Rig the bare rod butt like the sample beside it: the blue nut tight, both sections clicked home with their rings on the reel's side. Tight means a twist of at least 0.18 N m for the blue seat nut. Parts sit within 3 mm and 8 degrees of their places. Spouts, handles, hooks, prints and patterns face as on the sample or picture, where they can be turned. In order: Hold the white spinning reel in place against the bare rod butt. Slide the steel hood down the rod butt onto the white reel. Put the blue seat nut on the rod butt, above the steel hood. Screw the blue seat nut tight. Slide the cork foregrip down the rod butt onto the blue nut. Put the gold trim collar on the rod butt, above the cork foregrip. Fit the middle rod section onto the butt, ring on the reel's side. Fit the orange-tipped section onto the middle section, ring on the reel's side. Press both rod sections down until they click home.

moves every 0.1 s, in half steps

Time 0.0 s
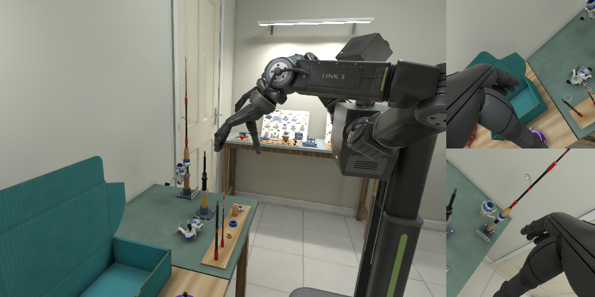C516 R529532515500600500404500527081t513490603i518589604m503590605r489590602l476588586e603479565 L511539401500600500596500472081t513510603i518411604m503410605r489410602l476412586e597502355

R504498502 L504498502
R504496502 L504494502
R504486502e499488498 L503486500e498488501
R501474502e497474500 L501472502e497474500
R501458502e497458500 L501458502e497458500
R503446503e500448500 L503444503e497448500
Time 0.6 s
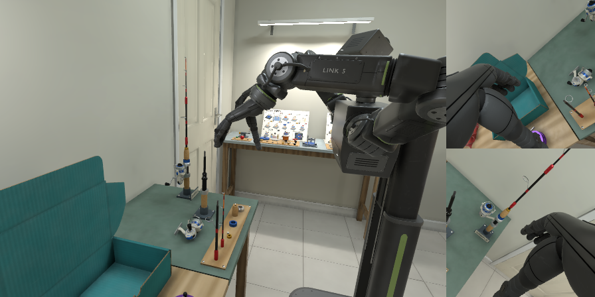C516 R529528515500600500404500527081t513490603i518589604m503590605r489590602l476588586e603476565 L511536401500600500596500472081t513510603i518411604m503410605r489410602l476412586e597498355

R504432502e502444499 L504432502e498442501
R504434502e502444499 L504432502e498442501
R504438502e500446500 L504438502e498444501
R501442502e499446498 L504442502e497446500
R501442502e497446500 L503444500e497446500
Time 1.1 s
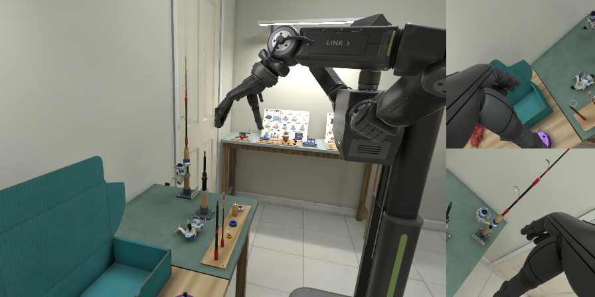C516 R529517515500600500404500528081t513490603i518589604m503590605r489590602l476588586e603465565 L511524401500600500596500472081t513510603i518411604m503410605r489410602l476412586e597487355

R501442502e497444500 L503442500e497444500
R504444502e498444501 L503442500e498442501
R504444502e500444500 L504442502e498442501
R504444502e500446500 L504444502e498444501
R504444502e500446500 L503444503e497446500
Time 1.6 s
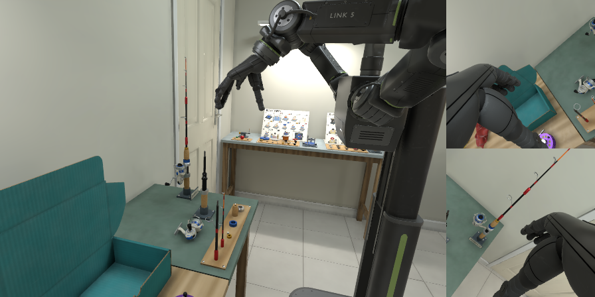C516 R529506515500600500404500527081t513490603i518589604m503590605r489590602l476588586e603453565 L511513401500600500596500472081t513510603i518411604m503410605r489410602l476412586e597475355

R503444503e499446498 L503444503e497446500
R503446503e497446500 L503446503e497446500
R503446503e497446500 L504444502e499446498
R504446502e497446500 L504446502e499446498
R504452502e497446500 L504450502e499446498
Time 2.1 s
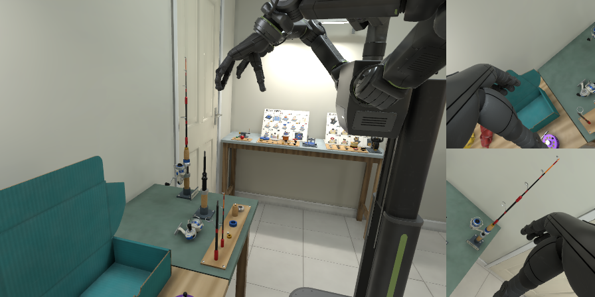C516 R529494515500600500404500528081t513490603i518589604m503590605r489590602l476588586e603442565 L511502401500600500596500472081t513510603i518411604m503410605r489410602l476412586e597464355

R504462502e497452500 L504462502e499454498
Le499470498
hold
hold
hold
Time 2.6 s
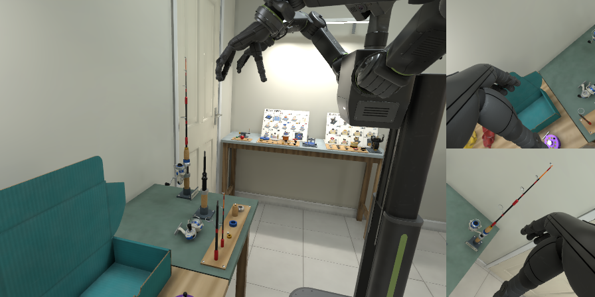C516 R529489515500600500404500527081t513490603i518589604m503590605r489590602l476588586e603436565 L511496401500600500596500472081t513510603i518411604m503410605r489410602l476412586e597458355

hold
B501502500
B502508499
B505518498
B508529498
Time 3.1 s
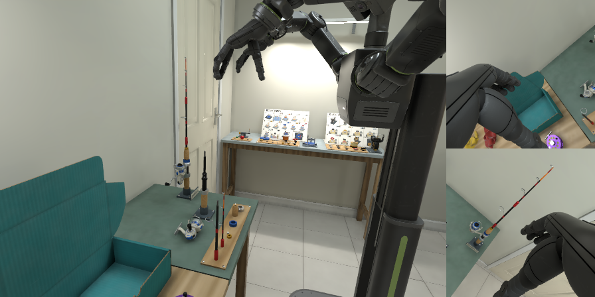C516 R528489512500600500404500528081t513490603i518589604m503590605r489590602l476588586e601436562 L509495399500600499596500472081t513510603i518411604m503410605r489410602l476412586e595458352

L495502488 B510538498
B512545497
B514551496
R503498497 B515555496
B515556496
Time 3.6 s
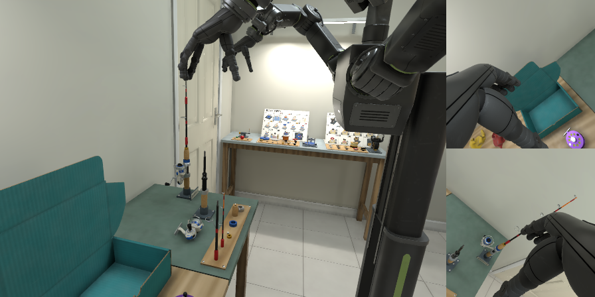C516 R512489488500600500404500529081t513490603i518589604m503590605r489590602l476588586e588436540 L492496375500600500596500471081t513510603i518411604m503410605r489410602l476412586e579458330

B515555496
B514553496
B513550496
B512544496
B510536497
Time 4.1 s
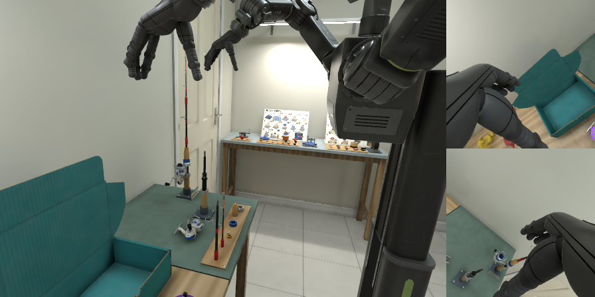C516 R498489465501600500405500531081t513490603i518589604m503590605r489590602l476588586e574436516 L476496353500600500595500469081t513510603i518411604m503410605r489410602l476412586e562458306

B507527498
B505518499
hold
hold
hold
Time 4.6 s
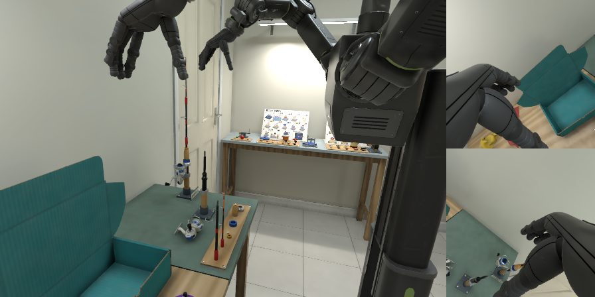C516 R495489461500600500405500531081t513490603i518589604m503590605r489590602l476588586e571436509 L473496349500600500595500469081t513510603i518411604m503410605r489410602l476412586e557458299

hold
hold
hold
hold
Rr500495501l500499500
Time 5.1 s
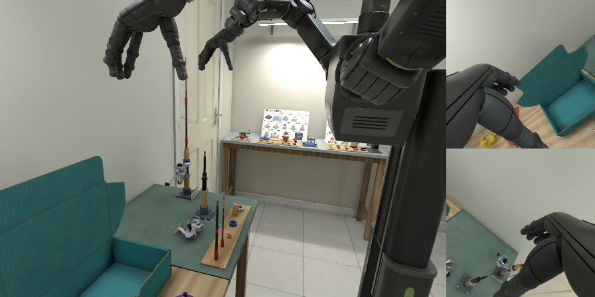C516 R495489460501600500405500531081t513490603i518589604m503590605r489590602l476588586e570436509 L473496348500600500595500469081t513510603i518411604m503410605r489410602l476412586e557458299

Ri501500500m501500500r500472498l501485506
Ri502500500m502500500r501448478l504459500
Rr502455460l506448478
Rr500477459l504465462
Rr501494478l502487468
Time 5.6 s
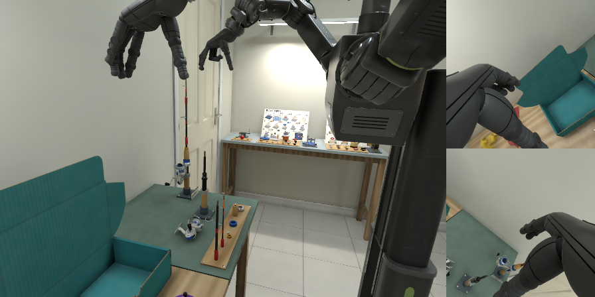C516 R495489461500600500405500531081t513490603i520589604m505590605r491534561l482532560e570436509 L473496348500600500595500469081t513510603i518411604m503410605r489410602l476412586e557458299

Rr500499491l500500485
Rr501500496l500500494
Rl500501497
Lr500506501l500501500
Li501500500m501500500r500528499l501515506
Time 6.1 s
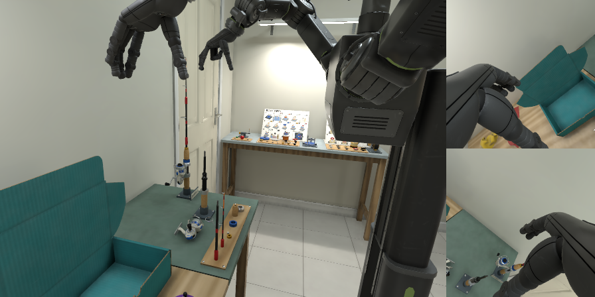C516 R495489461500600500405500531081t513489603i520589604m505590605r492534556l482533550e570436509 L473496348500600500595500469081t513510603i518411604m503410605r489411602l476413586e557458299

Li502500500r501552479l504541500
Lm502500500r502546457l506552478
L504498502r500525460l504535462
Lr501504478l502513468
Lr500500492l500500485
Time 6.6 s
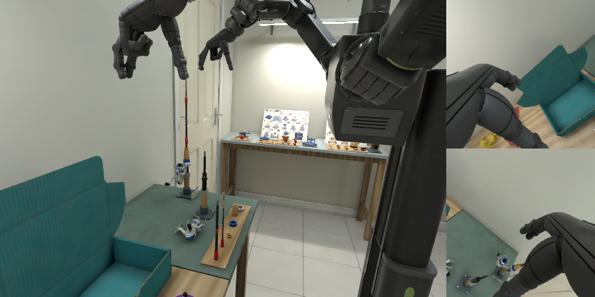C516 R495489461500600500405500531081t513489603i520589604m505590605r492534556l482533550e570436509 L473496348500600500595500469081t513511603i520411604m505410605r491467559l482468554e557458299

Lr500499497l500500495
R504500502 Lr500500497l500499497
R503506492490504498500 Ll501500498
R505518475476508494500
R506532452454518487500e480514501
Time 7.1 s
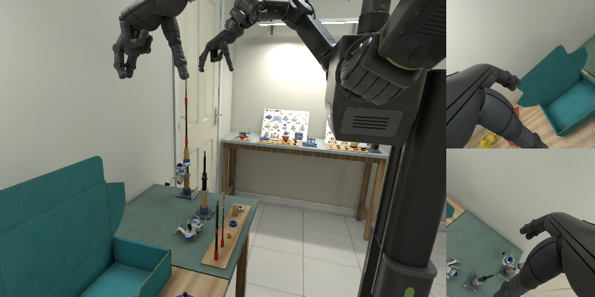C516 R495490458502600493406504533081t513489603i520589604m505590605r492534556l482533550e569436509 L473496348500600500595500469081t513511603i520411604m506410605r491467555l482467550e557458299

R508544427432530480500e471520504
R509548404410544470500e463528503
R509546383390560456500e453540507
R503536370374578440500e446552508
R494520365361598422500e440562510
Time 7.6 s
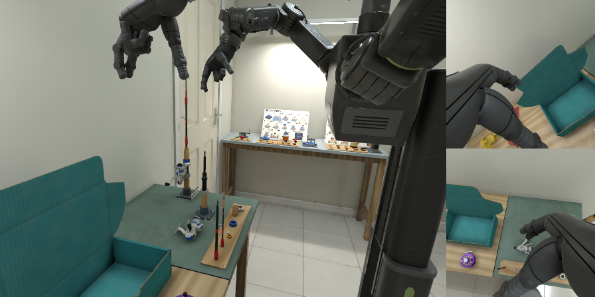C516 R496498437510576436425548545081t513489603i520589604m505590605r492534556l482533550e562442510 L473496348500600500595500469081t513511603i520411604m506410605r491467555l482467550e557458299

R476506372354616402500e437572510
R454496392348632380500e436582508
R426496418345644356500e434590507
R400508449344652336500
R379532480344656321500
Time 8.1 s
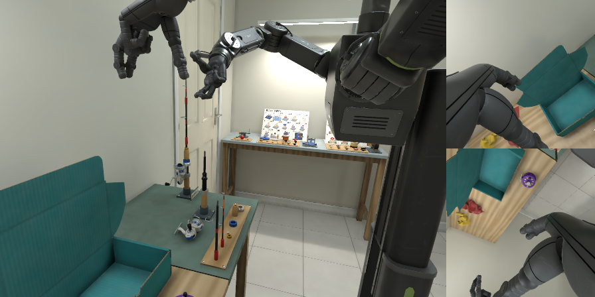C516 R481496414443490419527591470081t513489603i520589604m505590605r492534556l482533550e549457511 L473496348500600500595500469081t513511603i520411604m506410605r491467555l482467550e557458299

R372564505344658309500
R378602524345660304500
R397636531349660305500e444616466
R430666532362658315500e450612458
R468682530383652329500e457598450
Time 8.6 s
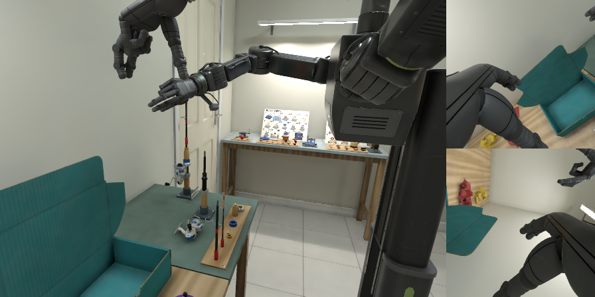C516 R457522421421561496486475404081t513489603i520589604m505590605r492534556l482533550e537479506 L473496348500600500595500469081t513511603i520411604m506410605r491467555l482467550e557458299

R505686530410642348500e464580447
R535680534441626368500e472562450 Le496500501
R554664541472606389500e476542454
R562640552496584410500e480522459
R561612561513562430500e485506465 Le498496501
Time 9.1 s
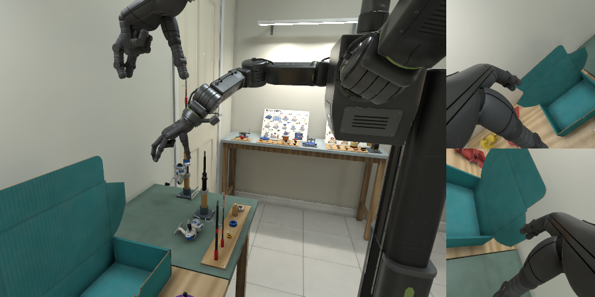C516 R465555428489599504411493454081t513489603i520589604m505590605r492534556l482533550e531491497 L473496348500600500595500469081t513511603i520411604m506410605r491467555l482467550e557458299

R553584560521544448500e490498474
R539556551518530463500e492494478 Le496504501
R526532536514518477500
hold
R508504509
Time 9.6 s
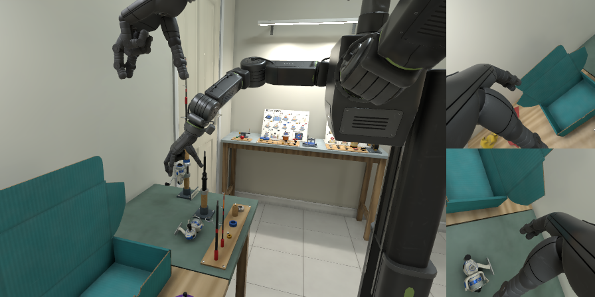C516 R473567437518597514405521476081t513489603i520589604m505590605r492534556l482533550e530491494 L473496348500600500595500469081t513511603i520411604m506410605r491467555l482467550e557458299

hold
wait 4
R504498502
R505496503
hold
hold
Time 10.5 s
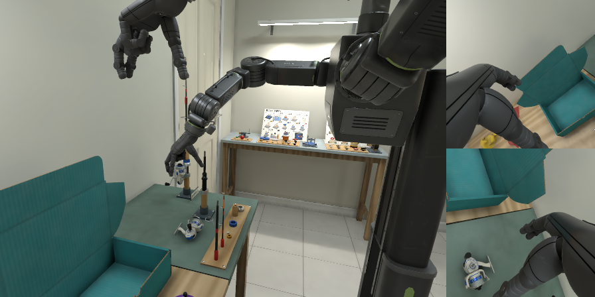C516 R474567437518597515405521476081t513489603i520589604m505590605r492534556l482533550e530490494 L473496348500600500595500469081t513511603i520411604m506410605r491467555l482467550e557458299

hold
R504504502i500499500 L504502505500502503500i500501500
R504526502t500506501i500491501m500494500 L503516521504508510500t500494501i500509501m500506500
R504552502t500511501i500486501m500488500 L501534541509518519500t500489501i500514501m500512500
R503584500t500512501i500487501m500488500 L501556565513528531500t500488501i500514501m500512500
R503608500t500511500i500495500m500489500e496568474 L501572584517536538500t500488500i500510500m500512500
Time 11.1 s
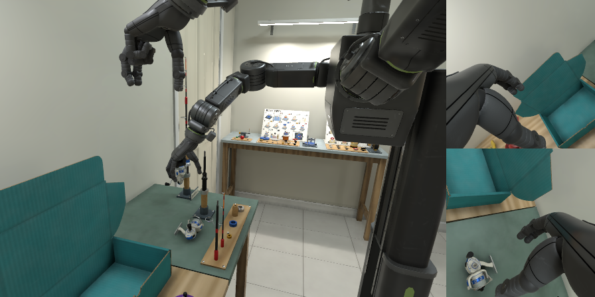C516 R474574438519597515405522476065t513500605i520575606m505579605r492534556l482533550e530495493 L472501354492600504592509462065t513500605i520425606m505421605r491467555l482467550e557462297

R503624500t500505500i500497500m500495500e502588472 L501582595520540544500t500495500i500504500m500505500
R504630502t500506500e510600475 L500586601522542547500t500495500i500503500m500505500
R505632503t501521498i500489499m500490498r500500498l500500498e514604467 L503586604524544548500t500493500i500502500
R505628503t500506500i500498500m500497500r499500500l500500499e515596460 L504586602522546547500t501475497i499511499m500511498r500499498l500500498
R504606502t500495500i500503500m500501500e515578460 L505578594520542541500t500496500i500502500m500502500r500499500l500500499
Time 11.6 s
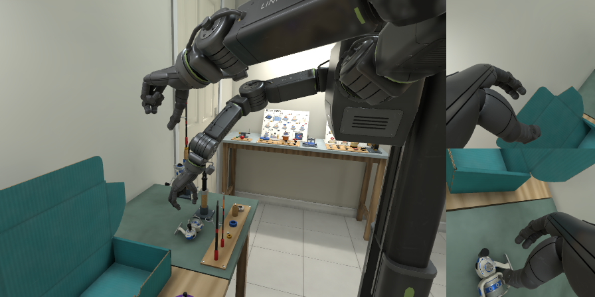C516 R474600438519597514405522476038t513517604i520567605m505568604r492534554l482533549e531514487 L470518373465590524570543443040t513485604i519433605m505431605r491466555l482467550e552476294

R504584502r500500501l500500501e512558465 L506570583517536538500t500506500i501497500r500500501l500500501
R504562502 L503560574516532534500l500500501
R504540502 L504552565512528529500
L505548557508524525500i500499500
L504544550506522522500
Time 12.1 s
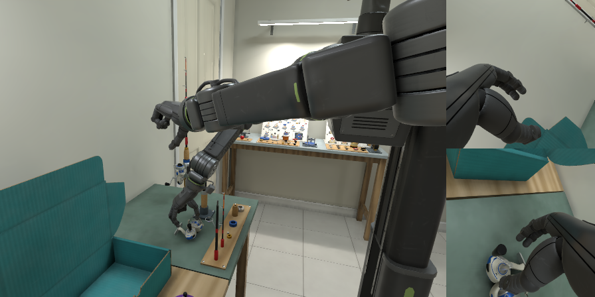C516 R474612437519597514405522476053t513507605i520573605m505572605r492534555l482533550e533522481 L470529387453578542546562436048t513491604i520431605m505431605r491466556l482467550e542493295

L503542546507520520500
L501540544508520522500
L501544550511522525500
L502544551511524525500
L506532540e464532523
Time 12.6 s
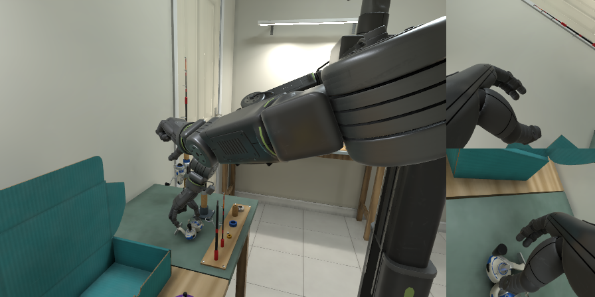C516 R474613438518597515405521476053t513507605i520573605m505572605r492534555l482533550e533522481 L469538398448566554524572435048t513491604i520430605m505431605r491466556l482467550e534501300

hold
L506504510501504504500
hold
hold
hold
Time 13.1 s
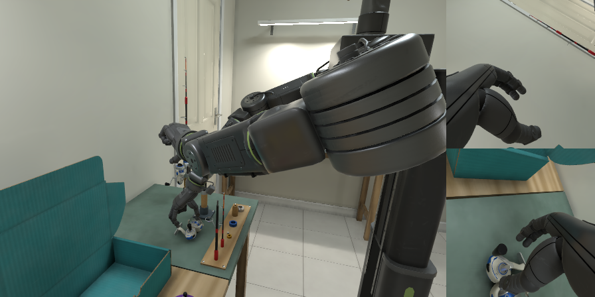C516 R474613438518597515405521476053t513507605i520573605m505572605r492534555l482533550e533522481 L470541401448563558519574436048t513491604i520430605m505431605r491466556l482467550e531502301

R505518503
R508536506498500501500e518538493
R511548506e525554489
R512548508e528556489
R512544508e525548486
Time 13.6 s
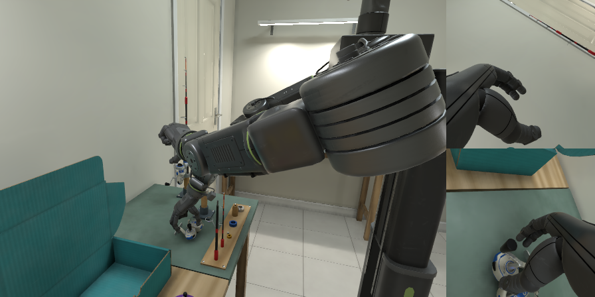C516 R475619438518597514405521476053t513507605i520573605m505572605r492534555l482533550e536529480 L469541401448563558518574436048t513491604i520430605m505431605r491466556l482467550e531502301

R511540509t500503500i500498500m500497500e521540484
R509536508t500505500i500495500m500495500e520534483
R509534508t500505500e517530483
R508524503t500505500i500495500m500495500
Rt500504500i500495500m500495500
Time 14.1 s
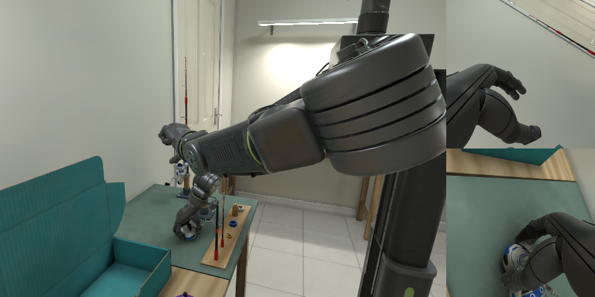C516 R477627440518597514405521476043t513512605i520568605m505567605r492534555l482533550e540536477 L469541401448563558518574436048t513491604i520430605m505431605r491466556l482467550e531502301

R504502502t500504500i500495500m500496500
Rt500504500i500495500m500496500
Rt500504500i500495500m500496500
Rt500504500i500495500m500496500
Rt499500500i500495500m500501500
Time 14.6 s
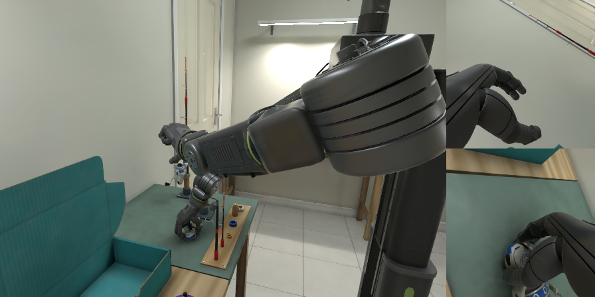C516 R477627440518597514405521476032t513516605i520561606m505561605r492534555l482533550e540536477 L469541401448563558518574436048t513491604i520430605m505431605r491466556l482467550e531502301

Rt500505499i500498499m500499499
Rt501513497i500495498m500495498r500500498l501500498
Rt502520495i499492498m500491498
Rt502519495i499491498m500491498r500500497
Rt502519495i499490498m500491498l500500498
Rr500500498
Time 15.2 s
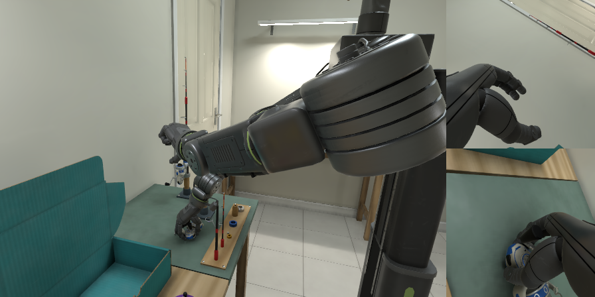C516 R477627440518597514405521476029t513518604i520559605m506560605r492534552l482533547e540536477 L469541401448563558518574436048t513491604i520430605m505431605r491466556l482467550e531502301

Rt501519495m499491497r500500498l500500498
Rr500500498l501501498
hold
R503488500r500500498l500500498
R503472500
R501444502
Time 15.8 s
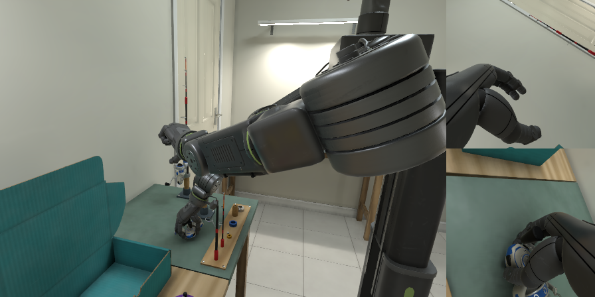C516 R477626439518597514405521476029t513518604i520559605m505560605r492534549l482534544e540536478 L469541401448563558518574436048t513491604i520430605m505431605r491466556l482467550e531502301

R501414502r500501498l500501499
R503388503
R504370502e480430562
R503360503500504500500e481426557
R501356507500510497500r499501499e482422550
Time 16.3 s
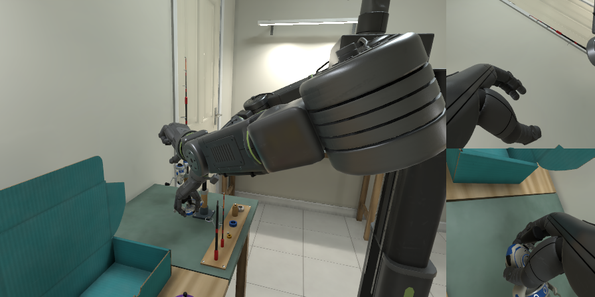C516 R476602440517598514405520477029t513518604i520559605m505560605r492535548l482535543e537525491 L469541401448563558518574436048t513491604i520430605m505431605r491466556l482467550e531502301

R499360514499520496500e484424543
R497370521500532494500
R498388525499542493500
R497406530499548493500
R495424531499550493500
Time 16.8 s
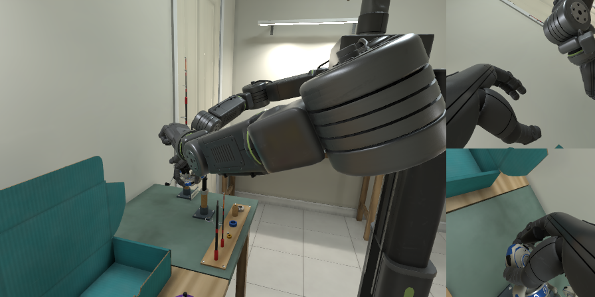C516 R476580443523597508403523497029t513518604i520559605m505560605r491536547l482535543e534512498 L469541401448563558518574436048t513491604i520430605m505431605r491466556l482467550e531502301

R495440531499550493500e491458502
R495448531499550493500e487444498 L509500513
R495452531498550494500e486432496 L519500534
R495454531498550494500e486432493 L533500562
R496454532498552494500e487426488 L545500588
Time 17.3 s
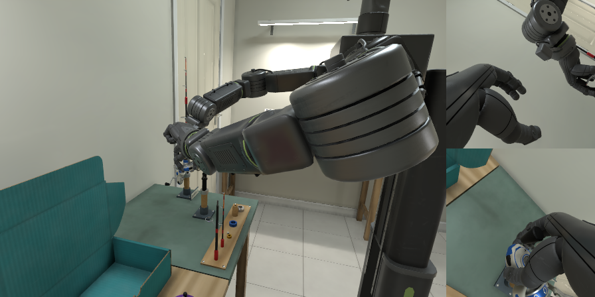C516 R474569449528596496410528534029t513518604i520559605m505560605r491536547l482535543e533501499 L472541407448563558518575436048t513491604i520430605m505431605r491466556l482467550e530504302

R496454532499552493500e488428486 L554500604
R496454532499550493500 L559500613
R495456531499550493500e494432478 L560504615
R497454530499550493500e496428477 L560502615499502498500
R495452531498550494500e497434479 L560502615
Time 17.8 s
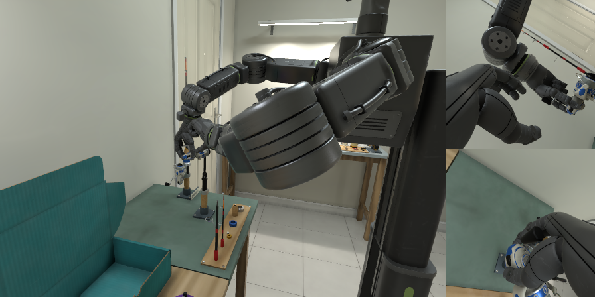C516 R473560455529594484429533563029t513518604i520559605m505560605r491536547l482535543e531487496 L483541429448563558519575436048t513491604i520430605m505431605r491466556l482467550e517512314

R497454530498548494500e500450484 L560502615
R498464525498538494500e499468487 L558502609
R500476516499524496500 L550502594
L538500571
L524498540
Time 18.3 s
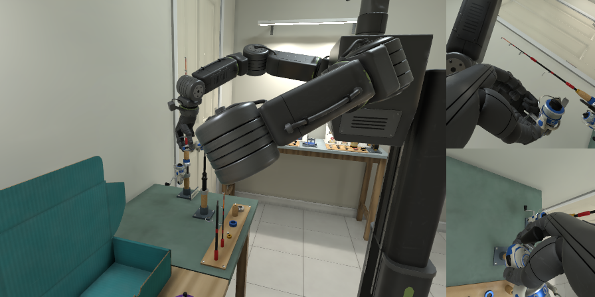C516 R472555459528593477445535575029t513518604i520559605m505560605r491536547l482535543e531480494 L492542447449563558519574436048t513491604i520430605m505431605r491466556l482467550e506519333

hold
L507498505
hold
hold
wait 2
L504498502
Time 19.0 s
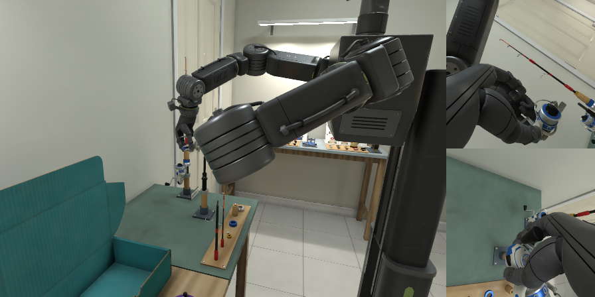C516 R472555458528593477445535576029t513518604i520559605m505560605r491536547l482535543e531480494 L494542450449563558519574436048t513491604i520430605m505431605r491466556l482467550e505520336

hold
hold
L504498502
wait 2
L492510515502496499500
L480524526505492496500e494518532
L471534536506490495500
L468536539506490495500
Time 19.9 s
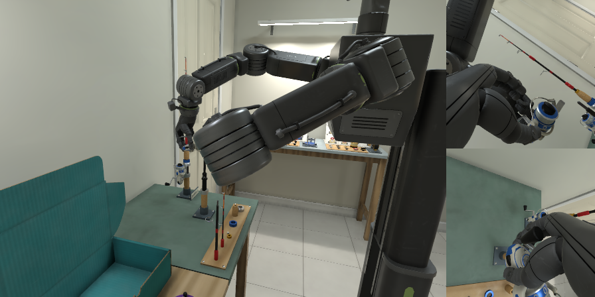C516 R472555458528593477445535576029t513518604i520559605m505560605r491536547l482535543e531480494 L491545453448563558522575438048t513491604i520430605m505431605r491466556l482467550e504522340

L472532535
L478526530t500497500i500503500m500503500
L481524524502498499500t500494500i500505500m500505500
L483522520i500501500m500505500
L489516515t500495500i500499500m500505500
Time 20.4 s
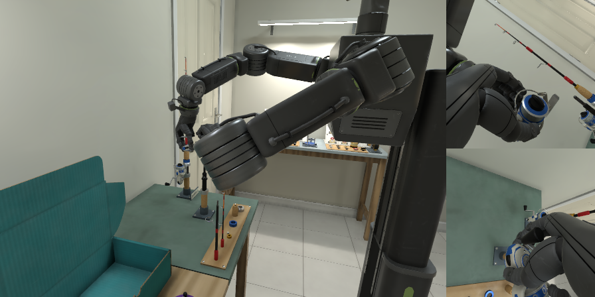C516 R472555458528593477445535576029t513518604i520559605m505560605r491536547l482535543e531480494 L486551459448563558525576440040t513487604i520433605m505435605r491466556l482467550e504527346

Lt500496500m500505500
Lt500496500m500505500
Lt500501500m500505500
Lt500495499i500503500m500503499r500500499
Lt501483496i499509499m500507497r500500498l501500498
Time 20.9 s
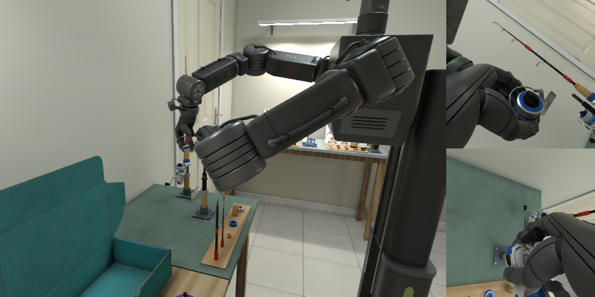C516 R472555458528593477445535576029t513518604i520559605m505560605r491536547l482535543e531480494 L485552460448563558525576440036t513484604i520432605m506440605r491466555l482467550e505528347

Lt502472491i499514498m499512495r500500497
Lt502472491i499512498m499514495l501500498
L504498502t502471490i499511498m499516494r500500498l501500498
Lr500500498l501500498
Lt502471490i500509499r500500498l500500498
Lr500500498l500500498
hold
Rt502515497i498493499m500493498 L503498500498500501500r500500498l500499498
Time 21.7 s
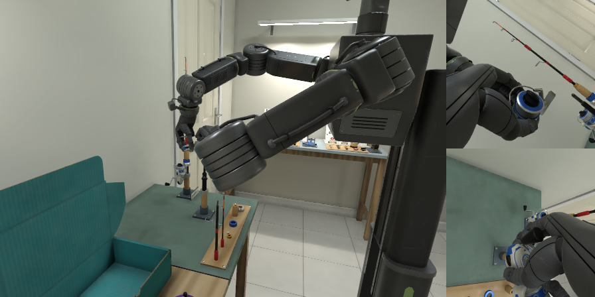C516 R472555458528593477445535576029t513518604i520559605m505560605r491536547l482535543e531479494 L485552460448563557526576440031t513482604i519438605m505440605r492467550l482467545e504528347

R503500500t500505499i499497499m500498499
Rt500499500i500501500m500501500
Rt500499500m500501500 Lr500499499l500499499
Rt500499500i501502500m500502500
Rt500498500i500502500m500502500
Rt500495500i500506500m500505500r500500501l500500501
Rt500492500i500509500m500508500r501498503l500499503 Lr500499499l500499499
Rr500499505l500499502
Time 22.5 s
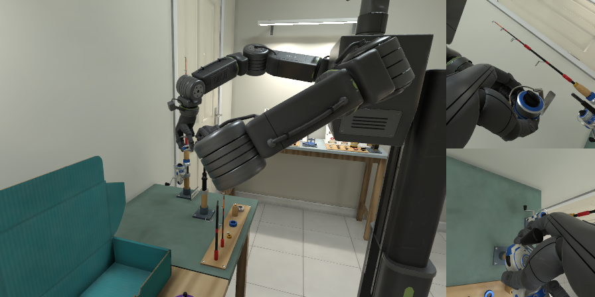C516 R472555458528593477445535576043t513511605i520567605m505567605r491535548l482534544e531480494 L485552460448563557526576440031t513482604i519438605m505441605r492465548l482465543e504528347

Rr500499504l501499504
Rr500500503
Rr500500504l501499503 Lt501470489r499499499
Ri499500500r500500504
Rr500500505
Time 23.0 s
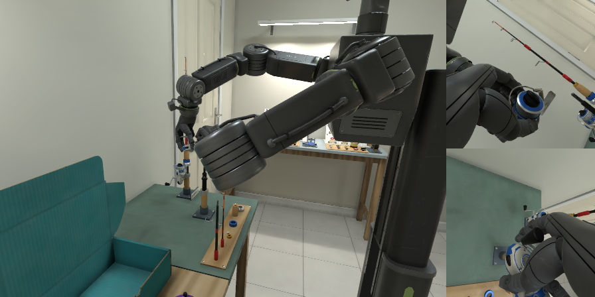C516 R472555458528593477445535576050t513508605i520570605m505571605r491534554l482533549e531480494 L485552460448563557526576440031t513482604i519438605m505440605r491464547l481465542e504528347

R504498502r500500505l500500501
R503496503
R501490504
R497470508e502476493 Lt501473491i501506499m500514495
R490446516r500501499e506462495 Lt501474492m500513496
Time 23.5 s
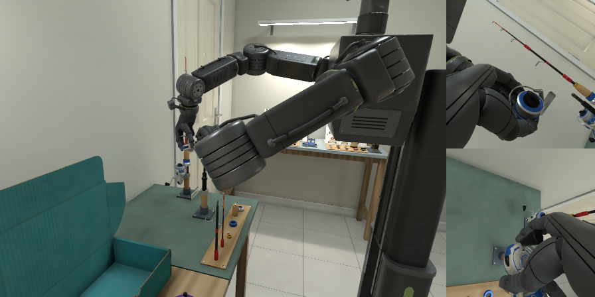C516 R472553459528593477445535576051t513507605i520570605m505571605r491534559l482533550e531478494 L485552460448563557525576440031t512482604i519438605m505440605r491464547l481465542e504528347

R488426523500498503500r500501498e510456502
R492416531498496504500r500500498e519458518 Li500505500m499514495
R513426539492488512500r500500498e536456553
R537446545489478520500 L503498500500500497500
R561470545484470527500r500500499 L500502500501500486500
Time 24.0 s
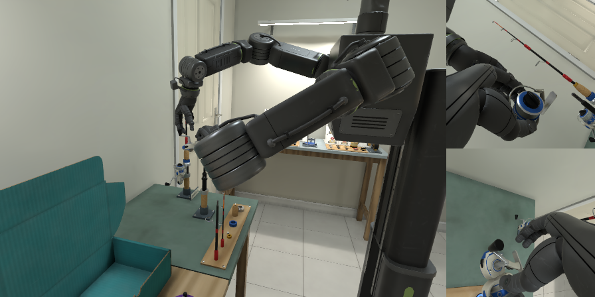C516 R472540465524594476439534571051t513507605i520570605m505571605r492534557l482533550e537469501 L485552460448563557526576440031t511482604i520438605m506440605r491464547l481465542e504527347

R573486545482468529500e583494619 L496506498503502473500
R578496541481466530500e590510618 L493508495504502462500t503474492
R578500538481466530500e597518612 L491510492504502456500t503478494i500504499m499512496
R578500535479466531500e603524603 L488512492505502454500
R580502537479466531500e611528594 L488512492505502454500t503478494
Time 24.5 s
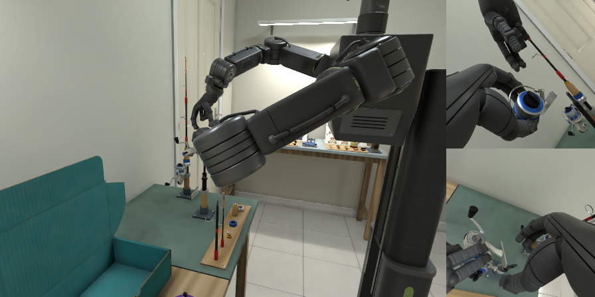C516 R484538473511595469419527553051t513507605i520570605m505571605r492534556l482533550e556469524 L484555459463572559541569441031t512483604i520438605m506440605r491464547l481465542e504525345

R580506539481466530500e617542589 L488514492503504452500
R581510541482466531500e626548581 L489514491505504451500
R582520545482464531500 L489514491505504451500
R583534552482466531500 L488514492505502454500
R581554559482468529500e641586547 L488514492505502454500
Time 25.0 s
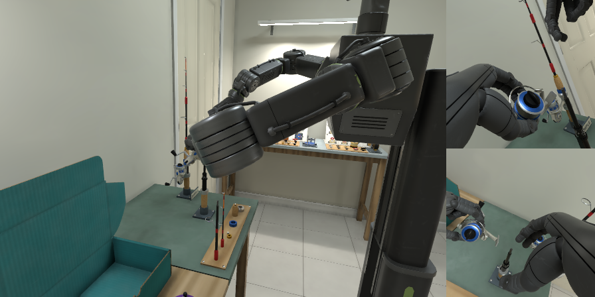C516 R501541482498591458404510526051t513507605i520570605m505571605r492534556l482533550e582479540 L482559458494578562562552441031t512482604i520437605m506440605r491464547l481465542e502521344

R575574565484474524500e627582530 L488514492505502454500
R562594568489482518500e597572517 L486514491505502451500
R547604566e565554504 L486516491505504451500
R534602558498496504500e533540501 L486516491505504451500
R524588546e513530499 L486518491503504452500
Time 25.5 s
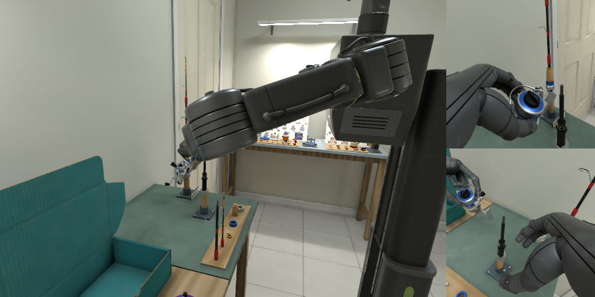C516 R513557494493586450401500513051t513507605i520570605m505571605r492534556l482533550e602493544 L480562457519575564574532441031t512482604i520437605m506440605r491464547l481465542e500514345

R515558529 L486522491505502454500
R510530515 L488530492505502454500t504478494
L492546499503502455500
L494562505504502459500
L499578514502502469500t503477493m499513495
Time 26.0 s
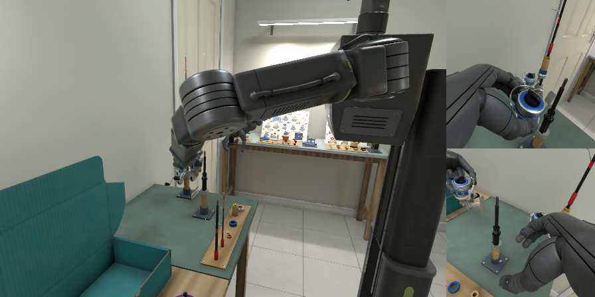C516 R515567499493587450401500513051t513507605i520570605m505571605r492534556l482533550e603495544 L478570457545561565580505440031t514482604i520437605m506440605r491464547l481465542e496509352

L503588519501500480500t502478494m499512496
L507586520501500489500t502475492i499506499m499514495
L509578519t503472491i499507500m499515495
L509554513t503470489i499508499m499516494
hold
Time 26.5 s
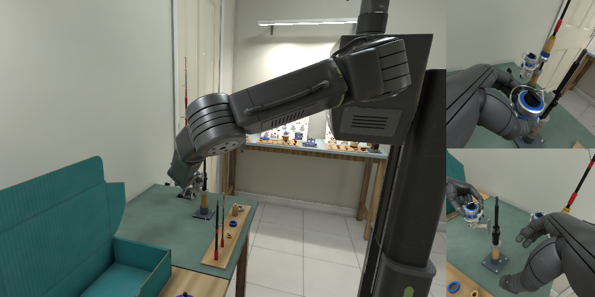C516 R515567499493587450401500513051t513507605i520570605m505571605r492534556l482533550e603495544 L479585461552556565579498439031t513482604i519437605m505440605r491464547l481465542e498519362

Lt502473491i500507499m500515495
Lt502479494i501503500m500512496
hold
hold
hold
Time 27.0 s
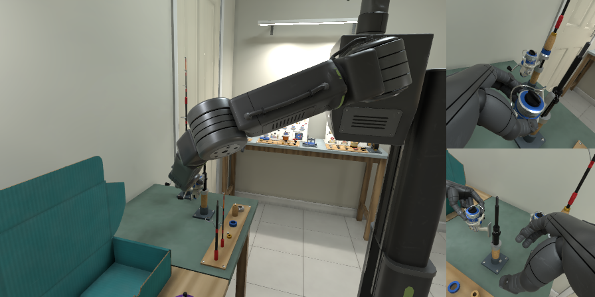C516 R515567499493587450401500513051t513507605i520570605m505571605r492534556l482533550e603495544 L479587461551556565579498439031t513482604i520437605m505440605r491464547l481465542e498520363

hold
R500498494 L500496494
R499498493
hold
hold
L502498496t500480494i499505499
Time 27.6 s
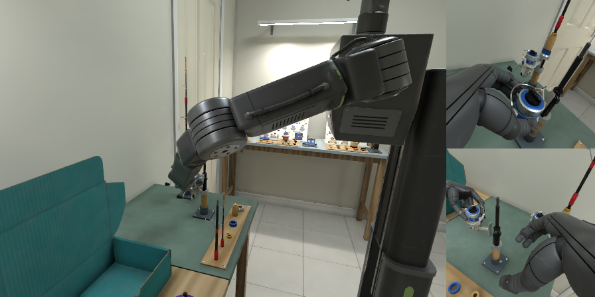C516 R515567499493587450401500513051t513507605i520570605m505571605r492534556l482533550e602495544 L479587461551556565579498439030t514481604i520437605m504440605r491464547l481465542e498520362

hold
hold
L505506506503500495500
L506516513505500488500
L506522516507500486500
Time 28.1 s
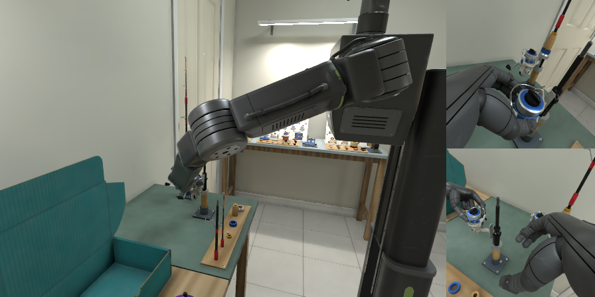C516 R515567499493587450401500513051t513507605i520570605m505571605r492534556l482533550e602495544 L479588462553554566579496439030t513481604i520438605m504440605r491464547l481465542e499521364

L505522512505498488500
L505520506
L504518502
L503518497
L502516496
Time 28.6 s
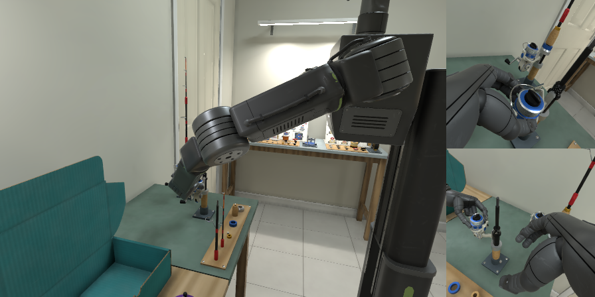C516 R515567499493587450401500513051t513507605i520570605m505571605r492534556l482533550e602495544 L480593464555549567580493440030t513481604i520438605m504440605r491464547l481465542e500525368

L500510497
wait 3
L503498497
hold
hold
R513522497503502500500t500503500i500498500m500498500
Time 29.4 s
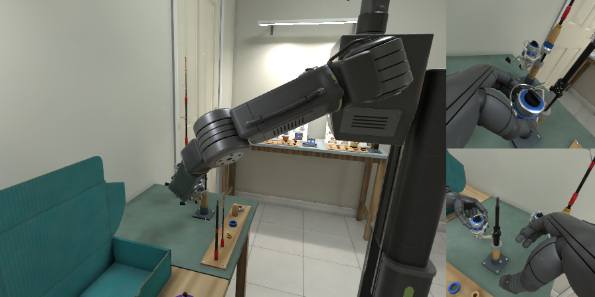C516 R515567499493587450401500513051t513507605i520570605m505571605r492534556l482533550e602495544 L480594464555549567580493440030t513481604i520438605m504440605r491464547l481465542e501526369

R523546496507506502500t500505500r500500499
R534576497511508504500t499502500
R543596497514512504500t500505500i500497500m500497500
R548608498514514504500t499500500i500499500m500499500
R551612498515514505500t500499500
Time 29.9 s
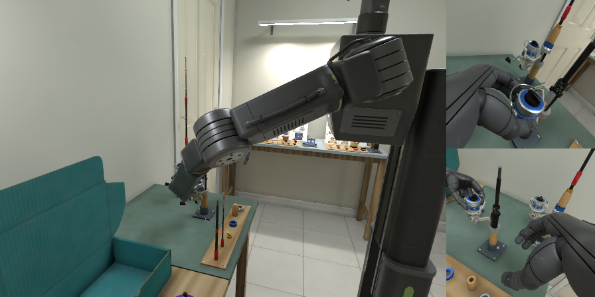C516 R521582499490590457402498519042t513512605i520567605m505568605r492534555l482533550e604503543 L480594464555550567580493440030t513481604i520438605m504440605r491464547l481465542e501526369

R552614499517514504500
R553616497517514504500
R546618489515514505500
R535616480514512504500e492582473
R522602470e482578470
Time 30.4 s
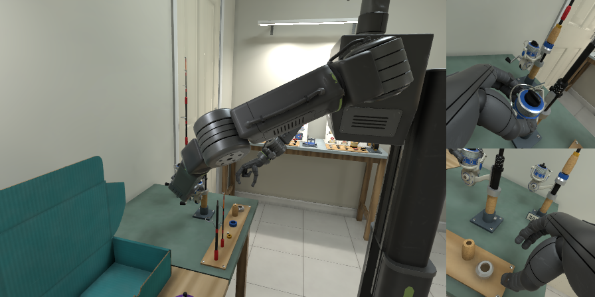C516 R529603499484593467404493527045t513511605i520568605m505568605r492534555l482533550e606519539 L480594464555550567580493440030t513481604i520438605m504440605r491464547l481465542e501526369

R509582465507504502500e478566472
R503552473
R501526483
hold
hold
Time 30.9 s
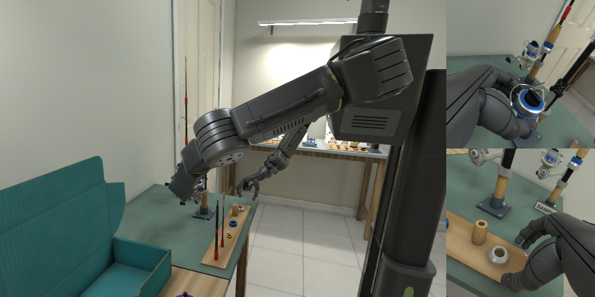C516 R530617494482594471405491529045t513511605i520568605m505568605r492534555l482533550e604528535 L480594464555549567580493440030t513481604i520438605m504440605r491464547l481465542e501526369

R503500497
hold
R496504495
R485514489
R474524483
R469532479500502500500 Lt500480494m501513495
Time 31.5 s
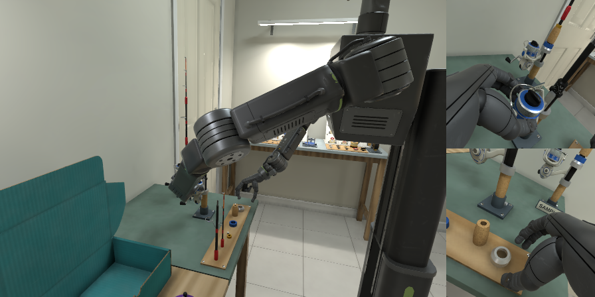C516 R529618493482594471405491529045t513511605i520568605m505568605r492534555l482533550e602530534 L480594464555549567580493440030t513481604i520438605m504440605r491464547l481465542e501526369

R473534481
R480532483
R488528486t500505500i500495500m500495500
R494526487500500500500
R498522489t500505500i500495500m500495500
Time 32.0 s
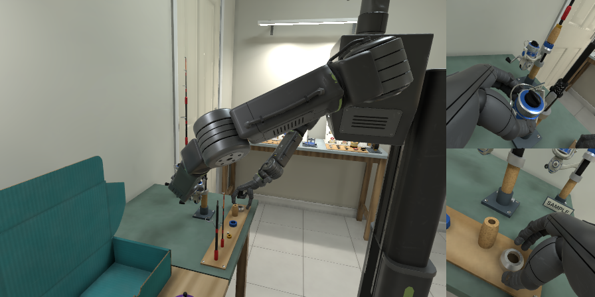C516 R524626490482594470405492530038t513514605i520564605m505564605r492534555l482533550e598536530 L480594464555550567580493440030t511481604i520438605m505439605r491464547l481465542e501526369

Rt500504500i500495500m500496500
Rt500504500i500495500m500496500
Rt500504500i500495500m500496500
Rt500505500i500495500m500496500
Rt500501500i500499500m501500500 Lt503480495m500514495
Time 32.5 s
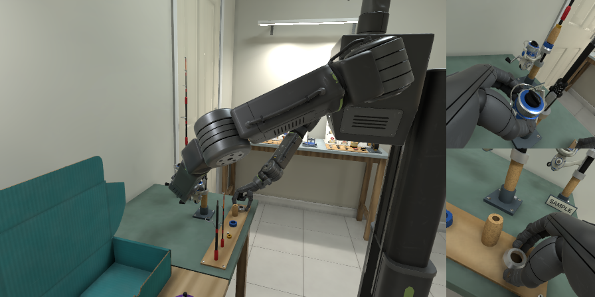C516 R524627489483594470405492530030t513517605i520558605m505560605r492534555l482533550e597537529 L480594464555549567580493440030t511481604i520438605m505439605r491464547l481465542e501526369

Rt500506499i500499499m500499499
Rt501511498i500497499m500497499r500500497l500500498
Rt501513497i499495498m499495498l501500498
Ri499495499l501500498
Rt501512498i499494499m500494499r500500498l501501498
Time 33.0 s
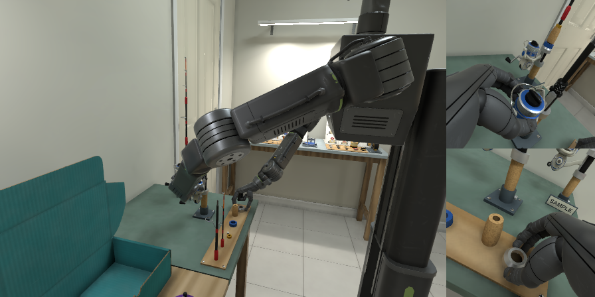C516 R524627489483594470405492530027t513518604i520558605m505559605r492534553l483533548e597537529 L480594464555549567580493440030t513481604i520438605m506439605r491464547l481465542e501526369

Rr500500498
R502498499t500512498r500500498l500500498
R502486499r500500498l500500498
R502468499
R502438499t500510498i500495499m500495498r500500498l500500498e500460527
R502414499t501508498i500496499r500501498l500501498e499444535
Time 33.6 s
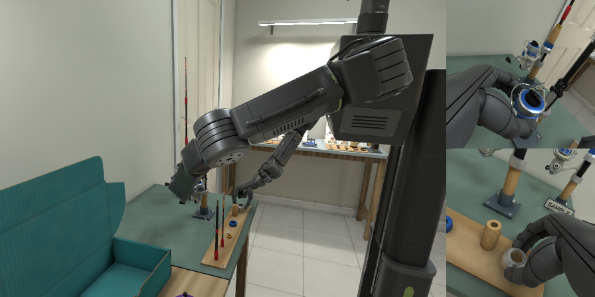C516 R524623489482594471405491530027t512519605i520557605m505559605r492534550l482533544e598535531 L480594464555549567580493440030t513481604i520438605m506439605r491464547l481465542e501526369

R496394498l500501499
R489382496t501509498r500501499
R476376494t501511498i499495499r500501499l500501499
R465376493t501512497m500494498
R455378491
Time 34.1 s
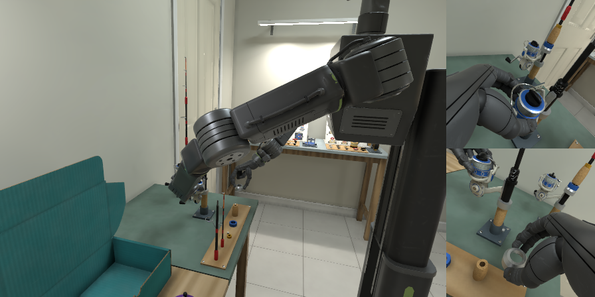C516 R521602489482594471405491530027t513518604i520557605m505559605r492536548l482535543e598521538 L480594464555549567580493440030t513481604i520438605m506439605r491464547l481465542e501526369

R450380491e476446518
R445380489e466448513
R444380490
R444382490t500510499m500495499
R443382489t500508499i499496499
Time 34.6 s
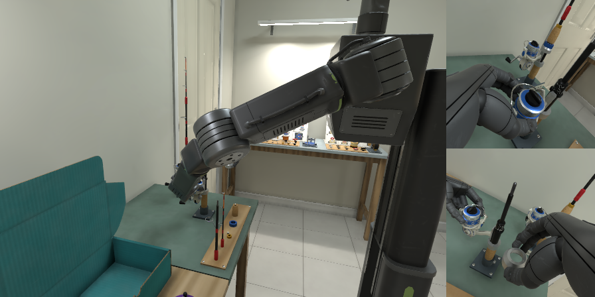C516 R510578488482594471405492530027t513519604i520557605m505559605r492536547l482535542e593511541 L480594464555549567580493440030t513481604i520438605m506439605r491464547l481465542e501526369

R438390487m500496499
R433402484 Lt503480494i499504500m499514495
R428430478l500500501
R425458472
R428484470e422500475
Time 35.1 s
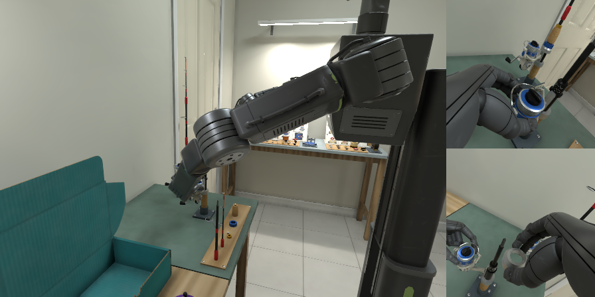C516 R495559485483594470405492530027t513518604i520557605m505559605r492536547l482535543e582507540 L480594464555549567580493440030t514481604i520437605m505439605r491464547l481465542e501526369

R436500469
R456504477t501510498m500495498
Rt501511498m500494498
R495500494t501510498m500495498
Rt501508498
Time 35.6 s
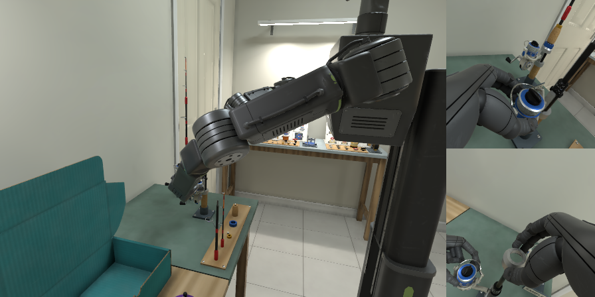C516 R486559481483594470405492530027t513518604i520557605m505559605r492536547l482535543e573507537 L480594464555549567580493440030t514480604i520437605m505439605r491464547l481465542e501526368

hold
Rm500496499 Lt500481494i499505499
hold
hold
R502500499
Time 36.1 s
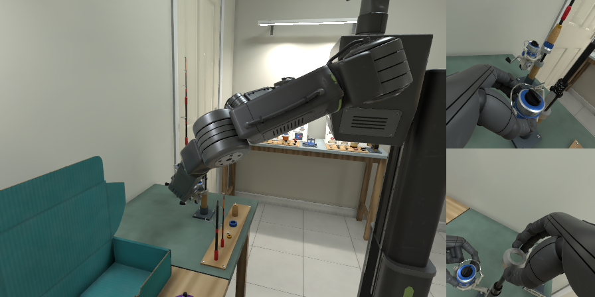C516 R486559481483594470405492530027t513518604i520557605m505559605r492536547l482535543e573507537 L480594464555549567580493440030t513481604i519437605m505439605r491464547l481465542e501526368

hold
hold
R502498499
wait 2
R501514502494500505500
R503534503488500511500
R504560505488500511500
R504578502
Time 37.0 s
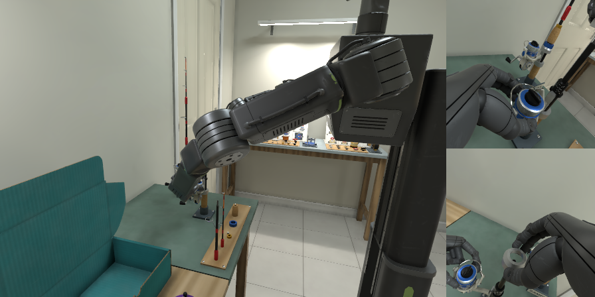C516 R486564482479592466405489530027t513518604i520557605m505559605r492536547l482535543e575511537 L480594464555549567580493440030t513481604i519437605m505439605r491464547l481465542e501526368

R504588499
R503590497
R503578497
R503562497e493528485
R503546497
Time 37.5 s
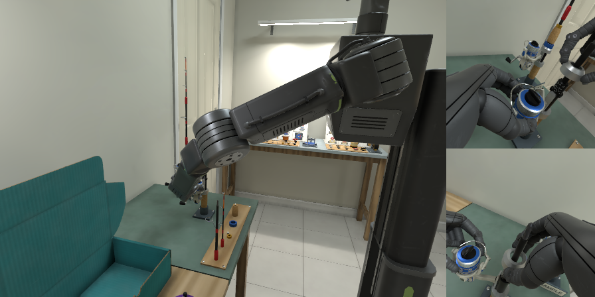C516 R486579482478591465405489530027t513518604i520557605m505559605r492536547l482535543e575520534 L480594464555549567580493440030t513481604i519437605m505439605r491464547l481465542e501526368

R503538497
R503534497
R503534497
R503532497
R502530499
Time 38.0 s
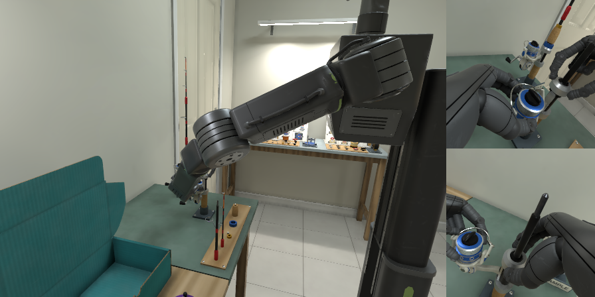C516 R486587482478591465405489530027t513518604i520557605m505559605r492536547l482535543e575524532 L480594464555549567580493440030t513481604i519437605m505439605r491464547l481465542e501526369

R502522499
Lt500481495
hold
Rt499509499
hold
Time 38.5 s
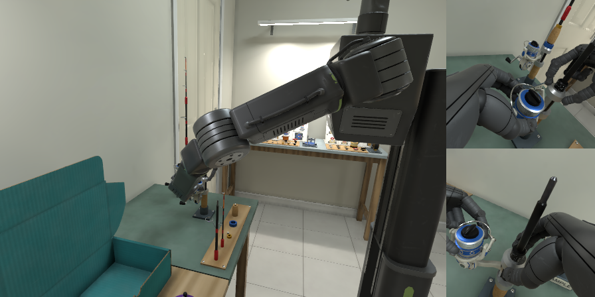C516 R486591482478591465405488530027t513518604i520557605m505559605r492536547l482535543e575525531 L480594464555549567580493440030t513481604i519437605m505439605r491464547l481465542e501526369

hold
R503500500t500504499i500498499m500498499 L500500497t500490498i500502500m500508498
R503502500t500500499i500499500m500499500 Lt500500499i500501500m500501500
Rt500499500i500501500m500501500 Lt500501500i500499500m500499500
R503500500t500499500i500502500m500502500 Lt500501500i500498500m500498500
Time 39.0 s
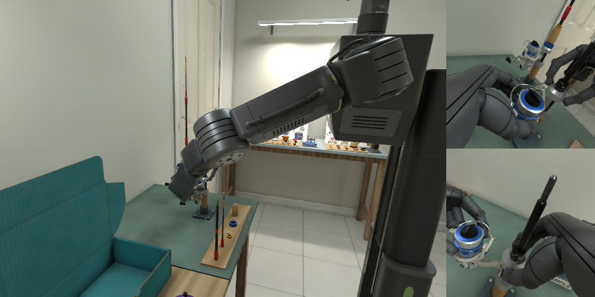C516 R486591482478591465405488530030t514516604i520558605m505559605r492536547l482535543e575525531 L480595464555549567580493440033t513483604i519437605m505438606r491464547l481465542e501526369

R503498500t500498500i500502500m500503500 L502496496t500501500i500497500m500498500
R504494505t500497500i500503500m500503500 L500494494t500502500i500497500m500497500
R513490521t500495500i499508500m500506500r500500501l500499502 L496490490t500509500i500492500m500492500r500501503l500501503
R523486538t499497500r500498505l500499503 L491486484t500509500l500501502
R539488548i500504500l501498504 L479476470i500497500r500501506l500501503
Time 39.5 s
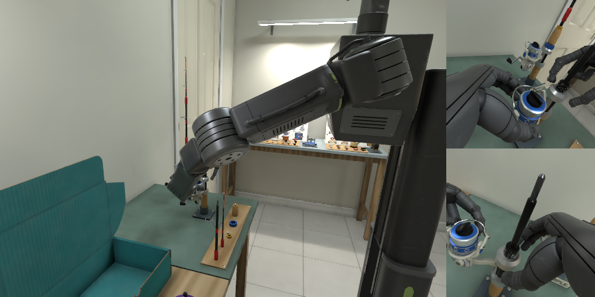C516 R487590485478591465405489530041t513512604i520566605m506566605r492535549l481534545e577524533 L479594463555549567580493440048t513490604i519428605m505430606r491465549l481465544e500525368

R557496544502500499500r500499502l500500503 L468464457r500501503l501502503
R580514515502500496500r500500502l500500501 L460450445500500503500l501502503
R596530485l500500501e555506511 L460436439500502506500r500500502l501501503
R606542460503500495500l500500501 L465414438498502510500
R610548449503500495500r500500502 L469398440496502514500
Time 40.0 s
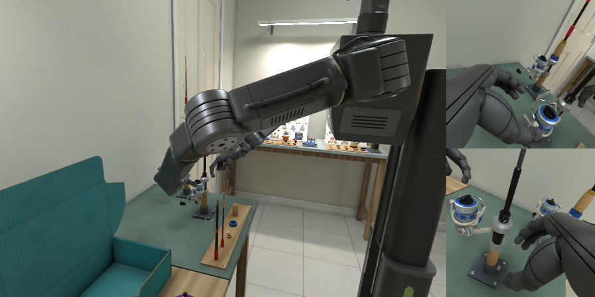C516 R503594487479592466405490530043t513512604i520567605m506567605r492534553l482534548e589523536 L471583453554551567580495440052t513493604i519429605m505429606r491466553l482467549e497515359

R603554439503500495500r500500502l501499502 L474396446495500515500r500500502l500500501
R593562433503500495500 L482408455495500512500l500500501
R572574424503498492500e505558469 L488436471497500508500
R554582421e489566460 L494466484
R529582427
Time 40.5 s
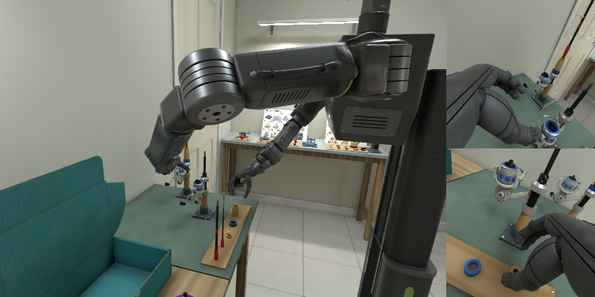C516 R520607474484593468405494530043t513512604i520567605m506567605r492534555l482533550e594533532 L467567445549557565580500440052t513493604i519429605m505429606r491466555l482467550e495501350

R511572440502500496500
R503548460
hold
hold
hold
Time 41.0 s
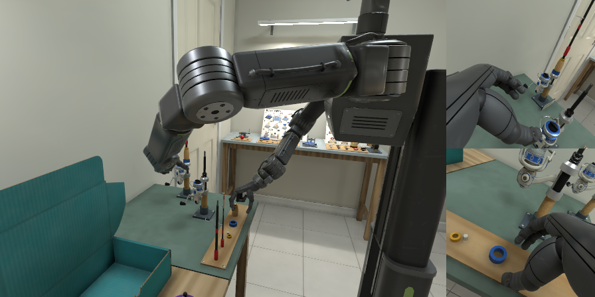C516 R521617466485594469405495530043t513512604i520567605m506567605r492534555l482533550e591541526 L467567444549557565580500440052t513493604i519429605m505429606r491466555l482467550e495501349

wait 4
L503500500
hold
hold
hold
R492510494
R481520487
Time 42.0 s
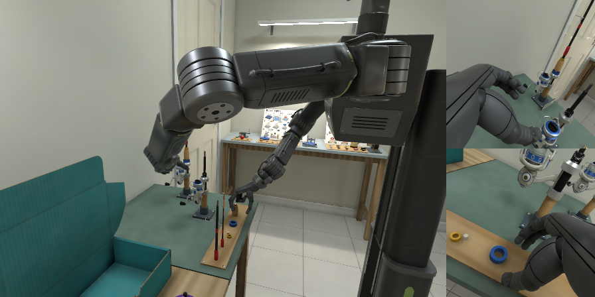C516 R521618466486594469405495530043t513512604i520567605m506567605r492534555l482533550e591541525 L467567445549557565580500440052t513493604i519429605m505429606r491466555l482467550e495501350

R471530482500500503500
R470534481
R477534483
R484530485t500503500i500497500m500497500
R491528487t500505500i500495500m500495500
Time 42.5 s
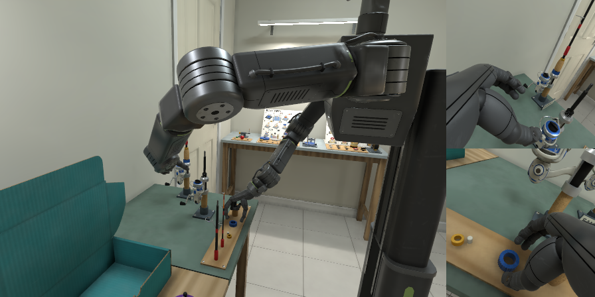C516 R515624462485594469405494530040t513513604i520565605m505565605r492534555l482533550e587546520 L467567445549557565580500440052t513493604i519429605m505429606r491466555l482467550e495501350

R495524488t500505500i500495500m500495500
R499518493t500504500i500495500m500495500
Rt500504500i500495500m500495500
Rt500504500i500495500m500495500
Rt500504500i500495500m500495500
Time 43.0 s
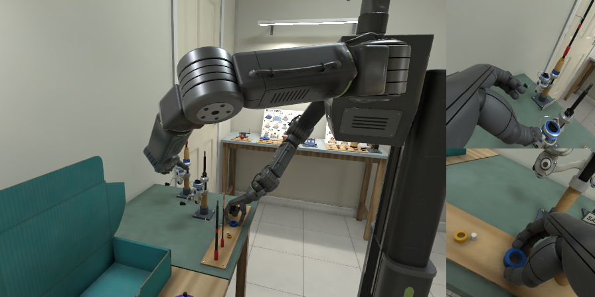C516 R515627461484594469405494530027t513519605i520558605m506558605r492534555l482533550e586549517 L467567445549557565580500440052t513493604i519429605m505429606r491466555l482467550e495501350

Rt500499500i500495500m500495500
Rt500504499i500498499m500498499
Rt501512497i499496498m499496498r500500498l500500498
Rt502520495i499494498m499494497
Ri499493498r500500497l501500498
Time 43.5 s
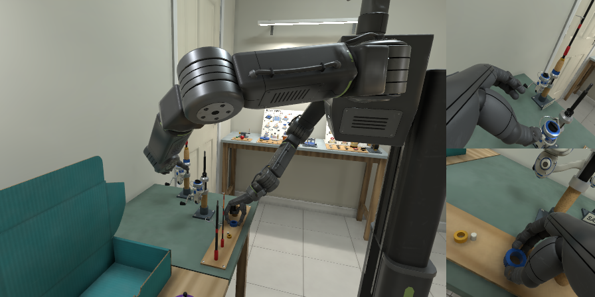C516 R515627461484594469405494530023t513520604i520556605m505556605r492534553l482533548e586549517 L467567445549557565580500440052t513493604i519429605m505429606r491466555l482467550e495501350

Ri499492498m500492497l501500498
Rr500500498
Rt501517495r500500498l500500498
Rr500500498l500500498
Re524516487
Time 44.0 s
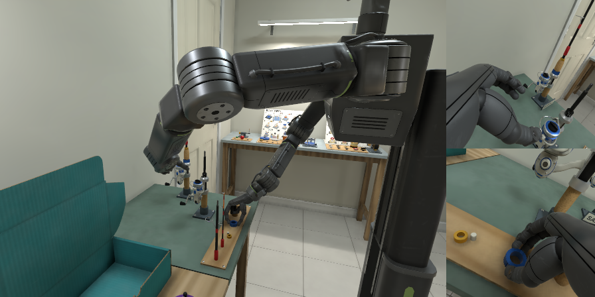C516 R515627461484594469405494530023t513521604i520556605m505557605r492534550l483533545e586549517 L467567445549557565580500440052t513493604i519429605m505429606r491466555l482467550e495501350

R502498499r499500498l500501498e546528476
Re560538466
Re564540460
Rr500501499l500501499e563540453
R501498502e559536452
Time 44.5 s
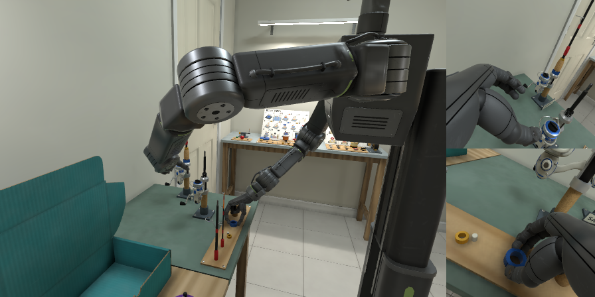C516 R515627461485594468405494529023t513521604i520556605m505557605r492534548l482534544e597555511 L467567445549557565580500440052t513493604i519429605m505429606r491466555l482467550e495501350

R501486502500500500500e542522469
R501468502500498500500
R500438500500492500500r500501499
R500414503501484502500
R498392507500474500500
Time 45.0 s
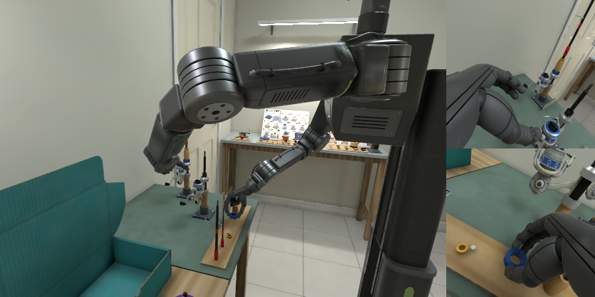C516 R514619461486594468404494526023t513521604i520556605m505557605r492535547l482535543e602555511 L467567444549557565580500440052t513493604i519429605m505429606r491466555l482467550e495501350

R493378514500466500500
R485374526500458500500
R476376537500454500500
R470380548500452500500e442382588
R465384554499452498500
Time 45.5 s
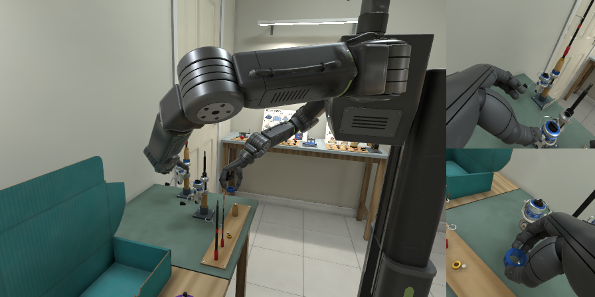C516 R511595467495594466400494498023t513521604i520556605m505557605r492535547l482535543e594538528 L467567445549557565580500440052t513493604i519429605m505429606r491466555l482467550e495501350

R463384558499452498500
R463384561499452498500
R462384560499452498500
R461384558498452501500
R457388554498450501500
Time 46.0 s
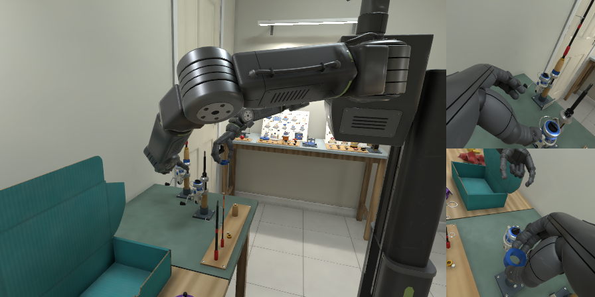C516 R503570480509594467408495462023t513521604i520556605m505557605r492535547l482535543e586517538 L467567445549557565580500440052t513493604i519429605m505429606r491466555l482467550e495501350

R452396545498450501500
R442420524497450500500
R432446507497454500500
R427476487498460501500
R431494475498468501500
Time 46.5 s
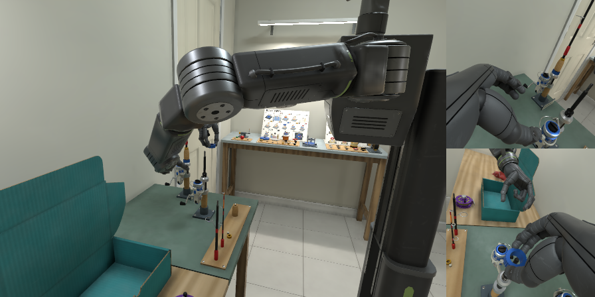C516 R490558484519594470424495435023t513521604i520556605m505557605r492535547l482535543e572514534 L467567445549558565580500440052t513493604i519429605m505429606r491466555l482467550e495501350

R452504478498478501500
hold
R493500495501496502500
hold
hold
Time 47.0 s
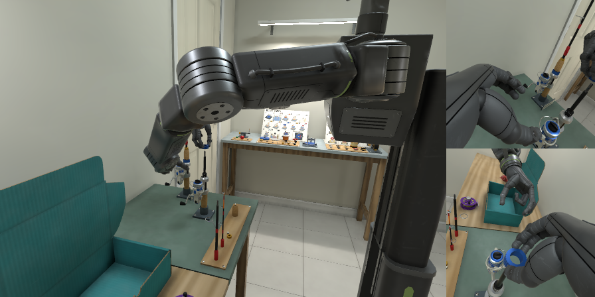C516 R486558482520594472429494430023t513521604i520556605m505557605r492535547l482535543e564516530 L467567445549557565580500440052t513493604i519429605m505429606r491466555l482467550e495501349

R503500497
R502508496
R503522495504500502500t500516496r500501500l500501500
R503540495505500503500
R503558497
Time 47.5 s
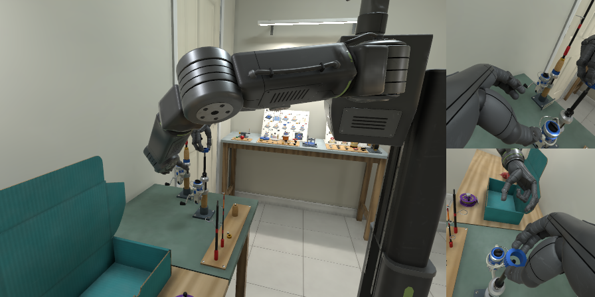C516 R485562482520594473429495430023t512520604i520556605m505556605r492536547l482535543e564517529 L467567445549557565580500440052t513493604i519429605m505429606r491466555l482467550e495501349

R504572499
R503582500
R502580499
R502572499
R504560499t502517495
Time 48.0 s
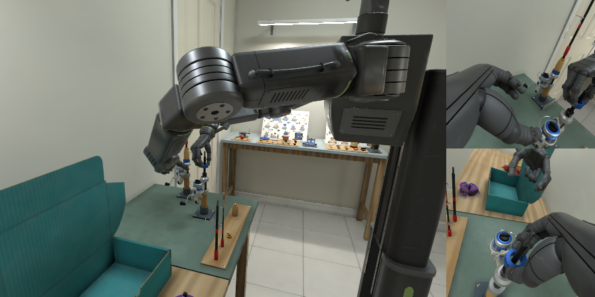C516 R485578482519595474429495430023t512520604i520556605m505556605r492536547l482535543e563524526 L467567445549557565580500440052t513493604i519429605m505429606r491466555l482467550e495501349

R504548499
R504538499
R502532499
R502524499
R502514499
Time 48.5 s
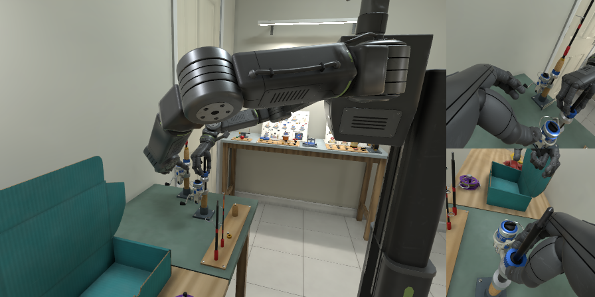C516 R486586481519595474429495430023t512521604i520556605m505557605r492536547l482535543e563528523 L467567445549557565580500440052t513493604i519429605m505429606r491466555l482467550e495501349

hold
hold
hold
R503502500500510500500
R503502500500524500500t503519495i498491498m500491497
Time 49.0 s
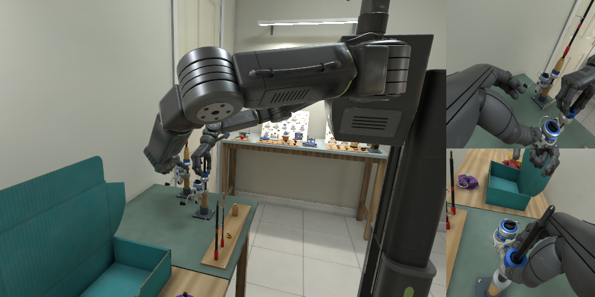C516 R486586481518595473427495432023t512521604i520556605m505556605r492536547l482535543e563528523 L467567445549557565580500440052t513493604i519429605m505429606r491466555l482467550e495501350

R504504502502554499500t503520494
R505504503502584499500
R510504502500602500500i499490497e560492538
R511502498498608501500e561514521
R512502495497612503500
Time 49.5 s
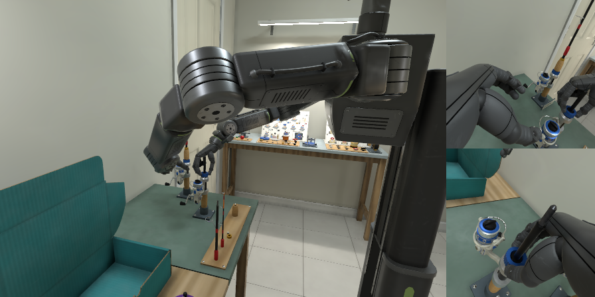C516 R486587482505595469403497477023t514521604i520556605m506557605r492536547l482535543e573527529 L467567444549557565580500440052t513493604i519429605m505429606r491466555l482467550e495501350

R510502494498626504500t500518495m499490497
R509500498500636506500
R507498499500630506500t503517495m499488496e509588434
R507498499500616506500
R506498495500602506500e458534446
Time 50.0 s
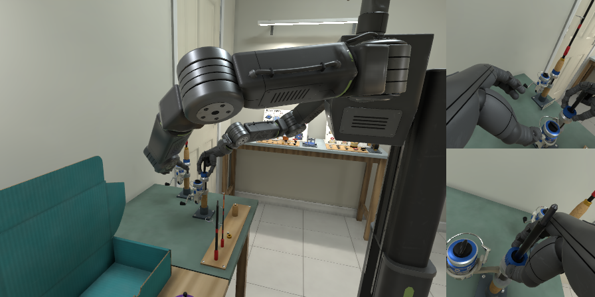C516 R486587481479595476418496557022t512522604i521556605m506558605r492536547l482535543e579543520 L467567444549557565580500440052t513493604i519429605m505429606r491466555l482467550e495501350

R499494469495574504500e406458484
R500496473497550503500e367372521
R506500498501536502500i498489497m499485495e367338531
R512502516506530498500i499493498m499484495e398360517
R513502518507528496500t499509497i499497499e425402496
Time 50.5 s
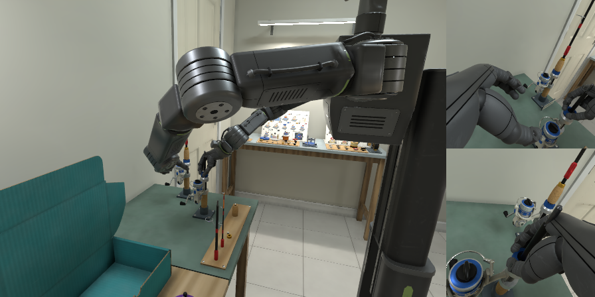C516 R485586479469594485447496585013t517530602i520550604m505561606r492536547l482536543e558524522 L466568445549557565580500440052t513493604i519429605m505429606r491466555l482467550e495501349

R513502512505524496500t497512496i499496499m500483495e440424486
R514500509502522496500e443432478
R514500509502520496500i498494498e447438472
R514500509502520496500t496513495m499483494e451446468
R515502508503522497500e458450470
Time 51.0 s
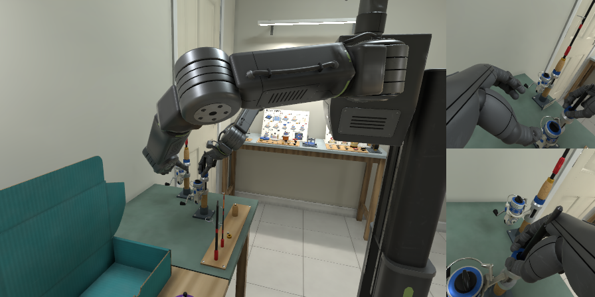C516 R485586480468594490459495591013t518529603i520551604m505560606r492536547l482536543e547511518 L466567444549557565580500440052t513493604i519429605m505429606r491466555l482467550e495501349

R515500508502522499500e461458468
R515500508500522497500t497507498i499497499m500492498e465466466
R515500508500520497500t499500500i500499500m501500500e470470468
R517500507500518497500t499499500i500501500m500501500e475478471
Rt498499500i499501500m500502500
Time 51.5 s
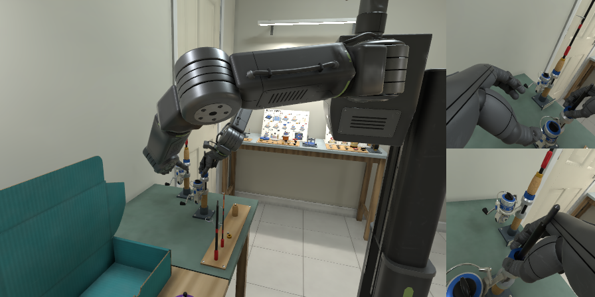C516 R485586481467594495471495596019t520526604i522554605m506561606r492536547l482536543e541503512 L467567444549557565580500440052t513493604i519429605m505429606r491466555l482467550e495501349

R511500506495496504500t497499500i499500499m500502500
R509502508486474512500t497499500i499500499m500503500e534500545
R509502511481440514500t495492500i499506499m500505499r500500501l500498502e571516581
R508502512484404509500t493490500i499508500m500502499r500498505l500499503e603526603
R502498511491376505500t492490500i498508500m500499499r500499504l500498504e611516600
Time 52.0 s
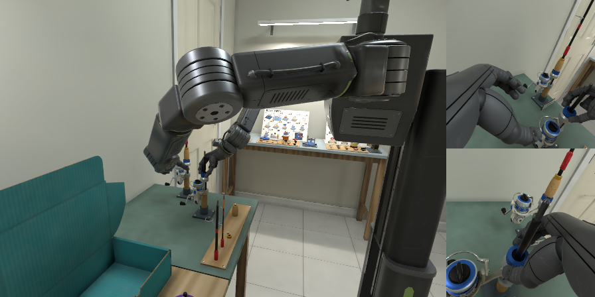C516 R486587481468592475441501581034t515517604i521562605m506566606r492535550l482534545e549504521 L467567445549557565580500440052t513493604i519429605m505429606r491466555l482467550e495501349

R498496510497356505500t496496501i498503501l500499502e587486575
R495496507498346504500t499499501r500498503l500500501e540450540
R494496502498342504500i500499500r500498503l501500501e485432498
R494492502498344504500t501506500i500495500m500495500r500500503l501500503
R494490502497348503500i500495500e433474444 Le500500503
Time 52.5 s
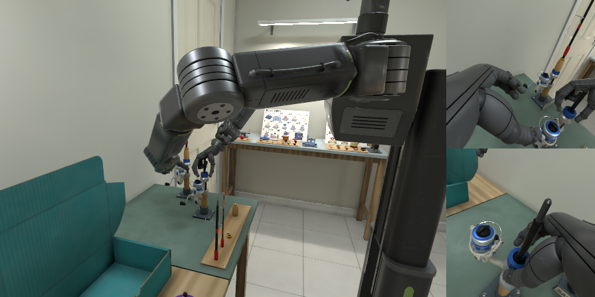C516 R485588481505591458401500488032t513517605i520562606m506561605r492534555l482533549e555497528 L467567445549557565580500440052t513493604i519429605m505429606r491466555l482467550e495501350

R497490503500364500500t500506500i500495500m500495500e439514442
R500492503502386499500t500501500i500494500m500495500e450544446
R503496503503420497500i500494500m500495500e462548456
R503498503503454497500i500494500m500495500
Ri500494500m500497500
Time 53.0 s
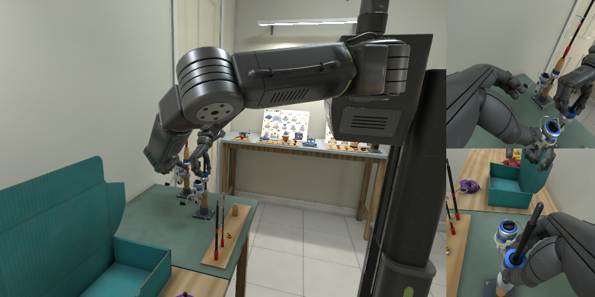C516 R485587481528591469427500432026t514516605i520554606m506556606r492534555l482533550e546501519 L467567445549557565580500440052t513493604i519429605m505429606r491466555l482467550e495501349

Rt499507499i500497499m499498499
R504500502500504500500t500515497i499494498m499495498r500500498l500500499
R504500502500514500500t501522494i499491496m499491496l500500498e512506511
R505500503500538500500t502523493i498490496m500490496r500500497e530502532
R507500505500568500500t502523493i498488496m500488495l501500498
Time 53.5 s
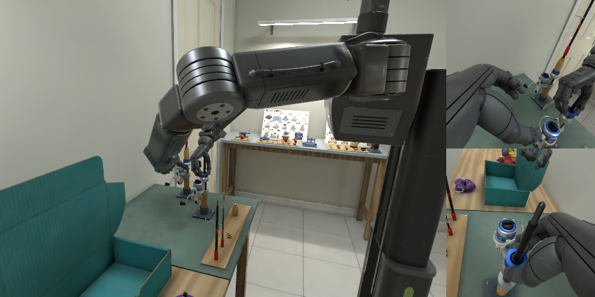C516 R485587481526591467421501439022t513519605i520553605m505555605r492534553l482533548e547502520 L467567444549557565580500440052t513493604i519429605m505429606r491466555l482467550e495501349

R507498505500600500500r500500498l501500498
R508496503498626501500r500500498
R510496502497644503500r500500498l500500498e523466523
R511498501498652501500e524512519
R514498501502654499500i499491497m499490496r500500498l500500498e522562510
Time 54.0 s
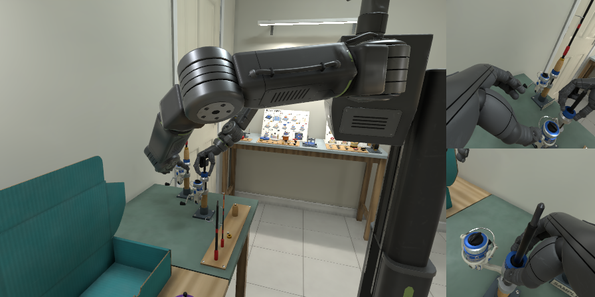C516 R485587481487590458403499526022t511517605i519551605m505553605r492534550l482533545e555496528 L467567445549558565580500440052t513493604i519429605m505429606r491466555l482467550e495501350

R518500500502654496500e504588489
R519500497500646494500e478590463
R517500496500632497500t505525493r499501499l500501499e459578443
R515500493500604497500t502512497i499495498m500495498r500500499e449548438
R512500492502570499500t499499500i500499500m500499500r500500501l500500501e447510445
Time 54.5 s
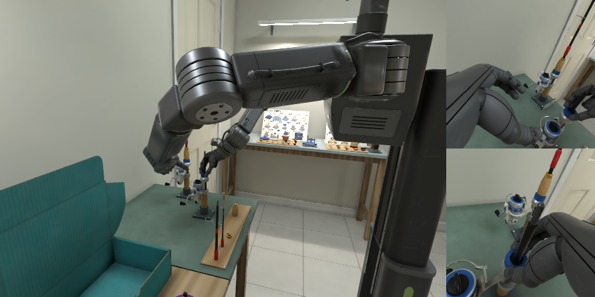C516 R486587482462591481456501590023t513519605i520553605m505555605r492534548l482534544e552511522 L467567444549557565580500440052t513493604i519429605m505429606r491466555l482467550e495501349

R509500495502540499500t499498500i500499500m500499500l500499501e456486459
Rt499497500i499500499m500500499r500500501e472486474
R506500498500498500500t499497500i499500499m500500499
R502498496500474500500t499496500i499500499m500502499
R500500497499440498500t500495500i499508500m500508500r500500502l500500501e535488541
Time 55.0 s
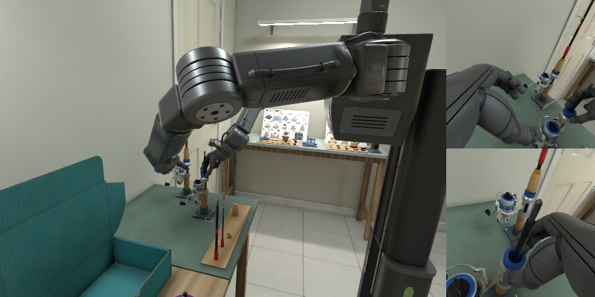C516 R486587482461591485465500594031t511514605i520558606m505558605r492534549l482533545e547509518 L467567444549557565580500440052t513493604i519429605m505429606r491466555l482467550e495501349

R498500501499404498500t501499500i499509499m500508500r500500504l500500503e568494566
R497498505500374500500t501501500
R495498507500356503500t501502500i500502500m500501500r500500503e564458561
R495498504500346503500i500499501m500499500l500500501e525432531
R494496502500342503500t500501500r500500502l500500501
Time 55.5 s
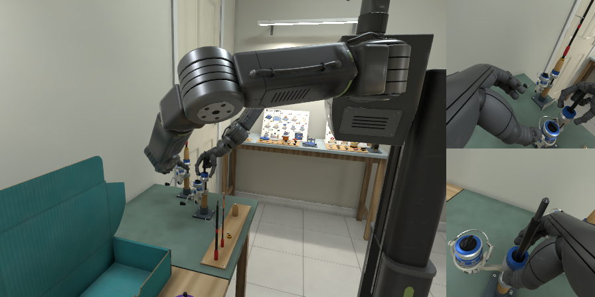C516 R486588481488591461405501531038t513514605i520565606m505564605r492534554l482533548e558503530 L467567445549558565580500440052t513493604i519429605m505429606r491466555l482467550e495501349

R493494501498344501500t500506500i500495500m500495500l500500502
R491490502498348501500t500505500i500494500e429472443 Le500500503
R493488501498362501500t500505500i500494500m500495500e436512439
R498492501502386499500t500501500i500494500m500495500e450544446
R503496503502418496500i500494499m500495500e466546455
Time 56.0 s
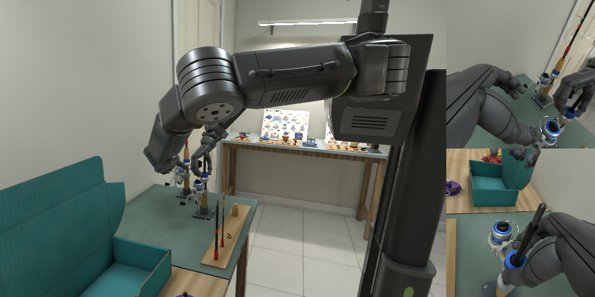C516 R485587481524591466420499441028t514516605i520556606m505557605r492534555l482533550e548498521 L467567444549557565580500440052t513493604i519429605m505429606r491466555l482467550e495501349

Ri500494499m500495500
R503500500502478499500i500495500m500495500
Rt500509498i500497499m500497498
Rt501517496i499493498m500494497r500500498l501500498
R504498502500500500500t501523493i498490496m500491496
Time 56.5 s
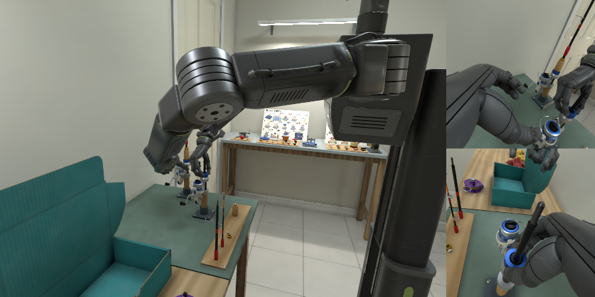C516 R485587481530591470429500430023t513519604i520554605m505555605r492534554l482533549e545502518 L467567444549557565580500440052t513493604i519429605m505429606r491466555l482467550e495501349

R503498500t501515497i499493498m500494498r500500497
R503498500500502500500t501514497m500493498l500500498
R503498500500510500500r500500498
R504500502500524500500r500500498l500500498e521504521
R505500503500554500500
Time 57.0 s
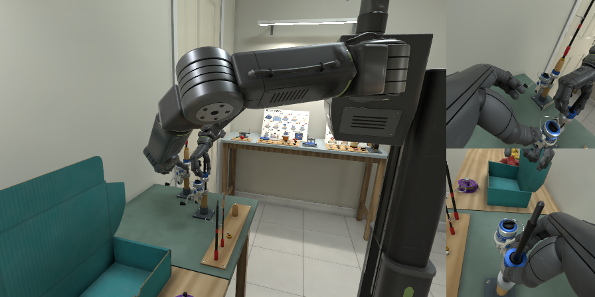C516 R485587481527591468424500436023t513519605i520554605m505555605r492534551l482533546e546502519 L467567444549557565580500440052t513493604i519429605m505429606r491466555l482467550e495501349

R505500503500584500500r499500498l500501498
R507498502498614501500t502515496i498492497r499500498
R510498502498636501500t502518495i498491497m500492497r500501498l500501498
R511498501498648501500t502521494i498491497m500492496e524484521
R513498499500654500500t503522493r500501499l500501499e524536516
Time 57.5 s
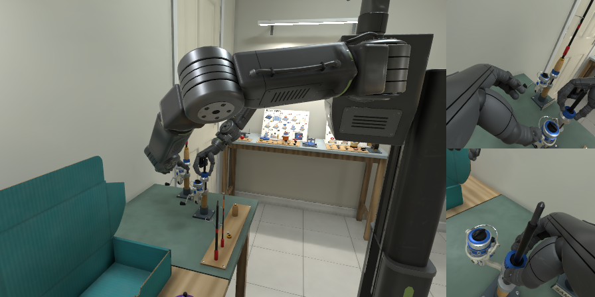C516 R485587481498590457400499504023t512517604i520552605m505554604r492535548l482535543e554496527 L467567445549558565580500440052t513493604i519429605m505429606r491466555l482467550e495501350

R516500500500656497500t504523494e517582501
R518500500502652496500i499494498r500501499e488590474
R519500497502640496500e462576451
R516500494500620497500t503517496i499494498m499494498e445556434
R512500492502586499500t500505499i500497499m500497499e446524441
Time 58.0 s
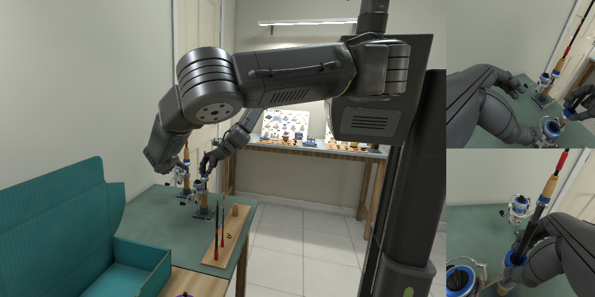C516 R486587482462591481457500590023t513519605i520554605m505556604r492536547l482535543e552509523 L466567444549557565580500440052t513493604i519429605m505429606r491466555l482467550e495501350

R509500495502554499500t499498500i500499500m500499500r500499500e456506453
R507500496500528500500t499497500i499500500m500500499e471498470
R506500498500510500500t499497500i499500500m500501500e485494486
R505500496500486500500t499497500i499501500m500501500e501490504
R502500496500458500500t500495499i500505499m500505500r500500501l500499501
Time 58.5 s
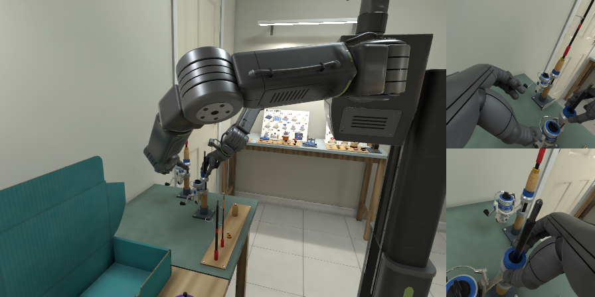C516 R486587482460591487468500595031t512515605i520558606m506558605r492535547l482535543e547509518 L467567444549557565580500440052t513493604i519429605m505429606r491466555l482467550e495501349

R500500500499422498500t500498500i500507499m500506500r500500503l500500502e557496556
R498500504499388498500t500501500i500507499m500506500r500499503l500499503
R495498507500364500500i500504500m500503500r500499505
R495496507500350503500i500500501l501498504
R495496504500344503500m500500501r500500503
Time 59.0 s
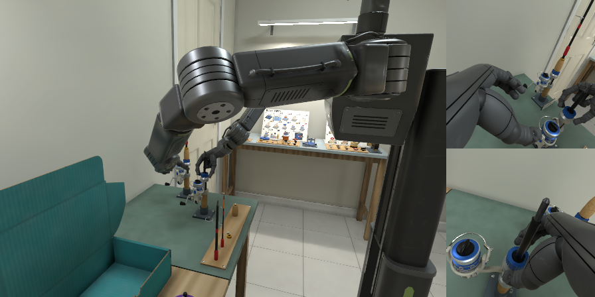C516 R486588481484591462409501541037t512515604i520564605m506564605r492533553l482533548e558505529 L467567445549557565580500440052t513493604i519429605m505429606r491466555l482467550e495501349

R494494502498342504500t500503500m500498501r500500503l500499503
R493490501497346503500t500505500i500494500m500496500l500500502e427444447 Le500500503
R491488502497354503500t500505500m500495500e425488435
R498492501502374499500t500501500i500494500m500495500e440528441
R500496503503402497500t499501500i500494500m500495500e451542444
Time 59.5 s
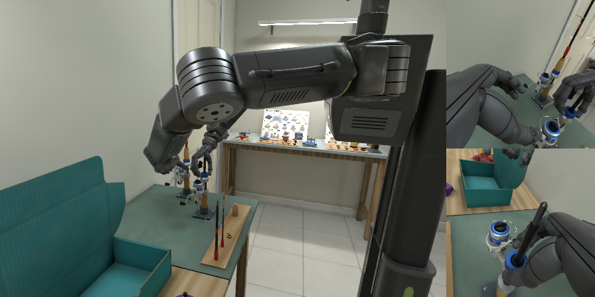C516 R485587481522591464416498445029t513516605i520557606m506558605r492533556l482533550e548497522 L467567444549557565580500440052t513493604i519429605m505429606r491466555l482467550e495501349

R503498503503438497500i500494500m500495500
Ri500494500m500495500
Rt500503499i500497499m500499499
Rt501511498i499494498m499496498r500500499l500500499
R504498502500508500500t501518496i499491497m499493497r500500497l500500498
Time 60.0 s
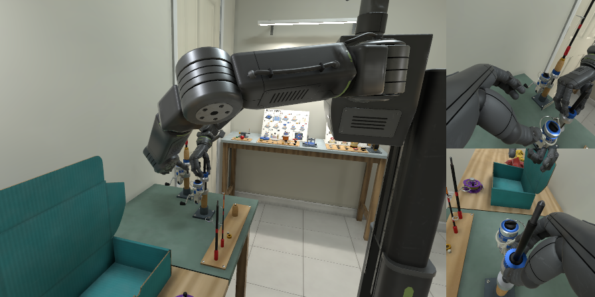C516 R485587481529591470429500430025t513517604i520554606m505555605r492533556l482533550e545501518 L467567444549557565580500440052t513493604i519429605m505429606r491466555l482467550e495501349

R504498502500522500500t502522494i498488496m499490496l501500498
R504498502500554500500r500500497l501500498
R505498503500584500500t502521494i498487496m500489496l501500498
R508498503500616500500r500500498l500500498
R511498504500636500500m500491497r500500498l500500498
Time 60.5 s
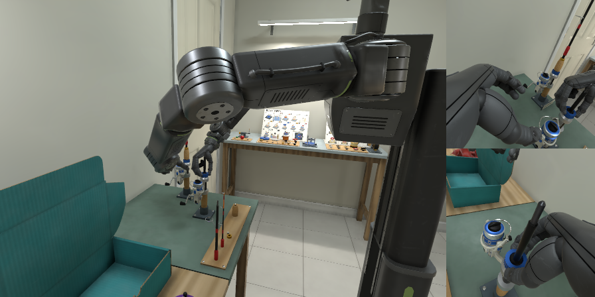C516 R485587481511591459404500473022t512518605i520552606m505554605r492533551l483533546e551497524 L467567445549557565580500440052t513493604i519429605m505429606r491466555l482467550e495501349

R513498502498648501500
R514498501500652500500t503523493i498489496r500500498l500500498e539558524
R516498500500654500500e511576498
R516500497500652497500e480582467
R514500495502640499500t505522494m500490496r499501499l500501499e456572446
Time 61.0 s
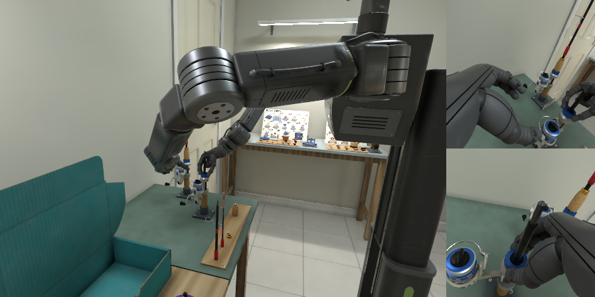C516 R485587482473591467423500563022t511519604i521552606m505554605r492533549l482533544e556505528 L467567445549558565580500440052t513493604i519429605m505429606r491466555l482467550e495501350

R513500494500622500500t504517496i498491497m500493497e442552434
R510498494500588500500t501506499i499497499m500497499r501500500l501500500e445524440
R508498493500554500500t499499500i499500500m500501500r501499501l500499501e454500453
Rt499499500i500501500m500501500
Rt499498500i500501500m500501500
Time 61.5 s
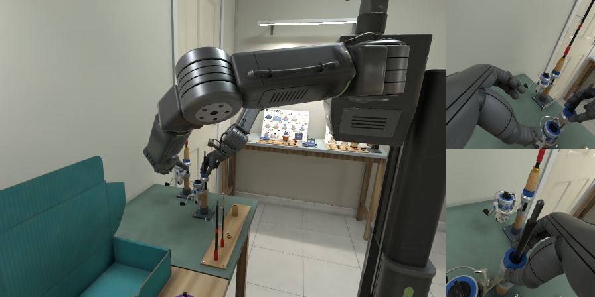C516 R486587482460591488472501596026t511517604i521556606m505557606r493533549l482533544e547510518 L467567444549557565580500440052t513493604i519429605m505429606r491466555l482467550e495501349

R503498497501486502500t499497500i500501500m500501500
R502500499500460500500t500495500i499505499m500505500r500500501l500500501
R500500500500422500500i499509499m500507500r499500502l500500502e556496555
R498500504500388500500t501500500i499508499m500506499r499501504l500500503
R495498507500364500500t501501500i500503500m500502500l501499502
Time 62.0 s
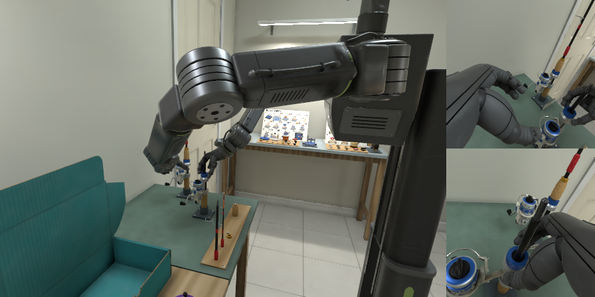C516 R486587481470591472434501575039t511514604i520565605m505564605r492533552l482533547e553508524 L467567444549557565580500440052t513493604i519429605m505429606r491466555l482467550e495501349

R495498507500350503500i500499500r500501503l500500501
R495498504500344503500t501501500r500500502l500500501
R494494502498342504500t501504500i500497500m500497500r500500502l500501503
R493490501497346503500t501505500i500495500m500494500e428444448 Le500500503
R493488501498354501500t500505500i500495500e425486435
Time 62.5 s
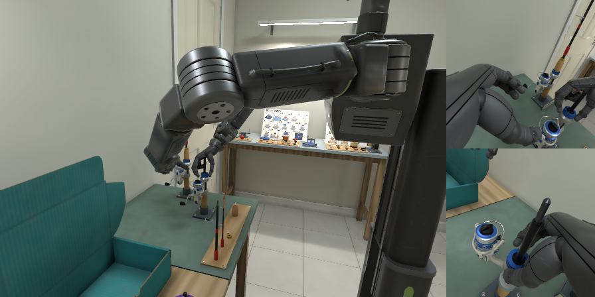C516 R485588481508591458402498478031t513517605i520560605m505560606r492534555l482533550e554497527 L467567445549557565580500440052t513493604i519429605m505429606r491466555l482467550e495501350

R498492501502374499500t500499500i500495500m500494500e439526439
R500496503503400497500t499501500i500495500m500494500e456544446
R503498503503436497500i500495500m500494500
Ri500494500m500494500
Ri500494500m500499499
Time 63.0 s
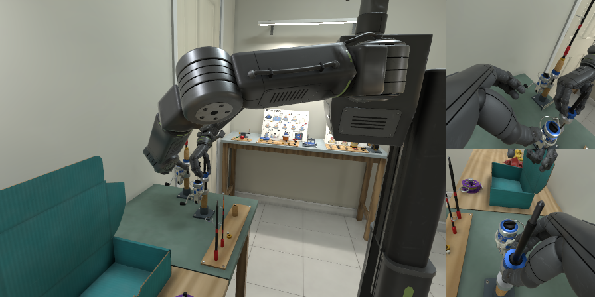C516 R485587481529591470428500431026t513516605i520554606m505554606r492534556l482533550e545501518 L467567445549557565580500440052t513493604i519429605m505429606r491466555l482467550e495501349

Rt500507499i499497499m500496498l500500499
Rt501515497i498494498m500492497r500500498l500500498
Rt502522494i498491496m500489495
R504500502500506500500t502522494i498489496m499488495r500500497l501500498
R504500502500514500500m499487495l501500498e513506512
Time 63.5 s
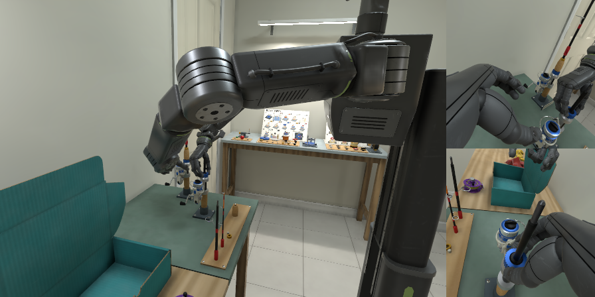C516 R485587481529591470428500430023t513518605i520554605m505554606r492534553l482533548e545501518 L467567444549557565580500440052t513493604i519429605m505429606r491466555l482467550e495501349

R505500503500538500500t501521494r500500498e532504533
R507500505500570500500r500500498l500500498
R507498505500602500500r500500498
R508498503498628501500
R510496502497644503500r500500498l500500498
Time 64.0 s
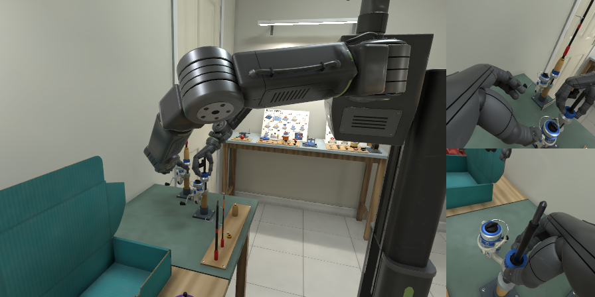C516 R485587481507591459402500482023t512518605i520553605m505553606r492534550l482533546e553497526 L467567445549557565580500440052t513493604i519429605m505429606r491466555l482467550e495501350

R513498502498654501500e524512519
R515498502500656500500e526566512
R520500501500656494500t503524494i499494498m500490496r500501499l500501499e508592491
R521500500500648494500e478588463
R519500497500634494500e454570442
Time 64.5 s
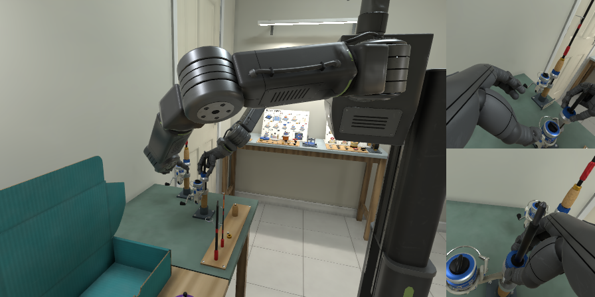C516 R485587482467590472436500577022t512519605i519552605m505554606r492534548l482534544e555506527 L467567445549557565580500440052t513493604i519429605m505429606r491466555l482467550e495501350

R516500494502606499500t502511498i500496499m500494498e445540437
R513500494502572499500t499499500i500498500m500499500r500499500l500499500e448508447
R510500496500540500500t499497500i499499500m500499500e461494462
Rt499497500i499499499m499499499
R507500499500498500500t499497500i499500499m499500499
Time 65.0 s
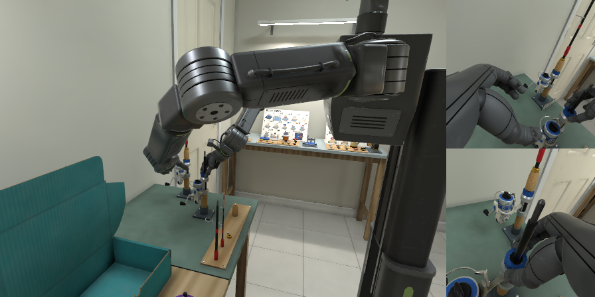C516 R486587482459591488472500596027t511516605i520555606m505557607r492533548l482533544e547510518 L467567445549557565580500440052t513493604i519429605m505429606r491466555l482467550e495501349

R506498498502474499500t500496500i500501499m500501499
R504498499502442499500t500495500i500508500m500508499r500500502l500500501e534488539
R501498502500406500500t501498500i500509500m501509499r500501504l501500504e569492567
R498498504500376500500t501501500m501506499
R497498508498356501500i500502500m501501500r500499503l500500502
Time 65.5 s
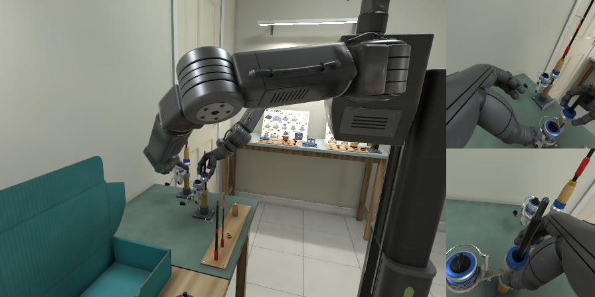C516 R486588481469591472434501575040t512513605i520565605m505565605r492534552l482533547e555508526 L467567444549557565580500440052t513493604i519429605m505429606r491466555l482467550e495501349

R495498507498346501500t501502500i500499500m500498500r500499502l500500501e525434531
R495496504500342503500l500500501
R494492502498344504500t500506500i500495500m500495500r499501502l500500503e438432459
R493490501498348501500i500495500m500495500e427468441 Le500502503
R496490501500364500500t500505500i500495500m500495500e432510437
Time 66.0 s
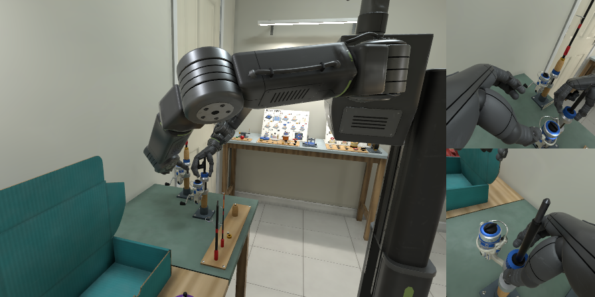C516 R485588481512591459405498468031t513516605i520560605m505560605r491534555l482533550e552496526 L467567445549557565580500440052t513493604i519429605m505429606r491466555l482467550e495501350

R498494501503388497500t500501500i500495500m500495500r500500501e446538441
R501498502503420497500i500495500m500495500
R501498502i500494500m500495500
Ri500494500m500499500
R503498500500492500500t500503499i500499499m500498499
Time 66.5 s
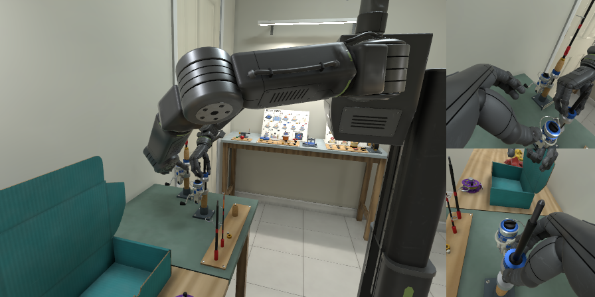C516 R485587481529591470428500430026t513516605i520554606m505556606r492534556l482533550e545501518 L467567444549557565580500440052t513493604i519429605m505429606r491466555l482467550e495501349

R506498500500502500500t500511498i499496498m500495498r500500499l500500499
R504498502500514500500t501518495i499492497m500491496r500500497l500500498
R504498502500538500500t501517496l501500498
R505498503500568500500r500500498l501500498
R507498505500600500500t502515497r500500498l501500498
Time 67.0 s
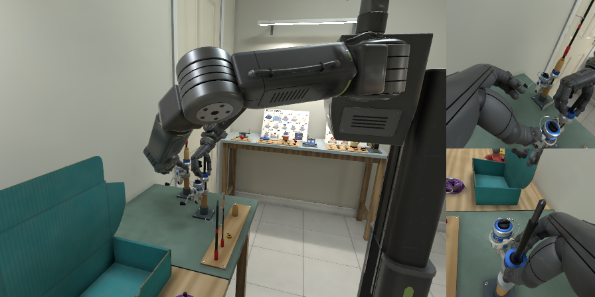C516 R485587481521591464414500449023t513518604i520553605m506555605r492534553l482533548e548499521 L467567445549557565580500440052t513493604i519429605m505429606r491466555l482467550e495501349

R510498505500626500500t502516496m499492497r500500498
R511498504498644501500t502518496m499491497r500500498l500500498
R514498501498652501500t502520495i498492498r500500498l500500498e547540533
R516498500500654500500t503522493i498491497m499490496r500500498e526566512
R516498500500654497500t504523493r500500498l500501498e496580483
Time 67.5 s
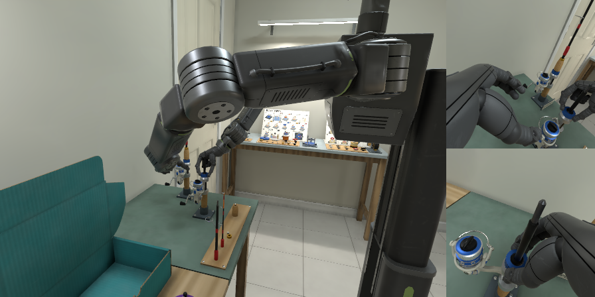C516 R485587482484590460407499536023t512518604i520552605m505555605r492534550l482533545e557501529 L467567445549558565580500440052t513493604i519429605m505429606r491466555l482467550e495501350

R516498497500646497500r500501498e468576457
R513498494502632499500t503522494e446560438
R512498492502604499500t501511498i499495499m500494498e441534435
R510498494502570499500t499500500i500499500m500499500r500499501l500499501e449514444
R507498496500540500500t500499500i500500499m500501500e464500462
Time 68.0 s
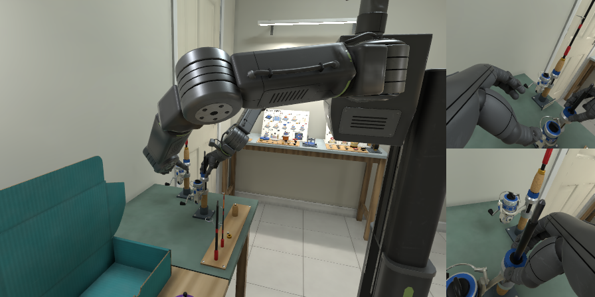C516 R486587482461591486468500595025t512518605i520555606m505556606r492534549l482534544e549511520 L466567444549557565580500440052t513493604i519429605m505429606r491466555l482467550e495501349

Rt500498500i500501500e479496479
R504500499500498500500t500498499i499501499m500501499
R503500497500474500500t500497500i499501500m500502500
R502500499500440500500t500496500i499507499m500507500r500500502l500500501e538492541
R498500501500404500500t500498500i500508499l501499502e566492564
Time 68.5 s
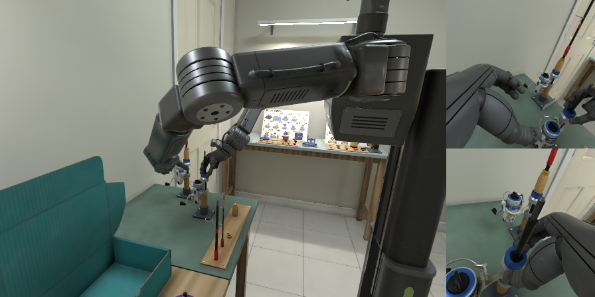C516 R486587481463591480454501589035t512514604i519561605m505562605r492533550l482533545e549509520 L467567444549557565580500440052t513493604i519429605m505429606r491466555l482467550e495501349

R497498505500376500500m501504500r500500504l501499502
R495498507500356503500t500501500i500502500l501499502
R494496505500346503500i500499501r500501503e525436531
R494496502498342504500r500501502l500500501
R494492502497344503500t500505500i500496500m500495500r500501502l500501502e438432459
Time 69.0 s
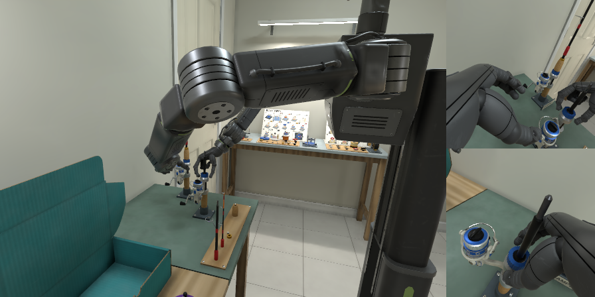C516 R486588481492591459402501520037t512515604i520564605m506564605r492534554l482532548e558501529 L467567445549558565580500440052t513493604i519429605m505429606r491466555l482467550e495501349

R493490501498348501500i500495500l500501502e425466438
R496490501500364500500t500504500i500495500m500494500e432510437
R498494501503386497500t500499500i500495500m500494500e445538440
R503498503503420497500i500495500m500494500
R503498503503454497500i500495500m500494500
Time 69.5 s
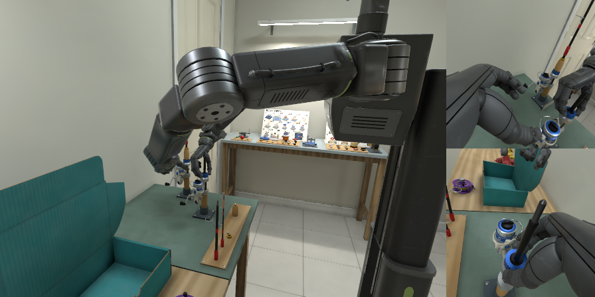C516 R485587481528591468425500434028t513515605i520556605m506555606r492534555l482533550e546500519 L467567445549557565580500440052t513493604i519429605m505429606r491466555l482467550e495501349

Ri500495500m500499500
Rt500501500i500498500m500498499
Rt500509499i499496499m500494498r500500499
Rt501517496i499492497m499490496r500500497l500500498
Rt501521494i499489496m499487494
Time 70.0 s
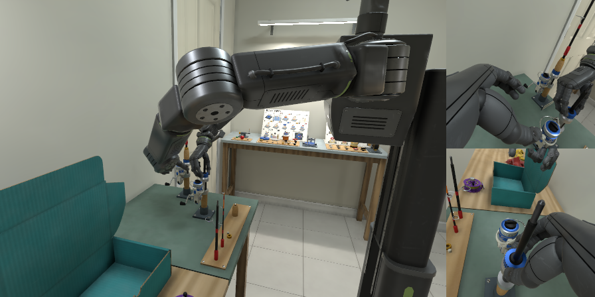C516 R485587481530591470429501430024t513518604i520554606m505555606r492534554l482533549e545501517 L467567444549557565580500440052t513493604i519429605m505429606r491466555l482467550e495501349

R503500500500510500500e511512509
R504500502500524500500r500500498l501500498e523508523
R505500503500554500500t502519495m500488495r500500498e544498544
R507498505498584501500t502517496i498492497m500489496r499500498l501500498
R508498503498616501500t502519495i498491497m500488495r499500498l500500498
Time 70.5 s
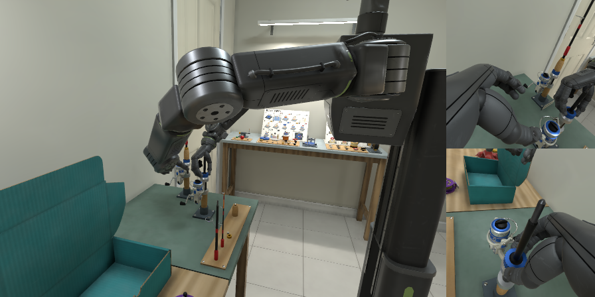C516 R485587481519591463410501456023t513518604i520553605m506554605r492534551l483533546e550501523 L467567444549557565580500440052t513493604i519429605m505429606r491466555l482467550e495501349

R510498502497636503500r500500498
R511496501497650503500r500501498l500500498e524486521
R514498498498654501500m499489496r500501498e529542518
R518500500502656496500t504522494i499494498m499490496l500501499e517580501
R520502499502654493500
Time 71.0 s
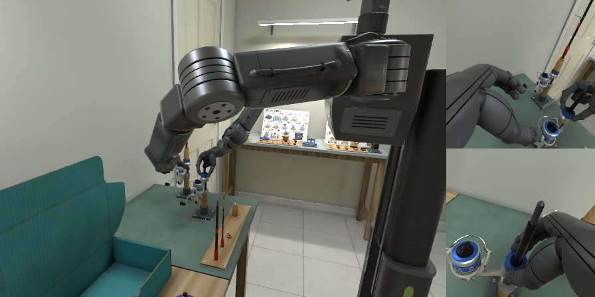C516 R485587482479590461411499545023t510517604i520551604m506553605r492535548l482533544e557501529 L467567445549558565580500440052t513493604i519429605m505429606r491466555l482467550e495501350

R517502496500642494500t506523494r500501499
R516502491500622497500t504517496i499495498m499492497e445556434
R513500491502588499500t501505499i499498499m500497499e445524440
R510500494502556499500t499498500i500499500m500499500r500499500e451496453
Rt499497500i500499500m501500500
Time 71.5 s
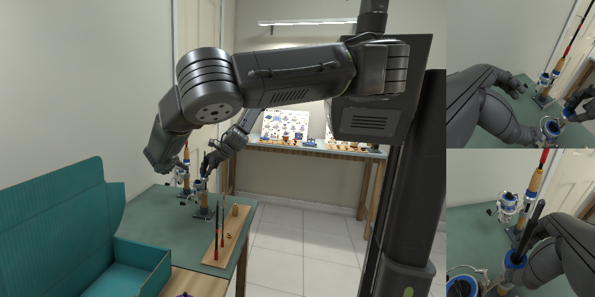C516 R486587482460591487470500595026t511517604i521554605m505556606r492535548l482534543e549511519 L467567445549557565580500440052t513493604i519429605m505429606r491466555l482467550e495501349

R506500498502510499500t499496500i500500499m500500499
R506500498502486499500t500496500i499501499m500501499
R506500498500460500500t500495500i499506500m500505499r500500501l500499501
R503500500500422500500t501498500i499508500m500508499r500499503l500499503e556496555
R500498506500390500500t501501500i499508500
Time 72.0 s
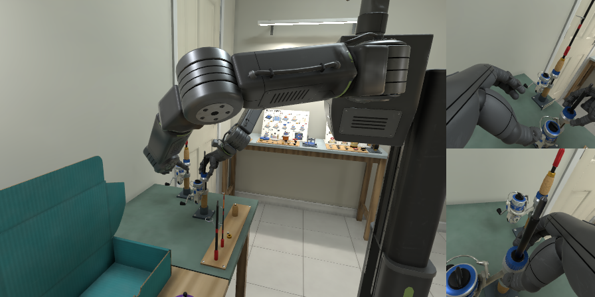C516 R486588481465591478448501585038t511512604i520562605m506563605r492534550l482533545e550509521 L467567444549557565580500440052t513493604i519429605m505429606r491466555l482467550e495501349

R497498508500364500500t501503500i499504500m499503500r500499505l500500504
R497498508500350500500i500500501m500500501r500500504
R495498504498344501500t501501500i500499500l501500503
R494494502498344504500t501503500i500498500m500498500r500500502
R493490501498346504500t501504501i500495500m500494500e428446448 Le500500503
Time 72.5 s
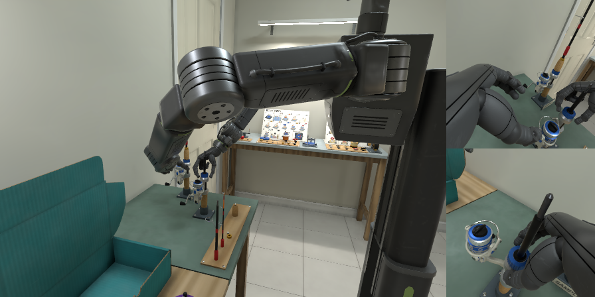C516 R486589481497591458400501509036t512515604i520563605m506564606r492534554l482533549e557499529 L467567445549558565580500440052t513493604i519429605m505429606r491466555l482467550e495501349

R493488501497354503500e425490435
R498492501502374499500t500501500i500495500m500495500e439526439
R501496502505402496500t499500500i500495500m500494500e453544446
R503498503503438497500i500495500m500494500
Ri500495500m500494500
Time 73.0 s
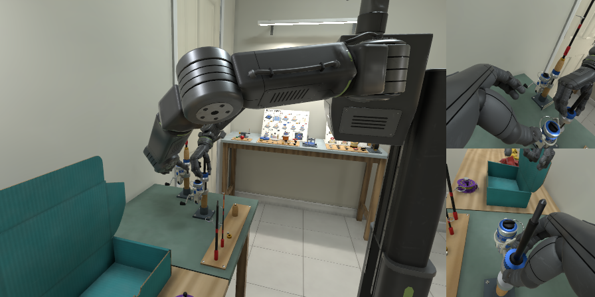C516 R485587481528591469427500432027t513515605i520555606m506555606r492533555l482533550e546501519 L467567445549557565580500440052t513493604i519429605m505429606r491466555l482467550e495501349

Ri500495500m500499500
Rt500507499i500498499m500497498
R504500502500508500500t501515497i499494498m499493497r500501499l500500499
R504500502500524500500t502521494i498490496m499489495r500500497l500500498
R505498503500554500500t502519495m499490496
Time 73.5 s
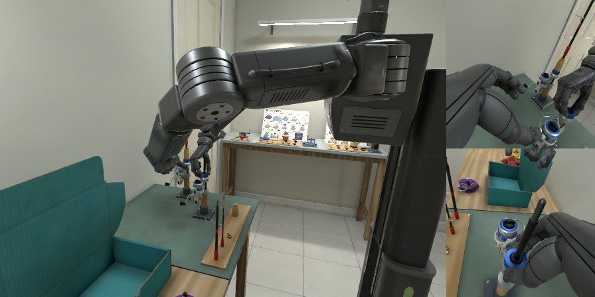C516 R485587481527591468424500435023t513519604i520554605m505555605r492534553l482533548e546502519 L467567444549557565580500440052t513493604i519429605m505429606r491466555l482467550e495501349

R507498505500586500500t501514497i499492498m500491497r500500498l501500498
R507498505500616500500t501516496r500500498l501500498
R510498505500636500500t501516496r500500498
R513498502498648501500t502519495i499492497m499491496r500500498l500500498e544512536
R514498501500654500500t503521494m499490496r500500498l500500498e539556524
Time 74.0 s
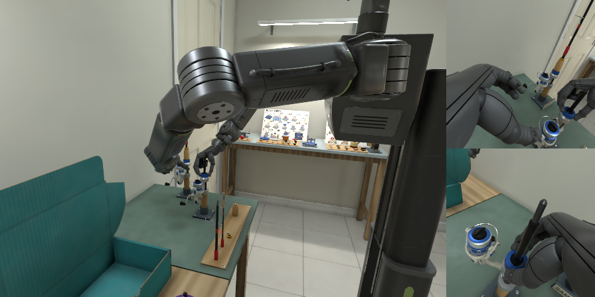C516 R485587481498591458400499504023t511517604i520552605m505554605r492533551l483533546e555497528 L467567445549557565580500440052t513493604i519429605m505429606r491466555l482467550e495501350

R517500501500656497500t503522494i499492497r500500498e516578500
R518498500500652497500t504522494m500490496l500501498e481578469
R516498497500640497500r499501499e456568446
R515498493502620499500t502516496i498494498m500492497r500501499e442550434
R512498492500586500500t500505499i499498499m500497499r500500501l500499501e445524440
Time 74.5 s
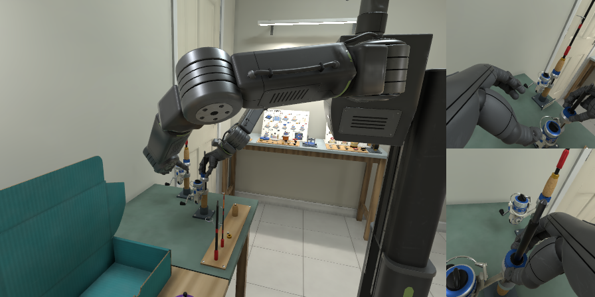C516 R486588482462591481457501590023t512519604i520553605m505555606r492534548l482534543e552510523 L466567444549557565580500440052t513493604i519429605m505429606r491466555l482467550e495501349

R510498494501554502500t499499500i500499500m499500500l500499501e455500454
R507498496t499498500i501500500m499500500
R506498498500508500500t499497500i500500499m499500500
R503498497500486500500t500497500i499501499m500501499
R500500497500460500500t500495500i499506500m500506499r500500501l500500501
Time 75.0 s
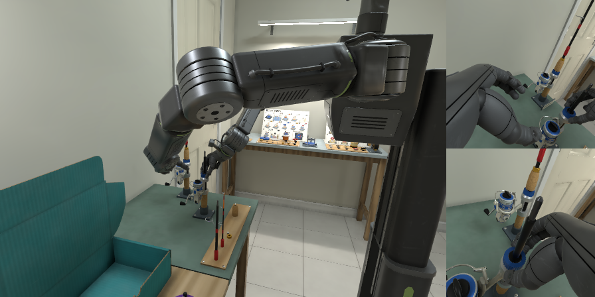C516 R486587482460591487470500595029t511516604i521557605m504558606r492534549l482533544e547510518 L467567445549557565580500440052t513493604i519429605m505429606r491466555l482467550e495501349

R500500500500422500500t501498500i499507500m501508499r500500502l500500503e556496555
R498500504500388500500t501500500i499507500
R495498507500364500500i500503500m500502500r500500502l501499502
R495496507501350502500l501499502
R495496504500344503500t500501500i500499500m500499500r500500502
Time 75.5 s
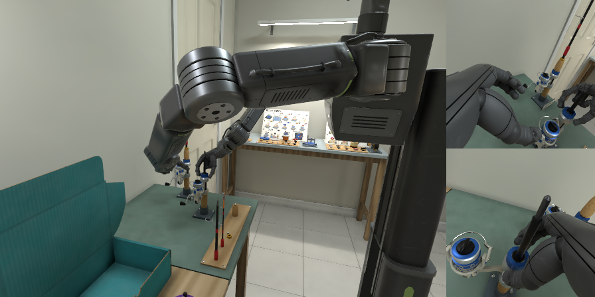C516 R486588481484591462409501541038t512514604i520564605m505564605r492533552l483532548e558505529 L467567445549558565580500440052t513493604i519429605m505429606r491466555l482467550e495501349

R494494502498342504500t500503500i500498500m500497500r500500503l500501502
R491492502497346503500t500505500i500495500m500495500e428446448 Le500500506
R491488502498354501500m500495500e426490437
R498492501502374499500t500501500i500495500m500495500e439526439
R501496502503402497500t500501500i500495500m500495500e454546447
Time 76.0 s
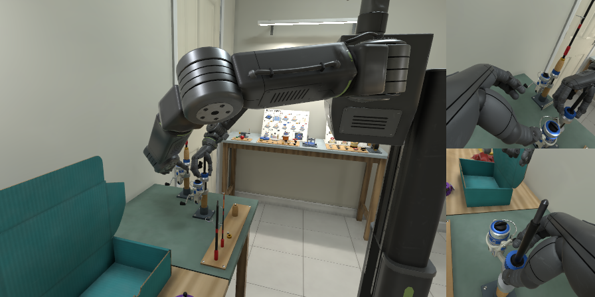C516 R485587481519591462412498452031t513515605i520559605m505559605r492533555l482533550e549498522 L467567444549557565580500440052t513493604i519429605m505429606r491466555l482467550e495501350

R503498503503438497500i500496500m500495500
Rt499500500i500495500m500495500
Ri500495500m500499500
Rt500502500i500499500m500498499
R504500499500498500500t501510499i499497499m500495498
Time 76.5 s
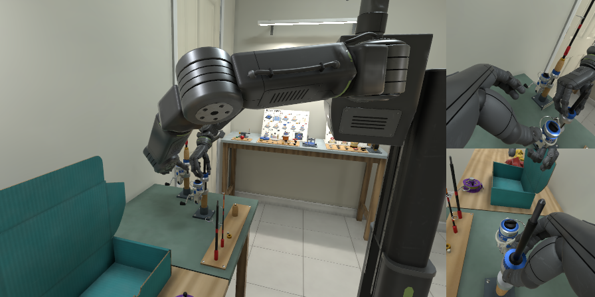C516 R485587481529591470429500430026t513516605i520554606m505555606r492533555l482533550e545502518 L467567444549557565580500440052t513493604i519429605m505429606r491466555l482467550e495501349

Rt501518496i498493497m500491496r500500498l500500498
Rt502522494i498490497m500488496
R503498500t501520494m500488496r500500497
R503498500500506500500t501513497i499493498m499491497l501500498
R503498500500514500500r500500498e515506514
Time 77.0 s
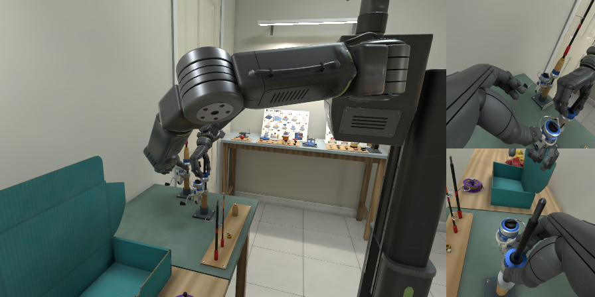C516 R485587481529591470428500431023t513519605i520554605m505555606r492533552l483533547e545502518 L467567444549557565580500440052t513493604i519429605m505429606r491466555l482467550e495501349

R505500503500538500500r500500498l500500498e533506535
R507500505500568500500i499494498m500492497r499500498l500500498
R507498505500600500500t501516496i499493498m500491496r499500498
R508498503498628501500t501518495i499492498m500490496r500501498l500501498
R510496502498644501500t501521494i499491497m500489496e524466524
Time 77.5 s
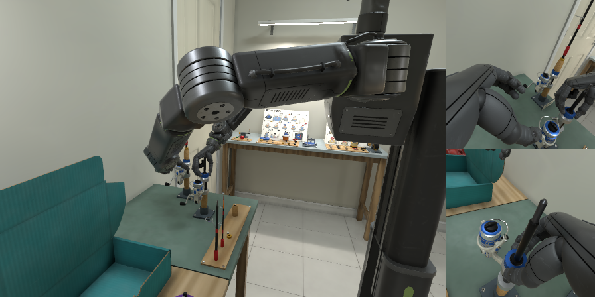C516 R485588481507591458402500483023t512518604i520552605m505554605r492534549l482534544e553498526 L467567445549557565580500440052t513493604i519429605m505429606r491466555l482467550e495501349

R513498502498652501500i499492497m500490496r500501499e524510519
R517500501499654498500i499494498r500501499l500501499e526564512
R518500500502656496500e505590488
R519500497500648494500t505523494e477588462
R517500496502632496500e453570440
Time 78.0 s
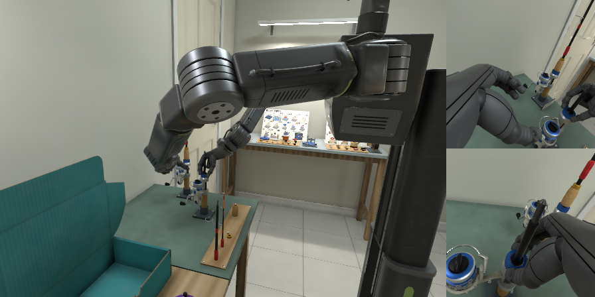C516 R485587482470590470430500571023t511518604i520552605m505554605r492535548l482535543e556507527 L467567445549557565580500440052t513493604i519429605m505429606r491466555l482467550e495501350

R515500493502604499500t502511498i500496499m500494498e445540437
R510500494502570499500t499499500i500499500m500499500e450514446
R509500495500540500500t498498500i499500500m499500500e461494462
Rt498497499i499500499m500500499
R506500498500498500500t499497500i499500499m500500499
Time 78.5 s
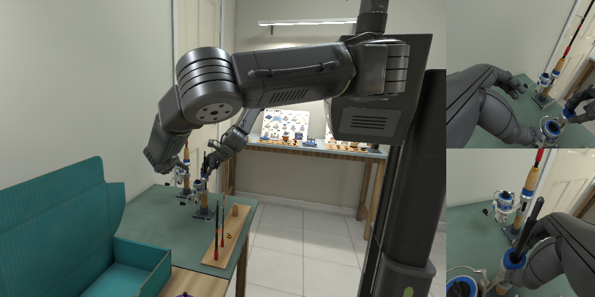C516 R486588482459591488472500596028t510516604i520556605m505557605r492535548l482535543e547510518 L467567445549557565580500440052t513493604i519429605m505429606r491466555l482467550e495501349

R503498497500474500500t500497500i500501499m500502499
R500498497500440500500t501496500i500507500m500508500r500499503l500499502e534488539
R498500501499404498500t502499500i500508500m500508500l501498503e568494566
R497498505500376500500t502501500l500499504
R495498507500356500500i500502500m500501500r500500504
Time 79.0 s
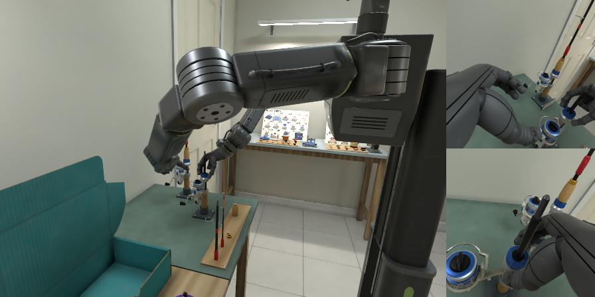C516 R486588481473591469427501568039t512514604i520565605m505565605r492534551l482533547e555508526 L467567444549557565580500440052t513493604i519429605m505429606r491466555l482467550e495501349

R495496507500346503500i500499500m500499500l500500501e521432530
R494496502498342504500r500500503l500500501
R494494502497344503500t500505500i500495500m500495500r499500502l500499503
R493490501498348501500m500495500e427468441 Le500500503
R494488502500364500500i500495500m500495500r500500501e432510437
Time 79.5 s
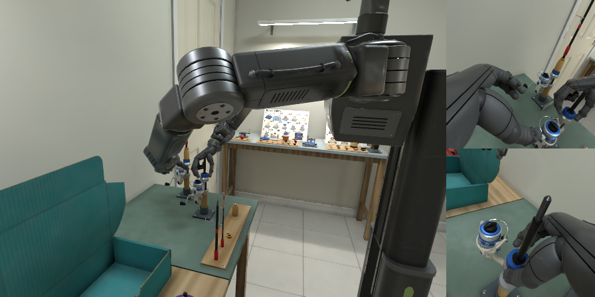C516 R485588481508590458402499478031t513517604i520561605m505561605r491534555l482533550e552497525 L467567445549557565580500440052t513493604i519429605m505429606r491466555l482467550e495501349

R498492501502386499500t500499500i500495500m500495500e446540441
R503496503503418497500i500495500m500495500
Ri500495500m500495500
Ri500495500m500497500
R504500499t500504499i500499499m500498499
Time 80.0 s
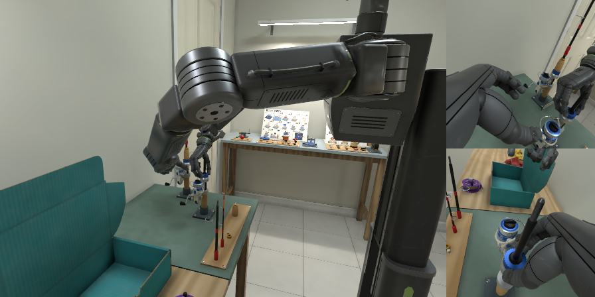C516 R485587481529591470428500430027t513516604i520555606m505556606r492534555l482532550e545502518 L467567444549557565580500440052t513493604i519429605m505429606r491466555l482467550e495501349

R504500499500502500500t500511499i499496499m500495498r500500499l501501499
R506500500500512500500t501517496i498493497m500492496r500500497l501500498
R504498502500536500500t502520495i498490497m499490496l501500498
R505500503500568500500l501500498
R507498505500602500500r500500498l501500498
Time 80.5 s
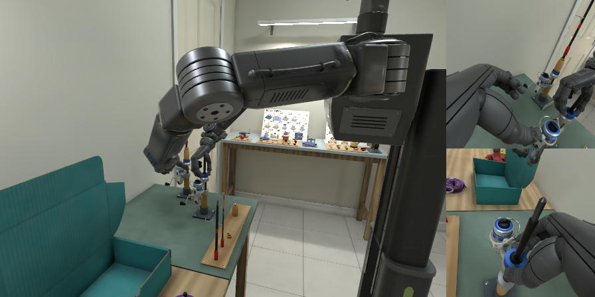C516 R485588481524591466418500443023t513519604i520554605m505555605r492534553l483533548e547500521 L467567445549557565580500440052t513493604i519429605m505429606r491466555l482467550e495501349

R510498505500628500500r500500498l500500498
R513498502498644501500r500500498l500500498
R513498499498652501500e547540533
R516500500500654500500r500500498l500500498e529572512
R516500500500654497500e496578483
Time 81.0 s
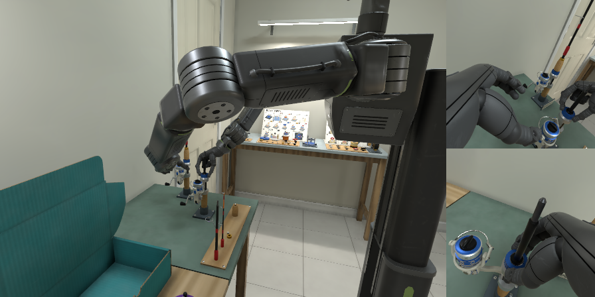C516 R485588482480590462411500546023t512518604i519553605m504554605r492534549l482533545e558501529 L467567445549558565580500440052t513493604i519429605m505429606r491466555l482467550e495501350

R516500497500646497500e465576454
R513500494502632499500m501492497r499501499l500501499e448564437
R512500492502604499500t501510498i500496499m500496499r500500499e442540434
R510500494502570499500t501500500i500499500m500499500r500500501l500500501e449514444
R507500496501540502500t502498500i499500499m499499499l500499501e461496462
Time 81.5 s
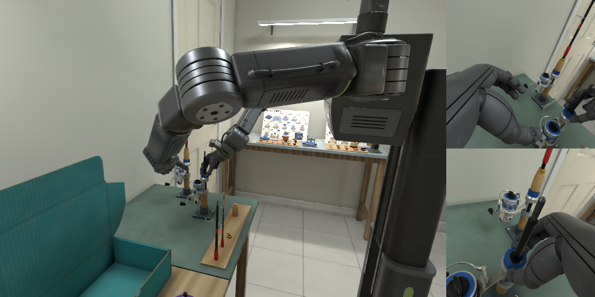C516 R486588482461591486468501595025t510519604i521556606m505556606r492534549l482533544e549511520 L467567444549557565580500440052t513493604i519429605m505429606r491466555l482467550e495501349

R503500497501520502500t502497500i499500499m499500499r500500501e477496477
R500498497500494500500t501497500i499501499m499501499
R500498497500460500500t501497500i500501500m500502500
R500498500500428500500t501497500i500507500m501507500r500500502l500500501e550494552
R500500503500402500500t501499500i500507500m501507500r500500503e572494567
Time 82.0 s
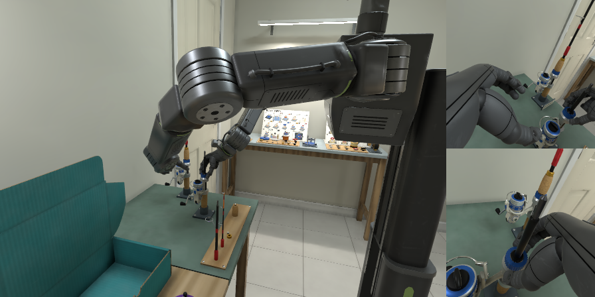C516 R486588481464591479450500587034t512514604i520561605m504561605r492534551l482533545e550509521 L467567444549557565580500440052t513493604i519429605m505429606r491466555l482467550e495501349

R500498506500384500500m501505500r500500503l500501503
R497498505498370501500i500501500m501501500r500501503l500500503e553458552
R497496505498366501500t500506500i500496500m501496500r500500503l501500504
R495496504498366501500
R494494502500376503500i500496500m500495500
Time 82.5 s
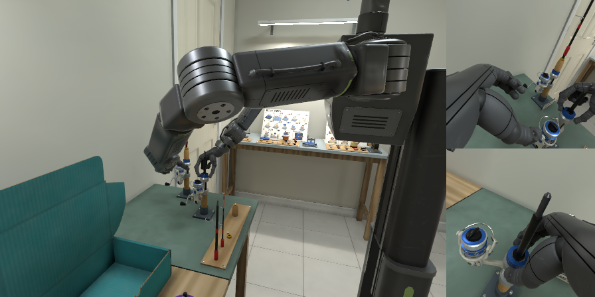C516 R486589481491591459403501525030t512518604i520561605m506561605r492534555l482533550e559502530 L467567445549558565580500440052t513493604i519429605m505429606r491466555l482467550e495501350

R491492502500388503500t500503500i500496500m500495500
R494492502498416501500t500503500i500496500m500495500e446466457
R497492503500448500500t500498500i500496500m500501500e467486471
Ri500496500e480498483
Ri500496500
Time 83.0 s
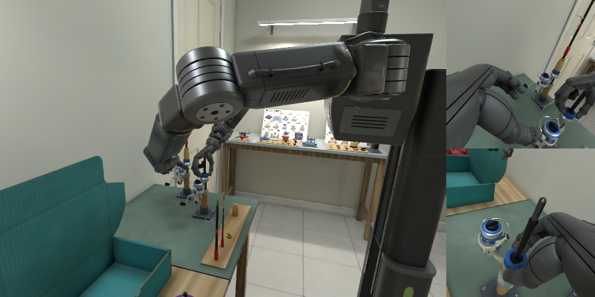C516 R485588482513591460405500470028t513517604i520556605m506560605r492534555l483533550e550495524 L467567445549557565580500440052t513493604i519429605m505429606r491466555l482467550e495501349

Rt500503500i500499500m500498500
Rt501509499i499497499m500495499r500500499l500500499
R503498497500502500500t501511498i499496498m499494498r500500497l500500498
R504498499500518500500t501511498i499495498
R503498500500536500500t501513497i499493498m500494498l500500498
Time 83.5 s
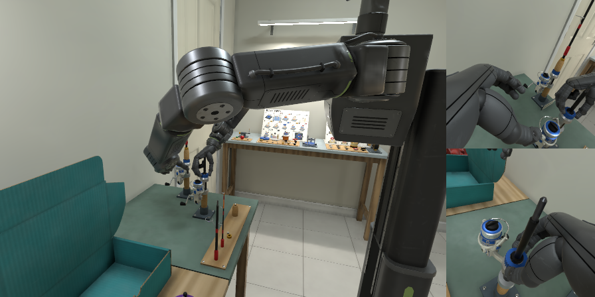C516 R485588482512591460404500472024t512520604i520556605m505557605r492534553l482533548e550495524 L467567445549557565580500440052t513493604i519429605m505429606r491466555l482467550e495501349

R504498502500554500500t501515496i499492498m500493498r500500498l501500498
R506498500500564500500t502517496r500500498
R507498502500566500500r500500498l500500498
R507498502500560500500t506516496r499500498l500500498
R504498502500542500500t508518495i498491498m500491497r499500498
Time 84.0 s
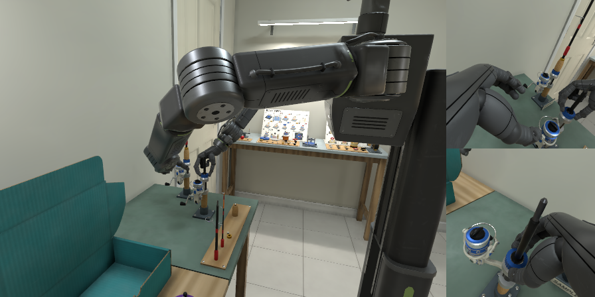C516 R486587481496591458401501512023t508521604i520555605m505557605r492533550l482533545e558499530 L467567445549557565580500440052t513493604i519429605m505429606r491466555l482467550e495501349

Rt509520494i498489497m500490496r500501498l500501498
Rt509522493i498487496m499489496
Rm499489495r500501499
Rt510522492l500501499
Rr499501499
R502498499498508501500
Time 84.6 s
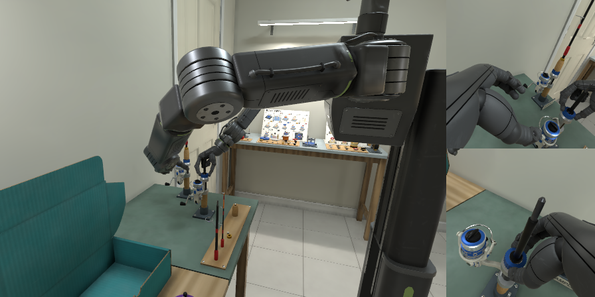C516 R486588482492591459402501521022t509521603i521555605m505556605r491535547l482535543e559501531 L467567445549557565580500440052t513493604i519429605m505429606r491466555l482467550e495501349

R503498500498520501500t511522493i497487495r500501499e503510500
R504498499500534500500
R504498499501540502500
R504498499501536502500t512523492m499490496r500501500
R503498497500524500500
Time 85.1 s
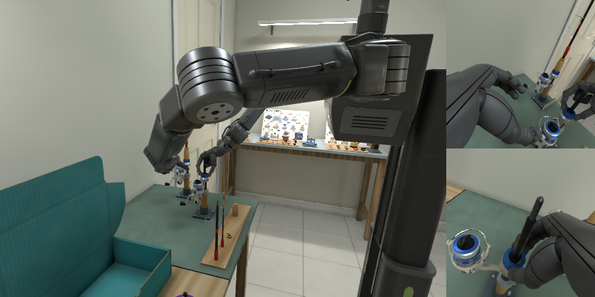C516 R486588482484591461408500539022t509521603i520555605m505555604r492536547l482535543e561504531 L467567445549557565580500440052t513493604i519429605m505429606r491466555l482467550e495501349

hold
R502498496
Rt514523492m500492497
hold
R502498496500504500500
R502498496500516500500
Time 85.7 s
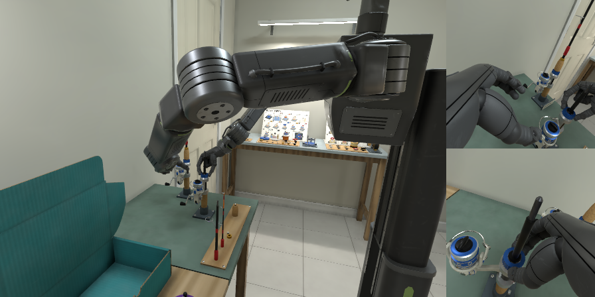C516 R486587482482591462411501545021t509521603i520556605m505555604r492536547l482535543e561505531 L467567445549557565580500440052t513493604i519429605m505429606r491466555l482467550e495501350

R503498495500528500500
R503498495500526500500
R502498496500518500500t515523492i498486495
hold
hold
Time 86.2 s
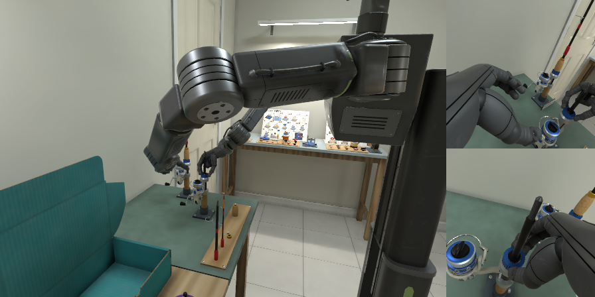C516 R486587482477591465417501556021t509521603i521556605m505555604r492536547l482535543e561507530 L467567445549557565580500440052t513493604i519429605m505429606r491466555l482467550e495501350

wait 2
Rt509512498i498492498m500496499
R500500497t500501500i499500500m500499500
Rt500499500i500501500m500501500
Rt501499500i500502500m500502500
Rt502498500i500502500m500503500
R504496502t502498500i500503500m500503500
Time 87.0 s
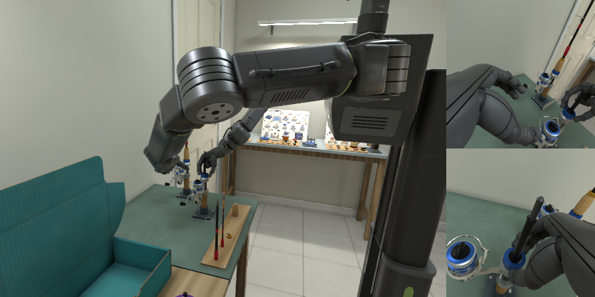C516 R486588482477591465417501556026t507519603i521558605m505557605r492536547l482535543e560508530 L467567445549557565580500440052t513493604i519429605m505429606r491466555l482467550e495501350

R511492519t503494500i500506500m500507500r500498502l500500502
R521488540t504495501r500497503l500499503
R536490551497498503500t503497501i499504500r500499505l500498505e550486533
R552496550491496505500r500500504e564492537
R572514525484492509500r500500502l500500502e574514533
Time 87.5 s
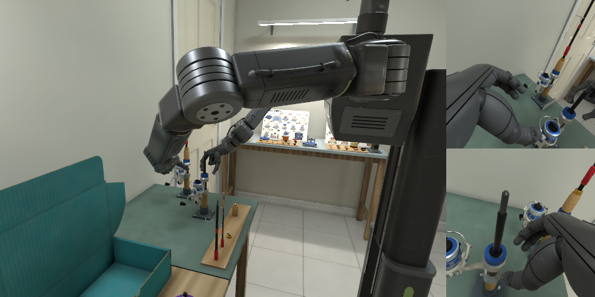C516 R490586489476590463417501556039t512513604i520565606m505564605r492534552l482533548e568506535 L467567445549557565580500440052t513493604i519429605m505429606r491466555l482467550e495501349

R587534496475488511500r500500502l501500501
R597548474468484515500l501500501
R602556464465482517500r500500502
R600556474463480519500r500500502l500500501
R593554488465480517500l500500501e625580492
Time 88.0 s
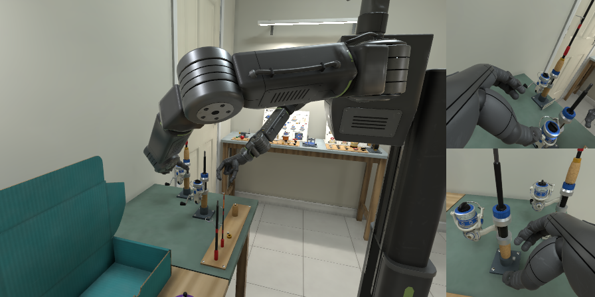C516 R508595485472577443411502546039t512514604i520565606m505564605r492534555l482533549e587517539 L467567445549557565580500440052t513493604i519429605m505429606r491466555l482467550e495501349

R575544507469484513500e620574483
R554534514475486511500e613574471
R540526521481488509500
R531524523485490507500
R536536538486492505500
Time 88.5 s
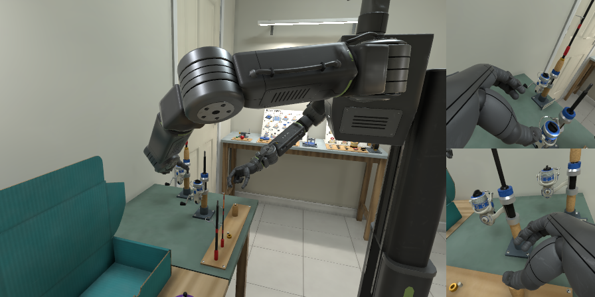C516 R518601485473563427406502535039t512514604i520565606m505564605r492534555l482533550e610533532 L467567445549557565580500440052t513493604i519429605m505429606r491466555l482467550e495501350

R546552553480492507500
R548564549477492510500
R535568522479494513500
R517556498487496509500
R504536489
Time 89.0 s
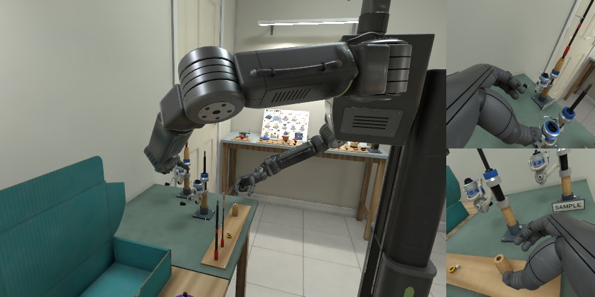C516 R525611492475552418405501530039t512514604i520565606m505564605r492534555l482533550e621552511 L467567445549558565580500440052t513493604i519429605m505429606r491466555l482467550e495501350

hold
hold
hold
hold
R489508488
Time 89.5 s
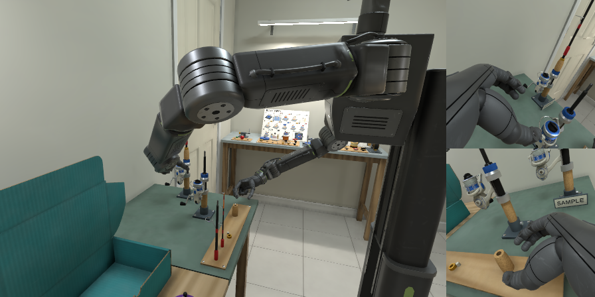C516 R525615490475550417404501530039t512514604i520565606m505564605r492534555l482533550e620554510 L467567445549557565580500440052t513493604i519429605m505429606r491466555l482467550e495501350

R477518477501500502500
R468526469
R467528465
R473524466
R481520469t501503500i500497500m501498501
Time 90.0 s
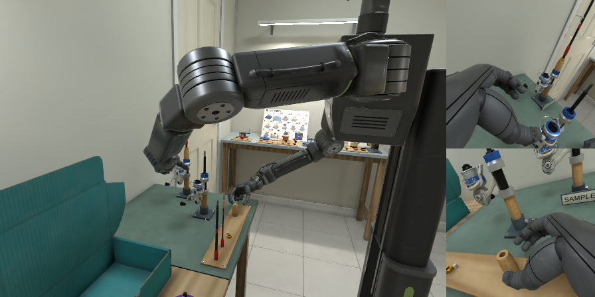C516 R520619486474550417404500530039t512514604i520565606m505564605r492534555l482533550e614558506 L467567445549557565580500440052t513493604i519429605m505429606r491466555l482467550e495501350

R488518468t501505500i500495500m501496501
R492516473t500505500i500495500m500495500
R494510478t500505500i500494500m500494500
Rt500504500i500494500m500494500
Rt500504500i500494500m500495500
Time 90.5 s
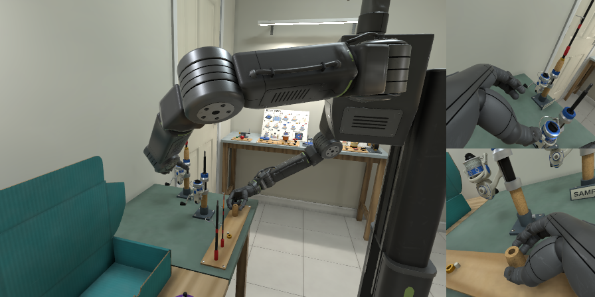C516 R517622480474550418404500530024t513520605i520557606m505557606r492534555l482533550e612560503 L467567445549557565580500440052t513493604i519429605m505429606r491466555l482467550e495501350

Rt500504500i500494500m500494500
Rt500505500i500494500m500494500
Rt500501500i500497500m500499500
Rt501509498i499497499m500497498r500500499
Rt501516495i499494497m499494496r500500497l500500498
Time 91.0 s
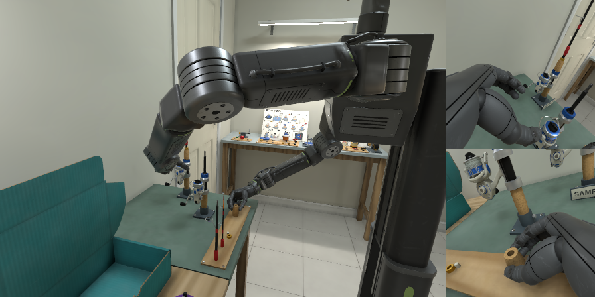C516 R517622480474550418404500530019t513521605i520552606m506554606r492534555l482533550e612560503 L467567445549557565580500440052t513493604i519429605m505429606r491466555l482467550e495501350

Rt502520494i498491497m499491496
Rl501500498
Ri498490497m500490496r500500498l501501498
Rt501518494r500500498
R503492500r500500498l500500498
R503476500
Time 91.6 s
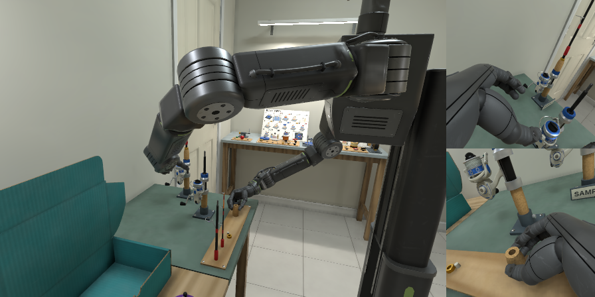C516 R517622480474550418404500530017t513523604i520552606m505553605r492534551l483534546e612560503 L467567445549557565580500440052t513493604i519429605m505429606r491466555l482467550e495501350

R503454500m499491497r500500498l500500498
R500430500
R500406500e526458557
R497388500498500501500r500501498l500501499e517440578
R489378502e499420596
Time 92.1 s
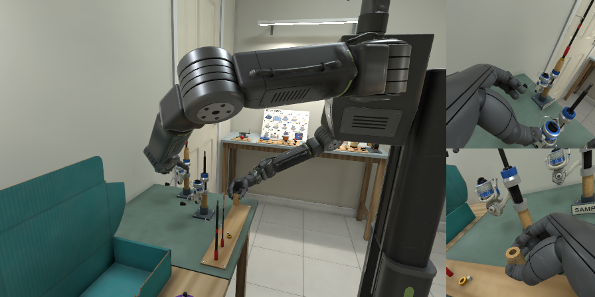C516 R517608480474551418405500530017t513523604i520552606m505553606r492534549l482534544e616553513 L467567445549557565580500440052t513493604i519429605m505429606r491466555l482467550e495501350

R478376506e474402607
R472376511e456392605
R466378516t500518494r499501499l500501499e447388594
R462380517e442386580
R460380519e443388566
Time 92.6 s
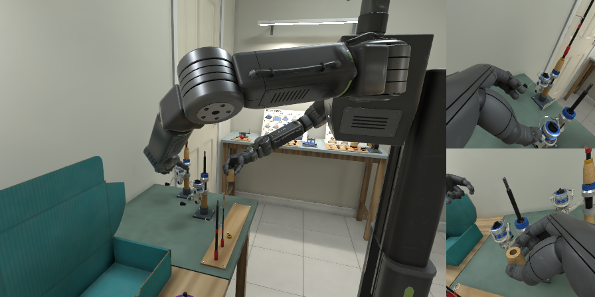C516 R512585482474550418405499530017t513523604i520552606m505553606r492535547l482535543e609531533 L467567445549557565580500440052t513493604i519429605m505429606r491466555l482467550e495501350

R460382519e445388553
R460382519e449390542
R455384515e448394532
R447390512e445402522
R440412504e435420511
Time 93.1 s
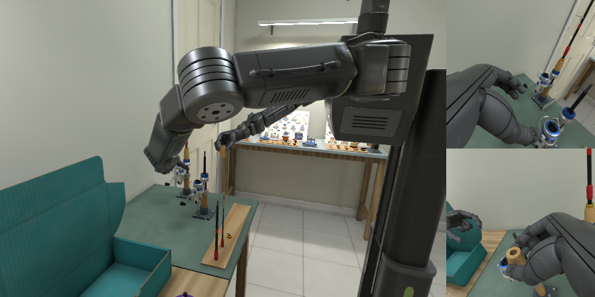C516 R502560486474550417405500530017t512523604i520552606m505553606r491536547l482536543e598509542 L467567445549557565580500440052t513493604i519429605m505429606r491466555l482467550e495501350

R432440493
R430470481
R432492474
R446502478
R467504484
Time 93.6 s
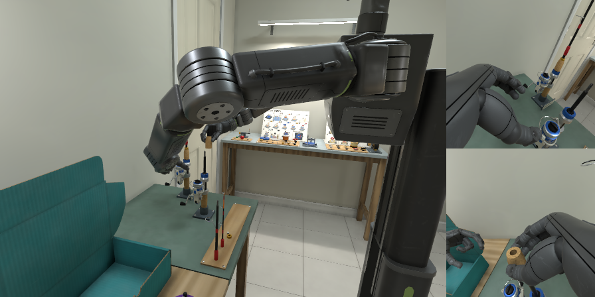C516 R488553483474550417404500529017t512523604i520552606m505553606r491536547l482536543e584503541 L467567445549557565580500440052t513493604i519429605m505429606r491466555l482467550e495501350

hold
hold
hold
hold
R500508497510500502500t502521493i499489496m500488495
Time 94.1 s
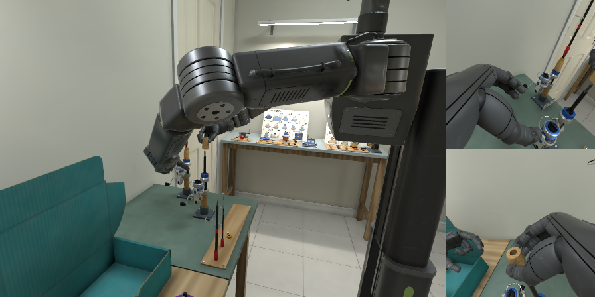C516 R486554482474550417405500530017t512523604i520552606m505553606r491536547l482536543e582504541 L467567445549557565580500440052t513493604i519429605m505429606r491466555l482467550e495501350

R500518497517500501500t503528489i498485494m500485493
R499528496518500500500
R500534497513500499500t503530488i497485494m499484493
R502540499r500501500
R502546499
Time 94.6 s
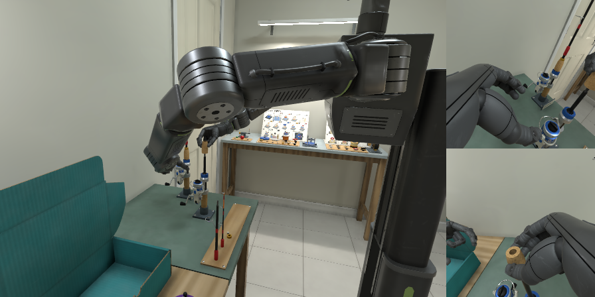C516 R486559482474557422405497529016t513523605i520551605m504553605r491536547l482536543e580503540 L467567444549557565580500440052t513493604i519429605m505429606r491466555l482467550e495501350

R502552499
R503556497
R504556499
R506556498
R504556499t499529487
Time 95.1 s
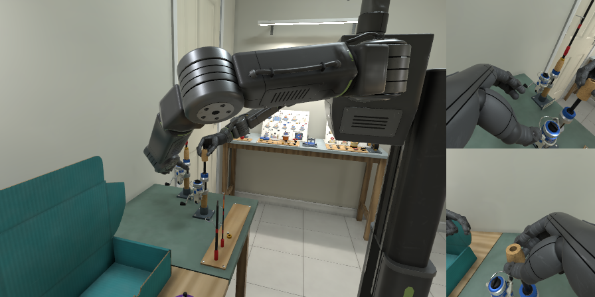C516 R485568482474557422404496529016t516524605i520551606m504552605r491536547l482536543e580512538 L467567445549557565580500440052t513493604i519429605m505429606r491466555l482467550e495501350

R504556499
R504550502t496529488m501485493
R504542505
R505534509t494526488m500485492
R505528514t494523489m499493496
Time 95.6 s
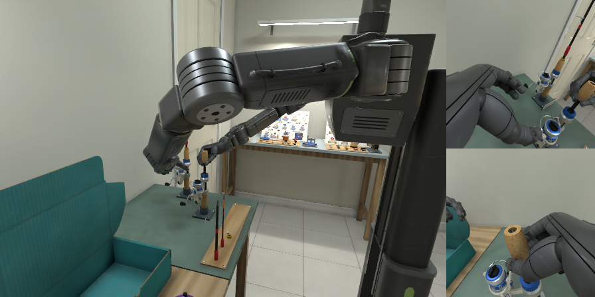C516 R485576480475557422404497529005t517529603i520548604m506546603r491536547l482536543e580520535 L467567444549557565580500440052t513493604i519429605m505429606r491466555l482467550e495501350

R504522517
R504512517500502500500t500514494i498488495m499492496
hold
Rt498516493i497488495m500489495
Rt497518492
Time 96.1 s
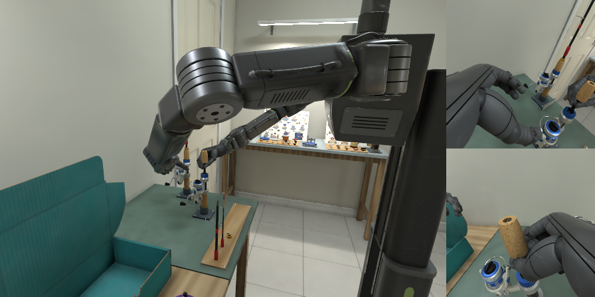C516 R485579480474558422404497529000t514534602i520544603m504546603r491536547l482536543e580522534 L467567444549557565580500440052t513493604i519429605m505429606r491466555l482467550e495501350

hold
Rt498509496i501495498m498495497
Rt500499500i502501501m498500500
Ri502502501m499501500
Rt498499499i501502500m500501499
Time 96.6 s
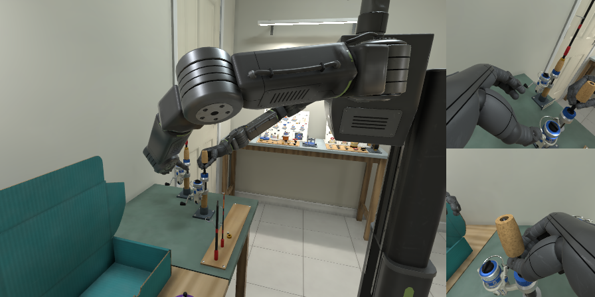C516 R485580481474558423404497529002t516532603i518544604m505547604r491536547l482536543e581522535 L467567444549557565580500440052t513493604i519429605m505429606r491466555l482467550e495501350

Rt498500499i500502499m500501499
hold
Rt499502499
Rt500503499
R502500499i500498499
R502504499t500504499
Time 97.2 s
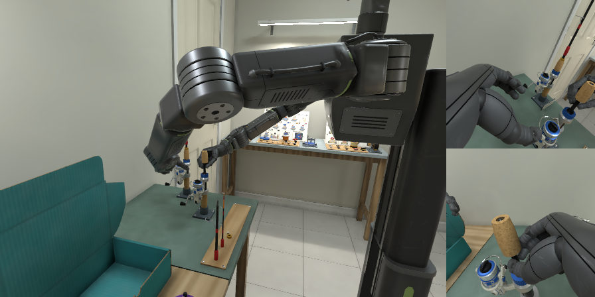C516 R486580482474558423405497530007t514529603i519548603m505549604r491536547l482536543e581522535 L467567445549557565580500440052t513493604i519429605m505429606r491466555l482467550e495501350

R502508499
R502514499i500498500
R502516499t500504498
R502516499t500505498i499497499
Rt499496500i500506500m500508501r500499502l500499502
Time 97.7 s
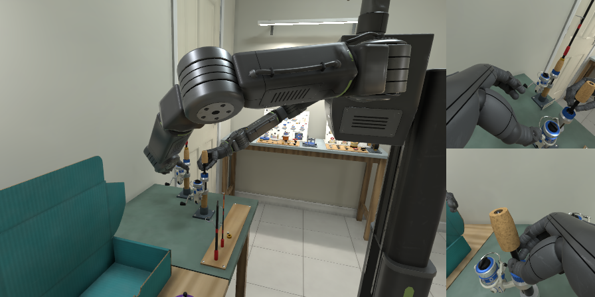C516 R486582482474558422405497530006t515530602i519547604m505549604r491536547l482536543e581525534 L467567445549557565580500440052t513493604i519429605m505429606r491466555l482467550e495501350

Rt498489501i500513501m500512501r500499503
Rt498486502i501515501m500511501r500498506l501498504
R502500499t499491502i501509501l501497503
Rr500500503l500499504
Rr500500502l500500503
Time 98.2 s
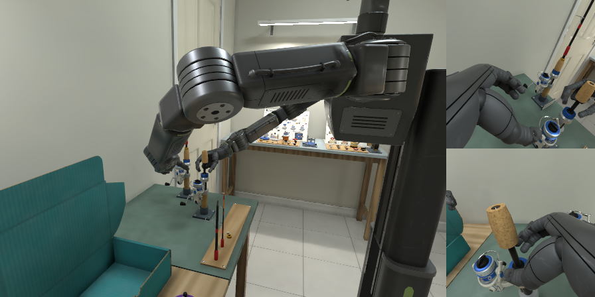C516 R486583482474558423405497530032t512517604i520562605m505561605r492534553l482532548e581525533 L467567445549557565580500440052t513493604i519429605m505429606r491466555l482467550e495501350

R502496499r500500502
R502492499
R502484499
R503476500r500500501
R503474500m500501500
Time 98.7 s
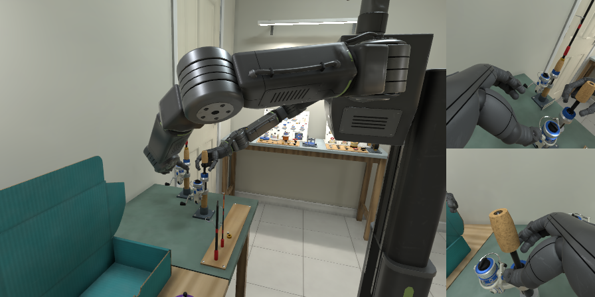C516 R486581482474558423405497530033t512517604i520562605m505561605r492534555l482533550e581524534 L467567445549557565580500440052t513493604i519429605m505429606r491466555l482467550e495501350

R503474500
R503482497
R502488499
hold
hold
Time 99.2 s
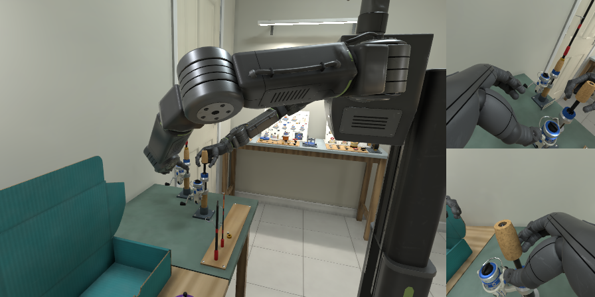C516 R486578482474558423405497530033t512517604i520562605m505562605r492534555l482533550e581521535 L467567445549557565580500440052t513493604i519429605m505429606r491466555l482467550e495501350

hold
R502484499
R502470499
R502460499
R503456497t500503500i500499500m500498500
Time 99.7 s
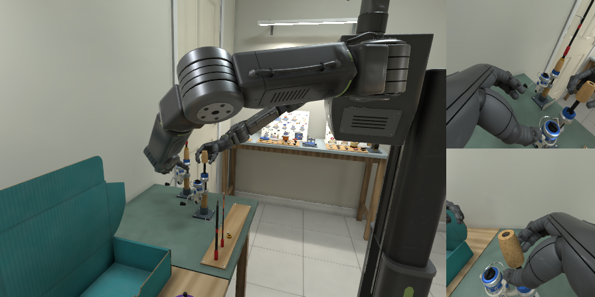C516 R486574482474558423405497530033t512517604i520562605m505562605r492534555l482533550e581518537 L467567445549557565580500440052t513493604i519429605m505429606r491466555l482467550e495501350

R503454497t500505500i500496500m500496500
R502456499t500505500m500496500
R503468500t500504500i500496500m500496500
Rt500501500i500496500m500496500
Rt500499500m500496500
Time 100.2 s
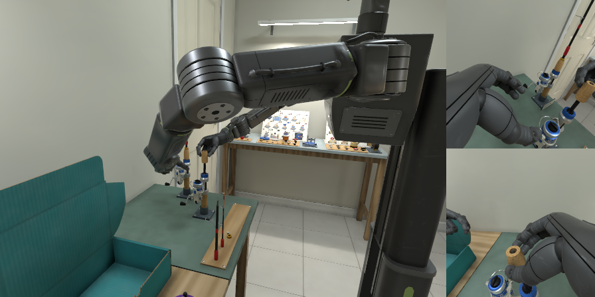C516 R486567482474558423405497530022t512521605i520556605m505556605r492534555l482533550e580511539 L467567445549557565580500440052t513493604i519429605m505429606r491466555l482467550e495501350

Ri500496500m500496500
Rm500501500
Ri500496500m500501500
R503498497t500503500i500501500m500499500
Rt501509498i499498499m500495499r500500499
Rt501513497i499495499m500493498r500500497l500500498
Ri499494499l501500498
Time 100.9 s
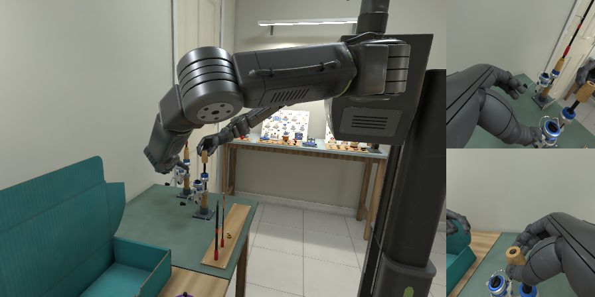C516 R486567482474558423405497530019t513523604i520554605m505555605r492534554l482533549e580511539 L467567445549557565580500440052t513493604i519429605m505429606r491466555l482467550e495501349

R502496499t501512497i499493498m500493497
R502492499m500492498r500500498l501501498
R503488497t501513496r500500498l500500498
R503486497t502514496m499493497r500500498l500500498
R503486497t503515496m499492497r500500498l500500498
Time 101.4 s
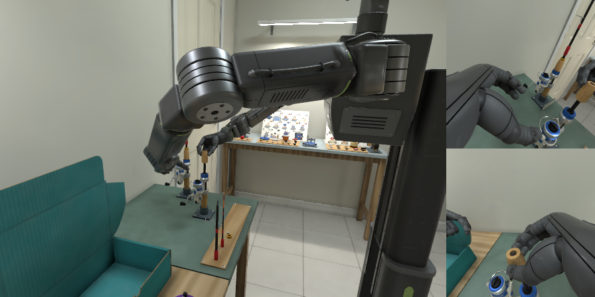C516 R486566482474558423405497530017t511523604i519553605m505554606r492534551l482533546e580510539 L467567445549557565580500440052t513493604i519429605m505429606r491466555l482467550e495501349

Rr500500498
Rr500500498l500501498
hold
hold
Rt504524490i499488496m500487494r500501499
R502500496t506538479i498481492m499480489
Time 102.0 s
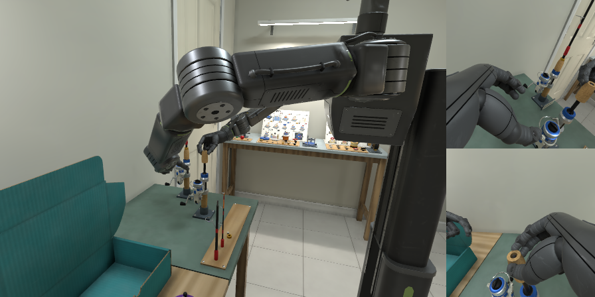C516 R486565482474558423405497530015t512525604i520552605m505553605r492534548l482534543e580509539 L467567445549557565580500440052t513493604i519429605m505429606r491466555l482467550e495501349

R502502496t508542473i497478489m499477486
R502504496t508543472i495477489m498476486r500501499l500501500
R500514494i495483492m497474485
R499520496t507540473
R499526496m498473484
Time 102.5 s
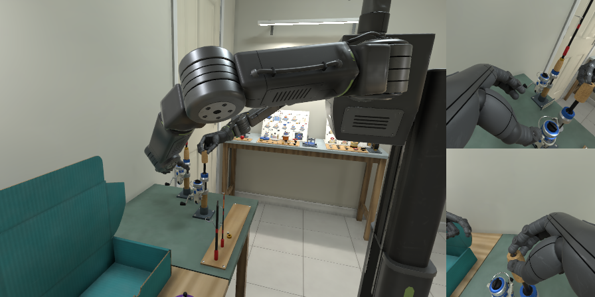C516 R486565483473557422405496530009t514528603i523546604m506554605r492536547l482535543e580510539 L467567445549558565580500440052t513493604i519429605m505429606r491466555l482467550e495501350

R499530493
R499536493t506540473i493483491m497475486
R498534494
R496532493
hold
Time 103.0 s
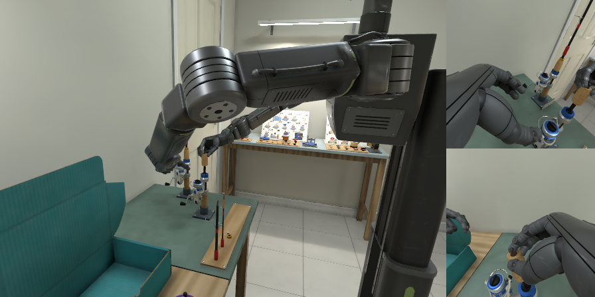C516 R486568483473557422405496530009t514528603i522547604m506554605r492536547l482535543e581513538 L467567445549558565580500440052t513493604i519429605m505429606r491466555l482467550e495501350

hold
hold
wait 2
R496524493
R498532494
R498540494
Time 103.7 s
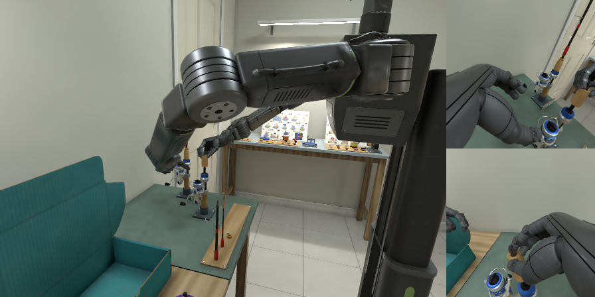C516 R486570483473557422405496530009t514528603i522547604m506554605r492536547l482535543e581515538 L468567445549558565580500440052t513493604i519429605m505429606r491466555l482467550e495501350

R498544494
R498544494
R498550494
R498544494
R499540493
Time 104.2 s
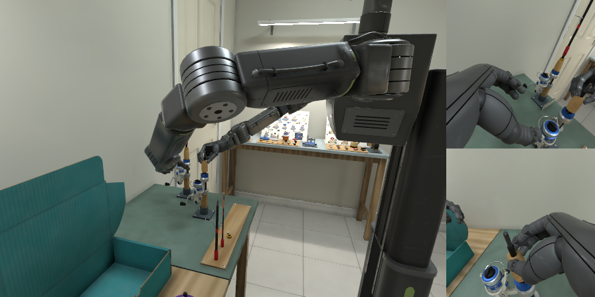C516 R486575483473557422405496529010t514528603i523547604m506554605r492536547l482535543e581520536 L467567445549558565580500440052t513493604i519429605m505429606r491466555l482467550e495501350

hold
R498526494
hold
hold
hold
R498514494
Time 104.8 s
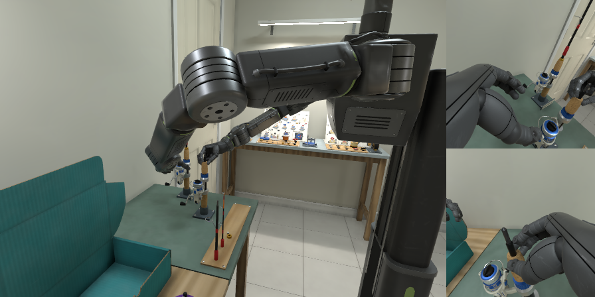C516 R486576483473557422405495530010t514528603i523547604m507554605r492536547l482535543e581521535 L468567445549558565580500440052t513493604i519429605m505429606r491466555l482467550e495501350

R498506494t504533482i494486493m498480490
R498502494t501512496i498495498m499493497
R499504496t501500500i501500500m502500500
R500504497t502499499i502502500m504502500
Rt501500499i501503500m501502500
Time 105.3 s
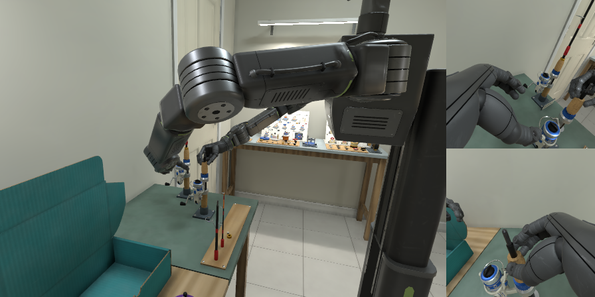C516 R486576482474557422405496529015t513525603i522548604m506555605r492536547l482535543e581519536 L467567445549557565580500440052t513493604i519429605m505429606r491466555l482467550e495501350

R502500496t501500499i501503500m501502500
R504498502t501496500i501508501m501505500r500500501l500499501
R513494521t500493501i500511501m500506500r500498503
R523488541502500499500i498510501m499503500r500499505l501498503
R539490551507496499500t499498501i497504501m499500500r500499503l501498503
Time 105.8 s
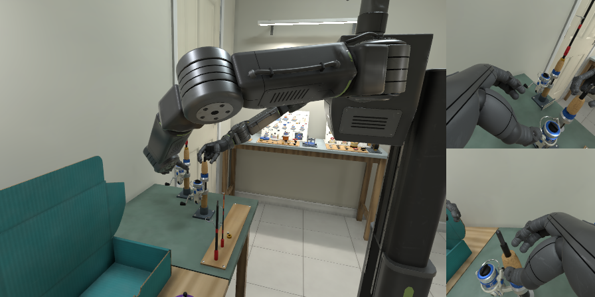C516 R488575486474558423405497530030t513518604i522560605m506561605r492534551l482533546e583518537 L467567445549557565580500440052t513493604i519429605m505429606r491466555l482467550e495501349

R555496545516494500500r500500502l500499504
R567512519527488498500r500500502l500500503
R573524492536486495500
R574534472540482494500r500500502l500500502
R573538463543482494500
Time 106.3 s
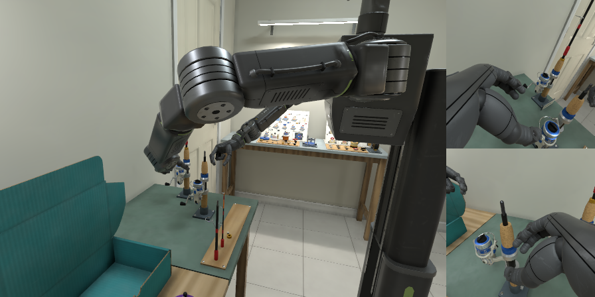C516 R500578488481571433403494522028t513519604i520560605m505560605r492534554l482533549e588509541 L467567445549557565580500440052t513493604i519429605m505429606r491466555l482467550e495501350

R571542457543482494500r500500502
R569546451546482495500
R559550440546480495500e440484486
R550556433546480495500e429504477
R537562420544480493500e420532463
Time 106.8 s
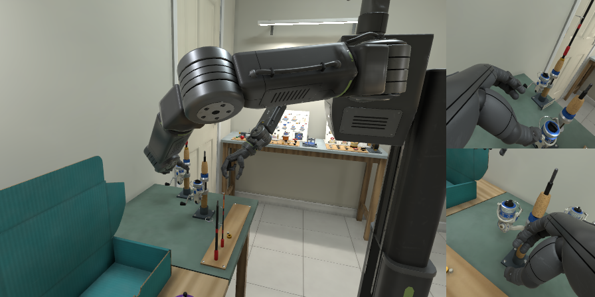C516 R513590477491591459400493505028t513519604i520560605m505560605r492534555l482533550e579504540 L467567445549557565580500440052t513493604i519429605m505429606r491466555l482467550e495501350

R525568407544480493500e414558450
R516572396544482493500e408574434
R510576390543482494500e408586419
R505580390539484496500e412588405
R500584394533486495500e419586395
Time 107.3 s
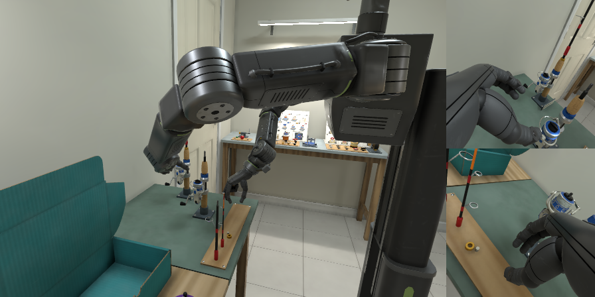C516 R516606458499599487400498491028t513519604i520560605m505560605r492534555l482533550e561518527 L467567445549557565580500440052t513493604i519429605m505429606r491466555l482467550e495501350

R496580410523490499500e437574404
R495570430513494499500
R497546457506498500500
hold
hold
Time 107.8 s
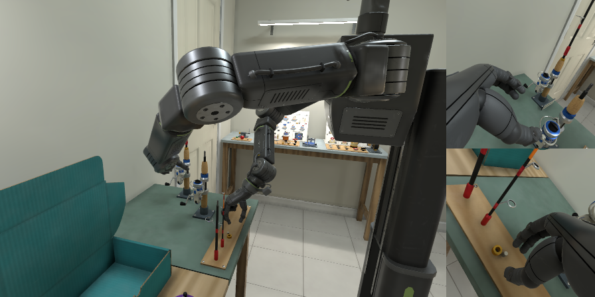C516 R515617447501600495401500488028t513519604i520560605m505560605r492534555l482533550e552529512 L467567444549557565580500440052t513493604i519429605m505429606r491466555l482467550e495501349

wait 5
R501500502
hold
hold
hold
R492514491
R484530482
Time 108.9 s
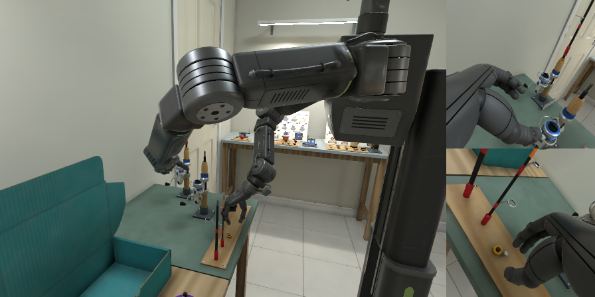C516 R514617447501600495401500488028t513519604i520560605m505560605r492534555l482533550e552530512 L467567444549557565580500440052t513493604i519429605m505429606r491466555l482467550e495501350

R480542475
R480544475t500502501i500497500m500497500
R487542479t500504501i500495500m500495500
R493536485t500504500i500494500m500495500e494520468
R499524493t500506500i500494500m500495500e494512478
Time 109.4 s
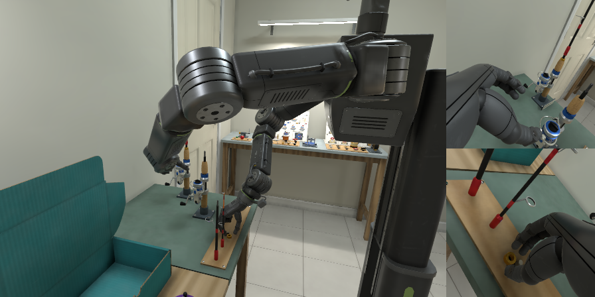C516 R510625442501600495401500488022t513521605i520556605m505556605r492534555l482533550e551536505 L467567444549557565580500440052t513493604i519429605m505429606r491466555l482467550e495501350

R500512497t500505500i500494500m500495500e497504487
Rt500505500i500494500m500494500e499502496
Rt500505500i500494500m500495500
Rt500502499i499498499m500499499
Rt500507498i499497499m500498499r500500499l501500499
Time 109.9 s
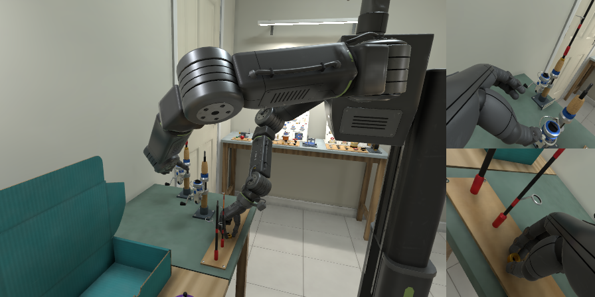C516 R510628442500600495401500488011t513526605i521549606m505550606r492534555l482533550e550536503 L467567444549557565580500440052t513493604i519429605m505429606r491466555l482467550e495501350

Rt501512496i499496498m500496498r500500497l501500498
hold
Rt501510497i499495498r500500498l501500498
Ri498494498r500500498l500500498
hold
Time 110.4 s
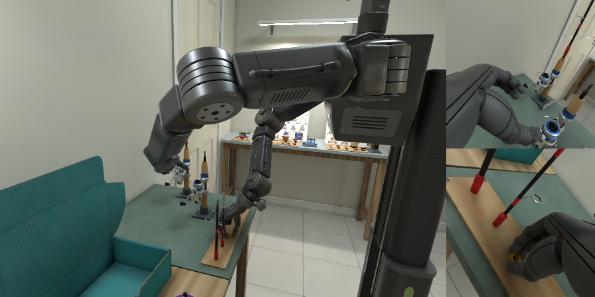C516 R510628442500600495401500488010t513528604i520549605m505551605r492534552l483533547e550536503 L467567444549557565580500440052t513493604i519429605m505429606r491466555l482467550e495501350

Rr500500498l500500498
R503496500
R503486500i499494498r500500498l500501498
R501470502
R501454502500502500500r499500498l500501498
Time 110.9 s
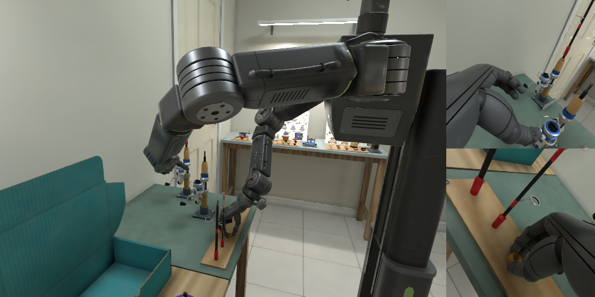C516 R510626442500600495401500488010t513528604i520549606m505551605r492534549l482534545e550535504 L467567444549557565580500440052t513493604i519429605m505429606r491466555l482467550e495501350

R501430502500506500500
R501404504500508500500e484448530
R498386515500512500500r500501499l500501499e483432539
R494378532502514499500
R489382552502516499500
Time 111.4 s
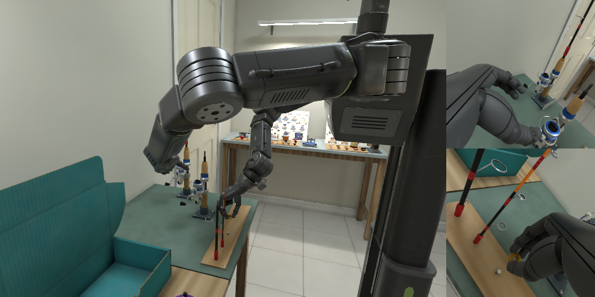C516 R510607444500600495400500494010t513528604i520549606m505551605r492535548l482535543e548525511 L467567444549557565580500440052t513493604i519429605m505429606r491466555l482467550e495501349

R484388570500516500500e516420563
R482394582500516500500r500501499e524414567
R478396588500516500500
R478398591500516500500
R477400589500518500500
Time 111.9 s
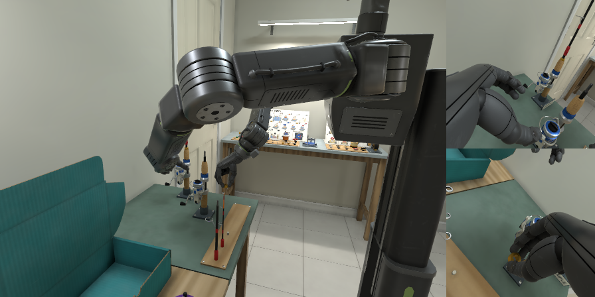C516 R505586460500600495400500506010t513528604i520549606m505551605r492535547l482535543e554508525 L467567445549557565580500440052t513493604i519429605m505429606r491466555l482467550e495501350

R478400591500518500500e550420554
R477400589500518500500
R477400589502516499500
R473402587502518499500
R461416571500518500500
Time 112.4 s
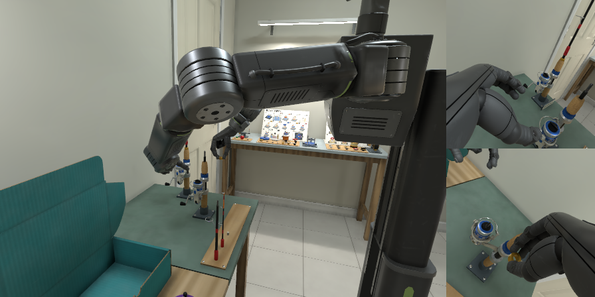C516 R501568477499600495401500517010t513528604i520549606m505551605r492535547l482535543e565493534 L467567445549557565580500440052t513493604i519429605m505429606r491466555l482467550e495501349

R445440543500518500500e493462495
R432468514500516500500e461476476
R428490491500514500500
R440502483501510502500
R466504485501506502500
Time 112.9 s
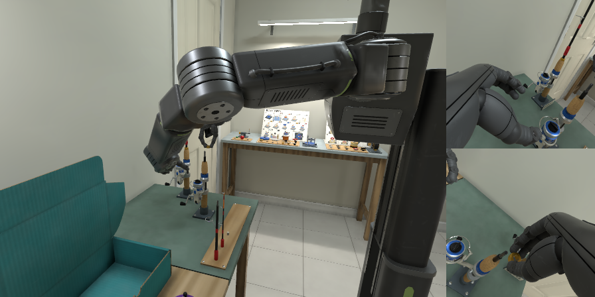C516 R488559483499600495404501528010t513528604i520549606m505551605r492535547l482535543e560489531 L467567445549557565580500440052t513493604i519429605m505429606r491466555l482467550e495501350

hold
hold
R503500500
hold
L503502497498502501500t500497500i501503500m500503500
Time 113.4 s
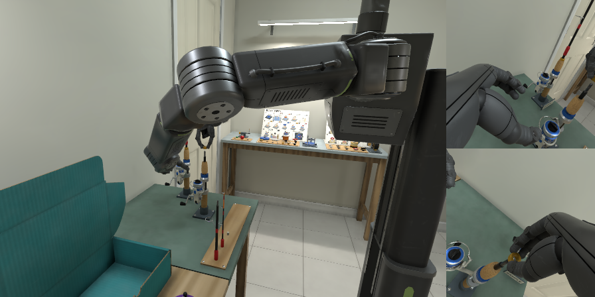C516 R486559482498600495404500530010t513528604i520549606m505551605r492536547l482535543e558489530 L467567445549557565580500440052t513493604i519429605m505429606r491466555l482467550e495501350

R502508499501500502500 L508512482495508507500t500491500i501508500m500509500
R503518497501500504500 L517526464492518515500t500487500i500512500m500512500
R503526497 L524544442486526523500t500492500i500508500m500508500
R503528497 L530558428481534530500t500493499i499504499m500504498r500500499
R503528497501500502500 L534566417476540534500t500501500i500502500m500502500r501500500
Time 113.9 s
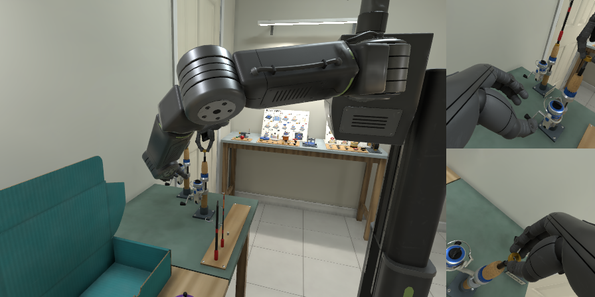C516 R486563482497600496404498530010t513528604i520549606m505551605r492535547l482535543e557492530 L470574437550567555572504430028t513481604i520440605m505440605r491466555l482467550e496501347

R503528497 L536570413475542535500t500498500i500503500m500502500
R503528500 L537570412475542535500t500492498i500505499m500504499r500500499l500500499
R503524500 L540572412475542535500t500499500i500501500m500501500r499500500l501500500
R503522500 L541574414475542535500t500497500i500502500m500502500e510514475
R503522500 L541578416475540535500t501488497i499506499m500506498r500500499l500499499e510518478
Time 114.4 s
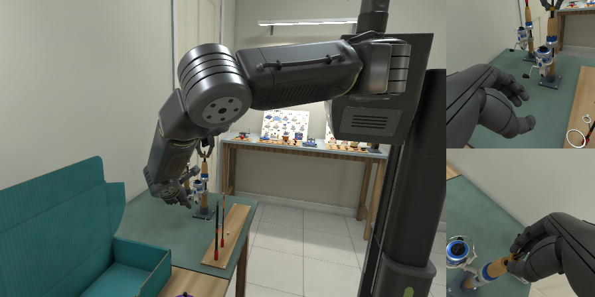C516 R486568481497600496404498529010t513528604i520549606m505551605r492535547l482535543e556495529 L477589418543586528547506412021t513477604i520443605m505443605r491466555l482467550e497501342

R503522500 L540586428477538531500t500498500i500501500m500501500r500500501l500500501e509530486
R503522500 L542594442481532527500t499505501i500497501m500497501l500500501
R503516500 L544602465486524520500t499508502
L542606482489516515500
L537596497
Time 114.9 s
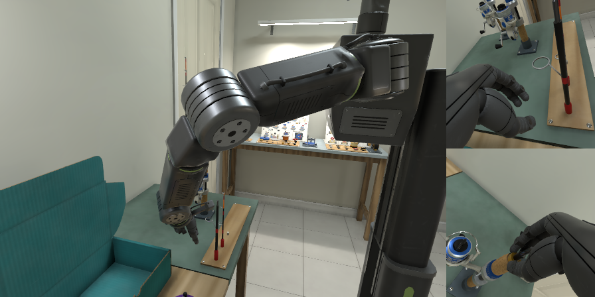C516 R486572481497600496405498530010t513528604i520549606m505551605r492535547l482535543e556498529 L484609406530595509527501404022t512478604i519443606m505443605r491466556l482467550e500510341

L532582506
L521552506
L512528505
hold
hold
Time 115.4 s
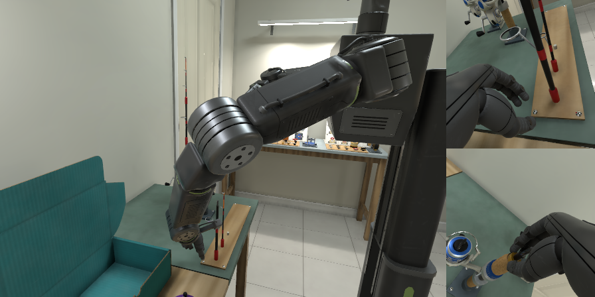C516 R486572481497600496405498530010t513528604i520549606m505551605r492535547l482535543e556498529 L488620407529596507525500403023t512478604i519443606m505443605r491466556l482467550e502519344

hold
hold
Rt500504499i500497499m500497499 L514506509500502500500
R501502502t500499500i500499500m500499500 L526514517
Ri500501500m500501500 L535522525
Rt500499500i500502500m500502500 L538524525
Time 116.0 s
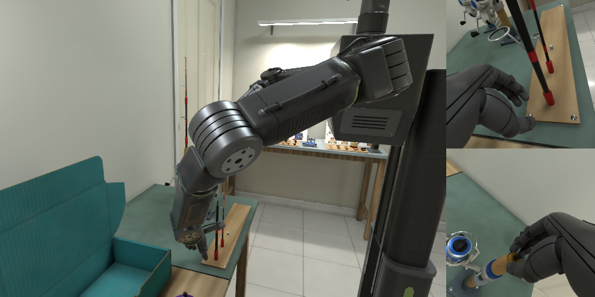C516 R486573482497600496405498530012t513526605i520550606m506551605r492535547l482535543e556498529 L491622409529596507524500403023t512478604i519443606m505443605r491466556l482467550e502521345

R504498502t500499500i500503500m500503500 L535520522
R505496506t500498500i500503500m500503500e501494502 L533516516t500497500i500504500m500503500
R513490521t500493500i499508500m500507500r500500501l500499503e517488514 L530510513t500495500i500506500m500505500
R521486540t500499500i499503500m500501500r500499505e532482525 L529506509t500495500i500506500
R530478559496498501500t500499500i500502500m500501500r500499504l500498505e554478538 L521504506t500496500i500506500m500505500
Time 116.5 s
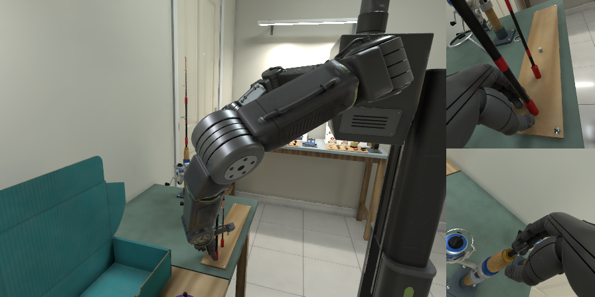C516 R487572484497600496404498529023t513521605i520557606m506557605r492535548l482534545e558496530 L497626413529596507524500403014t512474604i520448606m505447605r491466556l482467550e503524346

R536470569489496502500r500499506 Lt500496500i500506500m500505500
R545454573470492502500l500500502 Lt500496500i500507499m500505500
R550440573453488504500r500500503l501500501 Lt500501500i500502499m500505500
R556428570441486506500r500500502l501500501 L503498500m500505500
R555422569434484507500 Lm500505500
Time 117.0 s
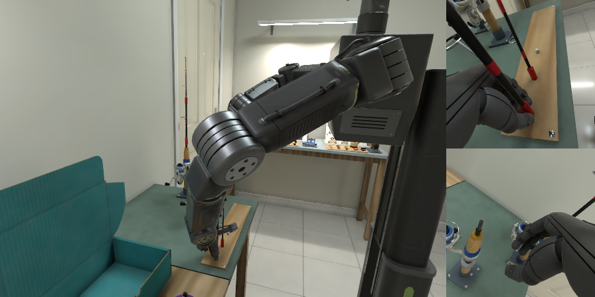C516 R495564497496598479403502525022t513522605i520557606m506556605r492534554l482533548e580491541 L498626413529596507525500403008t512473605i520452606m505453605r491466556l482467550e503524346

R551420564433484508500l500500501e623500525 Lt501495499i500503499m500501499r500500499
R545420564433486511500l500500501e611518515 Lt501490498i499505499m500501498r500500498l500500498
R545420564433486511500e595532505 Lm500502498r500500497l501500498
R548420564431486512500e575528501 Lt501493498i499504499l501500498
R551418564428484512500 Lt502495499r500500498l501500498
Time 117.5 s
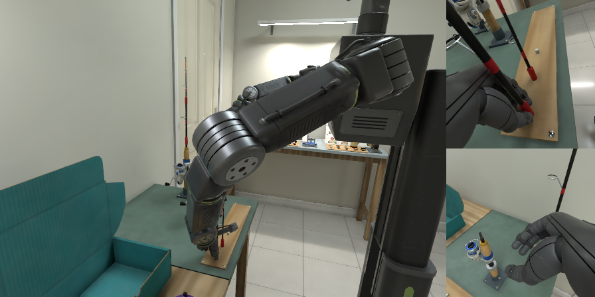C516 R506547510497575434401506512022t513522605i520557606m506556605r492534556l482533550e603494544 L498626413529596507525500403006t512472604i520453606m505454605r491466553l482467548e503524346

R550418563428482512500 Lr500500498l500500498
R544424554437484513500 Lr500500498
R537436545445486510500e507522496 Li499503499m500502499r500499498l500499499
R530452532460488509500e505530496
R519472518474492504500e500528497
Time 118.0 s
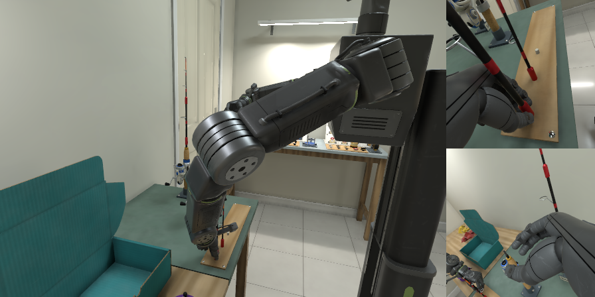C516 R515533520500543410400501501022t513522605i520557606m506556605r492534556l482533550e608497544 L498626413529596507525500403006t512472605i520453606m505454605r492465550l482466546e503525346

R512486508
hold
R503498497
hold
hold
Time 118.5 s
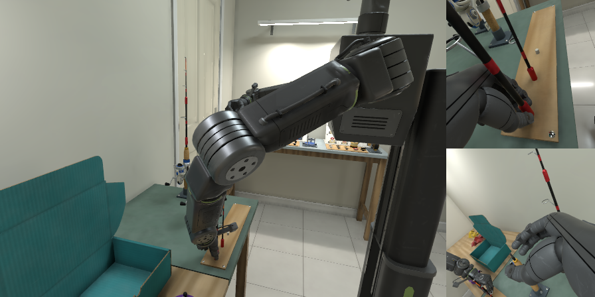C516 R516531521501537407400500499022t513522605i520557606m506556605r492534556l482533550e609499544 L498626413529596507524500403006t512472605i520453606m505454605r492465550l482466546e503524346

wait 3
R503498495
Lt500494498
hold
hold
L502488499
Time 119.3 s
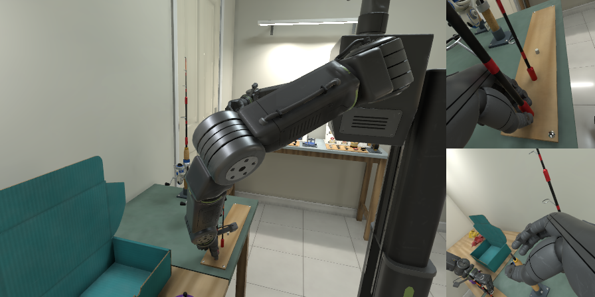C516 R516531521501537407400500499022t513522605i520557606m506556605r492534556l482533550e609499544 L498626413529596507524500403006t511472604i520453606m505454605r492465550l482466546e503524346

L502476499
L502466499
L502458499
L502446499500496500500
L497432500500488500500
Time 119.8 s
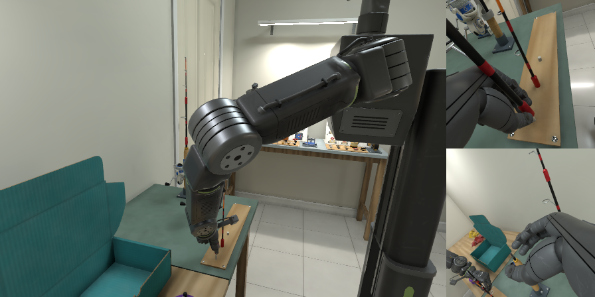C516 R516531521501537407400500499022t513522605i520557606m506556605r492534556l482533550e609499544 L498619414528596507525500403006t511472604i520453606m505454605r492465550l482466546e501519345

L493420504500470500500
L485414507498450501500t502494499i500504499l500500499
L482414507498434501500t502493498r500500499
L479412510498426501500t502492498i499505498m500503498
L479412510498422501500r500499499l500499499
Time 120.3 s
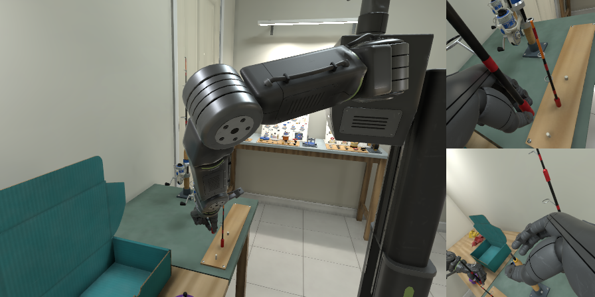C516 R516531521501537407400500498022t513522605i520557606m506556605r492534556l482533550e609499544 L495603416523596515556500417005t512471604i521453606m505454605r492465550l482466545e500507338

L479412513498422501500t501493498r500499499e517490459
L481412511497420500500
L479412513497420500500
L480412520497420500500
L481412536498422501500e477494547
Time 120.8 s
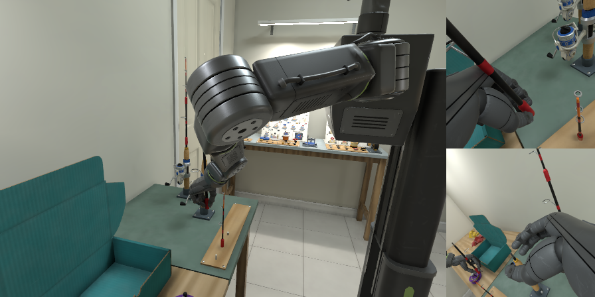C516 R516531521501537407400500499022t513522605i520557606m506556605r492534556l482533550e609499544 L491586419513596523589499455005t512471604i520453606m505454605r492464549l482465544e502505333

L483412557498426501500e461482587
L488414577497430503500e452468624
L493422596497440503500e451444654
L497430609497450503500e461426672
Re497506500 L501438616498460501500e479414680
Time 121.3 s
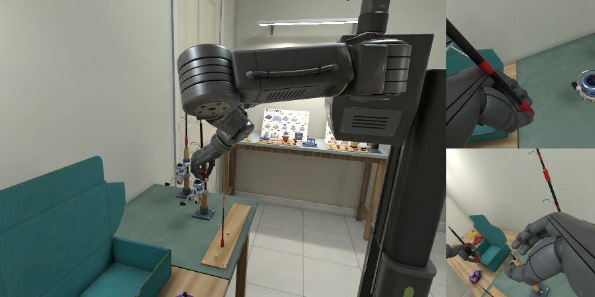C516 R516531521501537407400500499022t513522605i520557606m506556605r492534556l482533550e609499544 L487570433501597526600498502005t512471604i520453606m505454605r492464549l482465544e494498357

L503446619498466501500e501410677
L506450622498470501500e519412671
L504452621498472501500e538416666
L503456619500476503500e547440648
L501462613501478502500e543482619
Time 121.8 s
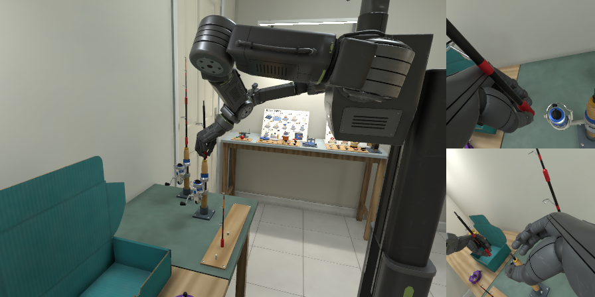C516 R516531521501537407400500499022t513522605i520557606m506556605r492534556l482533550e609499544 L487559460494597523596499527005t512471604i520453606m505454605r492464549l482465544e498481391

L499474599501484502500e536514593
L494488585501490502500
L491500572501494502500
L489506563
L493506543
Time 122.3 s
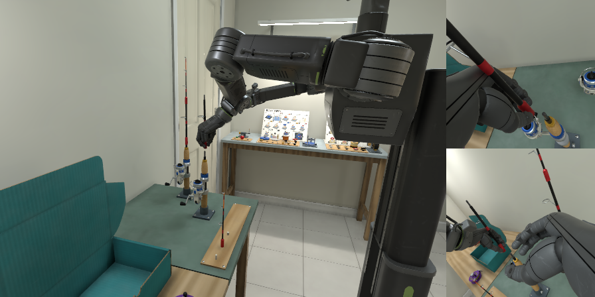C516 R516531521501537407400500499022t513522605i520557606m506556605r492534556l482533550e609499544 L486556478492597523594500535005t512471604i520453606m505454605r492464549l482465544e504484407

hold
hold
Lt501495499i499504499m500501500
hold
Lr500501501l501501501
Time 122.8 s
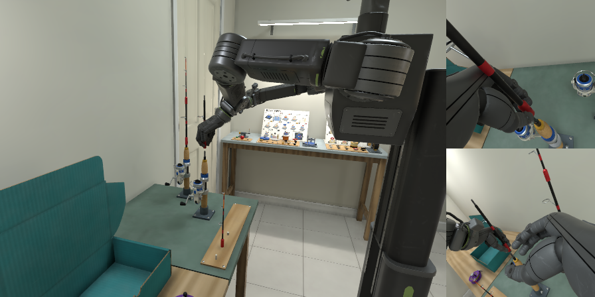C516 R516531521501537407400500499022t513522605i520557606m506556605r492534556l482533550e609499544 L486557481491597523594500535006t512471604i520453606m505454605r492464549l482465544e506486409

Lm500502499
hold
L500500494
R502498496
hold
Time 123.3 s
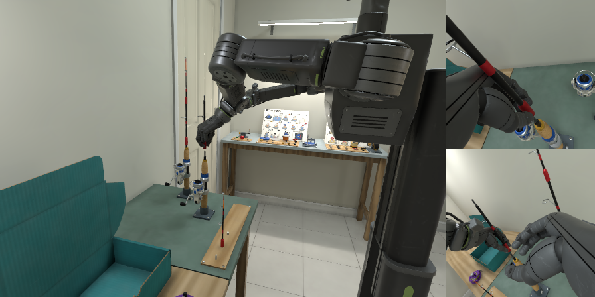C516 R516531521501537407400500499022t513522605i520557606m506556605r492534556l482533550e609499544 L486557481491597523594500535006t512472605i520453606m505454605r492465550l482466545e505486409

hold
hold
L505504496498492501500e509502513
L506510495497484503500e520498533
L506514498497484503500
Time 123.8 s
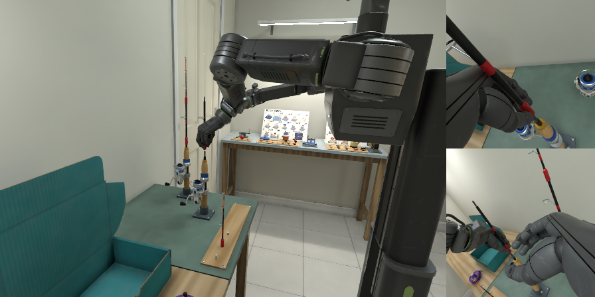C516 R516531521501537407400500499022t513522605i520557606m506556605r492534556l482533550e609499544 L486558481489597522592501540006t512472605i520453606m505454605r492465550l482466545e506486411

L503516497
L503520497
L502522496
L502524496
L502522496
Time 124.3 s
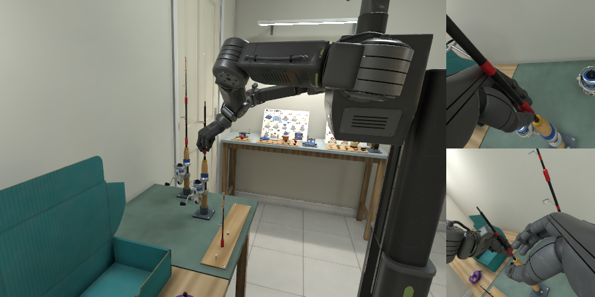C516 R516531521501537407400500499022t513522605i520557606m506556605r492534556l482533550e609499544 L486563481488597521591502542006t512472605i520453606m505454605r492465550l482466545e508488413

L503516497
L503508497
hold
hold
hold
L502500496t501497499i499502499m500501500
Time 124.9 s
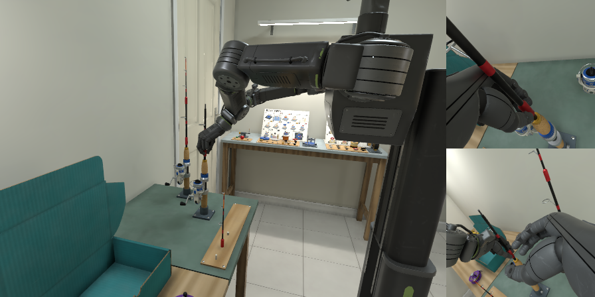C516 R516531521501537407400500499022t513522605i520557606m506556605r492534556l482533550e609499544 L486565481488597521591502542006t512472605i520453606m505454605r492465550l482466545e508490413

Lt500499500i500501500m500499500
L502500496t500501500i500499500
Lt500502500i500498500m500498500
L503498495t500503500i500498500m500497500
L505498490t500503500i500497500m500497500
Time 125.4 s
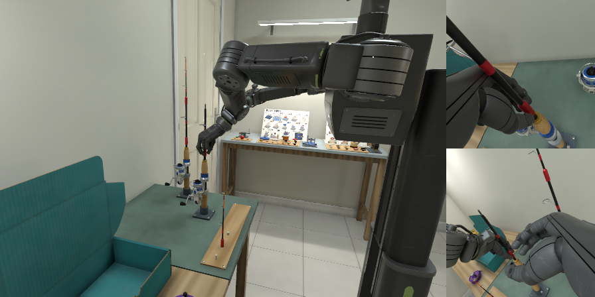C516 R516531521501537407400500499022t513522605i520557606m506556605r492534556l482533550e609499544 L486565481488597521591502542011t512474605i520450606m505451605r492465550l482466545e508490413

L512496474t500507500i500491500m500491500r500500502l500500501
L522498455t501504500i500493499r500501503l500501503
L526500435500510500500r500502503l500501503
L524504424500524500500r500501503l500501503e458492428
L517506416500546500500e450494403
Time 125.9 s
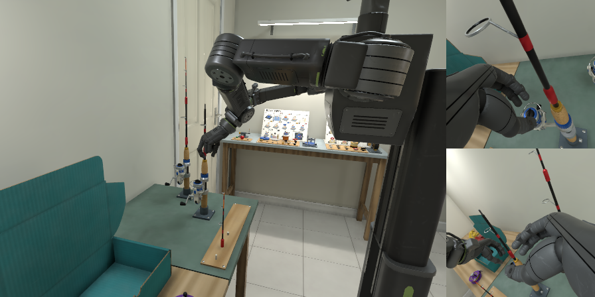C516 R516531521501537407400500499022t513522605i520557606m506556605r492534556l482533550e609499544 L490565470489597522594502535024t513479605i520443605m505443605r492467554l482468549e504487406

R499498493 L510508411500564500500e450484385
R483498478497500500500 L508510408499576498500r500499501l500500501e457476378
R465496459493500501500 L509512410499580498500e461492361
R442494439487500501500 L507518417499582498500
R425494423484500500500 L504522425499582498500e480516364
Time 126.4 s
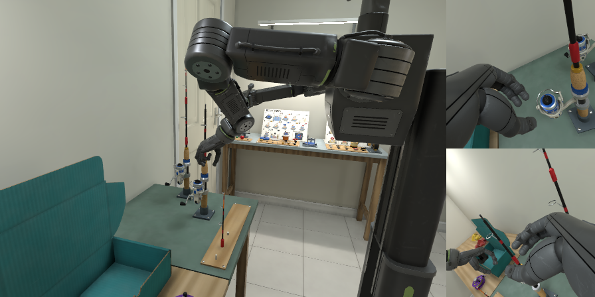C516 R511531516502534406400500498022t513522605i520557606m506556605r492534556l482533550e605501544 L491567455501597524599502488024t513479605i520443605m505443605r492466555l482468550e494485381

R415494412484500500500e427550489 L499532438499582498500e490524376
R411494407484500500500e423564482 L496538450499584498500e496534389
R411494407482500500500e421574473 L494544460500584497500e502538411
R417492411482502500500e420576466 L491546468502584499500e503526439
R430494420484502500500e432570464 L489550472502582499500
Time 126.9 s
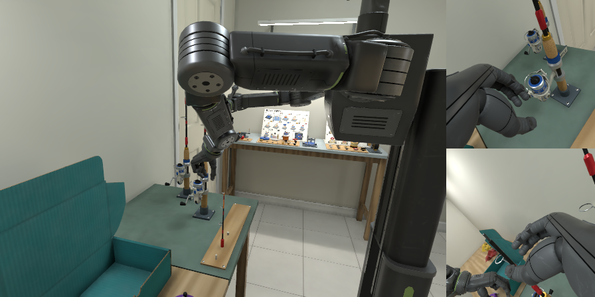C516 R491529497503522402400500497022t513522605i520557606m506556605r492534556l482533550e590513540 L490576444516597517572500431024t513479605i520443605m505443605r492466555l482468550e493490360

R447498430489502499500e447558467 L487552476502582499500
R468500443493502501500e464546473 L487552476500582500500
R485504449e479538479 L487550479500582500500
R495504454e488524486 L489548478500582500500e498500568
R502504456t500504500i500496500m500497500 L490548477500582500500e499526554
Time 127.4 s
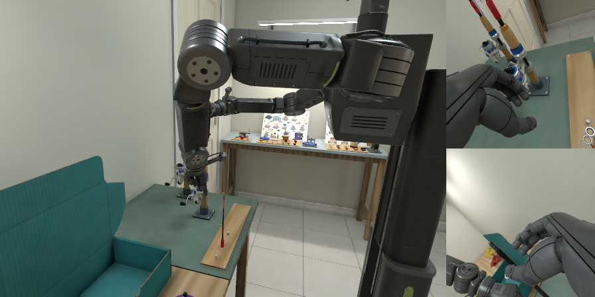C516 R485530486502518402400499498022t513522605i520557606m506556605r492534556l482533550e583522535 L487587440522597507522502402024t513479605i520443605m505443605r492466555l482468550e493488367

R502504466t500506500i500494500m500495500e496508495 L493550474499584498500e500554540
R503502476i500493500m500495500 L493554471496584498500e502578533
Rt500505500i500493500m500495500 L496566471496582498500e509596529
Rt500505500i500493500m500495500 L505580472497578500500e516616531
Rt500505500i500493500m500495500 L517598474497564500500e526630527
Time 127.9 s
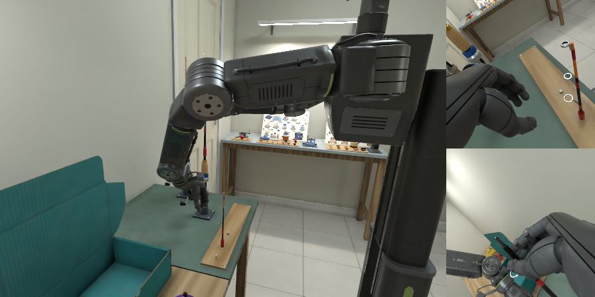C516 R485530482502518402400499498005t513530605i521547606m506548605r492534556l482533550e583523535 L486600435522597492465500406024t513479605i520443605m505443605r492466555l482468550e494503374

Rt500505500i499494499m500494500 L527610476500546500500e537634521
Rt500501500i499498499m500494500 L533608480500526500500e542622514
Rt500506498i499495499m499498499 L532594485e539596511
Rt501512496i499494498m499498497r500500498l500500498 L523562490e528562510
L513532494498500501500e515532505
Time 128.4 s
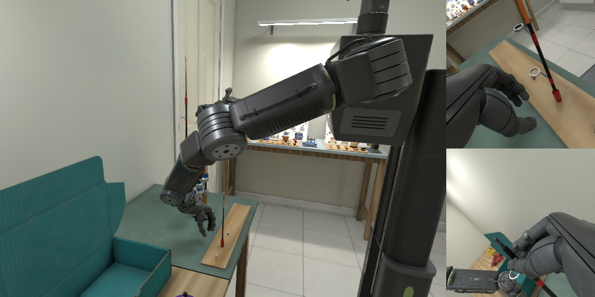C516 R486530482502518402400499498002t513530605i521544606m505546606r492534555l482533549e583523535 L491618432522597488451500413024t513479605i520443605m505443605r492466555l482468550e501525377

Rt501510497m500497498r500500497l501500498 Le507512505
Rl501501498
Ri498495498r500500498
hold
R502498496500504500500r500500498l500500498 L510502496
R503498497500512500500 L523510496
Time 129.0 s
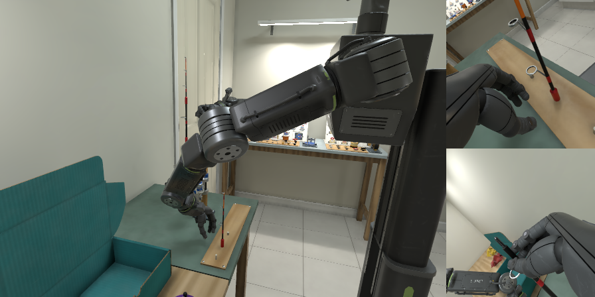C516 R486530482501518402400500499002t513531605i521544606m505546605r492534551l483534546e583523535 L492620432521597488451500413024t513479605i520443605m505443605r492466555l482468550e501526377

R505498496500522500500 L537518494
R506498498500526500500r500501498l500501499 L546522492
R506498498500528500500 L545522490
R506498498500528500500 L539518490503500500500
R505498496500524500500 L535512488t500494500i500504500m500505500
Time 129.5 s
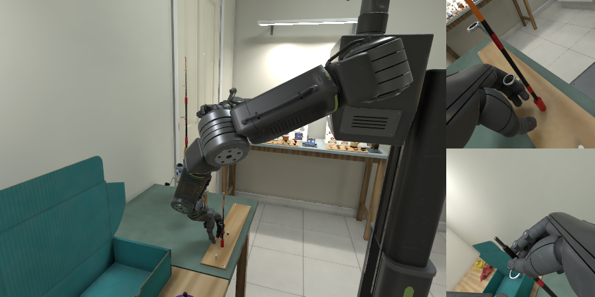C516 R486530482487518402401500514002t513531605i521544606m505546605r492535549l482535544e588522537 L499624431521597488451499413024t513479605i520443605m505443605r492466555l482468550e502527375

L531508487
L524506487t500494500i500505500m500505500
Lt500495500i500505500m500505500
Lt500495500i500505500m500505500
Lt500499500i499505500m500505500
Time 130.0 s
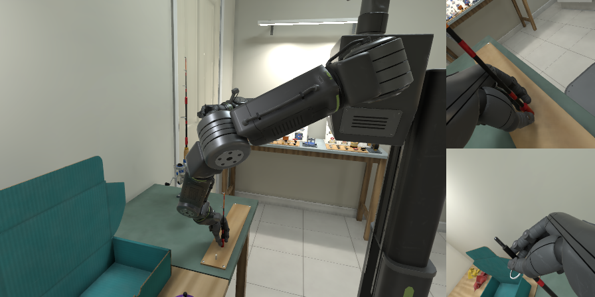C516 R486530482478518404402500522002t513531605i521544606m505546605r492535549l482535544e590521538 L504626429521597489451500413010t513472605i520449605m505450605r492466555l482468550e502527372

Li499505500m500505500
Lt500500499i500505500m500505500
Li500505500m500503500
Lt501493498i500501499m500501499
Lt501488497i499502498m500502498r500500498l501499498
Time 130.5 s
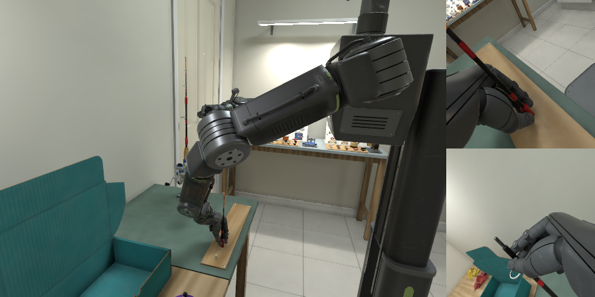C516 R486530482479517404402500522002t513531605i521544606m505546605r492535549l482535544e590521538 L504626429521597489451500413005t512473605i520455606m505455606r492466555l482468550e502527372

hold
Li499503499m500503498r500500498l501500498
Lt502492498m500504498r500500498l500500498
Lr500500498l500500498
hold
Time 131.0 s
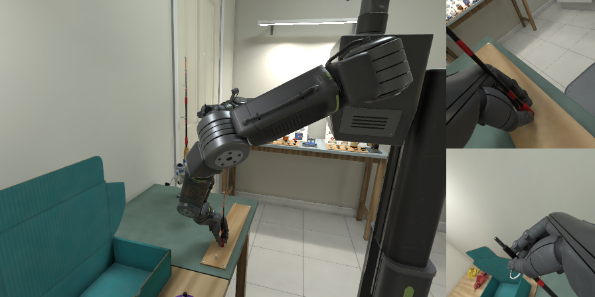C516 R485530482479517404402500522002t513531605i521544606m505546605r492535549l482535544e590521538 L504626429521597489451500413004t512471605i520454605m506454605r492466552l482467547e502527372

L503496497r500500498l500500498
L503486497
L503474497
L503466497r500499498l500499499
L502458499500498500500
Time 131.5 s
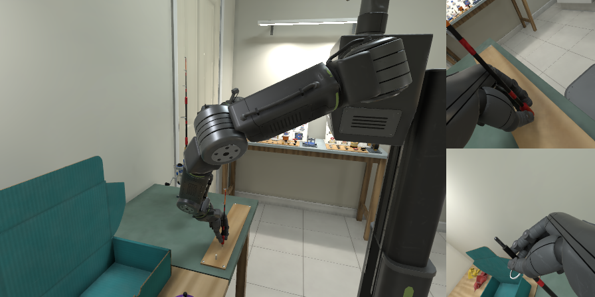C516 R485530482479517404402500522002t513531605i521544606m505546605r492535549l482535544e590521538 L504622429521597489451500413004t513471605i520454605m506454605r492465549l482466545e500525371

L502444499500496500500
L499430498500488500500
L493416501500470500500
L488408505500450500500
L484404506498434501500
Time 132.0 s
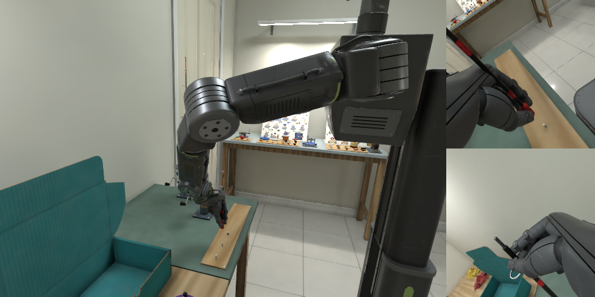C516 R485530482479517404402500522002t513531605i521544606m505546605r492535549l482535544e590521538 L502607430522597492468500405004t513471605i520454606m506454605r492465549l482466544e495512365

L484402506500424500500
L484400506500420500500
L484400509500420500500
Rt500510496m500498499r499501499 L484404509500424500500
L485410507500428500500e505406503
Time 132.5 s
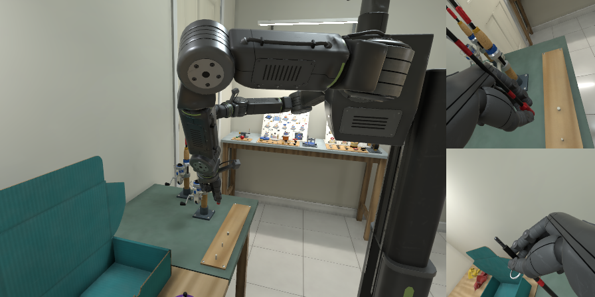C516 R486530482479517404402500522002t512531605i521544606m506546605r492535548l482535544e590521538 L499587433522597505522500402004t513471605i520454606m506454605r492465549l482466544e493489361

L484412506498430501500e509420492
L484412503498426501500e512430487
L484408503497424500500e513440481
L486404505497422500500e513456475
L486398512497420500500e510472475
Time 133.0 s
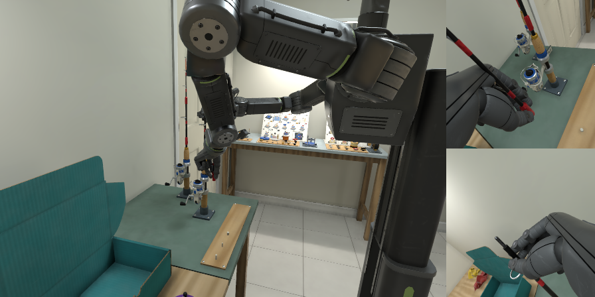C516 R486530482479517404402500522002t512531604i521544606m506547605r491536548l482535544e590521538 L495570435517597514564500423004t513471605i520454606m506454605r492465549l482466544e495475357

L486394517498420501500e507486483
L485388529498424501500e505478509
L487386540497428500500
L488386553497436500500
L490386565498444501500
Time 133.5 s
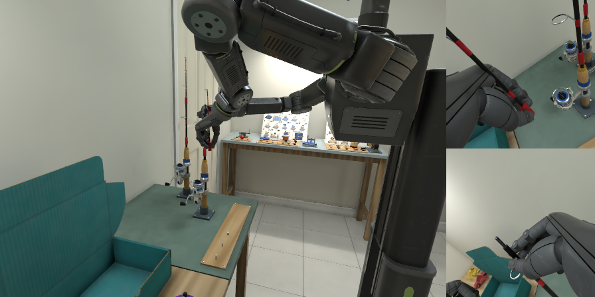C516 R485530482479518404402500522002t512531604i521544606m506547605r491536548l482535544e590521538 L491548442508598520594499467004t513471605i520454606m506454605r492465549l482466544e497468360

L492390573498452501500e524432585
L493392578500458500500e532430591
L495394579500462500500e536436590
L493394580501464502500e541444589
L493400580501466502500e550444591
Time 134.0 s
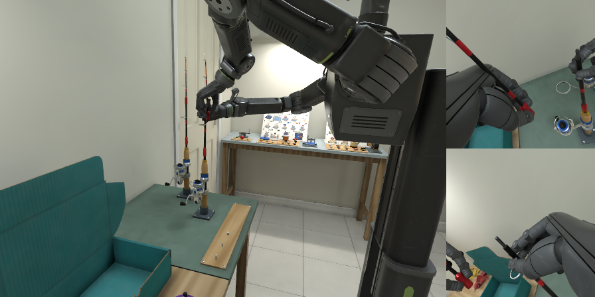C516 R486530482479517404402500522002t512531604i521544606m506547605r491536548l482535544e590521538 L489524459501598520600499499004t513471605i520454606m506454605r492465549l482466544e503455378

L492406582501468502500
L493424580501474502500
L492448576500482500500e520512578
L488474571501488502500e505536570
L486494566e494552563
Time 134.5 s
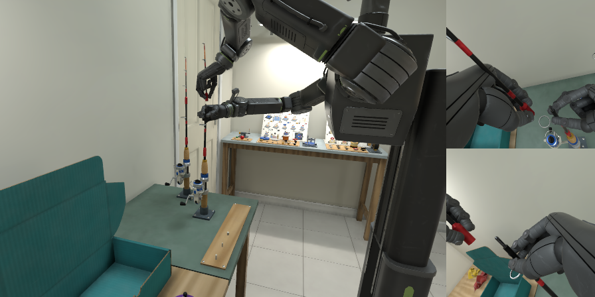C516 R486530482479517404402500522002t512531604i521544606m506547605r491536548l482535544e590521538 L487512474498598520599500514004t513471605i520454606m506454605r492465549l482466544e510452394

L488504550e492550549
hold
hold
hold
hold
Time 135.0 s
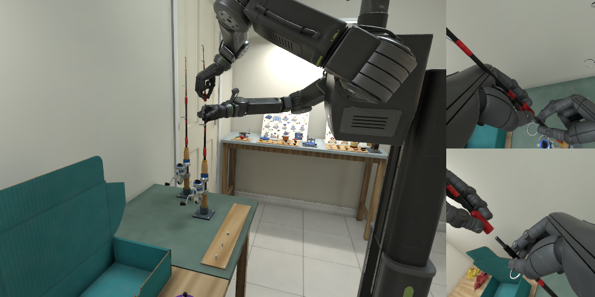C516 R486530482479517404402500522002t512531604i521544606m506547605r491536548l482535544e590521538 L485513481497598520599500515004t513471605i520454606m506454605r492465549l482466544e509457400

hold
Rt501509498m499497499 L503504497500492506500t500492498i499505498r499499500e512496516
L504510499498484510500e522490528
L507514499498482510500e523492530
L506514498
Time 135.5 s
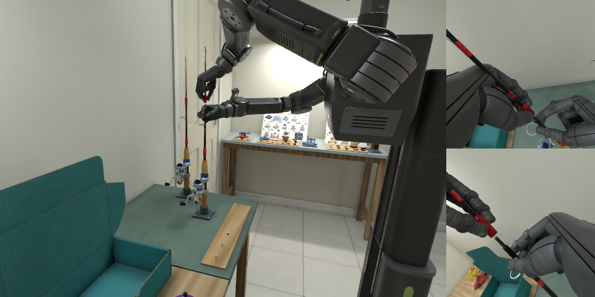C516 R486530482479517404402500522002t512531605i521544606m505547605r491536548l482535544e590521538 L485514481492598519598504522004t512471605i520454605m506454605r491464549l482466544e512456403

L505516496
L502518496
L500520494
L502520496
L502514496
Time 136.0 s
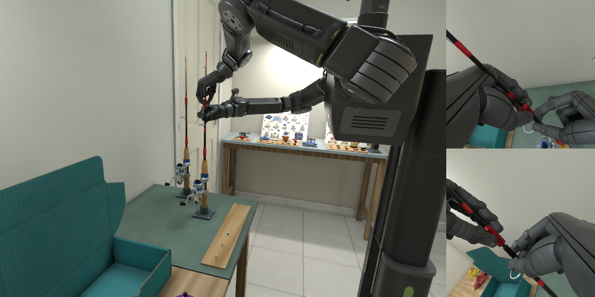C516 R485530482479518404402500522002t512531605i521544606m505546605r491536548l482535544e590521538 L486518481490598519597505524004t512471605i520454605m506454605r491464549l482466544e512457404

L503508497t502492498i499504499
hold
hold
hold
L500500497503502500500t501496499i499502499m500502499e490512495
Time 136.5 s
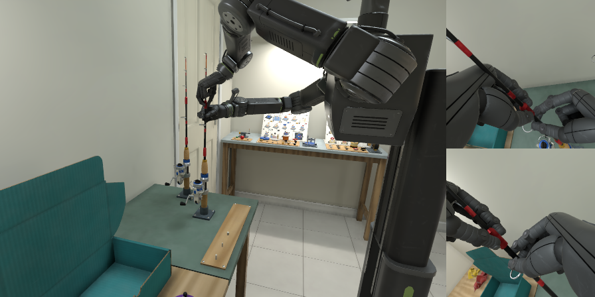C516 R486530482479517404402500522002t512531605i521544606m505547605r491536548l482535544e590521538 L486519481490598519597505524004t513471605i520454606m506455605r491464549l482466544e512458405

L500502497504506499500t499500500i500500499m500501500e484516488
L500502494506514498500t500501500i500499500m500499500e473522475
L500500494510520496500t500501500i500498500m500498500e468524467
L499498493512524495500t500502500i500498500m500497500
L502492493512526495500t500503500i500497500m500496500e479504460
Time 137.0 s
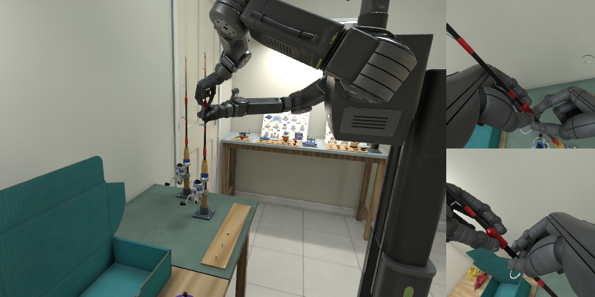C516 R486530482479517404402500522002t513531605i521544606m505546605r491536548l482535544e590521538 L485519481495597525599502513009t512473605i520452605m506452605r491464549l482466544e507461399

L502486493510520496500t500505499i500493500m500492500r500501502l500500501e491490468
L502478496507514496500t500503499m500494500r500501504e500480479
L502476496504508499500r500500503l501502503e506476489
L503476497i500499500r500499503l501502503e510476496
L502484496t500499500r500500502e508484501
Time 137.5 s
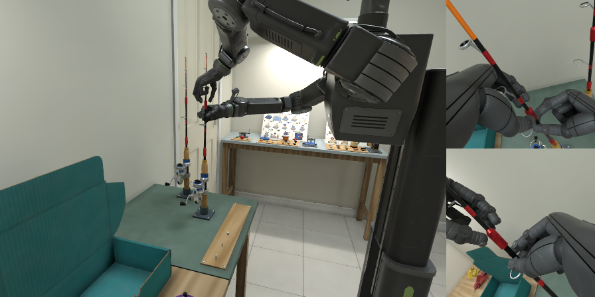C516 R486530482479517404402500522002t513531605i521544606m505546605r491536548l482535544e590521538 L486515481498596529600500505019t512477604i520445605m506445605r491465553l482468548e507457395

hold
Lr500500501l500500501
Lt500498500i500503500m499503500r500501502l500499502
Lt500496500i500505500m499506500
Lt500496500i500505500
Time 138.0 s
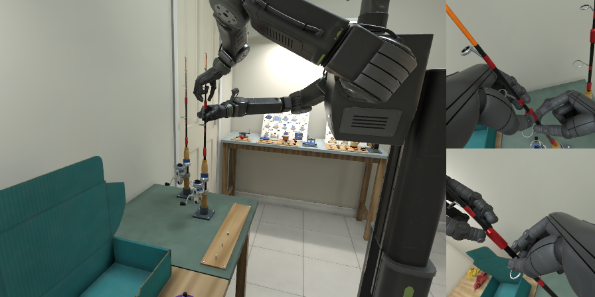C516 R486530482479517404402500522002t513531605i521544606m505546605r491536548l482535544e590521538 L486515481499596529600500505012t512474604i520449605m505449606r491466555l482467550e507456394

Lt500496500i500506500m500506500
Lt500496500i500506500m500505500
Lt500496500i500506500m500506500
Lt500496500i499505499
Lt500496500
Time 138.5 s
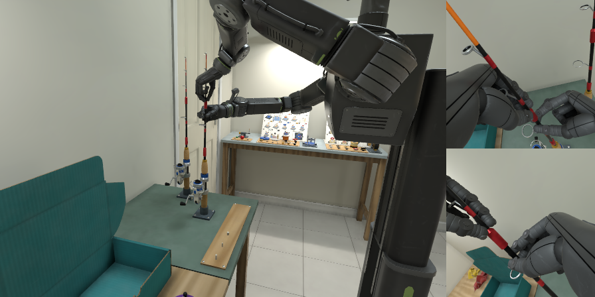C516 R486530482479517404402500522002t513531605i521544606m505546605r491536548l482535544e590521538 L486515481499596529600500505000t512469605i520456606m505456606r491466555l482467550e507456395

Lt500497499m500502499
Lt501492497i499504499m500504497r500500498l500500499
Lt502487495i498506498m500507496l500500498
Li498507497r500500497l501500498
Li498509497l501500498
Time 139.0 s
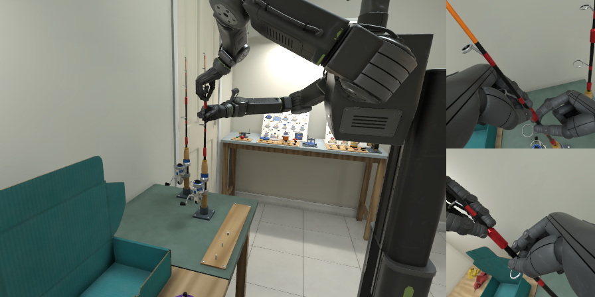C516 R486530482479517404402500522001t513531605i521544606m505546605r491536548l482535544e590521538 L486515481499596529600500505000t512467604i520456606m505460604r491466553l482467548e507456394

Lr500500498l501499498
Rt500509497 Lt501493498i499507498m499502500r500500498l500500498
Li498506498r500500498l500500498
Lt501492497m500501499r500500498l500500498
Lt501490497m500502499r500500498
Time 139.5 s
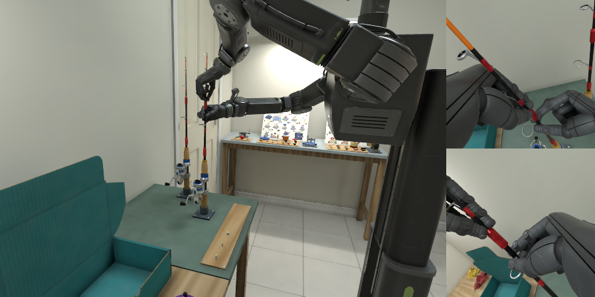C516 R486530482479517404402500522001t512532605i521544606m505546605r491536548l482535544e590521538 L486515481499596529600500505000t512468604i520457606m505461604r492466550l482466545e507456394

hold
R502500496500502500500 L502500496500496500500t502490497r500499498l500499499
R503500495500504500500 L503500495500490500500e509494511
R502500493 L503504495500488500500e512492514
L502510496
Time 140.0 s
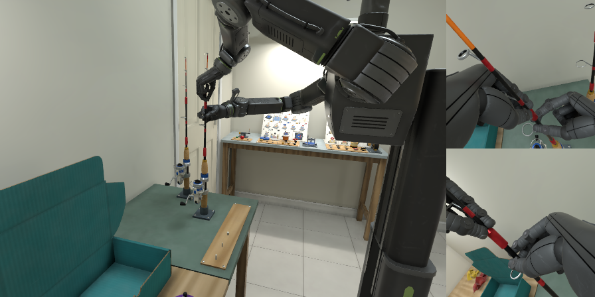C516 R486530482477517404403500523001t512532605i521544606m505546605r491536548l482535544e590520538 L486515480497596529600500509000t512468604i520457606m505461604r492465548l482465544e508455395

L500512497
Lt502488496i498507497m500502499r500499499l500499499
Lt502486495i498508497m500502499
Lm500503499
Lt501487495
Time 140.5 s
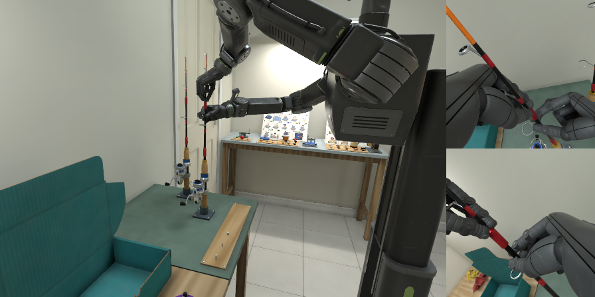C516 R486530482477517404403500523001t512532605i521544606m505547605r491536548l482535544e590520538 L486515480497596529599500510000t513467604i521457606m505462603r492464547l481464543e509455396

Lr500499500
L502510499500502500500
L502510499500508500500
L500508497500514500500
hold
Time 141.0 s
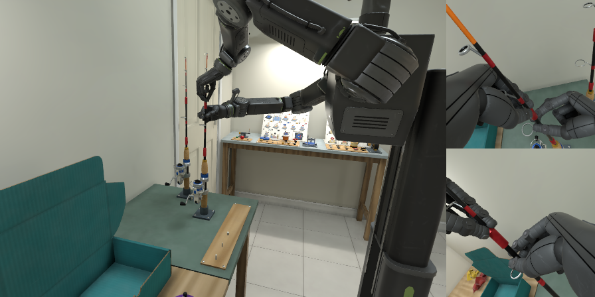C516 R486530482477517404403500523001t512532605i521544606m505547605r491536548l482535544e590520538 L486515480498596529600500506000t513467604i521457606m505462603r492464547l481464543e508455395

hold
hold
hold
L502508499500508500500
L502508499500514500500
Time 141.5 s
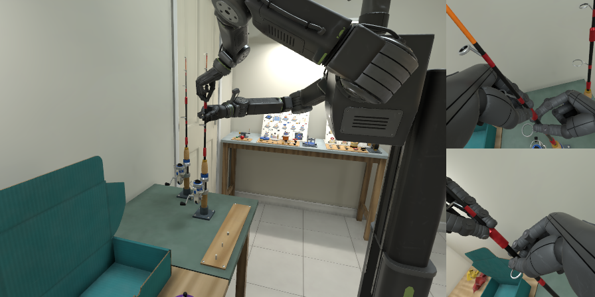C516 R486530482477517404403500523001t512532605i521544606m505547605r491536548l482535544e590520538 L486515480499596529600500503000t513467604i521457606m505462604r492464547l481464543e508455394

L499508498500514500500
hold
hold
hold
L502508499
hold
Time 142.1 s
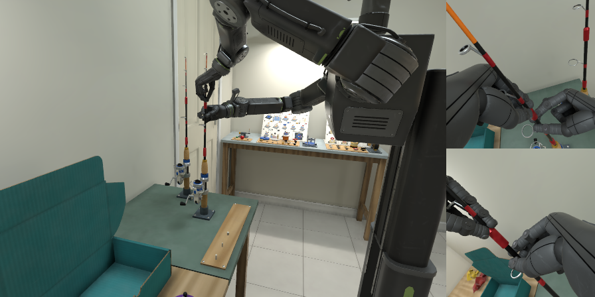C516 R486530482477517404403500523001t512532605i521544606m505547605r491536548l482535544e590520538 L486515480500596529600500498000t513467604i521457606m505463603r492464547l481464543e507456393

L500510497
L500512497
R500500497 L500516500499502498500
L500522500
R500502497 L500528500
R500504497 L500530500
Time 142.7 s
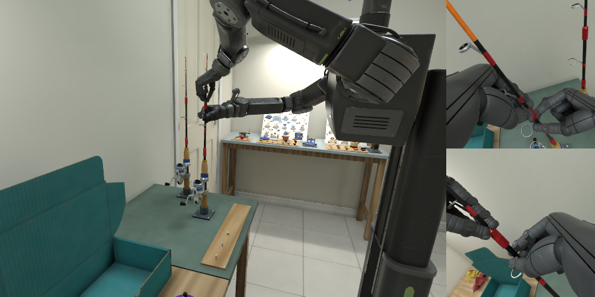C516 R486530482477517404403500524000t512533604i521544606m505547605r491536548l482535544e590521538 L486516480501596529600500497000t513467604i521457606m505463603r492464547l481464543e507456393

R499504498 L500532500
Ri498493498m500496498 L498532501t500493498i498506498m500499500l501501501
Rt500504499i499496499m500498499 Lr500501502l501501502
R499500498t499500500i500500499m500500501
Rt500499500i500501500m500501500 L498524501
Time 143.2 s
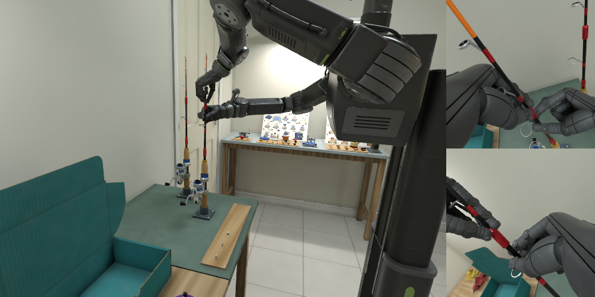C516 R486531481477517404403500523002t512532605i521546606m505548606r491536548l482535544e590521537 L486517480501595530600500497000t513467604i522456606m505462603r492465549l482466544e506457393

Rt500498500i500501500m500502500 L500514500
Rt500497500i500502500m500502499 L499504498
Rt500497500i499502500m500503500 L499492498m500501500r500501501l500501501e506490500
Rt500492500i499510499m500508500r500499502l500499502 L500488497
Rt500492500r500498503l500499503
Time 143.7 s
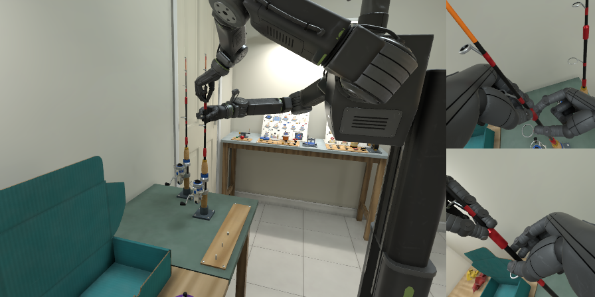C516 R485531482477517404403500523014t512526605i520552606m505554606r491535549l482534545e590521538 L485516480502596529600499497000t513468604i521457606m505462604r492466550l482466545e507456393

Rr501498503l500500503 Lt501490497
Rt501497500m500501500r500500504l500500502 Lt501489496m500502499r500499500
Rr500500504 Li498506498r500499499l500499499
Rl500500501 Lt501489496r500499498
Rr500500502l500500501 Ll500499498
Lt501491497i498505498m499501500r499499498
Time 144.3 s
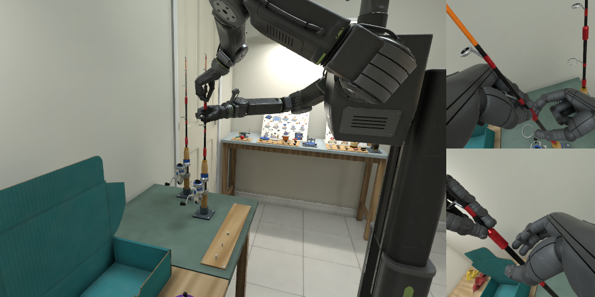C516 R485531482477517404403500523022t513522604i520557605m505557606r492534555l481534548e590521538 L485515480501596529600500497000t513467604i521457606m506462604r492464549l482465544e507455393

L502494496t501492498m499500500r499500499
Rl501499502 L503492495m500501500l500500501
Li499504499r500500501
R503498497l500499501
L505494496r500500501
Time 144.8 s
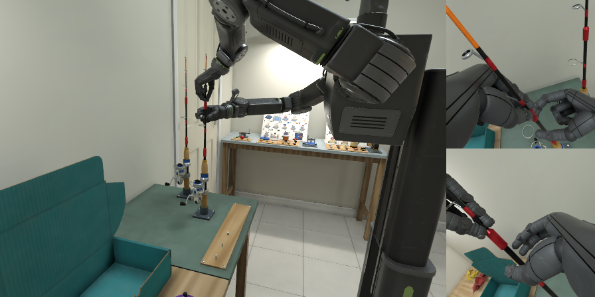C516 R485531482477517404403500523022t513522604i520557605m505557606r492534556l482533550e590521538 L485515480501596529600500497000t512468605i521457606m505462604r491464549l481465544e507455392

hold
Rl501500500
R503498500t500498500i500502500m500502500 Lt501494498i499503499m500501499
R506496513 L502498496t500498500i500501500m500501500
R512492532 L503498495t500501500i500499500m500499500
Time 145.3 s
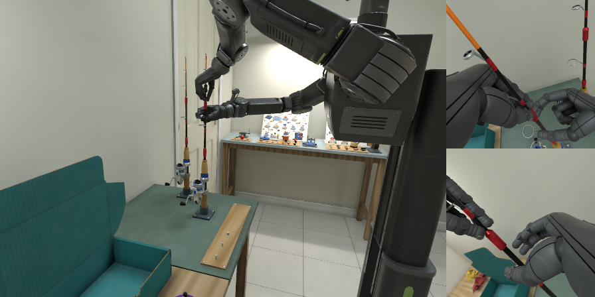C516 R486531482477517404403500523025t513521604i520558605m505558606r492534556l482533550e591521538 L486515480501596529600500497000t513468605i521457606m506461605r491464549l481465544e507455392

R518490545 Lt500501500i500499500m500498500
R526488554 Lt500502500i500498501m500497500
R544488554e549500505 L500498494t499503500i500498500m500497500
R564488555e569502503 L501498489t500505499i499494499m500493500r500500501l500500501
R583488552e585498503 L502498475t500509499i499489499m500487500r500502503
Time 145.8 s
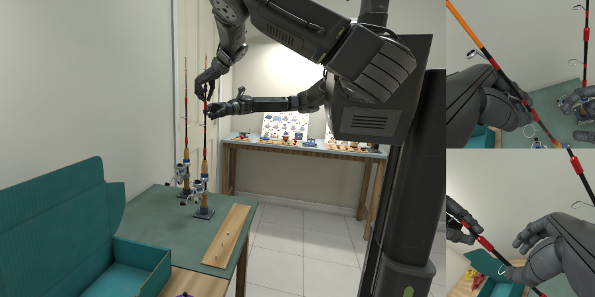C516 R494529495477517404403500524026t513520604i520559605m505559606r492534556l482533550e599520539 L485515480501596529600500497006t513473605i520452606m506455604r491465550l481465545e507455392

R592488550e591492501 L503498455t500511500i500486499m500485501l501501504
R588488543e584486499 L504498435t500507500i500491499m500489501r500500502
R573490535e568488496 L507498422t500502500r500500502l500501502
R547494520 L512498407l500500501
R526496509 L519500394r500501502l500500501
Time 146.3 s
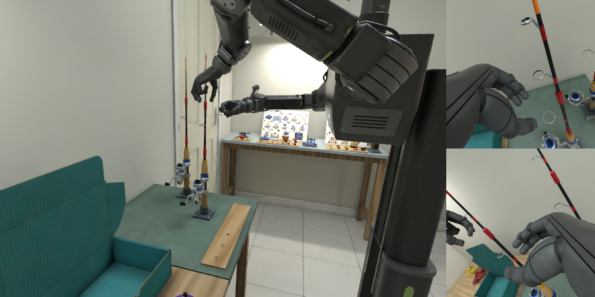C516 R508527503476518404403500524026t513520604i520559605m505559606r492534556l482533550e615517539 L487514466501596529600500497026t513480605i520441605m506442605r491466553l482466549e505452381

L521500384r500500502
L524500381e506486397
L523500392
L522498412
L515500442
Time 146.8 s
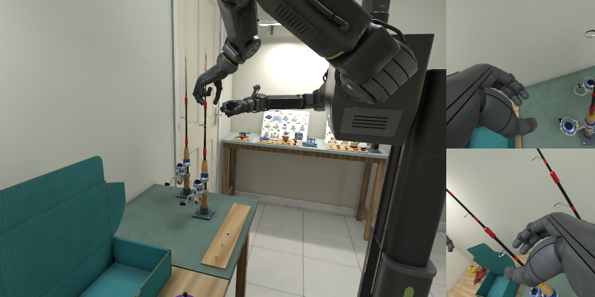C516 R509527503477517404403500523026t513520604i520559605m505559606r492534556l482533550e616517539 L490514446501596529600500497026t513480605i520441605m506442605r491466555l482466549e506450361

hold
hold
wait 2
R502498496
R502498496
hold
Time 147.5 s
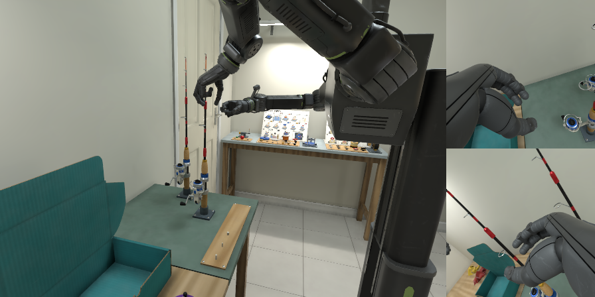C516 R509527503477517404403500523026t513520604i520559605m505559606r492534556l482533550e616517539 L491515443501596529600500497026t513480605i520441605m506442605r491466555l482466549e506450357

hold
hold
hold
L500502497
hold
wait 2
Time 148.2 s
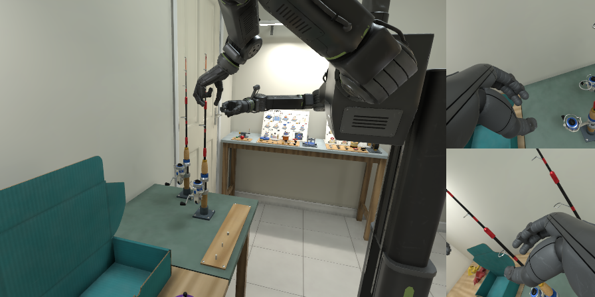C516 R509527503477517404403500524026t513520604i520559605m505559606r492534556l482533550e616517539 L491515443501596529600500497026t513480605i520441605m506442605r491466555l482466549e506450357

hold
hold
hold
hold
hold
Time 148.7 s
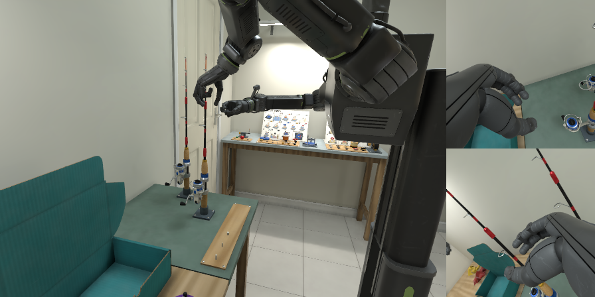C516 R509527503477517404403500524026t513520604i520559605m505559606r492534556l482533550e616517539 L491515443501596529600500497026t513480605i520441605m506442605r491466555l482466549e506450357

done
